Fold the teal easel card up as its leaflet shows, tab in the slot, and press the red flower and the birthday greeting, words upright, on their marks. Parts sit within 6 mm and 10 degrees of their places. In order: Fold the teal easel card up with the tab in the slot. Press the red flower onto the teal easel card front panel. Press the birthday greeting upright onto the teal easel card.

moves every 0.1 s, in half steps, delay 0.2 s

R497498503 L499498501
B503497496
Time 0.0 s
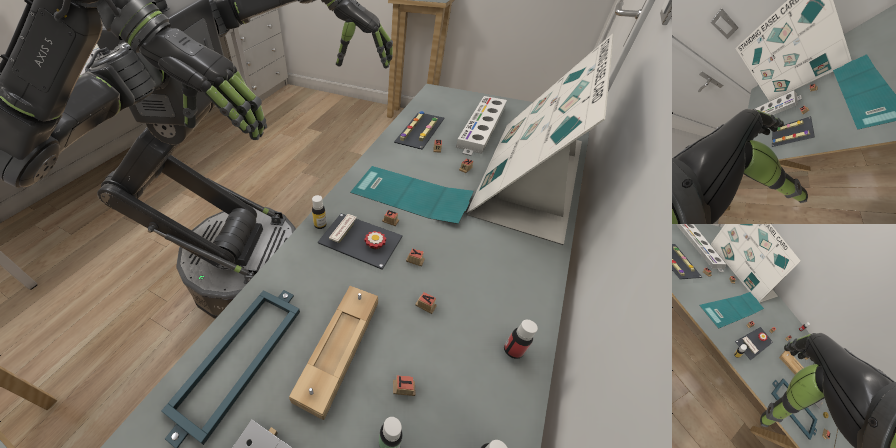C545 R453567372500600500598500482096t515488623i521606624m504606625r487607622l472604602e375569361 L513585472500600501402500518096t515512623i521394624m504394625r487393622l472396602e477556551

B511491487
R501498499 B521481475
B530472464
B537464454
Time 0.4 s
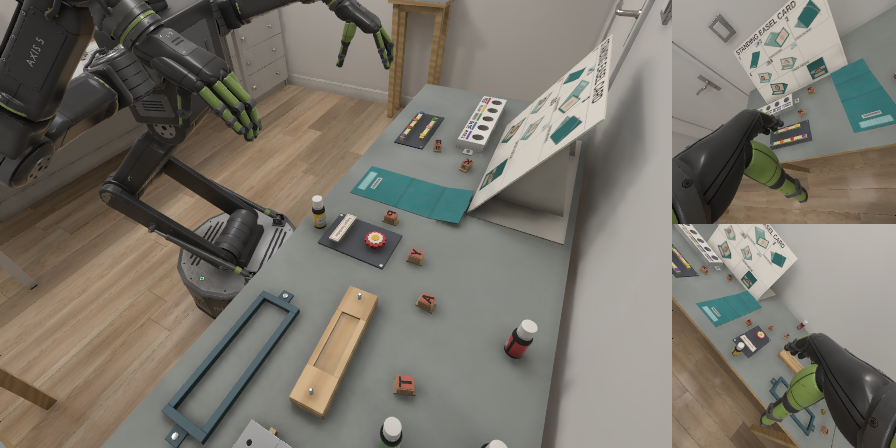C545 R451566364500600500597500477096t515488623i521606624m504606625r487607622l472604602e373569357 L515585460501600500403501523096t515512623i521394624m504394625r487393622l472396602e482556542

L503502494 B542459448
B544457445
B543458446
B540462450
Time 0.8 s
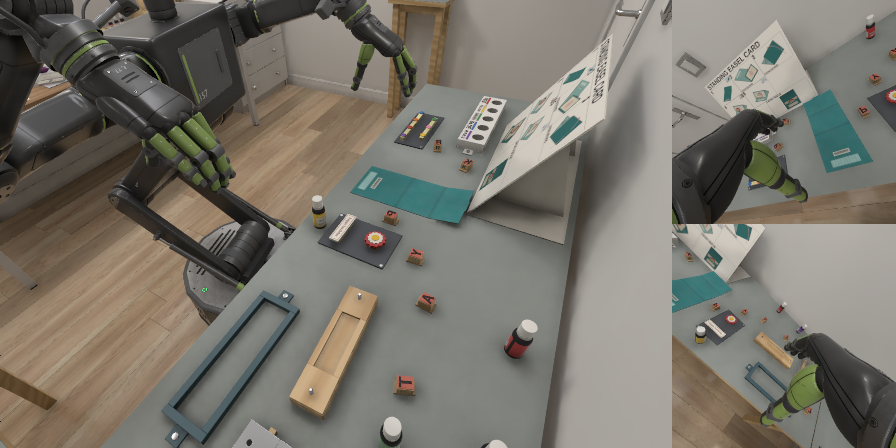C545 R446568335500600501593500464096t515488623i521606624m504606625r487607622l472604602e366569339 L523586423500600501407500536096t515512623i521394624m504394625r487393622l472396602e501556507

B535467457
B527474466
B518483478
B508493490
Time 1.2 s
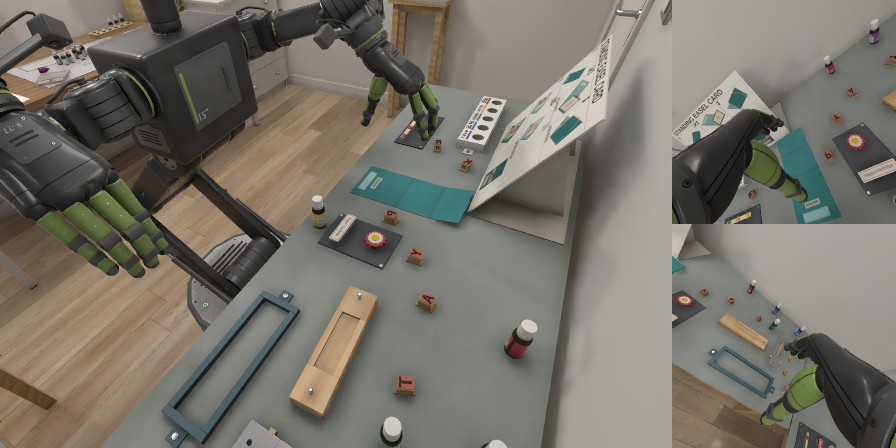C545 R436568310500600501588500452096t515488623i521606624m504606625r487607622l472604602e357569325 L524586387500600501412500548096t515512623i521394624m504394625r487393622l472396602e514556474

hold
hold
hold
hold
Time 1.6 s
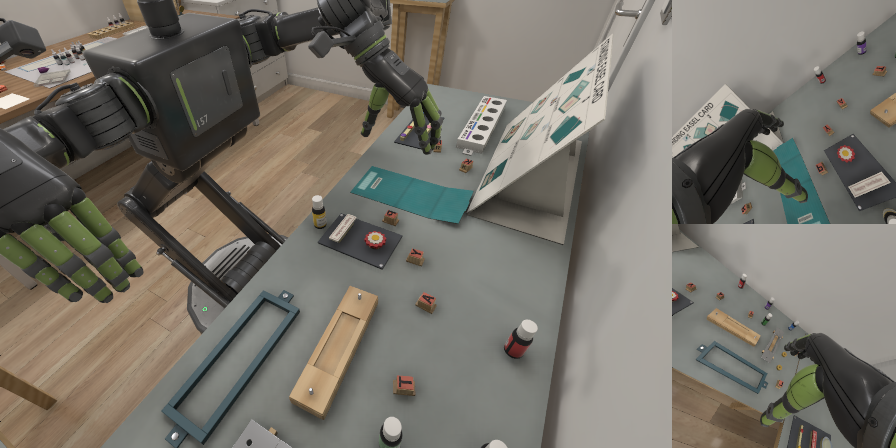C545 R434567309500600500587500451096t515488623i521606624m504606625r487607622l472604602e356569323 L523585384501600500413500549096t515512623i521394624m504394625r487393622l472396602e515556470

hold
hold
hold
hold
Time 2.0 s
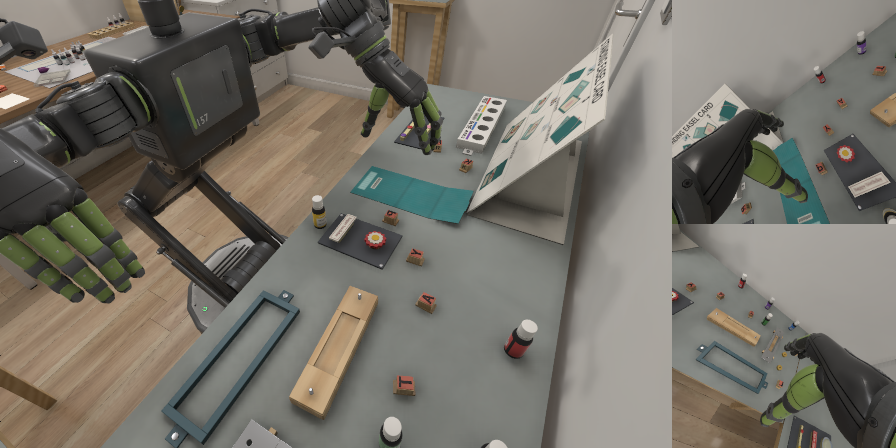C545 R434568307500600501587500451096t515488623i521606624m504606625r487607622l472604602e356569323 L523586382500600501413500549096t515512623i521394624m504394625r487393622l472396602e515556469

Rm500499500 L498498504
R499498501i498500500m500488501r500494501l500499500
Ri496500500m500457488r500467498l502482507
Ri495500500m501442464r502439474l505451500
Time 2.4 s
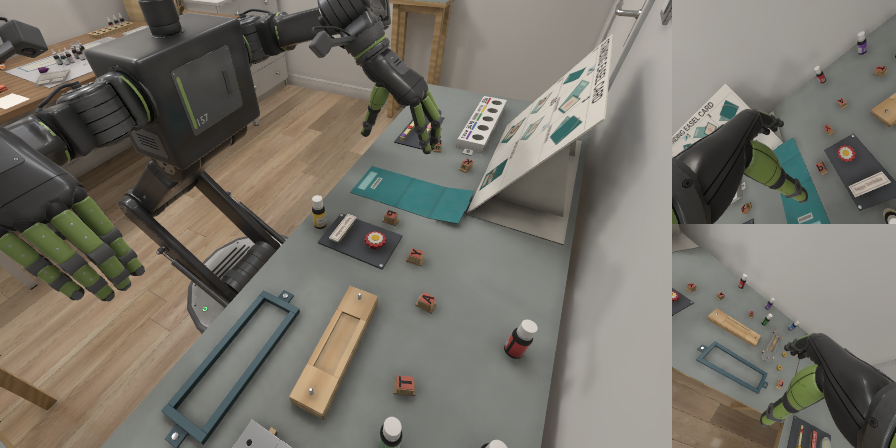C545 R434567308500600500587500451096t515488623i521606624m504603626r487605622l472604602e356569323 L523586383501600501413500549096t515512623i521394624m504394625r487393622l472396602e515556469

R500498503m502458455r502446453l507438474
Ri498500500m502482466r504471452l505458454
Rm501496486r502493474l503487462
Rm500498493r500499492l501500483
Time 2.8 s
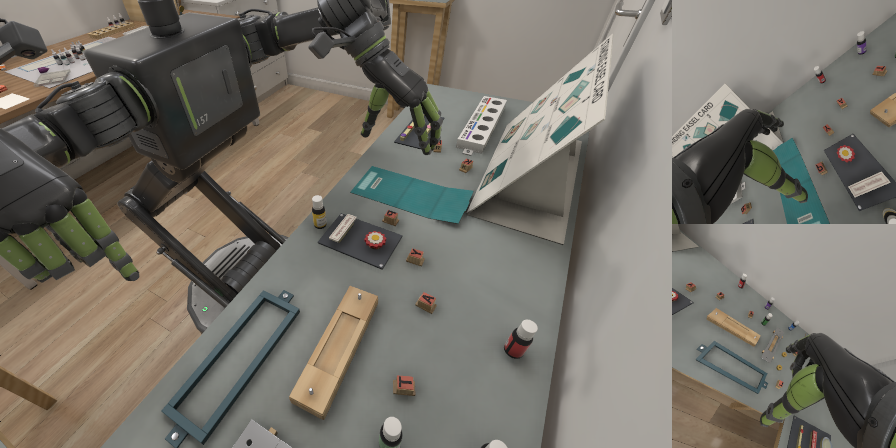C545 R434567308500600500587500451072t515488623i516604624m506545582r490541578l478539580e356569323 L523586383500600501413500549096t515512623i521394624m504394625r487393622l472396602e515556469

Rr500500495l501500494
Rt502512502m500500497r500501496l500500496
Rt503519503
Rt504533503l500500499
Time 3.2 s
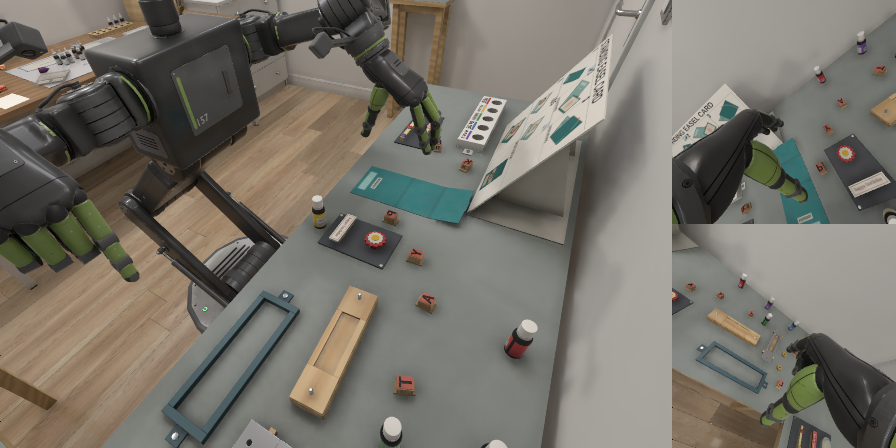C545 R434568308500600500587500451065t516495625i515606624m506544575r490540567l479539560e356569323 L523586383500600501413500549096t515512623i521394624m504394625r487393622l472396602e515556469

Rt504538499
Rt505541492
Rt505539486
Rt505536480
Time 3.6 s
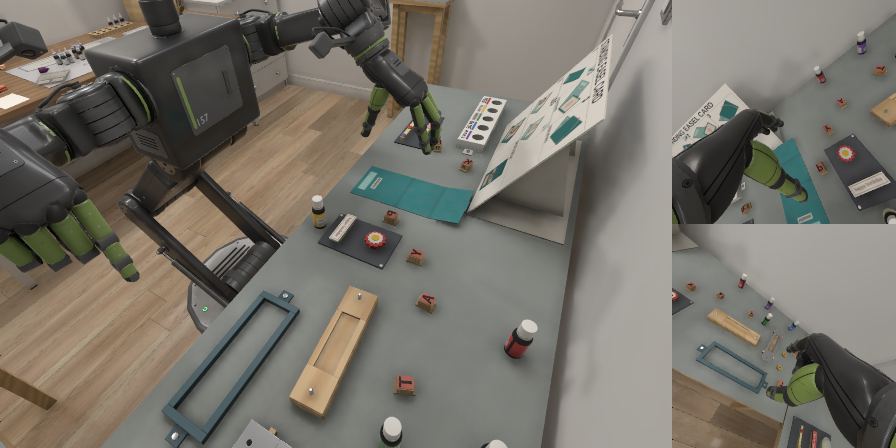C545 R434567308500600500587500451019t522541622i515606624m506544575r490540567l479539560e356569323 L523586383500600501413500549096t515512623i521394624m504394625r487393622l472396602e515556469

Rt505531477
Rt504523479
hold
hold
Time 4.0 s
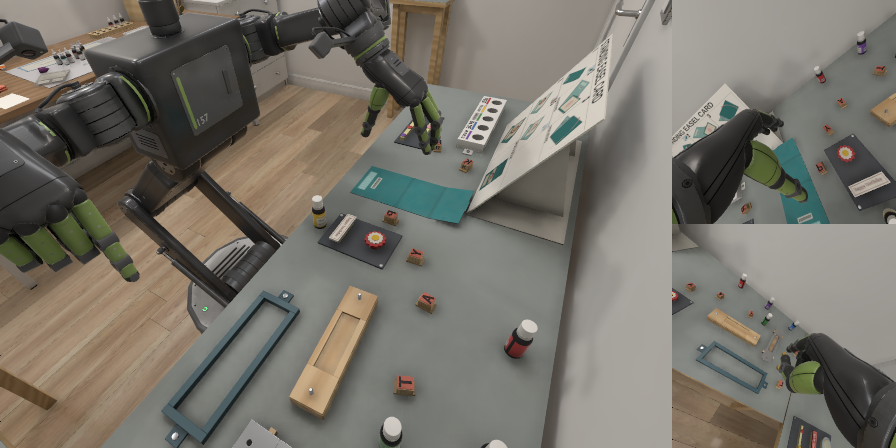C545 R434567308500600500587500451000t527576599i515606624m506544575r490540567l479539560e356569323 L523586383501600501413500549096t515512623i521394624m504394625r487393622l472396602e515556469

hold
hold
R498494507
hold
hold
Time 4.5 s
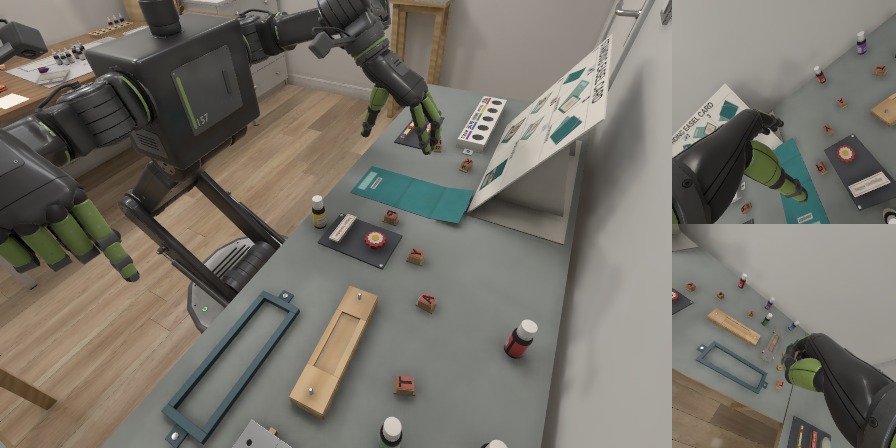C545 R434567308500600500587500451000t528581593i515606624m506544575r490540567l479539560e356569323 L523586383500600501413500549096t515512623i521394624m504394625r487393622l472396602e515556469

hold
R508504517499498499500 L505502506501502501500t500499500i500501500r500505500l500503502
R519512537499494499500 L514506512503504503500t500489503i500505502m500503501
R532524563497490497500 L523514519504506507500t500496501i500503501m500505500
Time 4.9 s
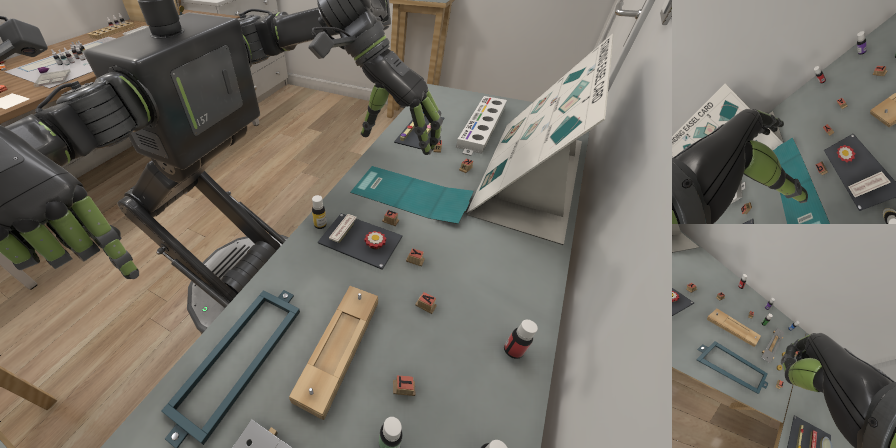C545 R435568309501600500587500451000t528581593i515606624m506544575r490540567l479539560e356569323 L523586383500600501413500550096t515512623i521395624m504394625r487394622l472396603e515556469

R545532584496488496500 L529518525505506509500t500486503i500508502m500503500
R551536592495486494500 L534520528505508509500t500477502i500513502m500505500
R551538595495486494500 L534522528507510510500t500504499i500499500m500501500
R549538594495486494500 L534522528507508510500
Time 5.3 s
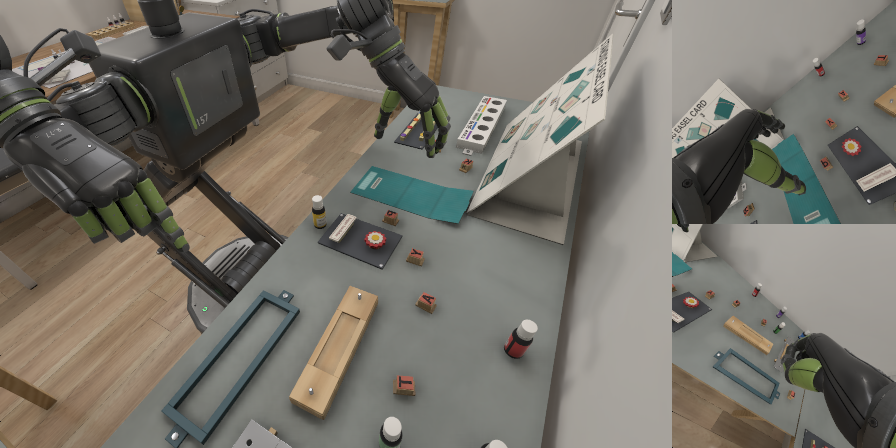C545 R444574325503600497591496459000t528581593i515606624m506544575r490540567l479539560e358569322 L529590387495600505416492554079t515496627i521405627m504399626r488398622l472399604e517559473

R549538594495486494500 L532522528507508510500
R549538594495486494500 L533522527507508510500
R551538595496486496500e564488484 L533522527507508510500
R552538594497486494500e578490487 L534522528505508509500
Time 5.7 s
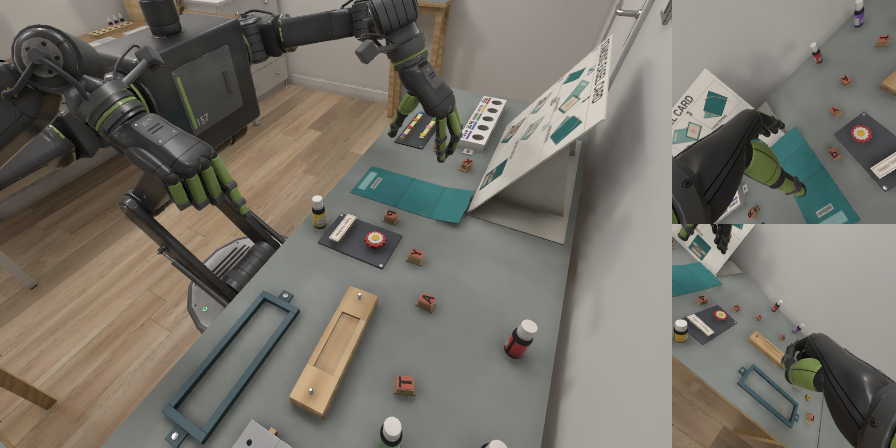C545 R456584347508599493595490470000t528581593i515606624m506544575r490540567l479539560e368569319 L537596394486598512421482559093t515507624i521399626m504399626r488398622l472399604e518562477

R549536594495486494500e590494487 L534522528505510509500
R551538595495486494500 L533522527507510510500
R551538595495486494500 L533522527507508510500
R549540594495486494500 L533524529508508509500
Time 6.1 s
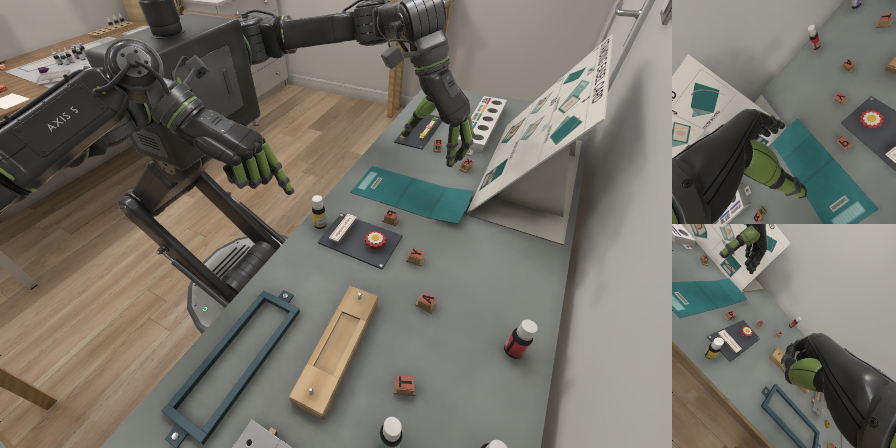C545 R467593366513599490597486480000t528581593i515606624m506544575r490540567l479539560e388567317 L545601399480596518427473563094t515508624i521399626m504399626r488398622l472399604e519565479

R549538594495484494500 L532522528507508507500
R549538594495486494500e619510531 L528522521504506507500
R549538594495486494500e615510541 L522522515503504506500
R548538592496486496500e609518552 L514522506503504503500
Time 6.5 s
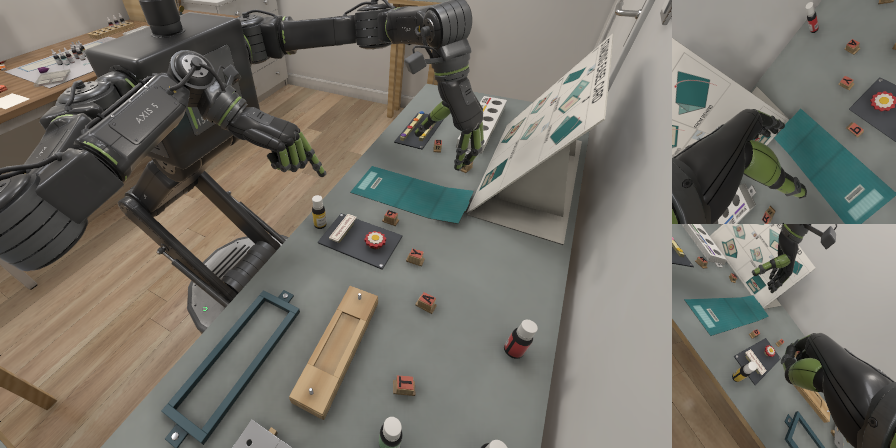C545 R479602386518598487598481492000t528581593i515606624m506544575r490540567l479539560e414568322 L551607405475594524432465565094t515508624i521399626m504399626r488398622l472399604e519567479

R548538592496486496500e601520559 L507522502
R548538592496486493500e593524564 L503522497
R548538592496486493500e584524569 L504522496
R545540586495486494500e571524568 L504522496e500508492
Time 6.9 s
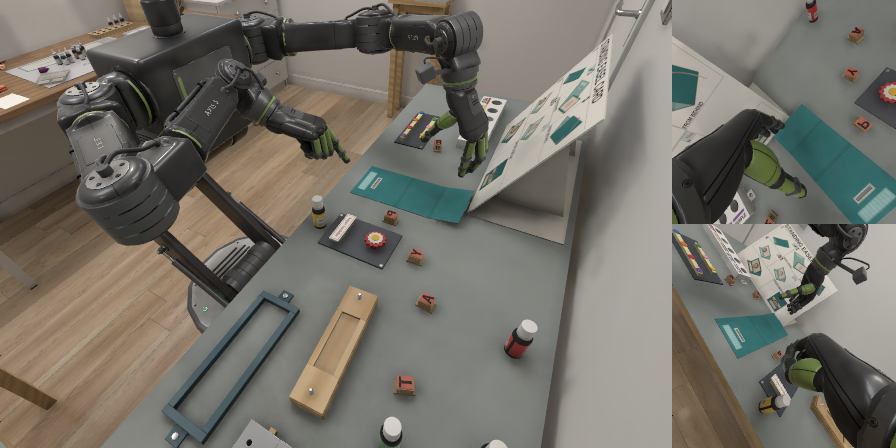C545 R488610403522597486598478501000t528581593i515606624m506544575r490540567l479539560e437572335 L553611405474593525434464566094t515508624i521399626m504399626r488398622l472399604e519570478

R540542578496488496500e557526561 L503524497e500514494
R528546556499490496500e535526544 L504522496
R516550532499494496500e518530525 L504522496
R505552511 L503522494
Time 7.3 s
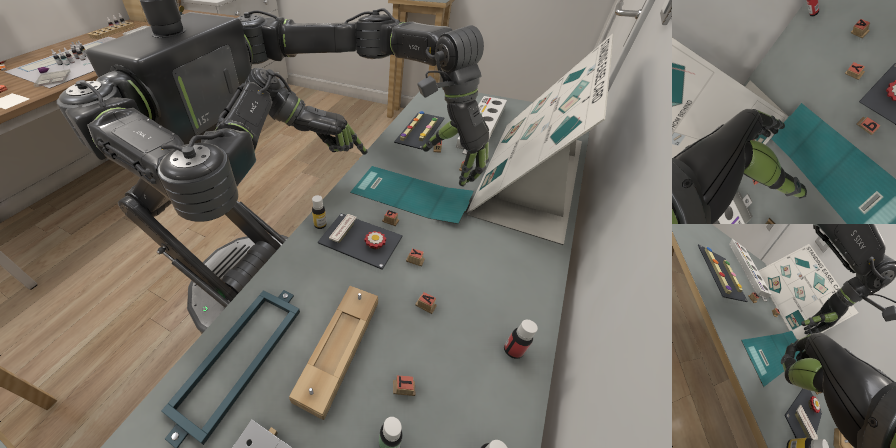C545 R498621421526595485596475511000t528581593i515606624m506544575r490540567l479539560e450577348 L555618404474593525434464566094t515508624i521399626m504399626r488398622l472399604e519573477

R499552501 L503520494
R496540498 L503514497
R497524500 L500508500
R499512499 L497504500
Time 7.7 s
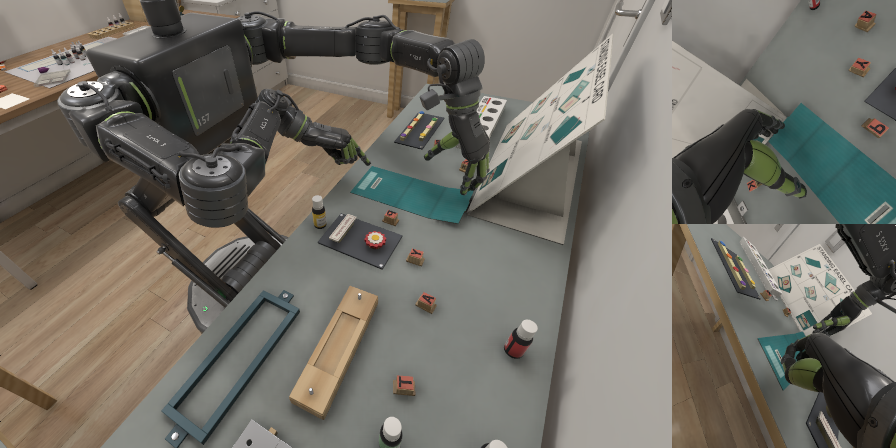C545 R498630421527595485596474512000t528581593i515606624m506544575r490540567l479539560e450584350 L556621403474593525434464566094t515508624i521399626m504399626r488398622l472399604e519575476

R499504499
R499500499
L499498499
hold
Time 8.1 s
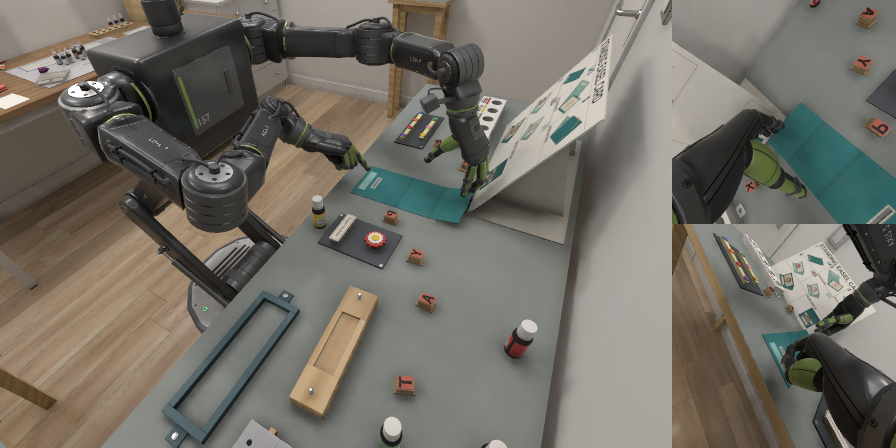C545 R499632421527595485596474511000t528581593i515606624m506544575r490540567l479539560e450586350 L556622403474593525434464566094t515508624i521399626m504399626r488398622l472399604e519575476

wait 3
R496498498 L496496501
L496494501
R497498497
hold
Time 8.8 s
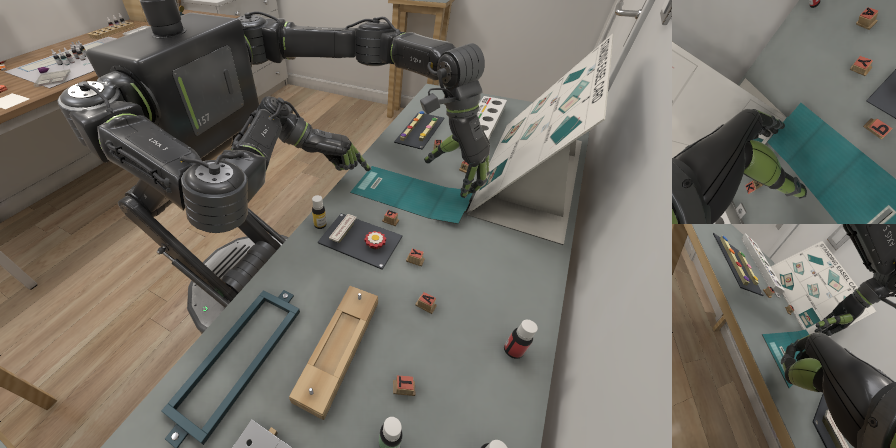C545 R498632421527595485596474512000t528581593i515606624m506544575r490540567l479539560e450586349 L556622403474593525434464566094t515508624i521399626m504399626r488398622l472399604e519575476

L497498500
hold
R497504500
R496518498
R494526497
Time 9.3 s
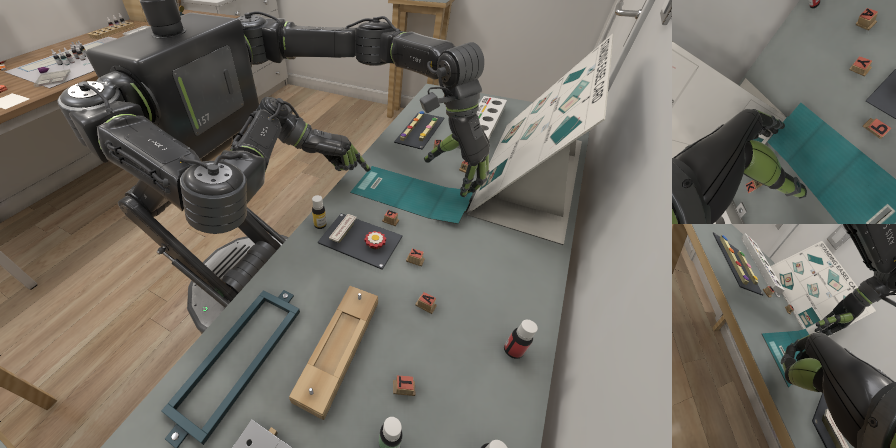C545 R498632421527595485596474512000t528581593i515606624m506544575r490540567l479539560e450586349 L556622403474593525434464566094t515508624i521399626m504399626r488398622l472399604e519575476

R494526497
R497518497500500500500
hold
R497500500
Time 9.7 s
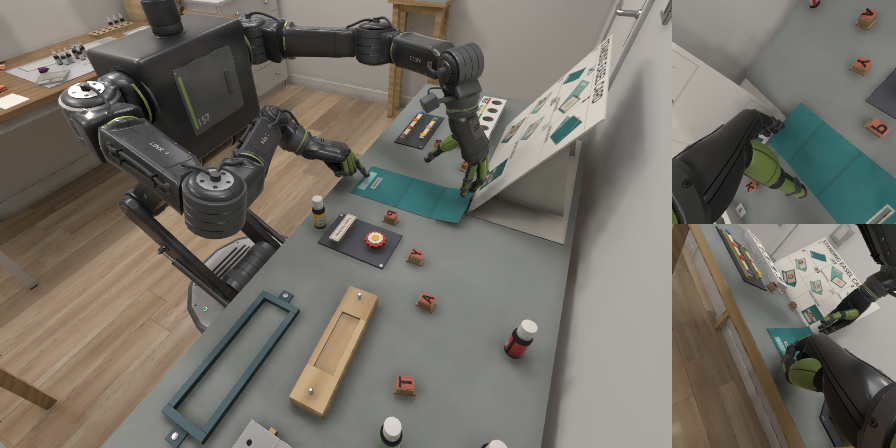C545 R498638420527595485596475511000t528581593i515606624m506544575r490540567l479539560e449590349 L556622403474593525434464566094t515508624i521399626m504399626r488398622l472399604e519575476

R497500500
R496502501
R494504503
R491504503
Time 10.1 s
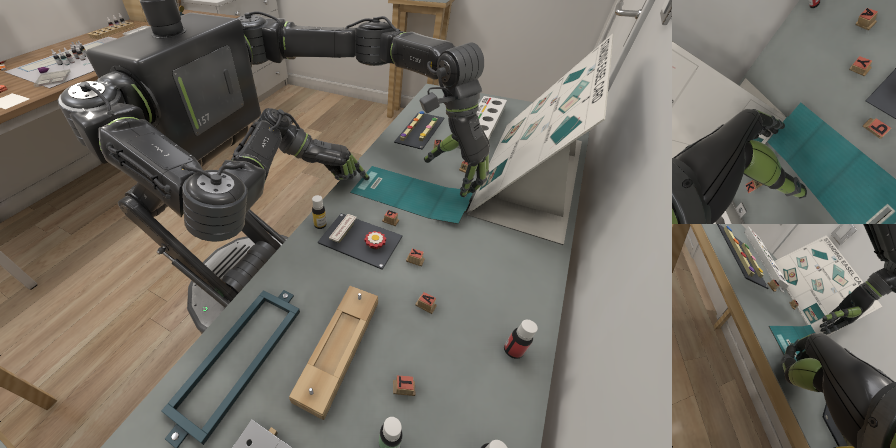C545 R498638420527595485596475511000t528581593i515606624m506544575r490540567l479539560e449590349 L556622403474593525434464566094t515508624i521399626m504399626r488398622l472399604e519575476

R489502505
R486502508
R483502511
R481500509
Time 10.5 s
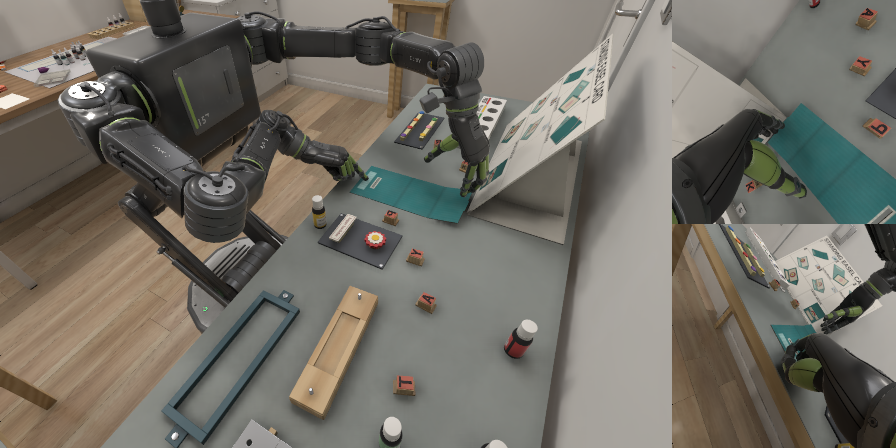C545 R496639421527595485596474511000t528581593i515608623m506544575r490540567l479539560e449591350 L556622403474593525434464566094t515508624i521399626m504399626r488398622l472399604e519575476

R483502508
R483502508
R484502507
R487502507
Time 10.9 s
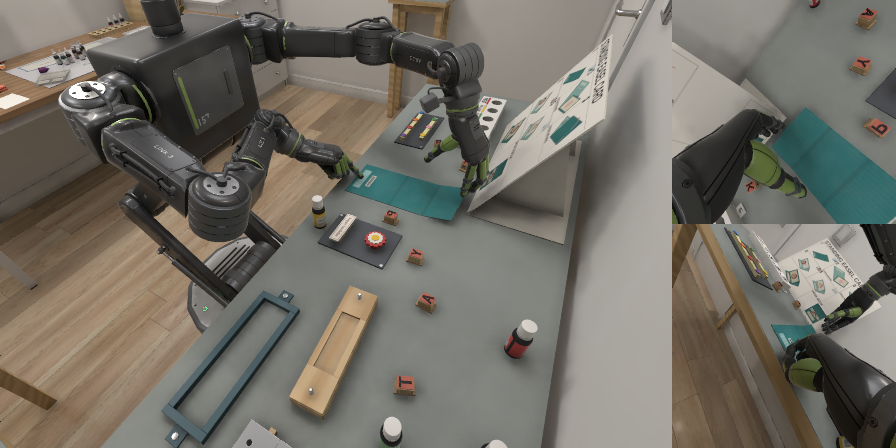C545 R493639423528595485596474511000t528581593i515608623m506544575r490540567l479539560e449593351 L556622403474593525434464566094t515508624i521399626m504399626r488398622l472399604e519575476

R490502504
hold
hold
hold
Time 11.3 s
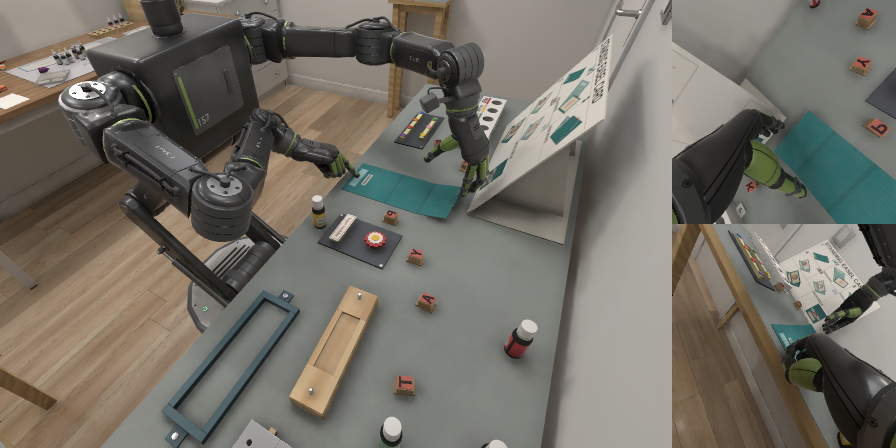C545 R491640424528595485596474511000t528581593i515609622m506544575r490540567l479539560e450593352 L556622403474593525434464566094t515508624i521399626m504399626r488398622l472399604e519575476

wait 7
R497504500
R497506500
R496508498
hold
R496506498
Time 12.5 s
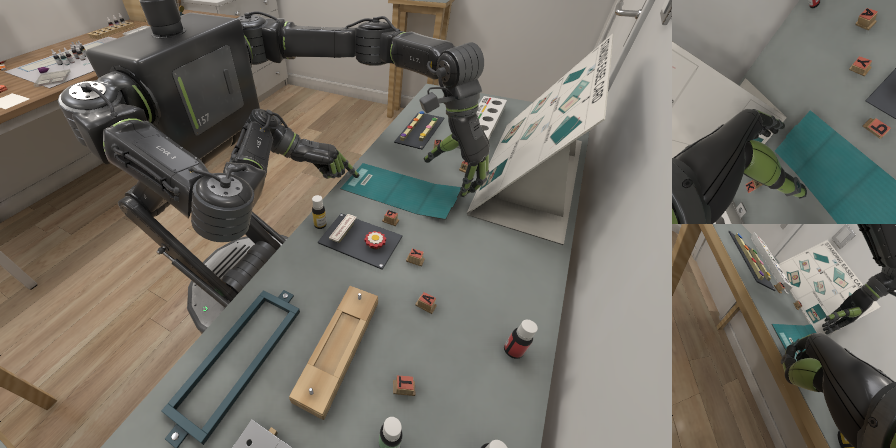C545 R491640424528595485596473511000t528581593i514610622m506544575r490540567l479539560e450594352 L556622403474593525434464566094t515508624i521399626m504399626r488398622l472399604e519575476

hold
hold
L497506500
R497508500 L499516501
L501528501
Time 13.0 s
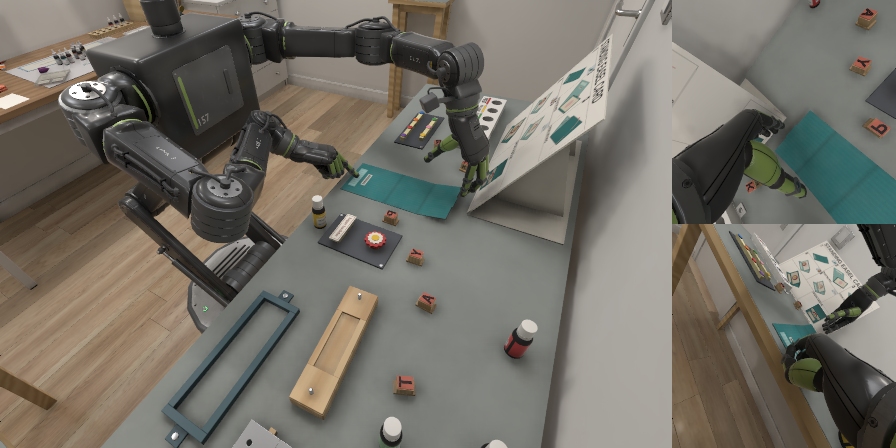C545 R491640424529595485596473512000t528581593i514611621m506544575r490540567l479539560e449594352 L555623403474593525434464566094t515508624i521399626m504399626r488398622l472399604e519575476

R497508500 L500534500
L496530501
R499510499 L494520503500498500500
L491506505
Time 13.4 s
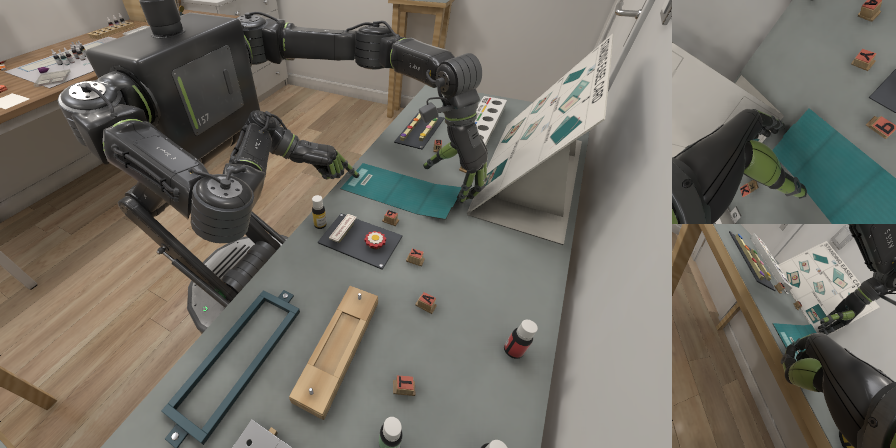C545 R491640424529595485595473511000t528581593i514612621m506544575r490540567l479539560e449594352 L555629404474593525434464566094t515508624i521399626m504399626r488398622l472399604e519579476

L488496508
L487484509
L486476508i500501500
R497510497 L480472511
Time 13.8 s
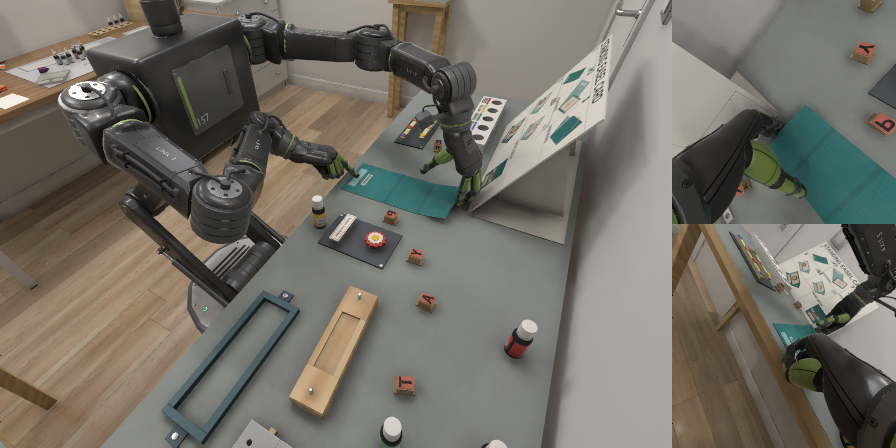C545 R491641424529594485595472512000t528581593i513612621m506544575r490540567l479539560e449595352 L554630405474593525433464565094t515508624i521397625m504399626r488398622l472399604e520579479

L474472513i500505501
L467476517499502499500
R499510499 L461482523497502497500i500508502
L458488525495500494500i501507502
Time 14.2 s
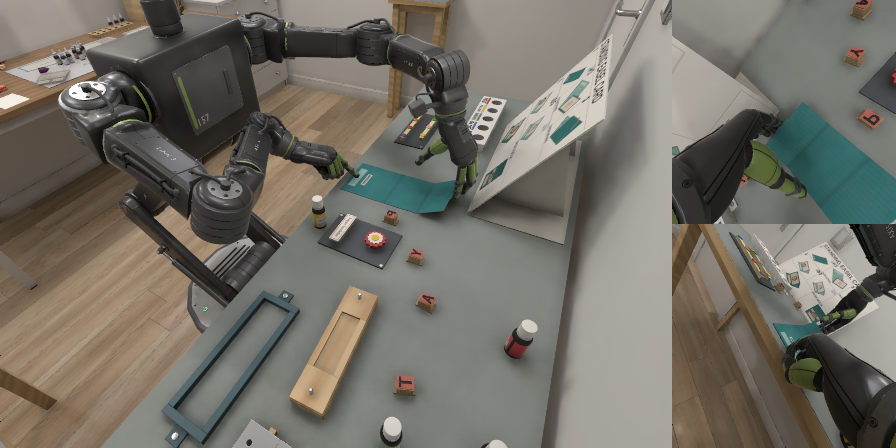C545 R491641424530594485595472512000t528581593i513612621m506544575r490540567l479539560e449595352 L550624407475594524433465565096t515508624i521395624m504399625r488398622l472399604e520577484

L458490525492500491500
L455486525492500491500i501505501
L457474524490500490500
L455468525490500490500
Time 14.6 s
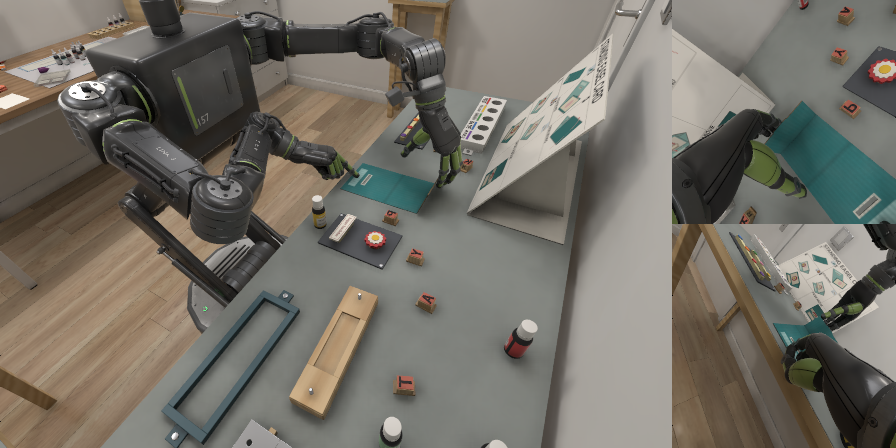C545 R491641424530594485595472512000t528581593i513612621m506544575r490540567l479539560e449595352 L541621412482597518431474567093t515508624i521401626m504399626r488398622l472399604e520577495

L454466527492500491500i500501501
L451472529492500494500
L448480529492502494500
L452496528495502494500
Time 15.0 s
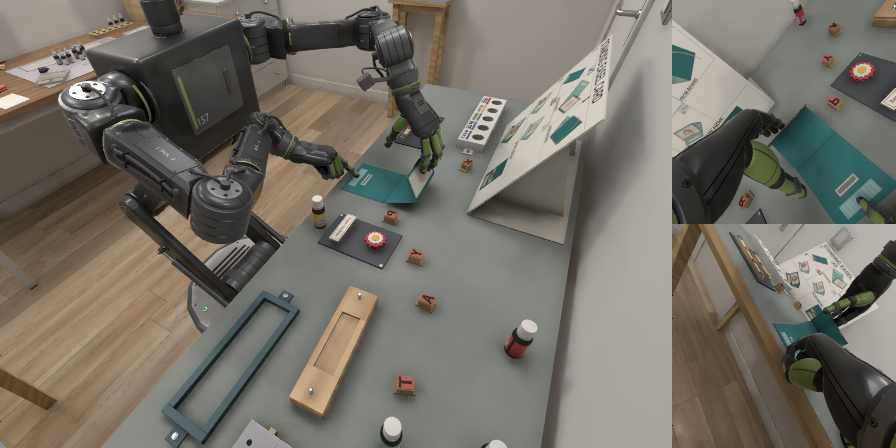C545 R491641424530594485595472512000t528581593i513612621m506544575r490540567l479539560e449595352 L531615418488599511429484569094t515508624i521399626m504399626r488398622l472399604e519575506

L460510521496500496500i500502500
L474520513
L489520505501500501500
L510506493507500507500
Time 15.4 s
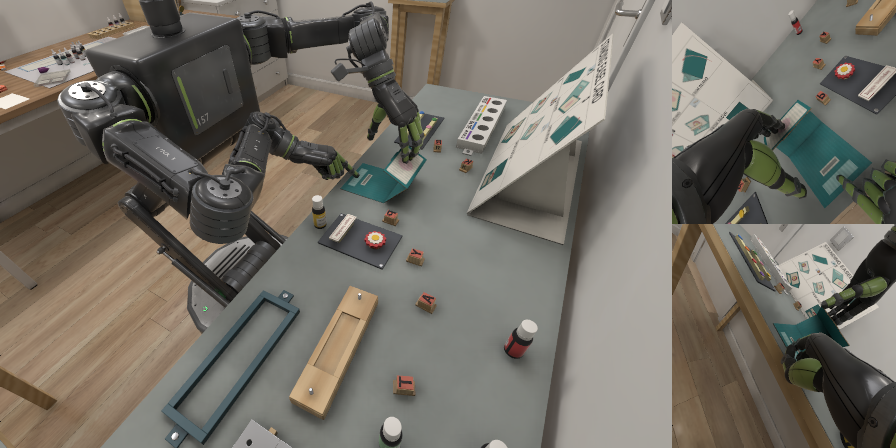C545 R491641424530594485595472512000t528581593i513612621m506544575r490540567l479539560e449595352 L524615422492599507429490570093t515508624i521400626m504398625r488398622l472399604e518576512

L530490480511500512500i500499500
L545480469516500515500
L554482464519502518500i500499500
L559496461519502520500
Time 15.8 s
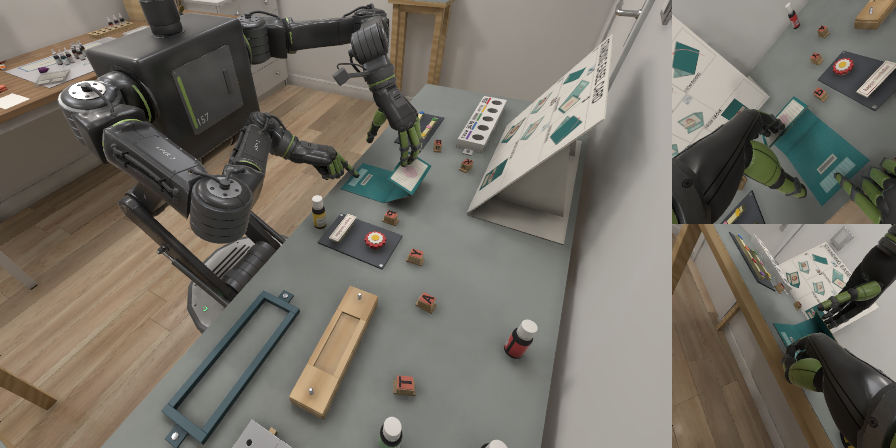C545 R491641424530594485595472511000t528581593i513612621m506544575r490540567l479539560e449595352 L529615420485598515430479568094t515508624i521399626m504399625r488398622l472399604e519575505

L559512461519500520500
L552526465519500518500
L542532472518500516500
L527530483511500512500
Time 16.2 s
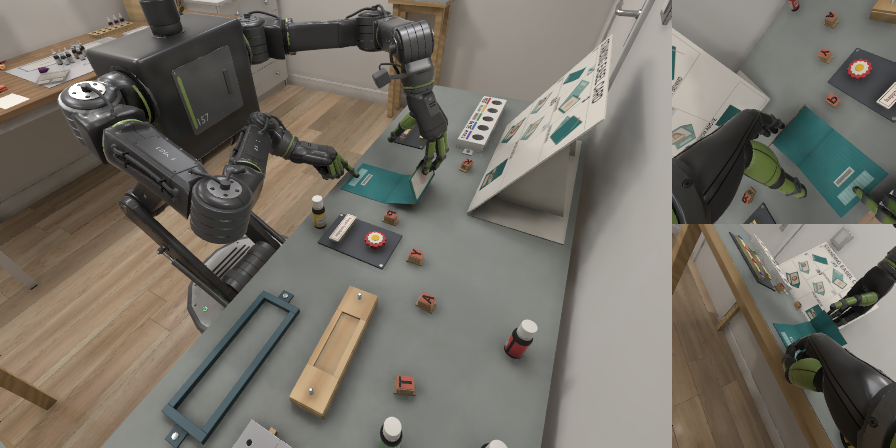C545 R491641424530594485595472512000t528581593i513612621m506544575r490540567l479539560e449595352 L540617412470591529435459564094t515508624i521399626m504399626r488398622l472399604e521574487

L514520492507498507500
L506510497
L501504499
L501502499
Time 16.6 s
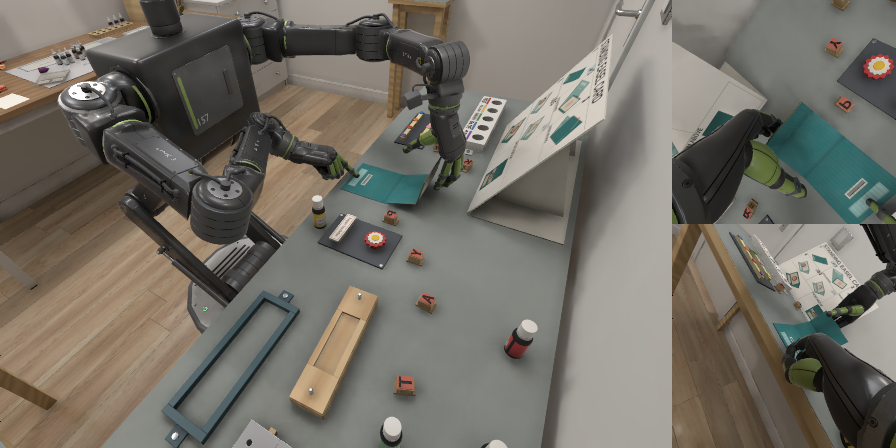C545 R491641424530594485595472512000t528581593i513612621m506544575r490540567l479539560e449595352 L544622410464587535438450561094t515508624i521399626m504399626r488398622l472399604e520575479

L500500500500500500500
hold
hold
L497506500
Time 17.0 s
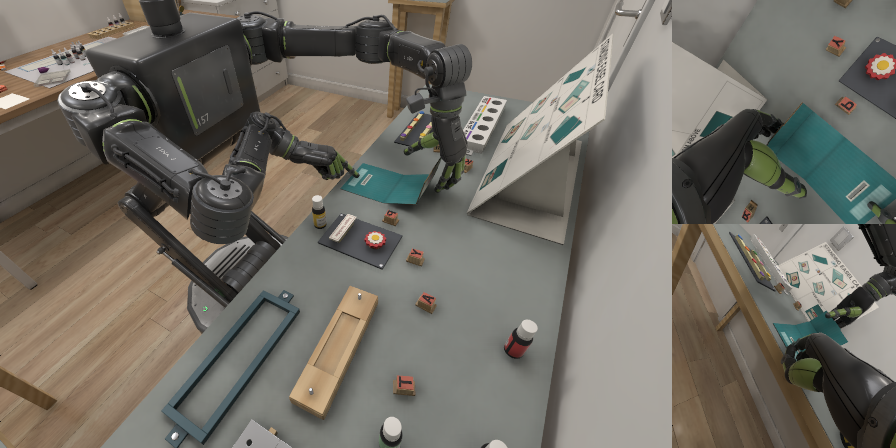C545 R491641424530594485595472512000t528581593i513612621m506544575r490540567l479539560e449595352 L544623410464587535438450561094t515508624i521399626m504399626r488398622l472399604e520575479

L494514503
R499512499 L490522507501502499500
L486524508
R499510499 L481518509
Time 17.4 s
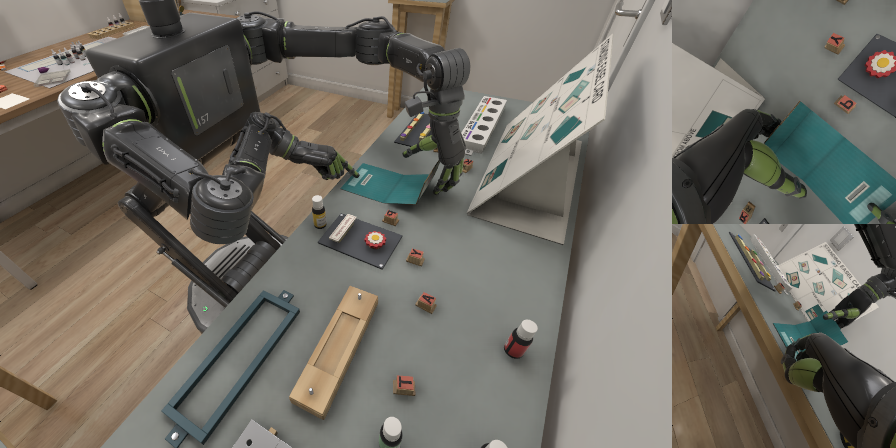C545 R491641424530594485595472512000t528581593i513612621m506544575r490540567l479539560e449595352 L543626411465587536439450561094t515508624i521399626m504399626r488398622l472399604e520577480

L480506511
L483492511
L484482509
L484470509
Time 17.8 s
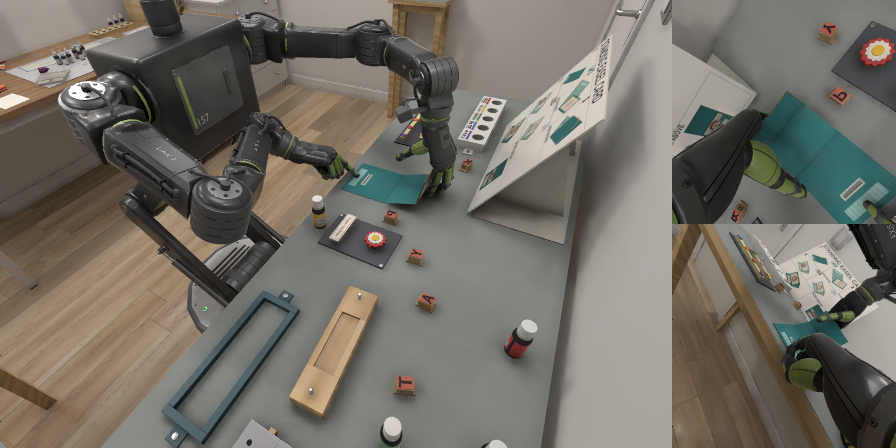C545 R491641424530594485595472512000t528581593i513612621m506544575r490540567l479539560e449595352 L539627413465587535438450561094t515508624i521399625m504399626r488398622l472399604e520578483

L480462511
L474458513500500500500
L470458517499500499500
L461462523497500497500
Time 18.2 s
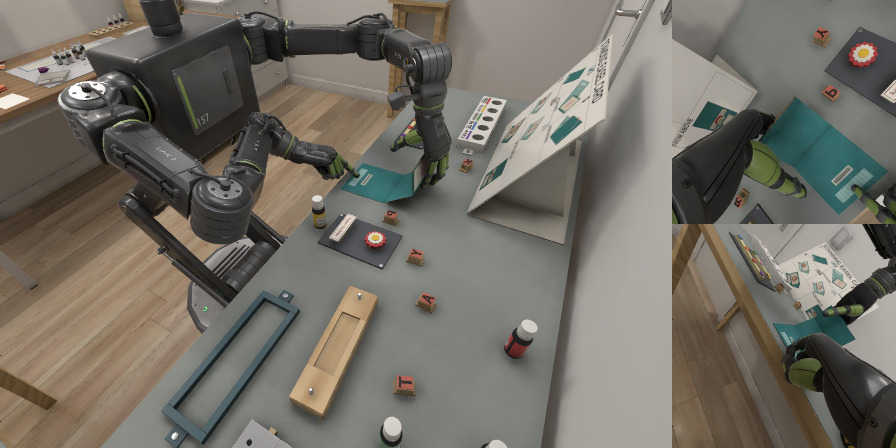C545 R491641424530594485595472512000t528581593i513612621m506544575r490540567l479539560e449595352 L536621415465587535438450561094t515508624i521398625m504399626r488398622l472399604e521575487

L454470527497500497500
L451480529497500497500i500502500
L452490528497500497500
L464496520
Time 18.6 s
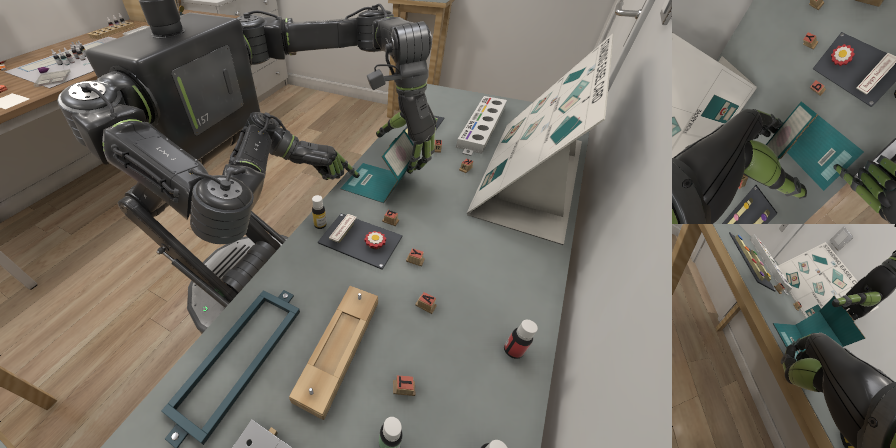C545 R491641424530594485595472512000t528581593i513612621m506544575r490540567l479539560e449595352 L526614421468589533437454562094t515508624i521398625m504399626r488398622l472399604e521573495

L477500513i500502501
L487500507
L491498503500500500500
hold
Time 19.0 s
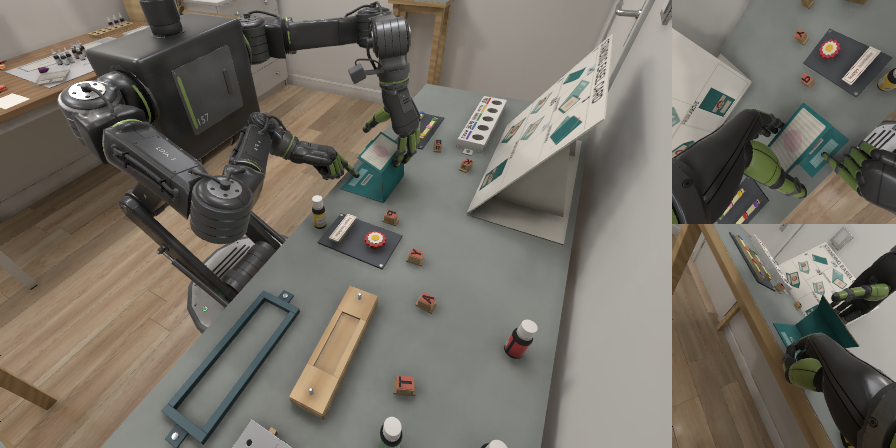C545 R491641424530594485595472512000t528581593i513612621m506544575r490540567l479539560e449595352 L521614423468589532437455563094t515508624i521399625m504399626r488398622l472399604e520573499

hold
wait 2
L496500498t500494500i500501500m500505500r500506500l500504502
L494500497t500488500i500499500m500511500r500512500l501509504
L492502497501500501500t500489500m500511500r500512500l501509504
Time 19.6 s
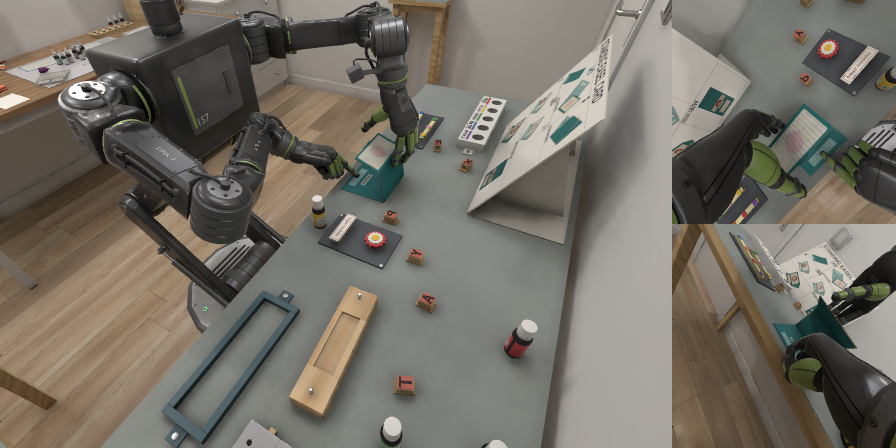C545 R491641424530594485595472512000t528581593i513612621m506544575r490540567l479539560e449595352 L521614423468589532436455562088t515504625i521399625m504402626r488402622l472401605e520573499

L490504495503500503500t500490500m500502500r500512500l500508503
L492506494t500498500i500503501r500498500l500499500
L495506494t500496500i500505501m500499500
L497506494499500499500t500496500i500506501m500503500r500497500l500499500
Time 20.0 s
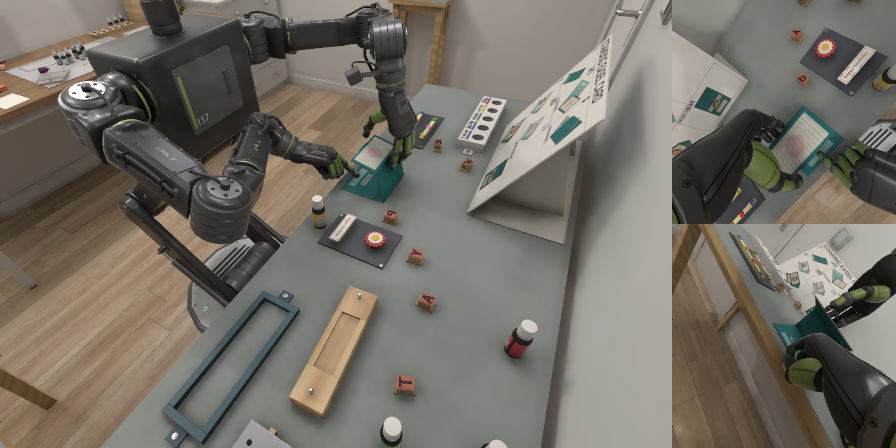C545 R491641424530594485595472512000t528581593i513612621m506544575r490540567l479539560e449595352 L519615422467588533437453562076t515494625i521398626m504406625r488413622l472409609e520573497

L497506494497500497500
L497508494495500494500t500496500i500504500m500504500r500503500l500503501
L499510493490500490500t500496500i500504500m500504500r500503500l500503501
L500512494488500487500
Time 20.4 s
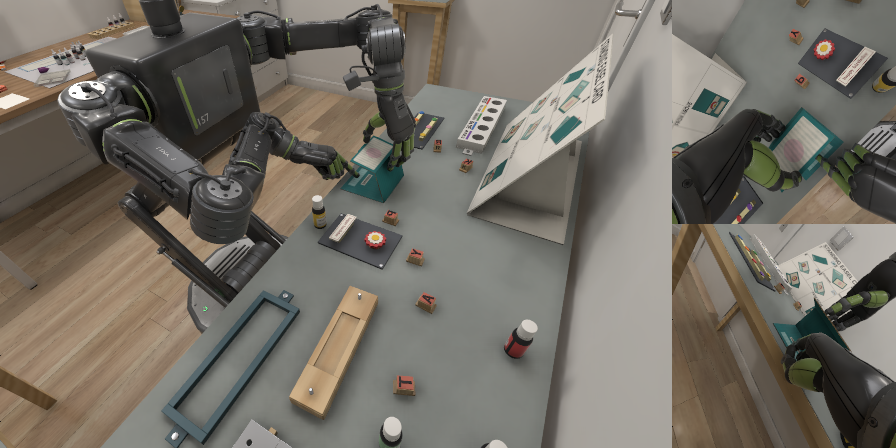C545 R491641424530594485595472512000t528581593i513612621m506544575r490540567l479539560e449595352 L519617421469590531436456563068t515490625i521404626m504410625r488410622l472408608e520574497

L499514496484500485500t500496500i500503500m500503500r500503500l500502500
L500518497482500484500t500496500i500503500m500503500r500503500l500502500
L501520499482500481500r500503500l500502500
L501522501481498480500t500496500i500503500m500503500r500503500l500502500
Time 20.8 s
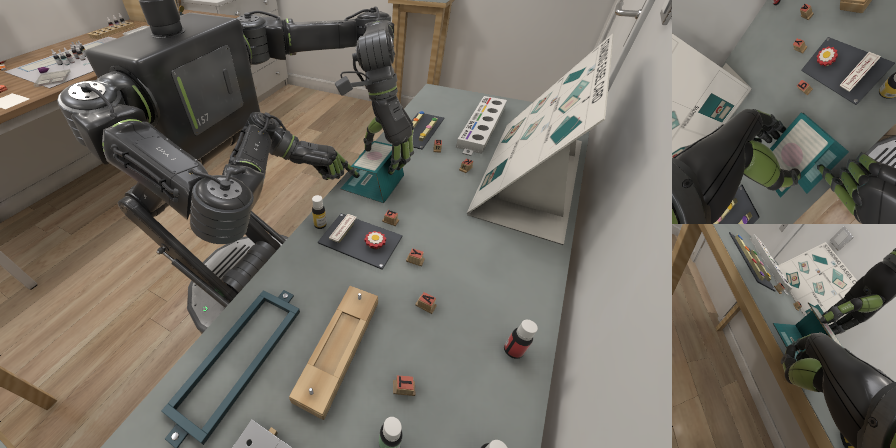C545 R491641424530594485595472512000t528581593i513612621m506544575r490540567l479539560e449595352 L520621419479596521432471567060t515486625i521409626m504414625r488414622l472412609e520577502

L499520501481498480500l500503500
L497518503485500484500t500497499i500503499m500503499r500502500
L499514501488500490500t500497499i500503499m500503499r500503500l500503500
L497510500492500494500t501496500i500503500m500503500r500503500
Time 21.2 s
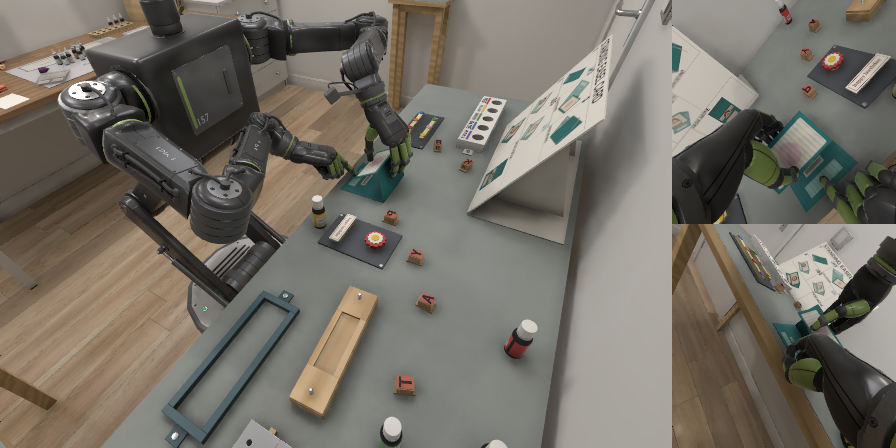C545 R491641424530594485595472512000t528581593i513612621m506544575r490540567l479539560e449595352 L520625419493599508429489570053t515483624i520412626m504417625r488416622l472415609e518581509

L497506500t501496500i500503500m500504500r500504500l500503500
L497504500t501496500l500503500
Lt500496499i500503500m500503500r500503500l500503500
Lt500495499i500503500m500503500r500503500
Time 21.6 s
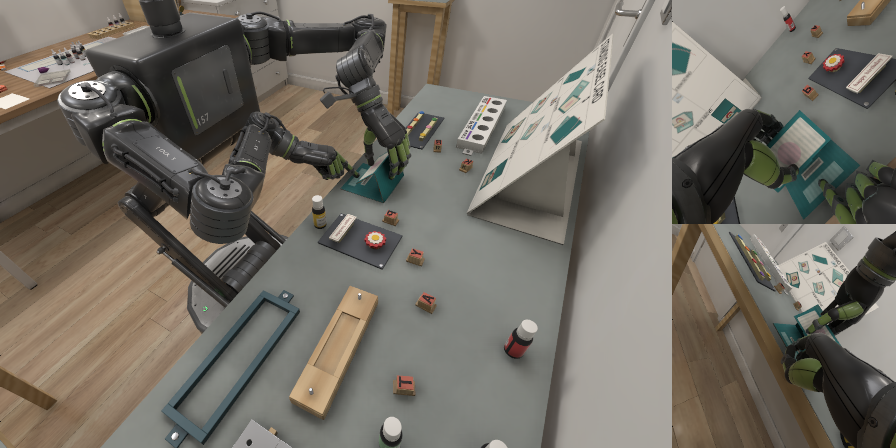C545 R491641424530594485595472511000t528581593i513612621m506544575r490540567l479539560e449595352 L520627419496600504429494570048t515480624i520415626m504420625r488421622l472419609e518582511

Lm500503500l500502500
Lt500499500r500502500
Lt499500500i501501500
Lt499501500
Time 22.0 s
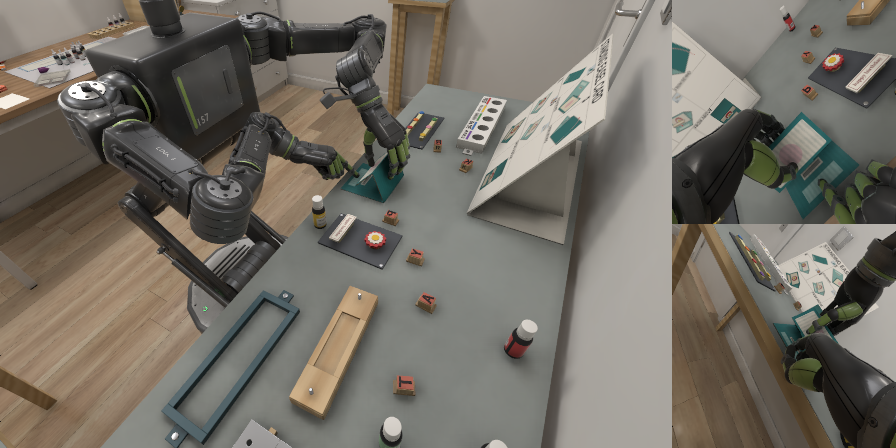C545 R491641424530594485595472512000t528581593i513612621m506544575r490540567l479539560e449595352 L520627419496600504429494570044t515478624i520417626m504422625r488424622l472422609e518582511

Lt499501500i500500499m500501500
Lt499501500
Lt500501500i500499500
hold
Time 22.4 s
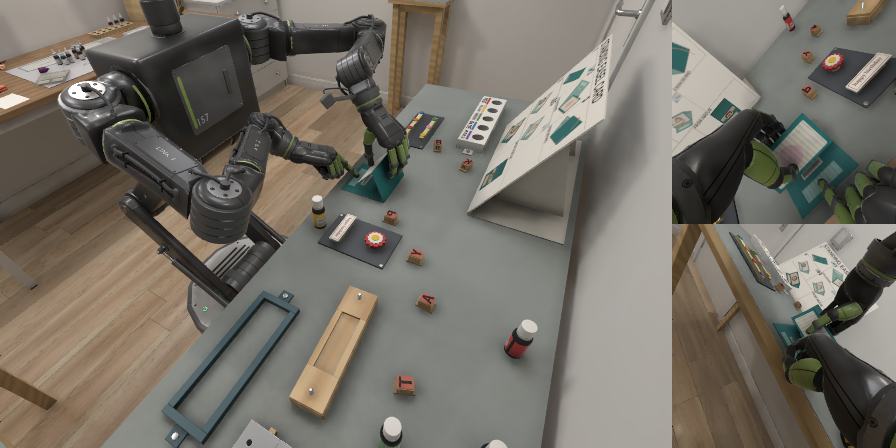C545 R491641424530594485595472512000t528581593i513612621m506544575r490540567l479539560e449595352 L520627419496600504429494570046t515480624i521417625m504422625r488424622l472422609e518582511

hold
hold
L497502500497500497500t499500500
L496504501495500494500
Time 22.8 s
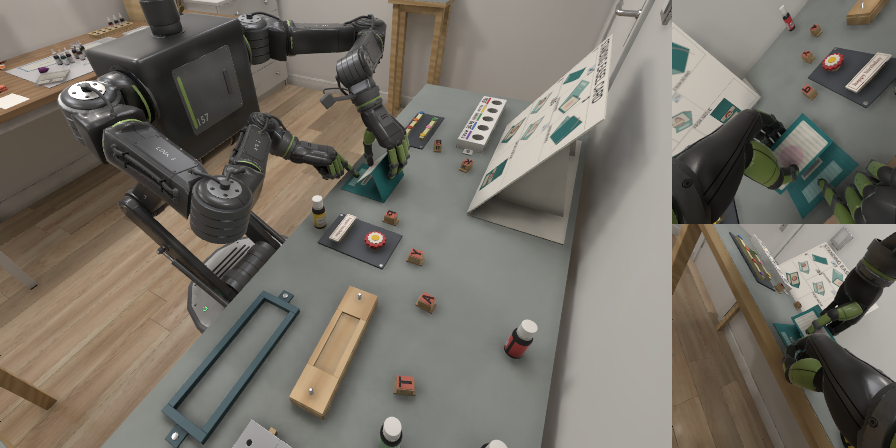C545 R491641424530594485595472512000t528581593i513612621m506544575r490540567l479539560e449595352 L520627419496600504429494570047t515481624i521416625m504422625r488424622l472422609e518582511

L494508505492500491500
L493512507489500488500
L493512504489500488500
L494510503490500490500
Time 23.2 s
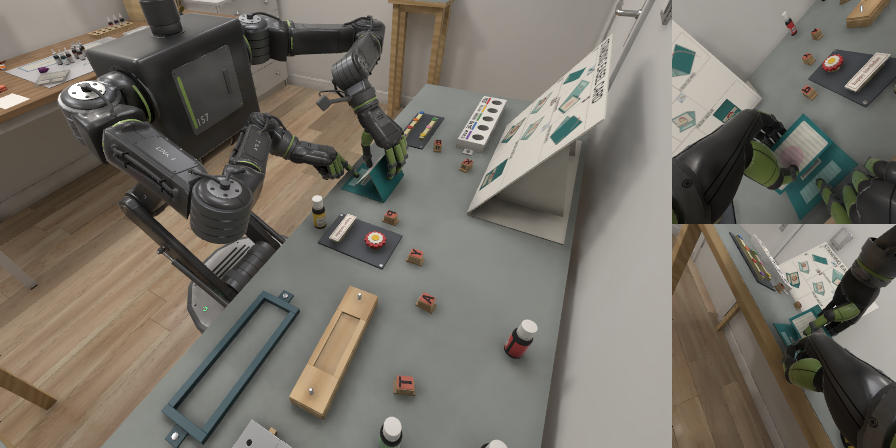C545 R491641424530594485595472512000t528581593i513612621m506544575r490540567l479539560e449595352 L519629420502600498429502570047t515482624i521416625m504422625r488424622l472422609e517584514

L496508501493500493500
L497508500
L499506499501502501500
L501506499
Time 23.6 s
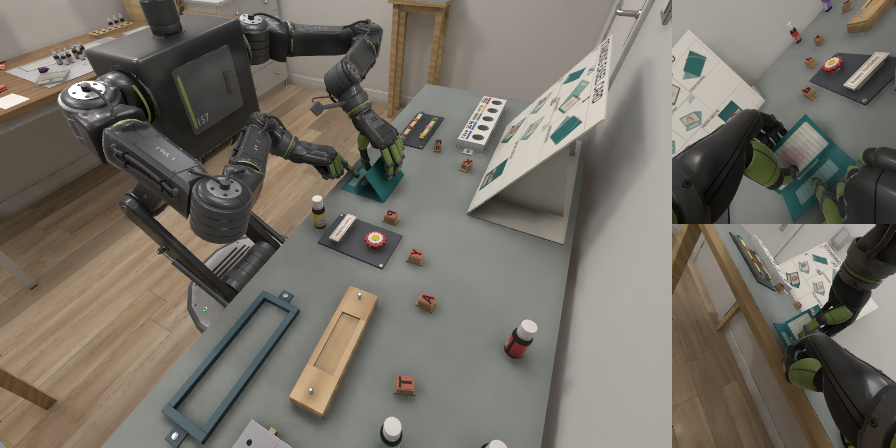C545 R491641424530594485595472511000t528581593i513612621m506544575r490540567l479539560e449595352 L519631420507600493429510570048t515482624i521416625m504422625r488424622l472422609e516586516

L503504497503500503500t500499500
hold
L500502497503500503500
hold
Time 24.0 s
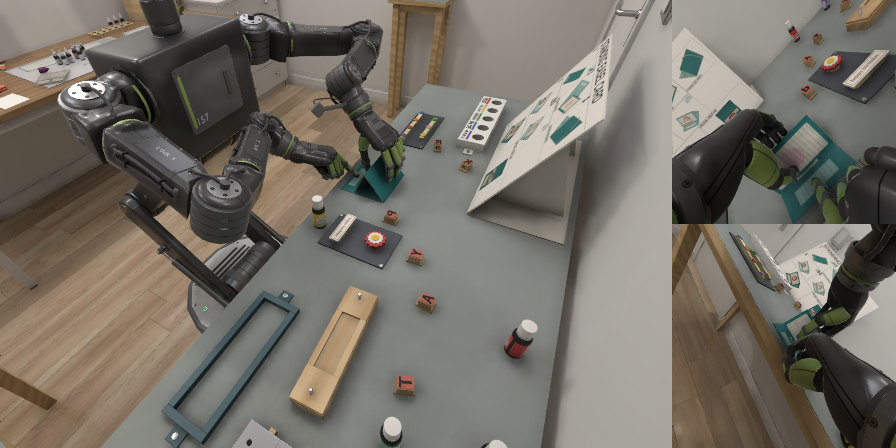C545 R491641424530594485595472511000t528581593i513612621m506544575r490540567l479539560e449595352 L519631420506600494429508570049t515483624i521416625m504421625r488424622l472422609e516586516

R497512497
hold
L500500500
L500498500503500503500
L500496497504500504500
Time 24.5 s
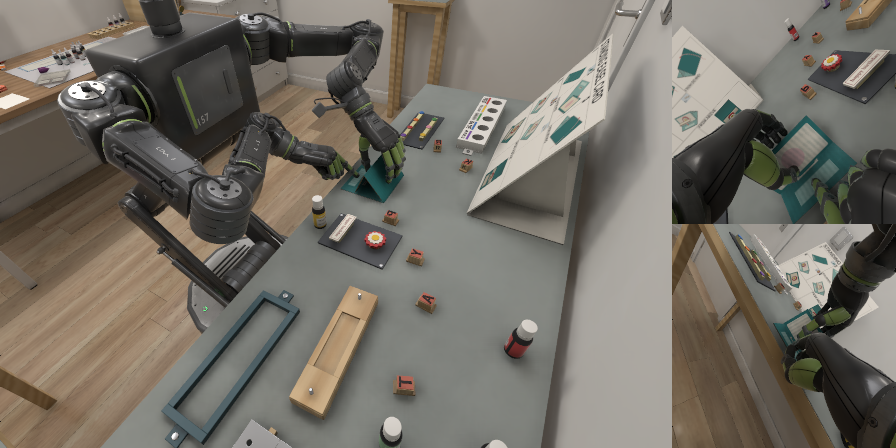C545 R490641424530594485595472511000t528581593i513613620m506544575r490540567l479539560e449595352 L519631420505600495429507570049t515483624i521416625m504421625r488424622l472422609e516586515

L500496497504500504500
L500498497504500504500
L499500499501500501500
L499504499
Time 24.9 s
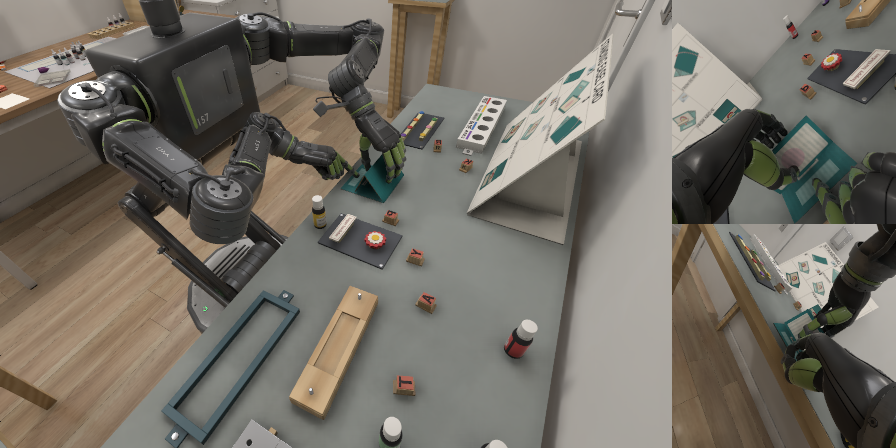C545 R491641424530594485595472511000t528581593i513613620m506544575r490540567l479539560e449595352 L519631420503600497429504570049t515483624i521416625m504421625r488424622l472422609e517585514

L499506499
L501506499501502501500
L503504497503502503500
L503504497503500503500
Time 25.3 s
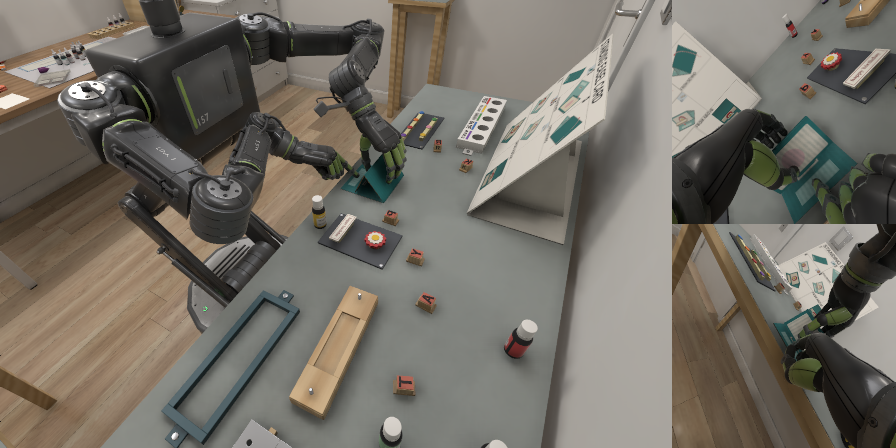C545 R490641424530594485595472511000t528581593i513613620m506544575r490540567l479539560e449595352 L519631420503600497429504570050t515483624i521416625m504421625r488424622l472422609e516586514

hold
hold
R500500497t498485510i501482504 L499500499t500498500m500501500
R499488496t491450518i502469493 L499498499t500499500
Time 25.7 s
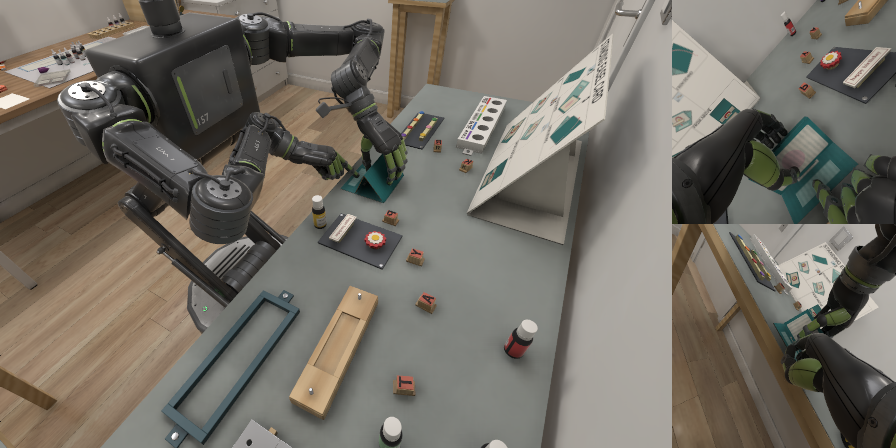C545 R490641424530594485595472511000t528581593i513613620m506544575r490540567l479539560e449595352 L520632419501600499429502571051t515484624i521416625m504421625r488424622l472422609e517586513

R495470489500496508500t491441513i502469481 L499496499t500501500i500499500m500499500r500499500l500499500
R485458478502490511500t492455506i502480481e483458461 L499490499t500503500i500496500m500496500r500496500l500496500
R482450460505482511500t497476500i501497492 L497478497504500502500t500505500i500494500m500494500r500494500l500494500
R479450446507474513500t499488500i500499503 L496468493506500503500t500512500i500492500m500490500r500486500l500488499
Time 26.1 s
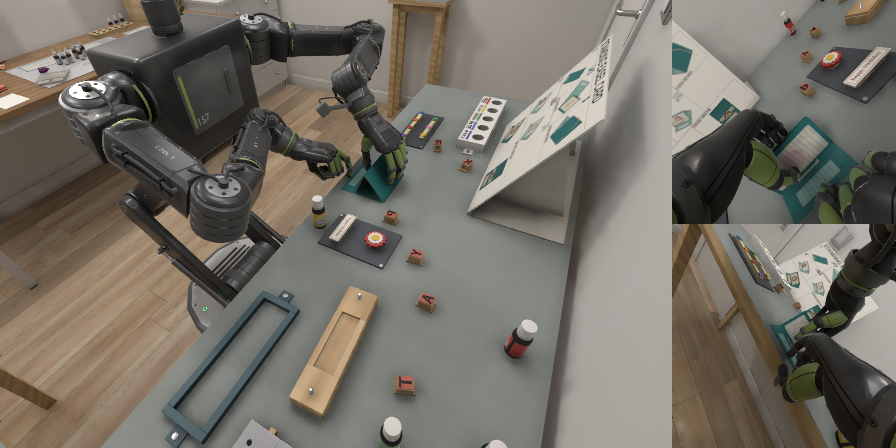C545 R489636422526596486596476515021t519526609i516581605m506544575r490540567l479539560e448590348 L520631420501600499429501571053t516485624i521414625m504420625r488423622l472420609e517585513

R494452438508470514500t497494499i499498505 L495460491505500506500i500497500
R515452437509470516500t496497499i500498503 L497456491507500507500
R539452436509470516500t498500499 L503456489507500507500l500498500
R556452437509470516500 L509462486507500507500
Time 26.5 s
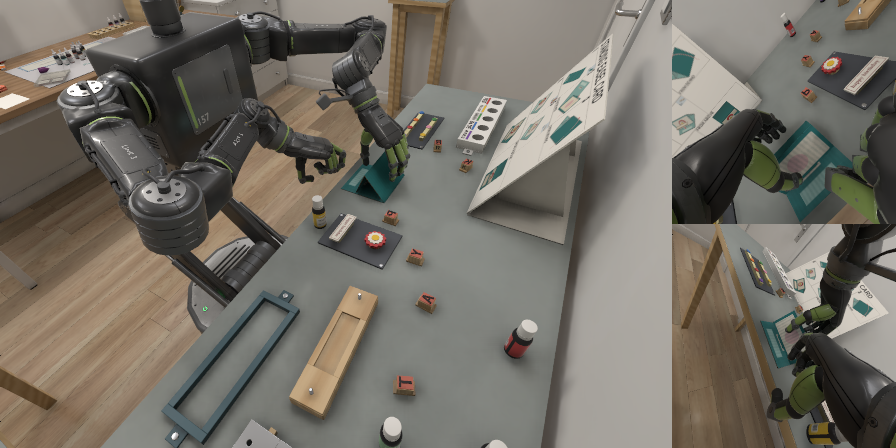C545 R488626410517599496593485533032t516514609i516580609m506544575r490540567l479539560e432578331 L519623418497600503429495571072t515497624i521409625m504410625r488409622l472408608e518581510

R563454436509470516500 L520476484505500506500
R562460431509470516500 L530488480505500506500
R554474423508470514500 L536494477505500506500
R544488415508470514500 L536498477504500504500
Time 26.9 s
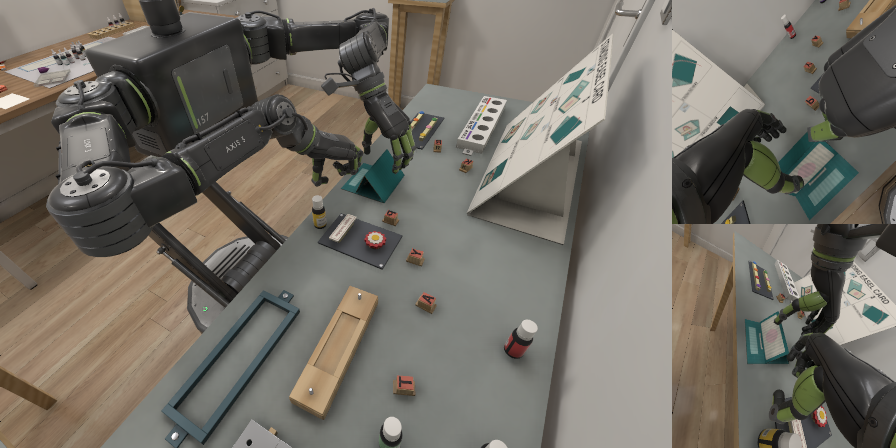C545 R499617398506600504586493550032t516515608i516579609m506544575r490540567l479539560e425569326 L523618415492599507429489570073t515497624i521409625m504410625r488409622l472408608e520577504

R537500414509470516500 L529504481503500503500
R534506419509468516500 L520510487504500502500
R528516436508468514500 L510514490
R520524454508470514500 L504518493
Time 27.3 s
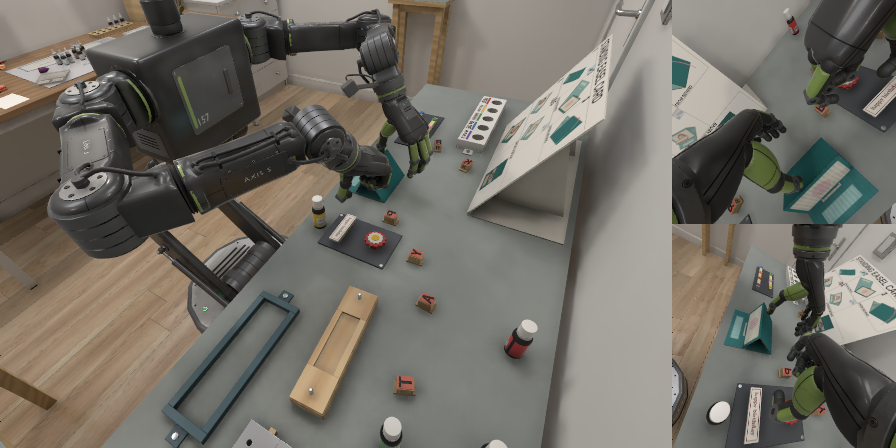C545 R510615378491599512572498569032t516515608i516579609m506544575r490540567l479539560e428574328 L530619410489599512430484570073t515497624i521409625m504410625r488409622l472409608e520577499

R515530467508470514500 L500520494500500500500
R512530475507472513500 L499520496
R508524482504478510500 L499514496
R503516489504486507500 L499508499
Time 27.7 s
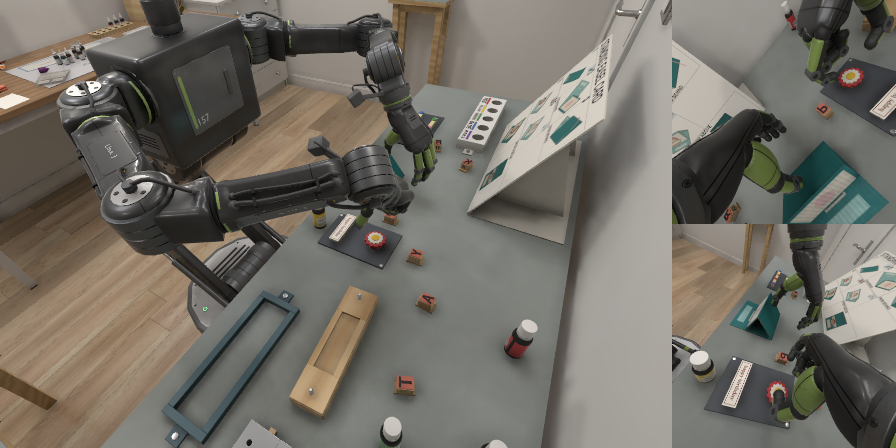C545 R513620371479597515557500582032t516515608i516579609m506544575r490540567l479539560e439579337 L531623409488599512430483570073t515497624i521409625m504410625r488409622l472409608e520579497

R500508494 L499502499500500500500
R499502499500498500500
hold
hold
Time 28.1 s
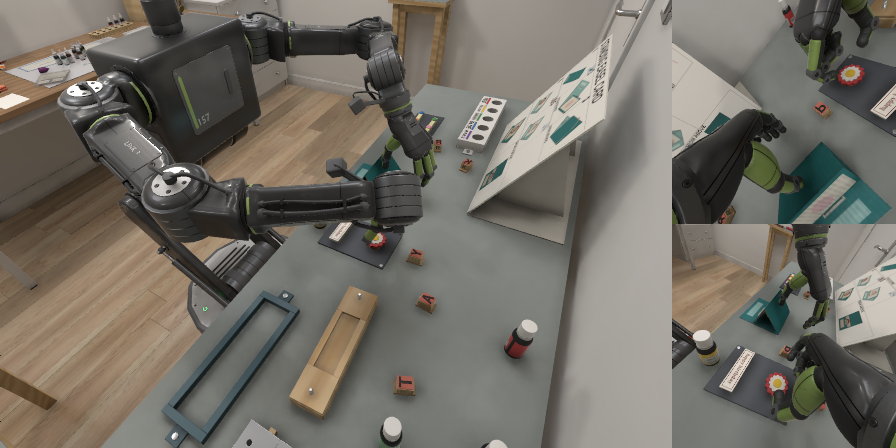C545 R514623368473595515549500587032t516515608i516579609m506544575r490540567l479539560e443581341 L531625408488599512430483570073t515497624i521409625m504410625r488409622l472409608e520580497

R497508500499500501500 L499498501
R497520500
R496530501
R496532501
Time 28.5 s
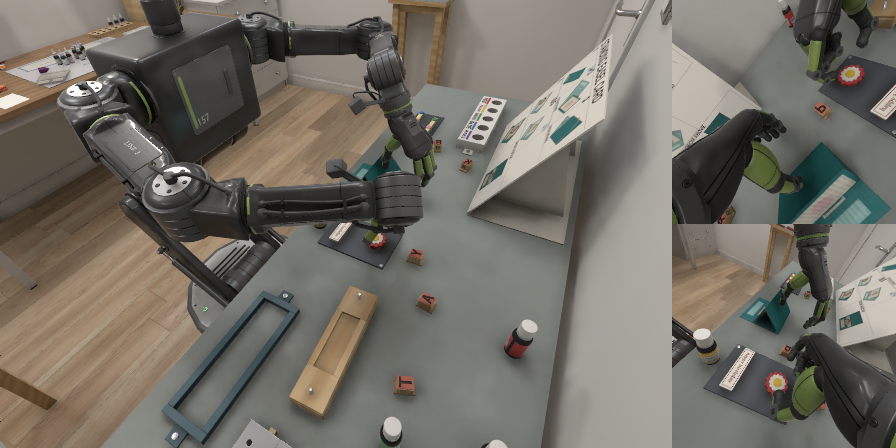C545 R514625368473595515549500587032t516515608i516579609m506544575r490540567l479539560e443582341 L531625408488599512430483570073t515497624i521409625m504410625r488409622l472409608e520580497

R496528501
R497520500
R497512500
R497508500
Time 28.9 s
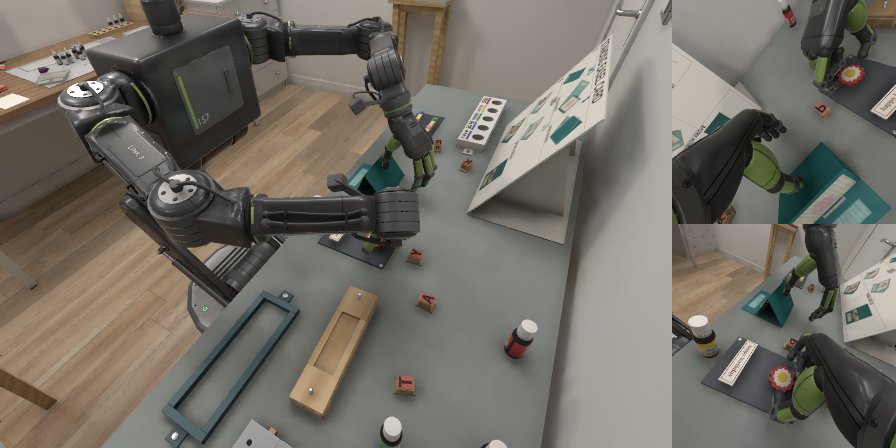C545 R514632368473595515549500587032t516515608i516579609m506544575r490540567l479539560e443585341 L531625408488599512430483570073t515497624i521409625m504410625r488409622l472409608e520580497

R499504501
R499500501
hold
hold
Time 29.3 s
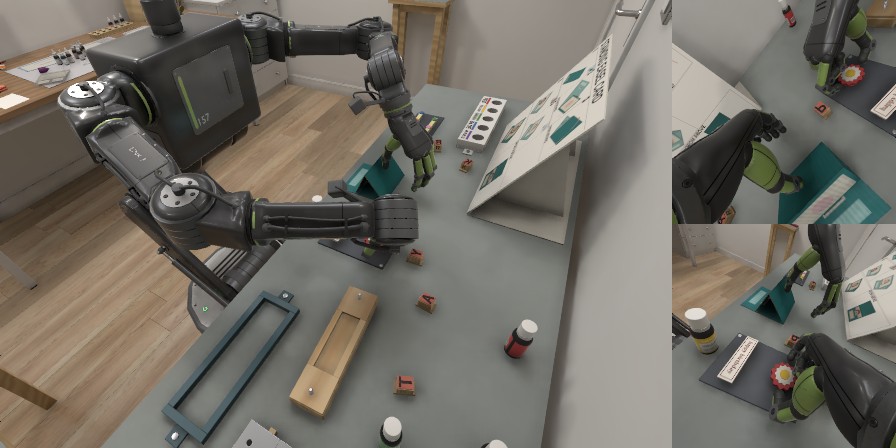C545 R514633368473595515549500587032t516515608i516579609m506544575r490540567l479539560e443586342 L531625409488599512430483570073t515497624i521409625m504410625r488409622l472409608e520580497

R499498501500502500500t502511498i502488499
Rt500502500i500497500m500500499r500500499l500500499
R499498501t500501499i500498499m500499500l501500500
Ri500498499
Rt500503498i501494498m500500499r500500499l500500499
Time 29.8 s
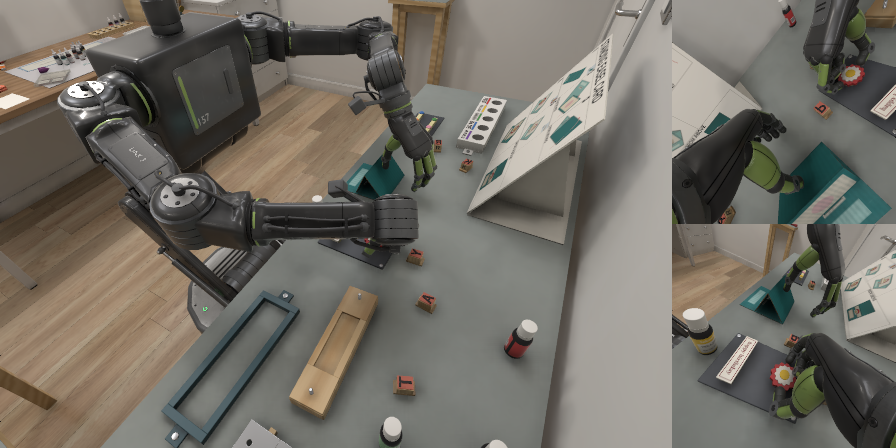C545 R514633368473595515550500587025t516519608i516574609m506544574r490540566l479539559e443586341 L531625408488599512430483570073t515497624i521409625m504410625r488409622l472409608e520580497

Rt500504498i501494498m500500497r500500497l500500497
Ri501496499m500500497
Rt500504499m500500497r500500497l501500497
R499496501t500502500i500497500m500500497r500500497
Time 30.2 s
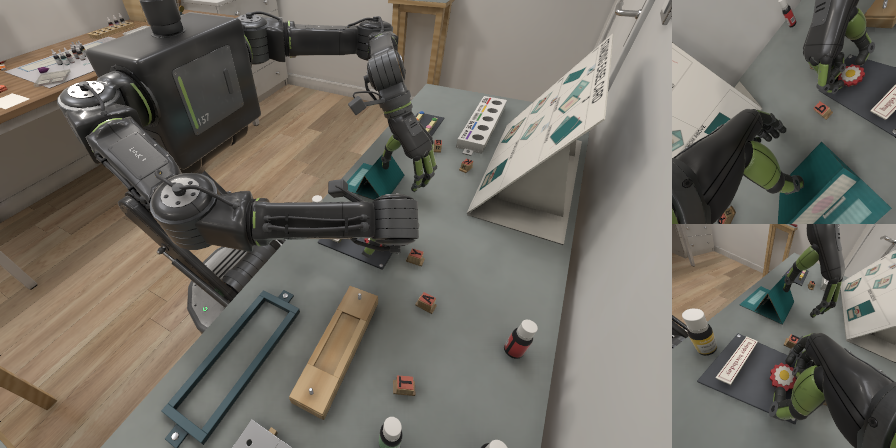C545 R514633369473595515550500587023t516519606i517571607m506543572r490540564l479539558e443586341 L531625408488599512430483570073t515497624i521409625m504410625r488409622l472409608e520580497

R499490501m500500497l500501498
R499480501499500499500t500501499r499501498e497484497
R498468507495500491500
R498456513492500486500 L497498500
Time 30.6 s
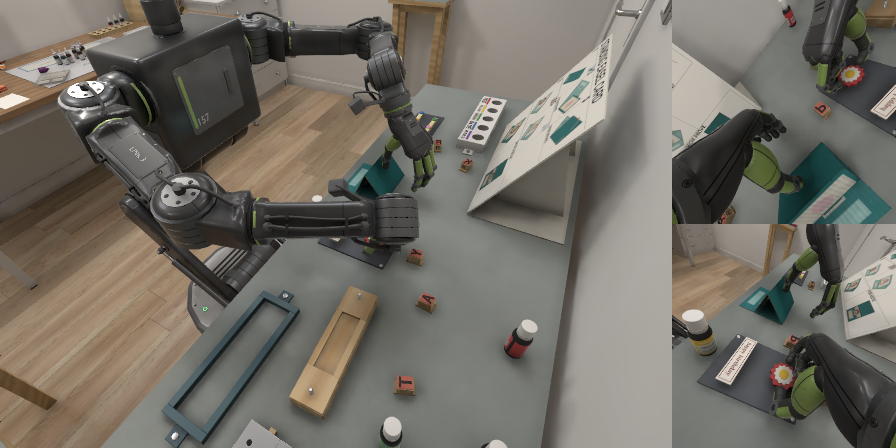C545 R514631369473595515550501587023t516520607i517572608m506543568r490540561l479540555e443584341 L531625408488599512430483570073t515497624i521409625m504410625r488409622l472409608e520580497

R498450518488500478500
R496450523485500473500t500502499i501496498 L499500501
R489458532483500470500 L499500501
R479468545483500470500e459474467
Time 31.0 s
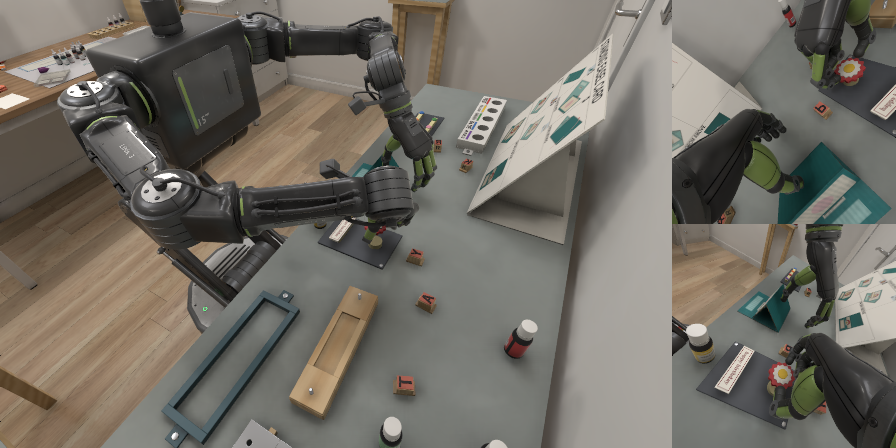C545 R515624371485599508550501587022t516520607i517571608m506543568r490541560l479540554e437579335 L531625408488599512430483570073t515497624i521409625m504410625r488409622l472409608e520580497

R468480554484500471500
R461490561484500471500 L499498501
R457494565484500471500 L499498501
R455494566485500470500
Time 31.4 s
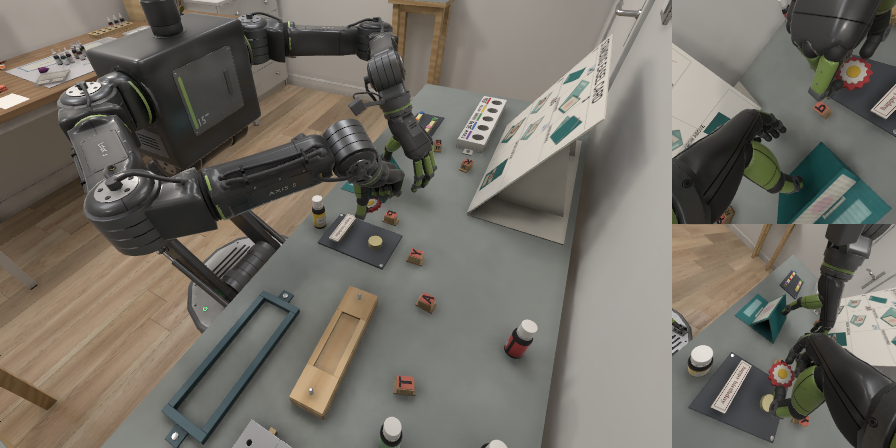C545 R510618382510599493550501586022t517520607i517572608m506543568r490541560l479540554e429574329 L531626409488599512430483570073t515497624i521409625m504410625r488409622l472409608e520580497

R455496566485500470500 L497500503
R457496568484498471500
R458496566484498471500
R460498565483500470500
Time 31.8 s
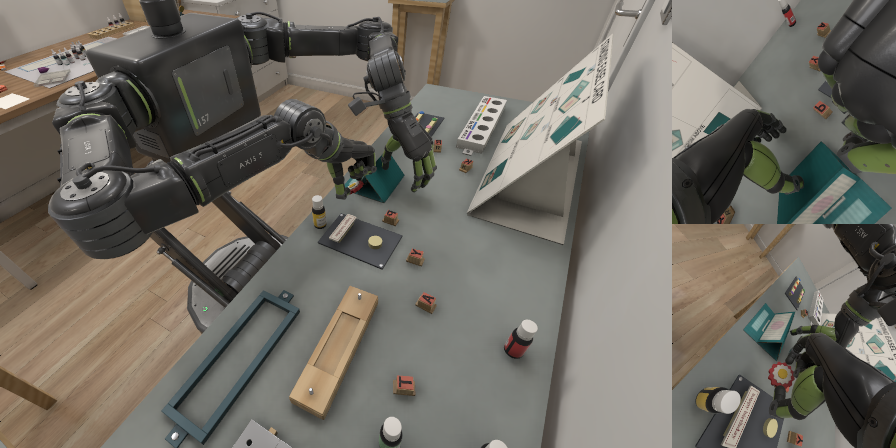C545 R501618396531593481550500586022t517520607i517572608m506543568r490541560l479540554e425571327 L531626409488599512430483570073t515497624i521409625m504410625r488409622l472409608e520580497

R464500564483502470500e535508520
R475504564484502471500e551514534
R499516564484500471500t500503499i501494498m500501499 L499500501e500498500
R520528563483500470500t499502499i500495498r500501499 Le500498500
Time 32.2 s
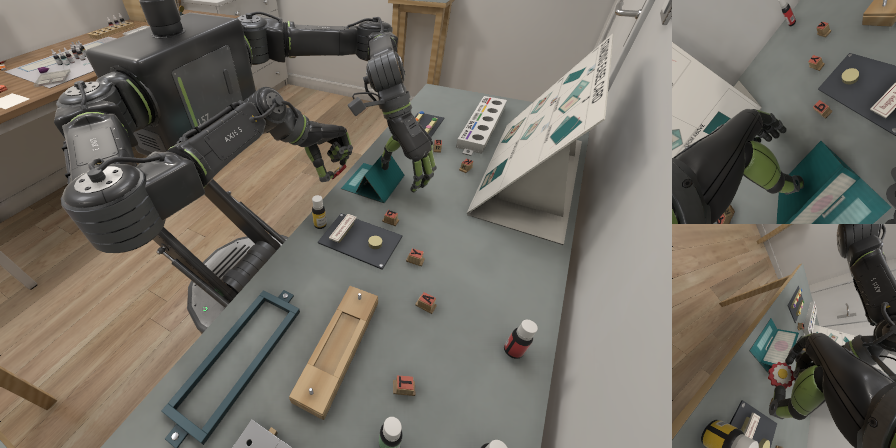C545 R495617407548583471551500586022t517520607i517572608m506543568r490541560l479540554e433573331 L531626409488599512430483570073t515497624i521409625m504410625r488409622l472409608e520580497

R536532559484500471500i500495499
R542536554487500477500r500501500
R541530538489500483500 L497500500
R535522522495500489500i501495498r500500501
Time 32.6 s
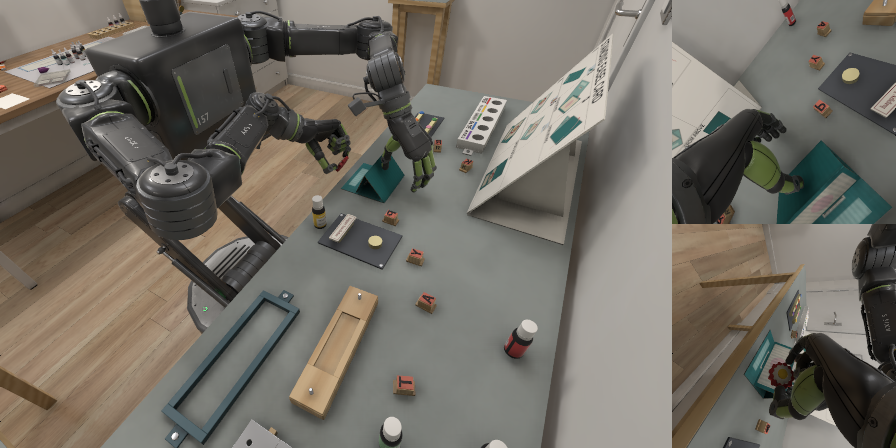C545 R502624421565566462551500586023t516520607i517571608m506544567r490542560l479540554e446582344 L531626409488599512430483570073t515497624i521409625m504410625r488409622l472409608e520580497

R525514509
R517508503
R508502500
R503500500
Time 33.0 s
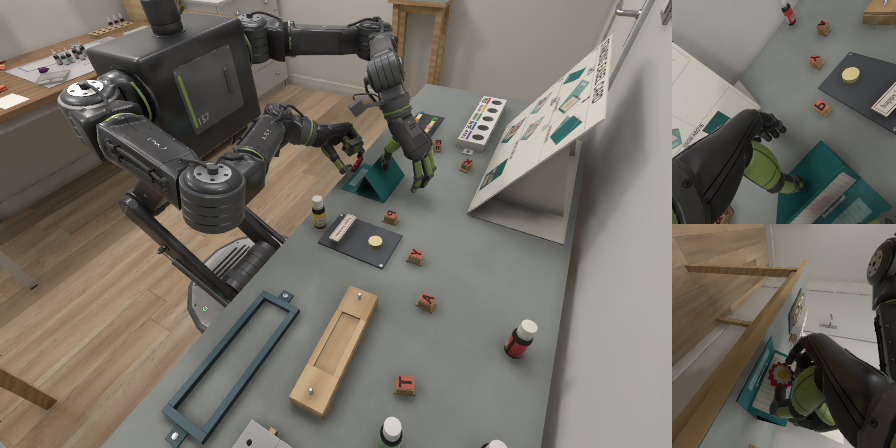C545 R509628425568561460551500586023t516520607i517571608m506544567r490542560l479540554e450586349 L531627409488599512430483570073t515497624i521409625m504410625r488409622l472409608e520580497

hold
hold
hold
R502498496501500499500
R509498492506500495500
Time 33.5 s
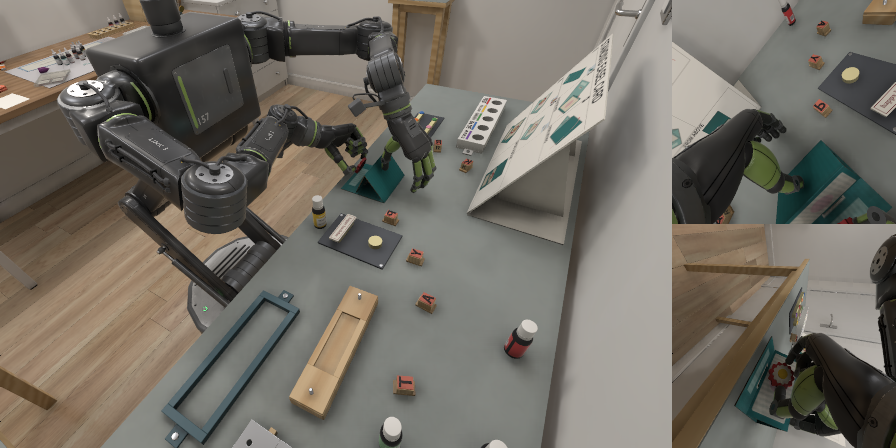C545 R509628425568561460551500586023t516520607i517571608m506544567r490542560l479540554e450586349 L531627409488599512430483570073t515497624i521409625m504410625r488409622l472409608e520580497

R515500489509502492500
R516502488507502493500
R517502486504500496500
R515502489503500497500
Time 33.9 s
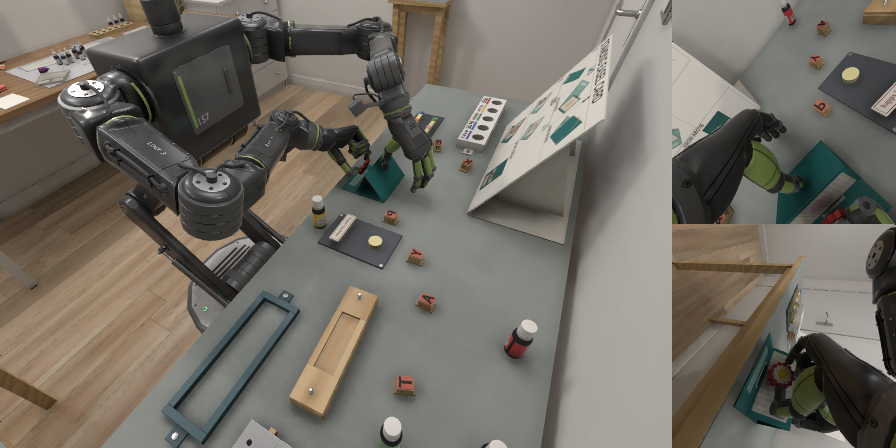C545 R513629423570560462551494586023t516520607i517571608m506544567r490542560l479540554e447589347 L531627409488599512430483570073t515497624i521409625m504410625r488409622l472409608e520580497

R513504491
R513504491
R512504489
R512506489 Lt500502500
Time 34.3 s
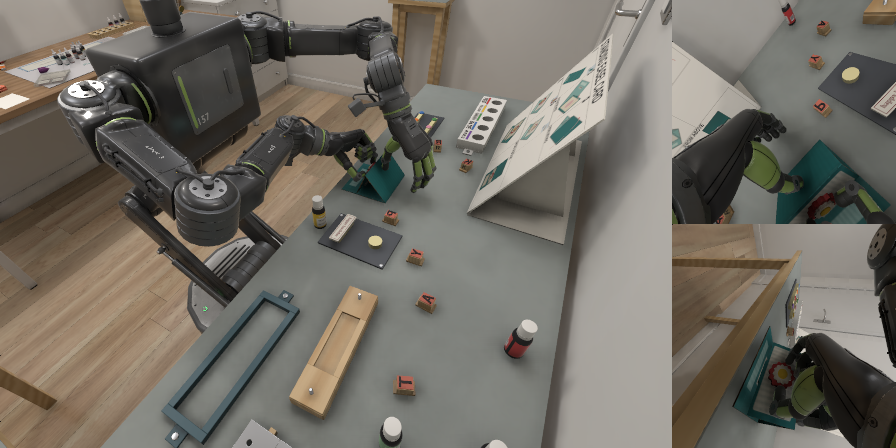C545 R516630421571560463551492586023t516520607i517572608m506544567r490542560l479540554e446590346 L531626409488599512430483570071t515496624i521409625m504410625r488409622l472409608e520580497

hold
Ri501494499r500500499 Lt501505500
Rt500503500m500500499r500500498l500501499 Lt502507500
R504504493i501493498m500500498r500501497l500501498 Lt502508500
Rt500504499m500500497
Rr500501498l500501498 Lt502509499
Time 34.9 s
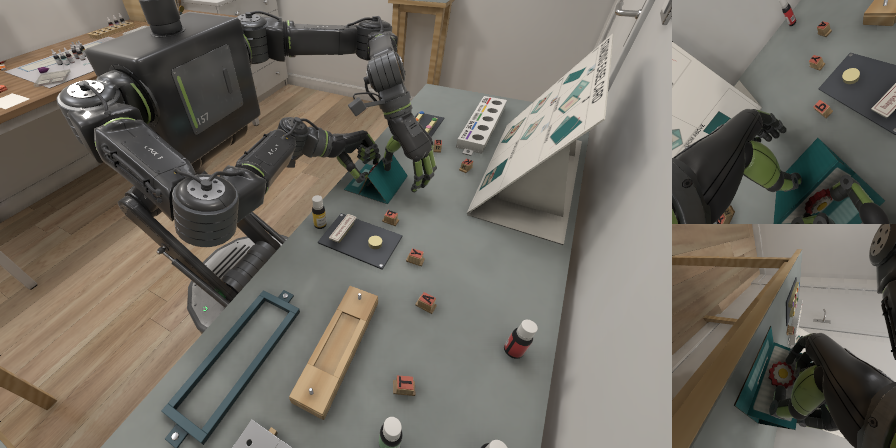C545 R517630421571560464551492586023t516520606i517572607m506544566r490542558l478541553e446590346 L531626409488599512430483570068t514493625i521409625m504410625r488409622l472409608e520580497

Rm500501498r500501498 Lt502510499
Lt503511499
hold
Lt503511499
Lt503512498
R503502494t500502500i501496499
R502502496t500500501i500499500 Lt503512498
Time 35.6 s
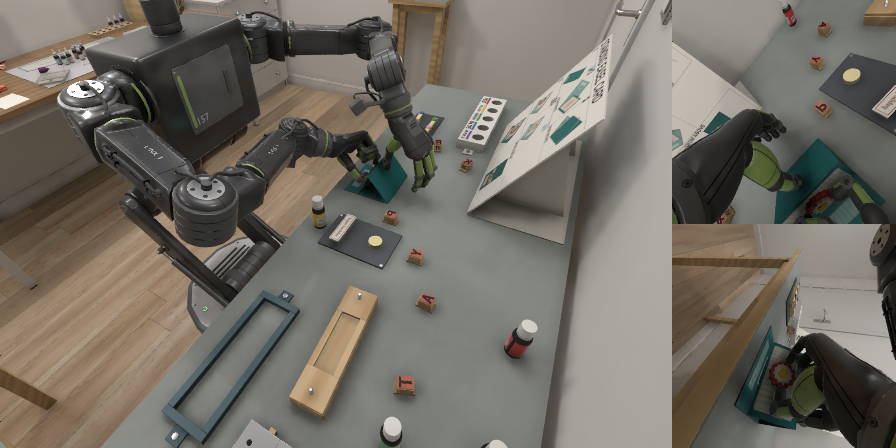C545 R517630421571560464551492586023t516520606i517572607m506545563r490543556l478542551e446590346 L532626409488599512430483570070t515495625i521409625m504410625r488409622l472409608e520580497

R497500497t499498500i500502500 L496502501
R493498501t498496500i499504500 L496500501
R483494505t498491506i498511508m500499503r500499502l500499501
R473486512t499484515i498523518m500499506r500500504l500500503 L497496500
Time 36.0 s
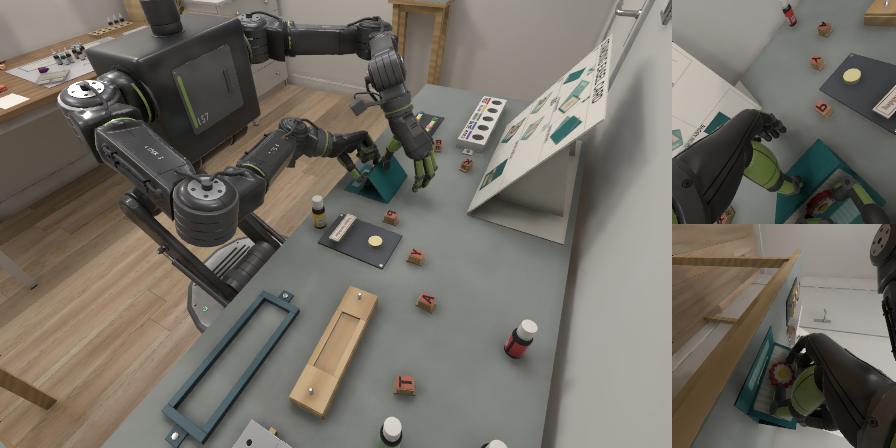C545 R517630421571560463551492586026t516519606i517574607m506545563r490543556l478542551e446590346 L532626409488598512430483570077t516501623i521409625m504410625r488409622l472409608e520580497

R463474510500500503500t499474516i499530514m500498507r500499504l500499504 L499494499t500502500
R456460500503500509500t500473507i503517506m500500506 L500492497t499499500
R454446486505498511500t501486501i502506500m500500505r500497504l501497504 L502482496t498494501
R453436470508498514500i500501500r500498504l501498503e472438458 L502470496t498493501
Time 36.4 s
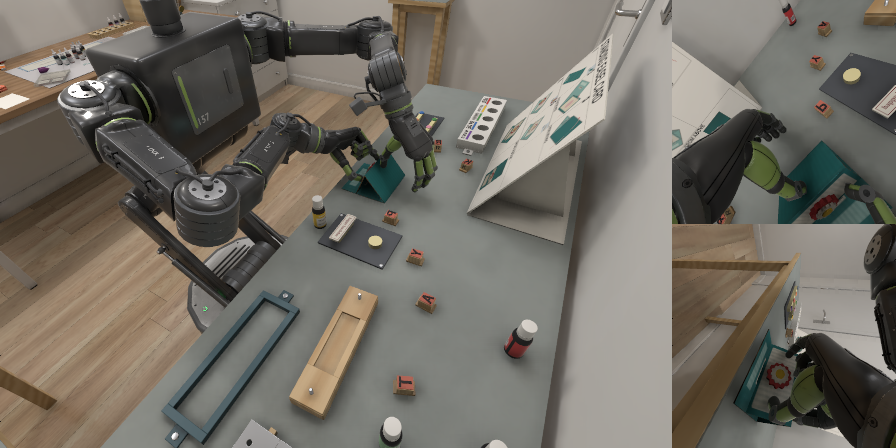C545 R511626422570561463551493586062t514496624i514603624m506543570r490542560l478541555e446588345 L532626409488598512430483570081t517505623i521409625m504410625r488409622l472409608e520580497

R461440452508498517500t500501501r500499505l501499503 L501462499
R477454437508498520500r500500502 L501458499t500497501
R494472421508498520500r500500502 L504456504
R509486407508500520500l500500501 L508460517499500499500t500499500
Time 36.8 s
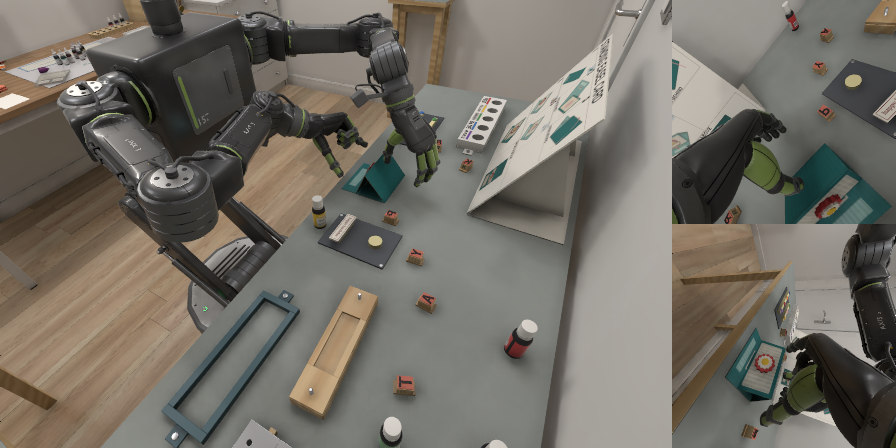C545 R502615415563571468551494586071t515488623i515605624m506544574r490540565l479539559e437575335 L533620408488599512430483570074t515498624i521409625m504410625r488409622l472409608e520576496

R512496404508500520500 L513466534496500496500
R510500411509498519500 L514470550495500494500
R504504425509498519500 L518474560493500493500
R493510443508498520500 L519474561493500493500
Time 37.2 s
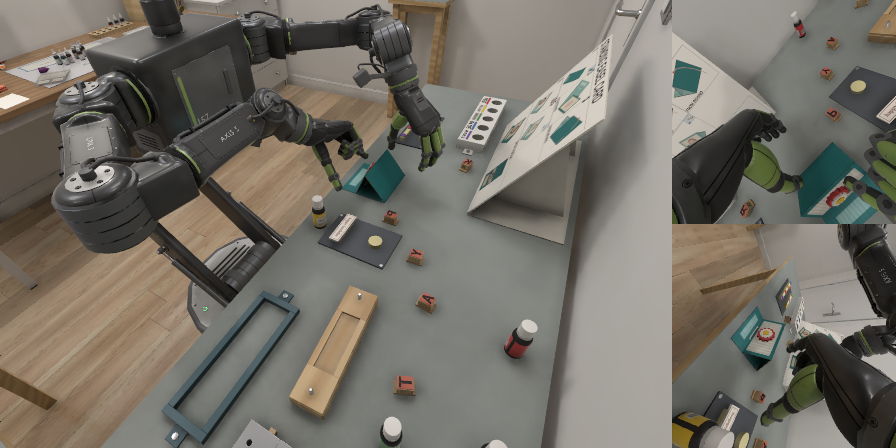C545 R503613395552581473551496586071t515488623i515605624m506544574r490540566l479539560e421569325 L535612413490599510430486570072t515497624i521409625m504410625r488409622l472409608e520574503

R486516458506498519500 L519476561495500494500
R484516466508500517500 L519474561495500494500
R483518467509500519500 L516474561493500493500
R481518468508498520500 L516476561493500493500
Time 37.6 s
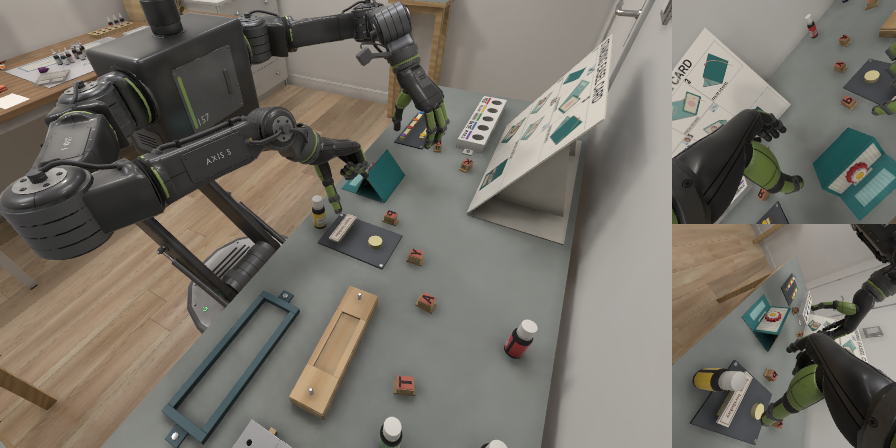C545 R501616383539590480550498587071t515488623i515605624m506544574r490540566l478539560e415568322 L540606428496600505429493570073t515497624i521409625m504410625r488409622l472409608e516573517

R484514474507498516500 L515480551495500494500
R488508481504500510500 L510484534
R493504487503500506500 L505490520499500499500
R496502493501500504500 L503494509
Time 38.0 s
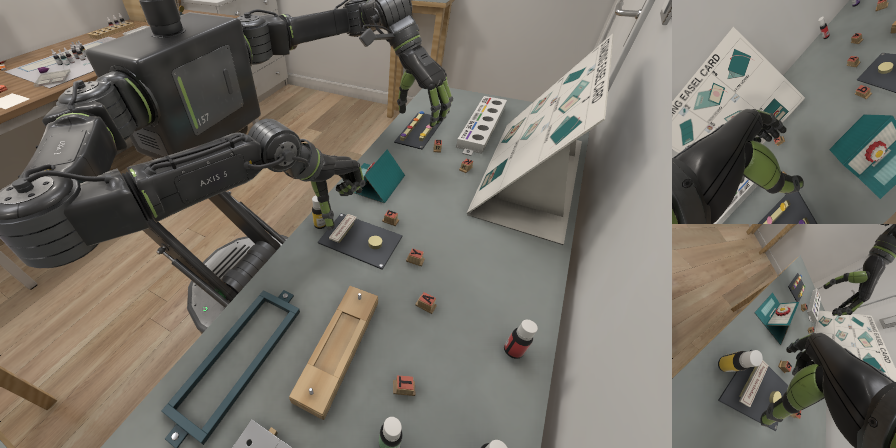C545 R498619378529594485549499587071t515488623i515605624m506544574r490540566l478539560e412570321 L544602438500600501429499570073t515497624i521409625m504410625r488409622l472409608e512573528

L500496503
hold
hold
L497498500
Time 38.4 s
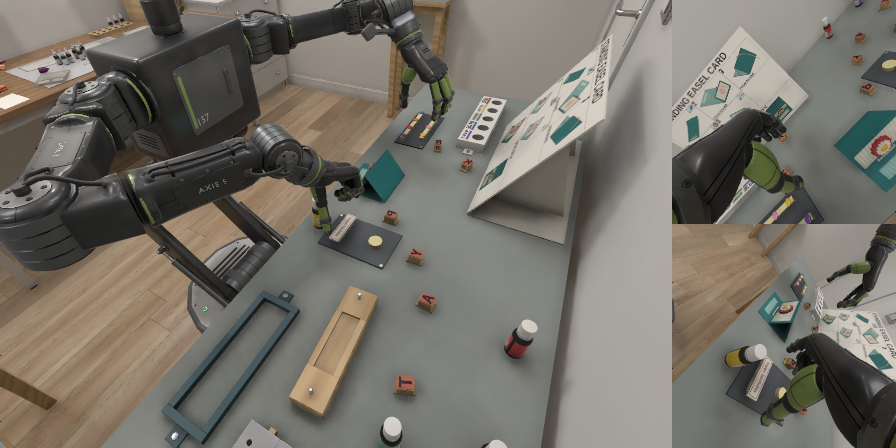C545 R497620377527595485550499587071t515488623i515605624m506544574r490540566l478539560e412570321 L545601440500600501429500571073t515497624i521409625m504410625r488409622l472409608e511573529

hold
R497504500e500496500
R496516501
R497526503
R497538503
R496538501
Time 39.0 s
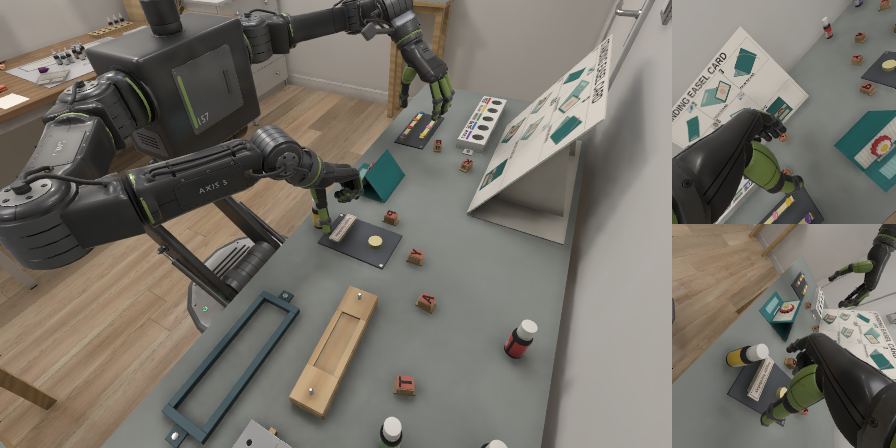C545 R497623377527595485550500587071t515488623i515605624m506544574r490540566l478539560e412571321 L544601440500600501429500571073t515497624i521409625m504410625r488409622l472409608e511573529

R496530501
R497520500
R499512501
R499506501
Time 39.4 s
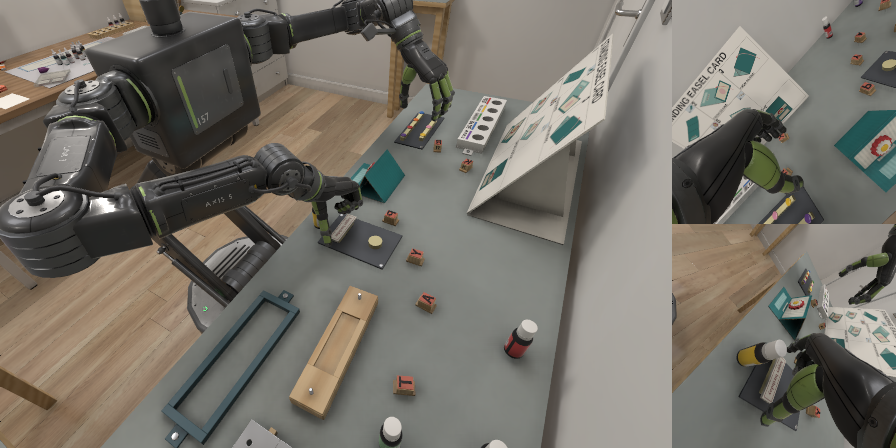C545 R497630377527595485550499587071t515488623i515605624m506544574r490540566l478539560e412574321 L544602440500600501429500571073t515497624i521409625m504410625r488409622l472409608e511573529

hold
hold
hold
R500498500t500511501i500490501
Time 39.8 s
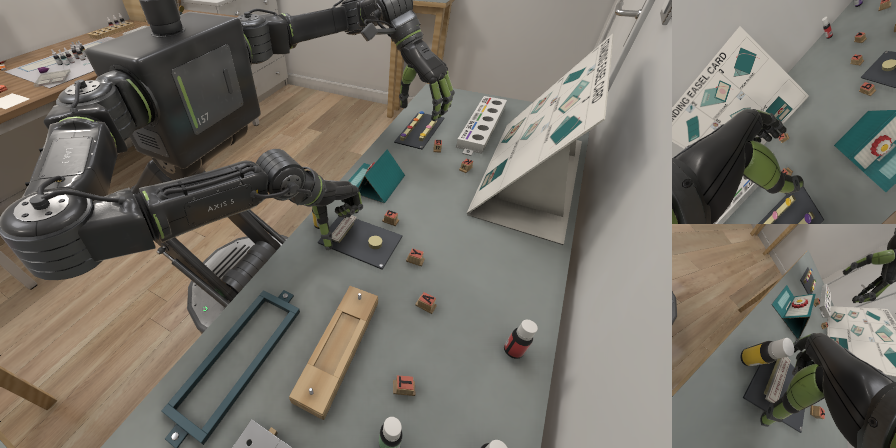C545 R497632377527595485550499587070t515489623i515604624m506544574r490540566l478539560e412575321 L544601440500600501429500571073t515497624i521409625m504410625r488409622l472409608e511573529

R500500500
Rt500506501i500492501
Rt500504500i500495501
Ri500495501
Rt500507501i500492501m500500498r500501498l500501498
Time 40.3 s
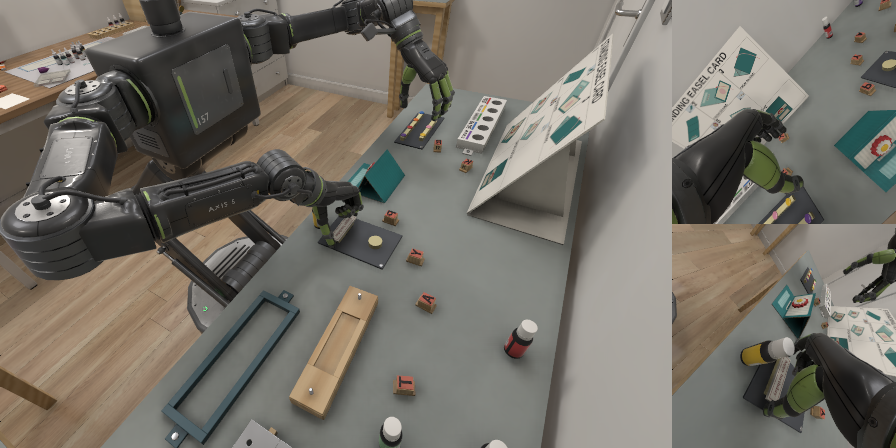C545 R497632377527595485550499587054t515499625i515593626m506544574r490540566l478539560e412575321 L544602440500600501429500571073t515497624i521409625m504410625r488409622l472409608e511573529

Rt500508501i500491501m500500497r500500497l501500497
Rm500500497r500500497l501501497
Rm500500497r500500497l501501497
R499490501m500500497r500500497
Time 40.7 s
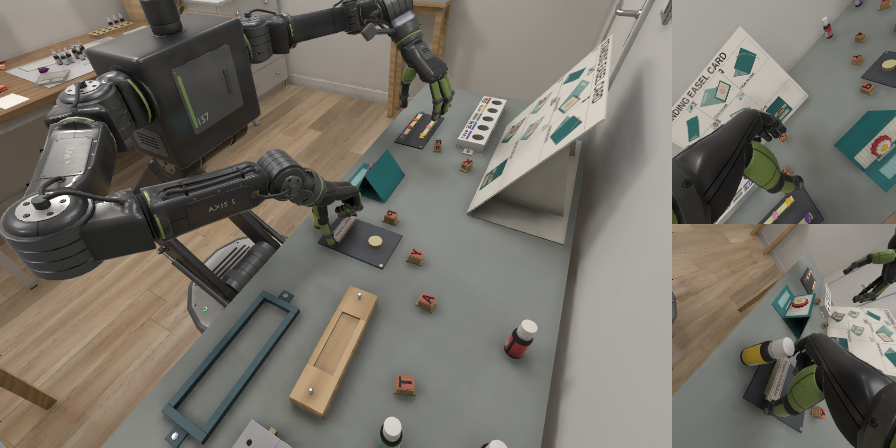C545 R497632377527595485550499587052t515500625i515591626m506544571r490540564l479539557e412575321 L544602440500600501429500571073t515497624i521409625m504410625r488409622l472409608e511573529

R500480503i500493500m500500497r500500497l500500498
R503464509500498497500m500500497r500500497l500500498
R504454519e514476506
R504450540t500508501m500500497r500501497l500501498e522466509
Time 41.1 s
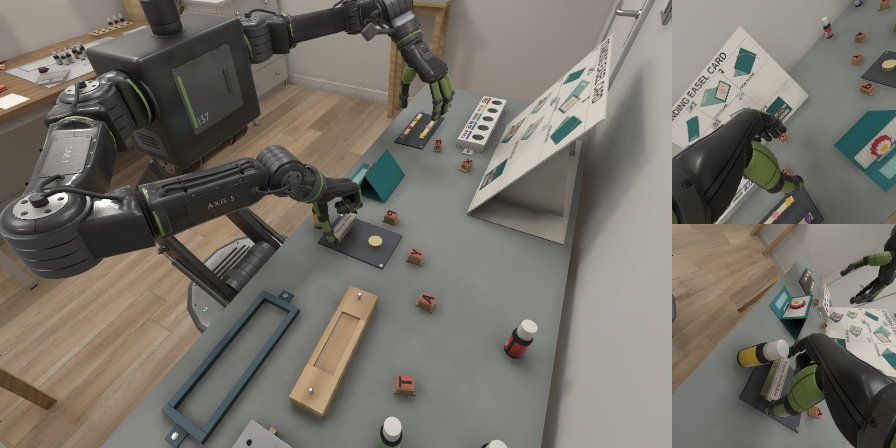C545 R498628378528595485549499587052t515500625i515591626m506544567r490540560l479540554e413573321 L544602440500600501429500571073t515497624i521409625m504410625r488409622l472409608e511573529

R504452560 Le500500500
R500460576m500500497l500501498
R500462588m500501498r499501499
R498478592
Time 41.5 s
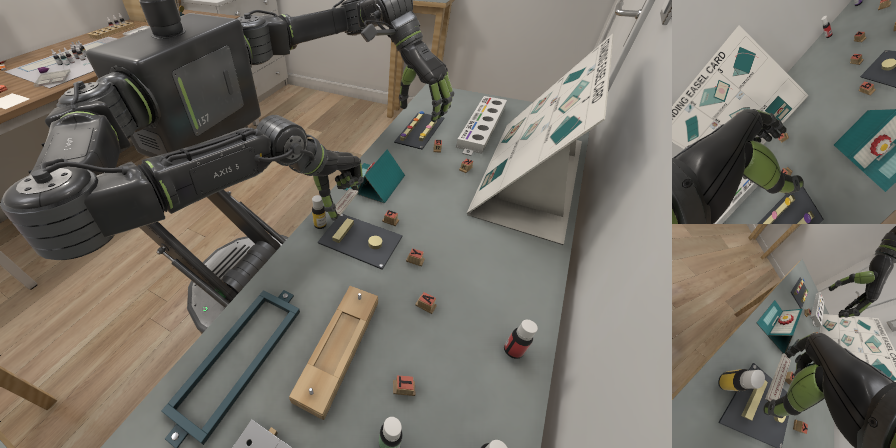C545 R499618390528595485549499587052t515500625i515591626m506544564r490541557l478541552e420566324 L544601440500600500429500571073t515497624i521409625m504410625r488409622l472409608e511573529

R502488593499502499500
R507506592r500501499
R510524589
R513534578501500499500
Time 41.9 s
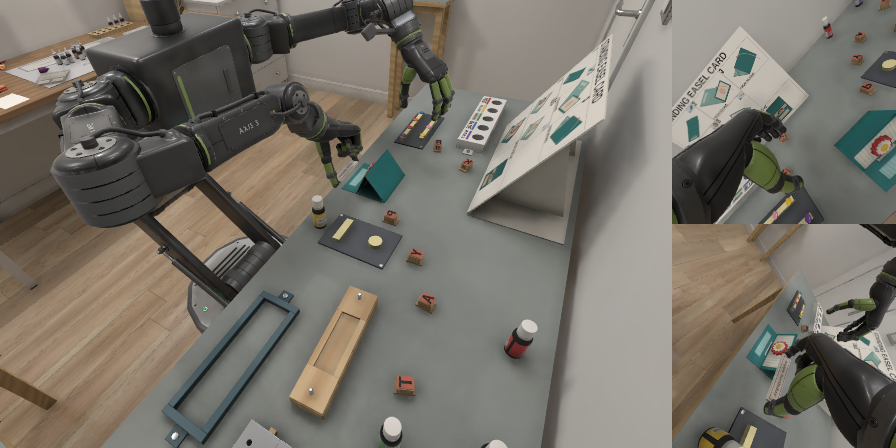C545 R500616410528595484550500587052t515500625i515591626m506545563r490542557l478541551e434563333 L544602440500600501429500571073t515497624i521409625m504410625r488409622l472409608e511573529

R513534564
R514534544
R516534529500500497500e529518531
R512526516e518514519
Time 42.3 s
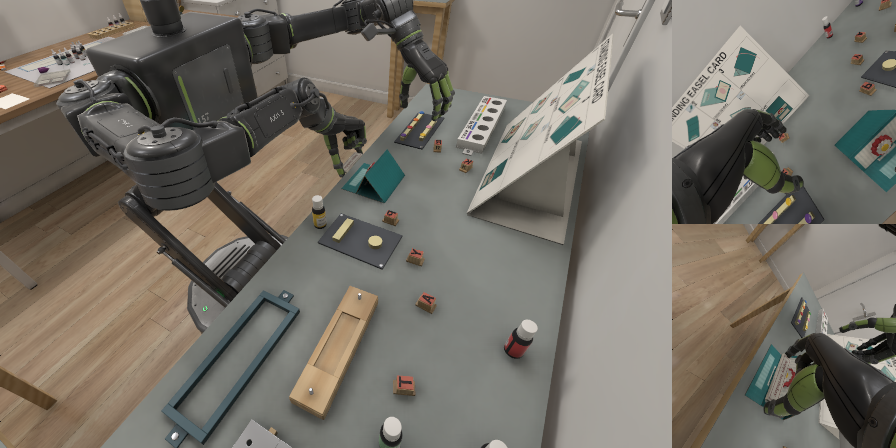C545 R503624424528595484550500587052t515501625i515591626m506545563r490542556l478541551e445568343 L545602440500600501429500571073t515497624i521409625m504410625r488409622l472409608e511573529

R507514510
R504506504
hold
hold
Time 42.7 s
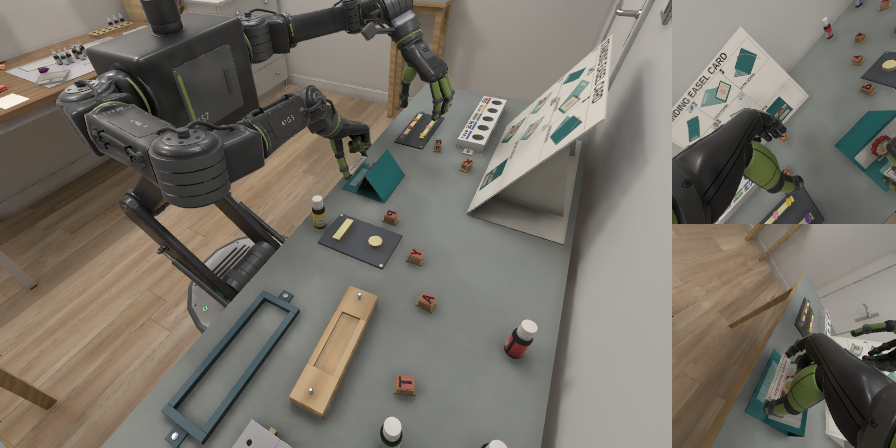C545 R506629427529594484550499587052t515501625i515591626m506545563r490542556l478541551e448570345 L544602440500600501429500571073t515497624i521409625m504410625r488409622l472409608e511572529

hold
R499504499
R503510497499500501500
R504516496
R506518497
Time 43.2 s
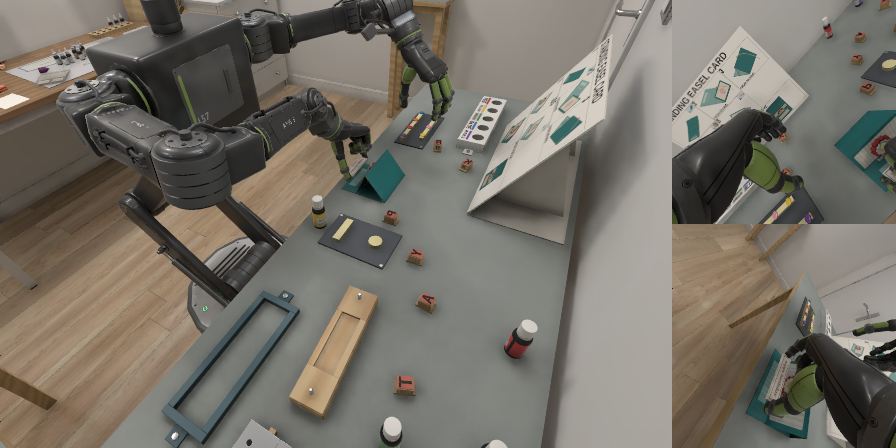C545 R507630426529594483550500587052t515501625i515591626m506545563r490542556l478541551e448571346 L544602440500600501429500571073t515497624i521409625m504410625r488409622l472409608e511573529

R501518499500502500500
R500512500
R499508499
R497504500
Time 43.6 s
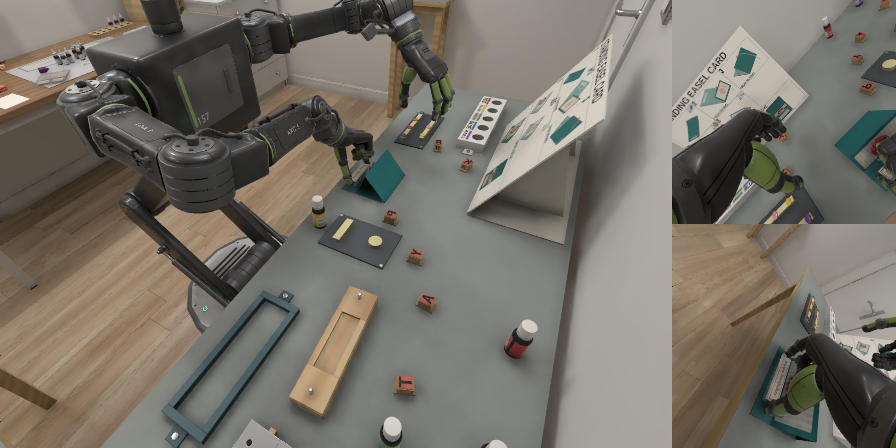C545 R508634426528594483550500586053t515500625i515591626m506545563r490542556l478541551e449574346 L545602440500600501429500571073t515497624i521409625m504410625r488409622l472409608e511573529

hold
hold
R499502499
hold
Rt501506500i501494500
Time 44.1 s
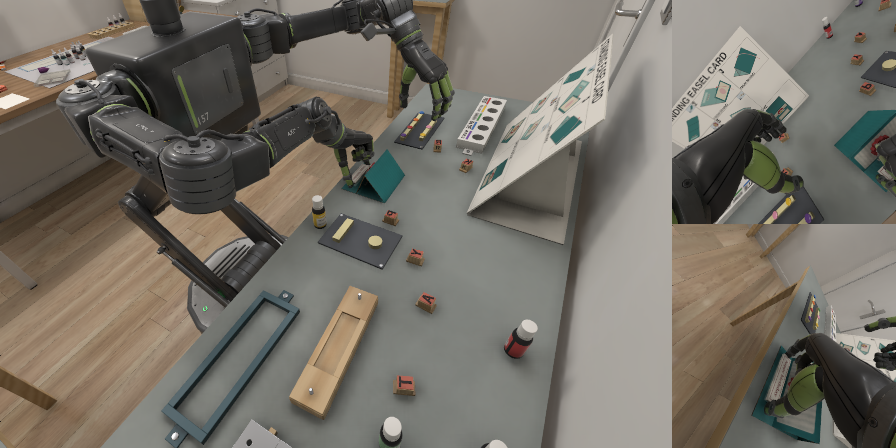C545 R508634426528594483551500586053t514500625i515591625m506545563r490542556l478541551e449574346 L544602440500600501429500571073t515497624i521409625m504410625r488409622l472409608e511573529

R499500499t500502500i500498500
R499498499t500499500i500501500
Rt500497500i500503500
Rt500495500i500505500
Rt500492499i500510499m500499505r500500503l500500503
R497496500t501495500m500498507r500499504l500499503
R497494500497500500500m500498508r500500505l501498506
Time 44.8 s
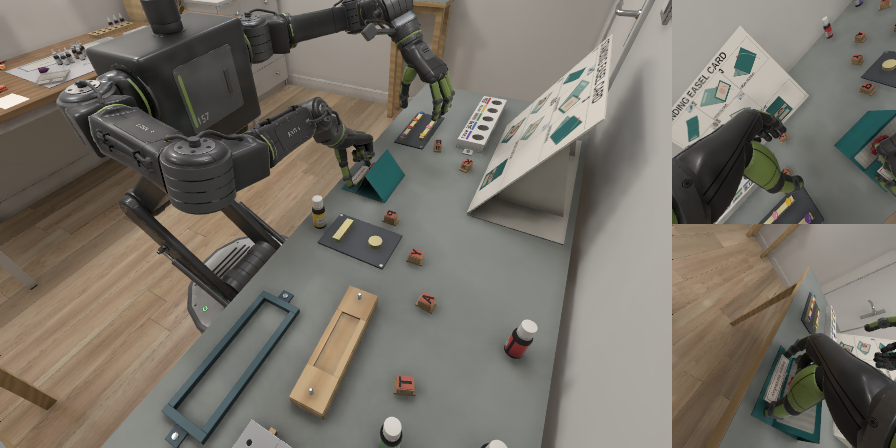C545 R508634426528594483550500586060t514495625i515596625m506545563r490542556l478541551e449574346 L545602440500600501429500571073t515497624i521409625m504410625r488409622l472409608e511573529

R497490500t501500500m500500506r500500504
R497488500497500503500m500501504r500500503l500500503
R497488500496500504500r500500502l500500502
Rr500500502l500500502
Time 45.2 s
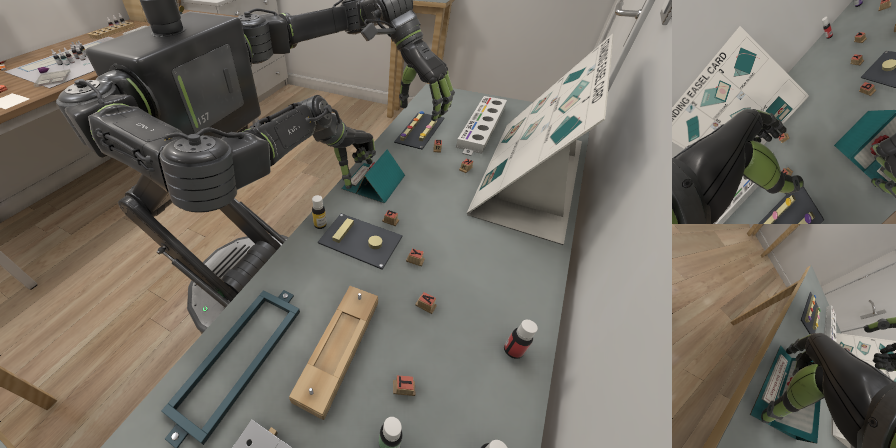C545 R508633426528594482550502586066t515492624i515603624m506543572r490542562l479539557e449572347 L545602440500600501429500571073t515497624i521409625m504410625r488409622l472409608e511573529

Rm500500501
R499498499r500499501
Rr500499501
hold
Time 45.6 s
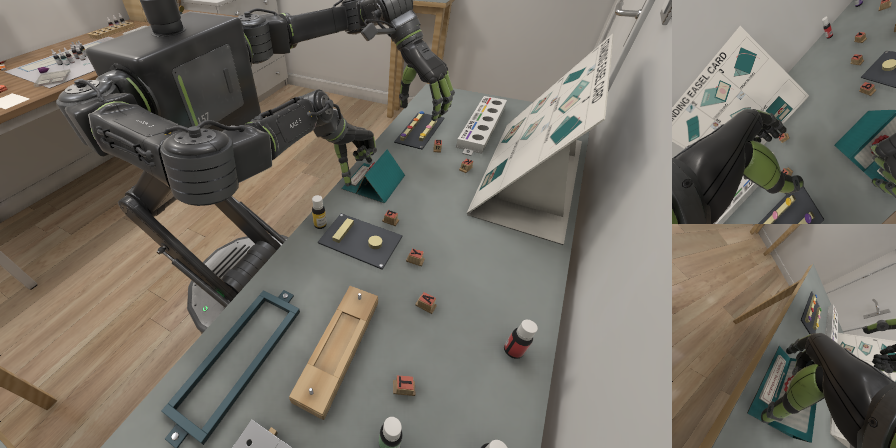C545 R508632426526594480550504586067t515491624i515603624m506544574r490541565l478540559e450571348 L545602440500600501429500571073t515497624i521409625m504410625r488409622l472409608e511573529

Rr500499501
Rt500512500i500486499
R499496499t500513499i500484496
Rt500511497i501486492
R499496499t500508492i500494493
R499496499t500504493i500497493
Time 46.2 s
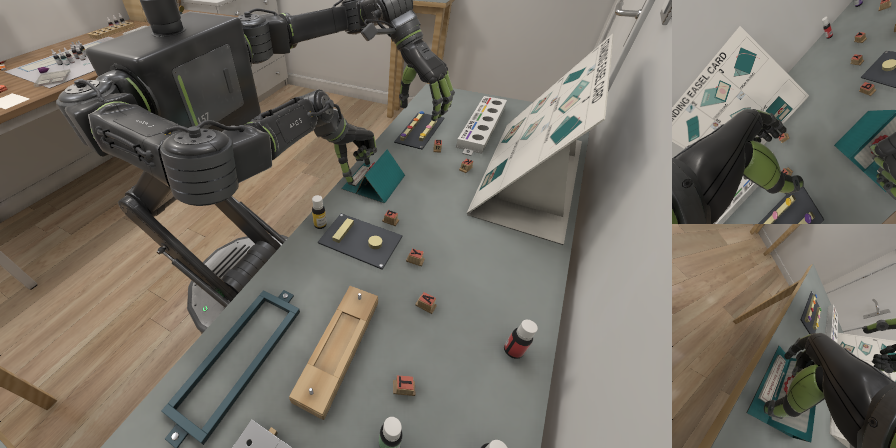C545 R508632426526594480550504586045t515504623i515586620m506544574r490540566l478540559e450571348 L545602440500600501429500571073t515497624i521409625m504410625r488409622l472409608e511573529

Rt500502495
R499498499t500503498i500499500
R497504500t500507498i501495500m500500498r500500499l500500499
R497510500t500502499i500498499m500500499r499500500l500499500
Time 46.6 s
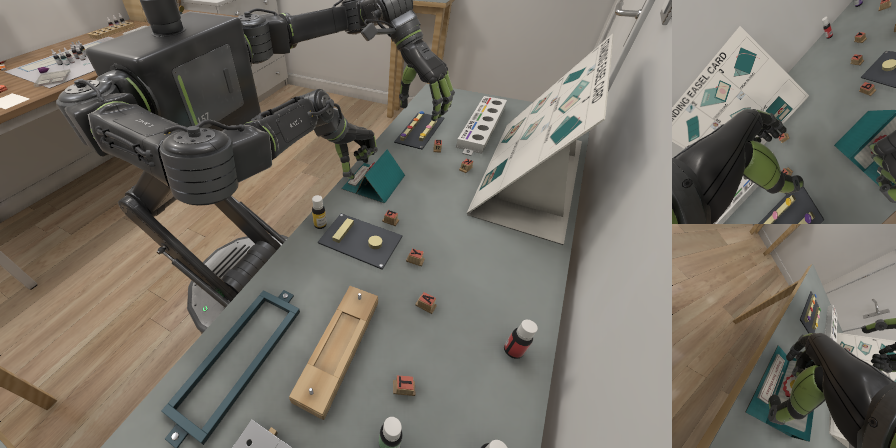C545 R508632426527594480550504586038t515510616i515582615m506544574r490540566l478540559e450571348 L545602440500600501429500571073t515497624i521409625m504410625r488409622l472409608e511573529

R497510500t500504499i501496498m500500499r500500499l501500499
R497510500t500506499i500494498m500500497r500500497l501500497
R497510500t500498497i500503500m500500501r500500501l500500501
R497510500t500496498
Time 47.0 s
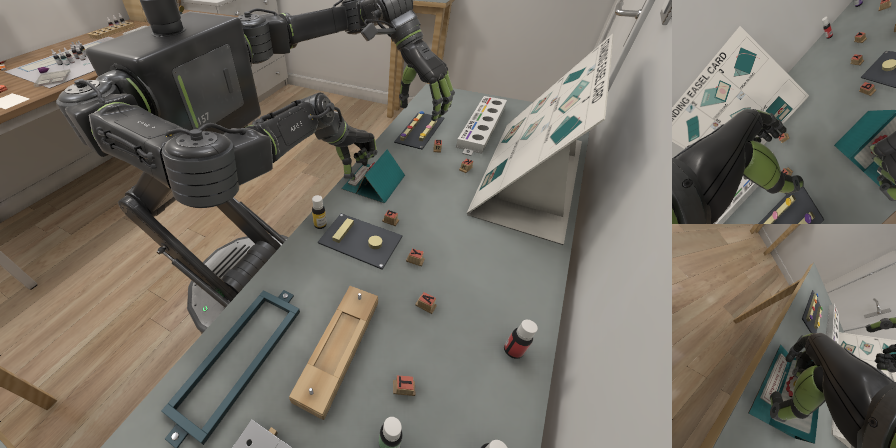C545 R508634426527594480550504586030t515515615i516577613m506544572r490540564l479539558e450573348 L545602440500600501429500571073t515497624i521409625m504410625r488409622l472409608e511573529

R497510500r500500502l500500502
R497510500i500504501
R496510498
Rt499500500i500504502
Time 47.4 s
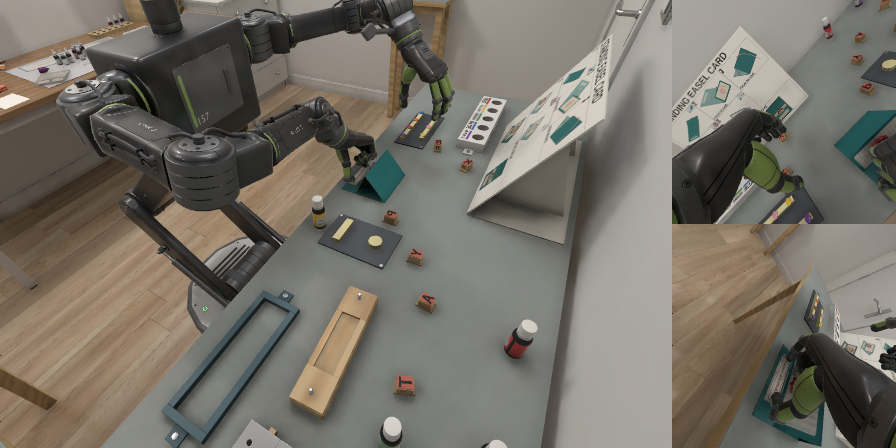C545 R508635426527594481550503586035t515512613i515580612m506544574r490540566l478539560e450574348 L544601440500600501429500571073t515497624i521409625m504410625r488409622l472409608e511572529

R496512498t500499500
hold
R497510497i500505502
hold
Ri500506502
Ri500506503
Ri500507503
hold
Ri500508503
hold
Ri500509503
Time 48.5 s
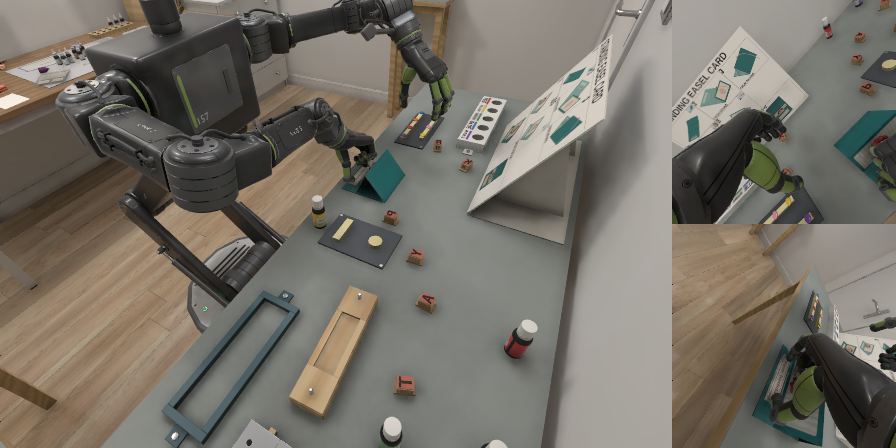C545 R508635426528594481550502586036t515511612i515581613m506544574r490540566l479539560e450574348 L544601440500600501429500571073t515497624i521409625m504410625r488409622l472409608e511573529

hold
Ri501509502
hold
hold
Rt501500501i501498500
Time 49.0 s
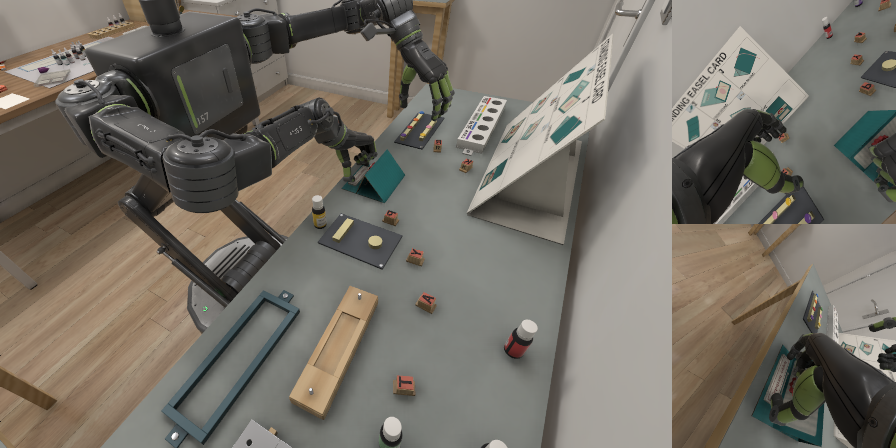C545 R508636426527594481550503586040t514511612i515589615m506544574r490540566l479539560e450574348 L544602440500600501429500571073t515497624i521409625m504410625r488409622l472409608e511573529

Ri500496500
R497510497501500499500i500494500
R496512496504500496500i500494499
R496512496507500496500i500493499
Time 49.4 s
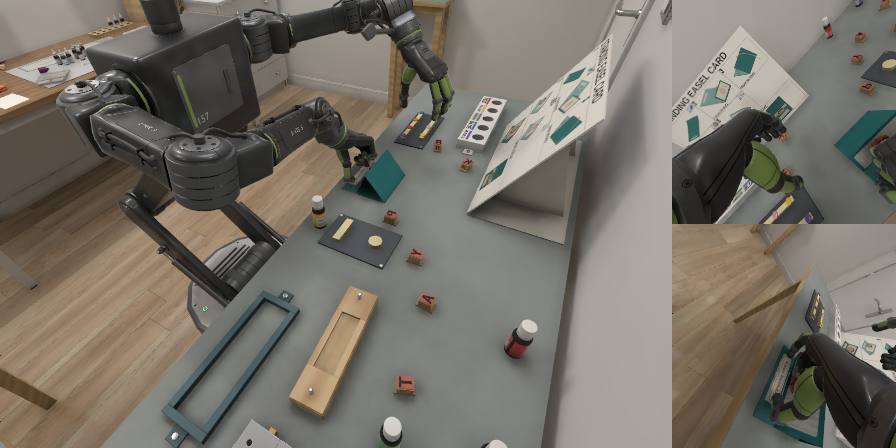C545 R508636426527594480550503586040t514511612i515588615m506544574r490540566l479539560e450574348 L544601440500600501429500571073t515497624i521409625m504410625r488409622l472409608e511573529

R496514496506500497500t502500501i500494499
R497514497504500499500t503500501i501493499
R499514496504500499500
Ri501492498
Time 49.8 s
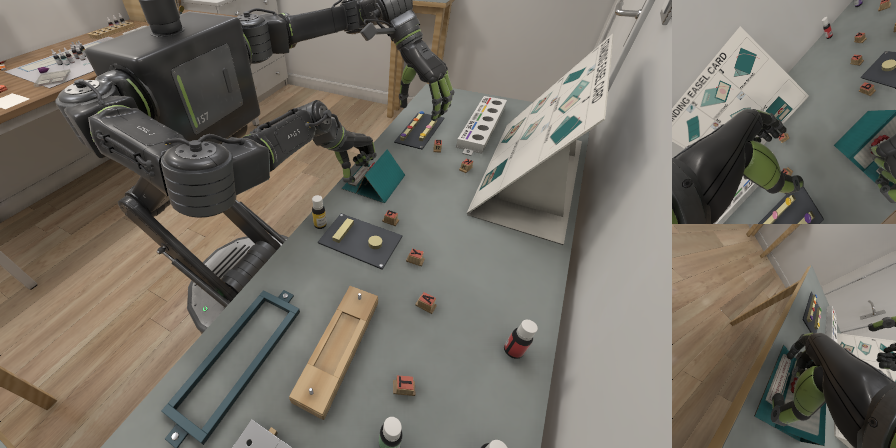C545 R508636426529594483550500586038t513511612i515586614m506544574r490540566l479539560e449576346 L544601440500600501429500571073t515497624i521409625m504410625r488409622l472409608e511573529

R499514496t504500502i500491498
hold
Rt505499502i501491498
Ri501494499
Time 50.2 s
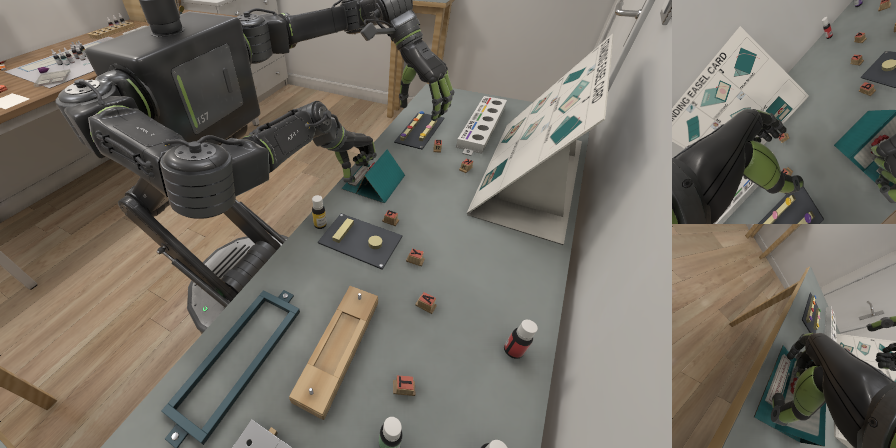C545 R508636426530594484550499587034t513513612i515580612m506544574r490540566l479539560e449576346 L544601440500600500429500571073t515497624i521409625m504410625r488409622l472409608e511573529

Rt506498503i500501501
R497512497t507494507i500509509
R497506497t507487513i499518513
R496500496t506485512i500518511
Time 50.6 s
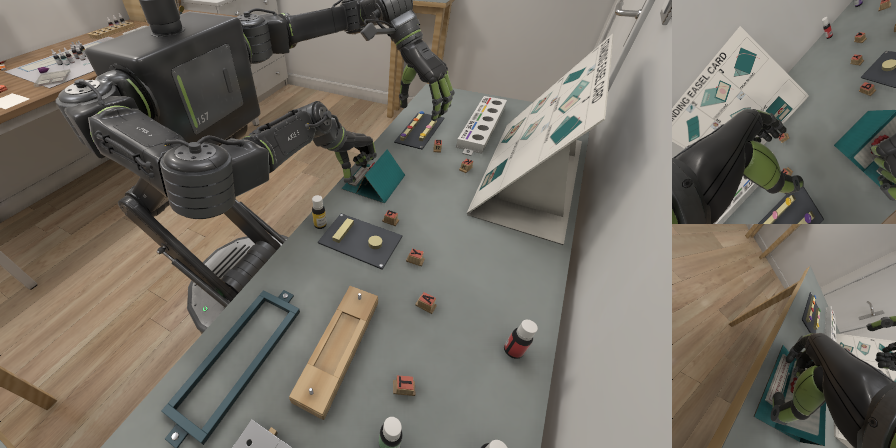C545 R508635426530594484550499587033t514513613i515579615m506544574r490540566l479539560e448576346 L544601440500600501429500571073t515497624i521409625m504410625r488409622l472409608e511573529

R492492491t506486507i501513504
R486480488t507491501i501502500
R476454489t505496499i500499500
R465436489t498498499
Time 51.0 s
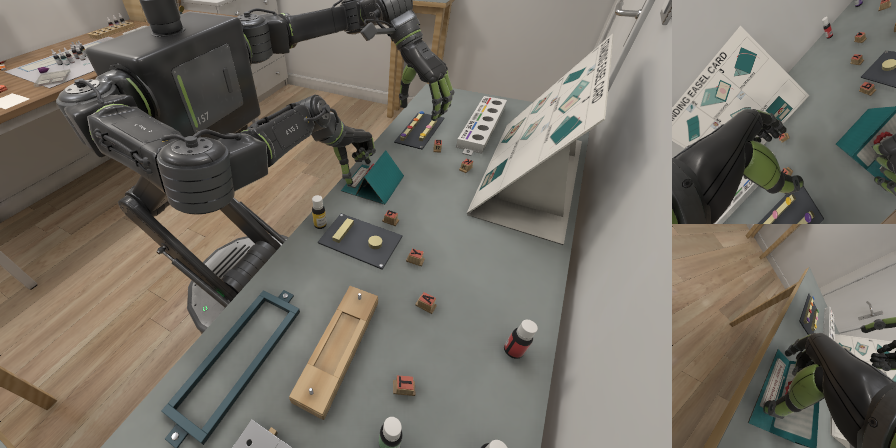C545 R506630425529594484550499586055t520500625i515597625m506544574r490540566l479539560e448573345 L545602440500600501429500571073t515497624i521409625m504410625r488409622l472409608e511573529

R458434482t496498500
R459436467t496499500
R463438455t497500500
R464440449
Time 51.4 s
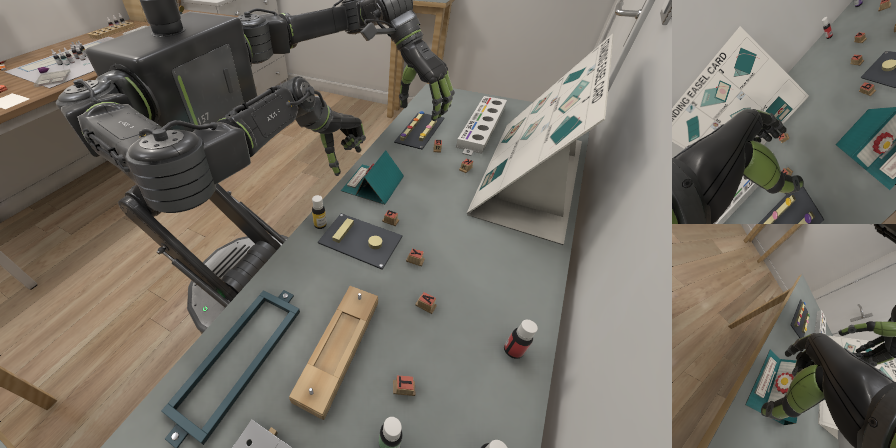C545 R498617420530594485550498586057t516497624i515596625m506544574r490540566l479539560e441565339 L544601440500600500429500571073t515497624i521409625m504410625r488409622l472409608e511573529

R464442449e443460466
R466446452
R473458462
R481472474
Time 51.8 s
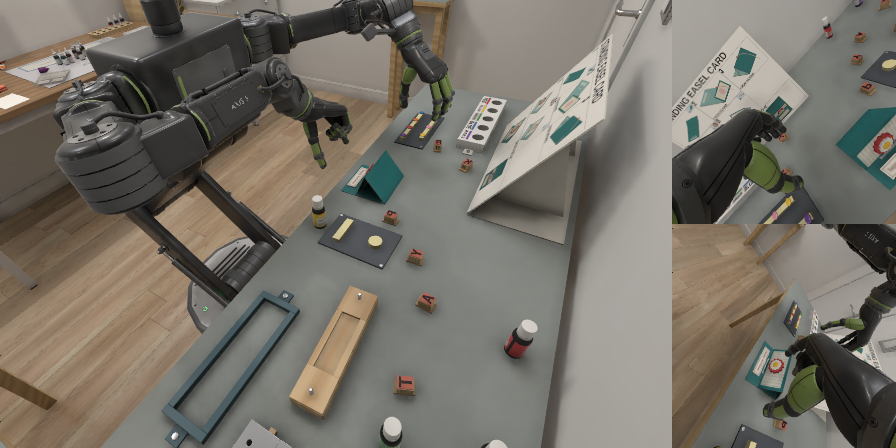C545 R491605410530594485550498586057t515498624i515596625m506544574r490540566l479539560e429558331 L544602440500600501429500571073t515497624i521409625m504410625r488409622l472409608e511573529

R491484487
hold
hold
R499500501
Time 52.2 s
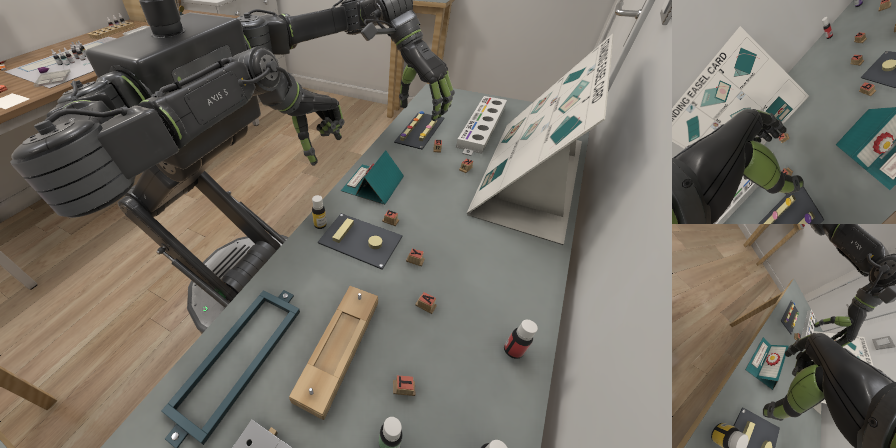C545 R489602407530594485550498586057t515498624i515596625m506544574r490540566l479539560e425557329 L545601440500600501429500571073t515497624i521409625m504410625r488409622l472409608e511573529

hold
hold
hold
hold
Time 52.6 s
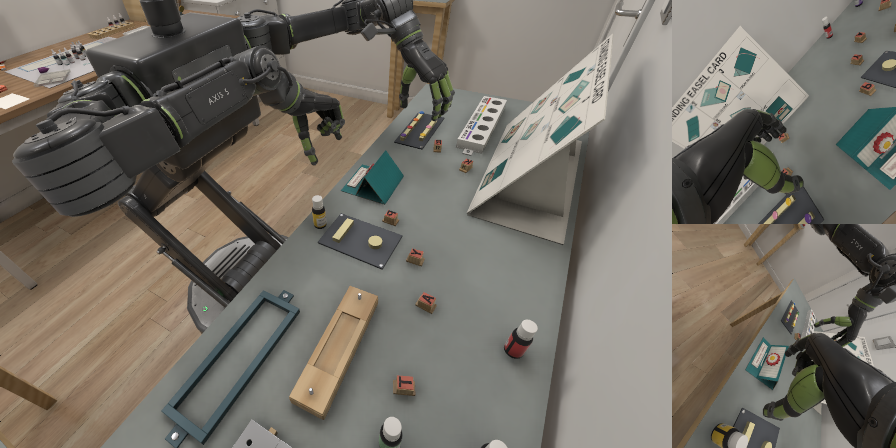C545 R490603408529594485550498586057t515498624i515596625m506544574r490540566l479539560e425557329 L544602440500600501429500571073t515497624i521409625m504410625r488409622l472409608e511573529

hold
hold
hold
hold
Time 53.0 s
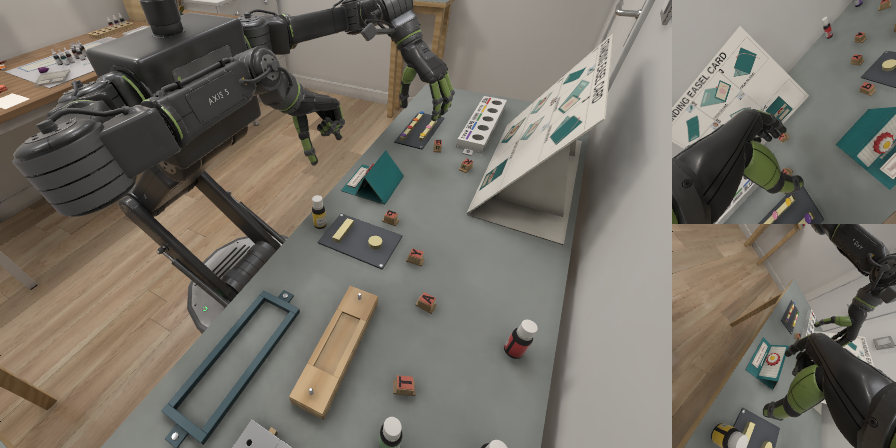C545 R490603408529594485550498586057t515498624i515596625m506544574r490540566l479539560e425557329 L544602440500600501429500571073t515497624i521409625m504410625r488409622l472409608e511573529

hold
hold
hold
hold
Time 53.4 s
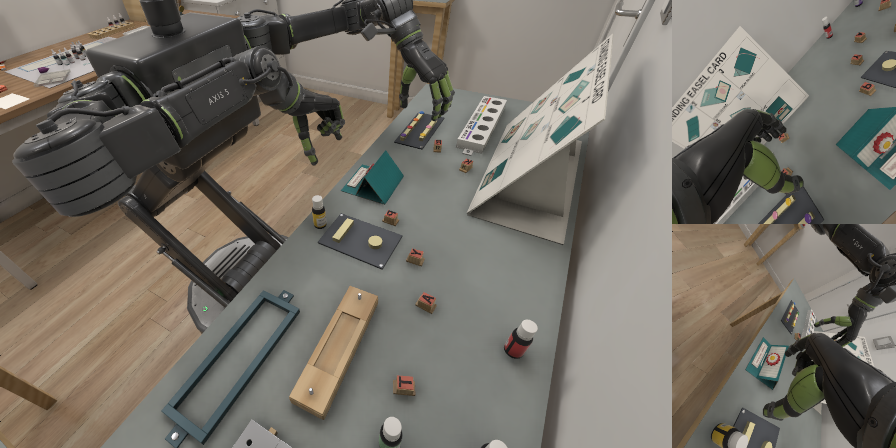C545 R490603408529594485550498586057t515498624i515596625m506544574r490540566l479539560e425557329 L544602440500600501429500571073t515497624i521409625m504410625r488409622l472409608e511573529

done
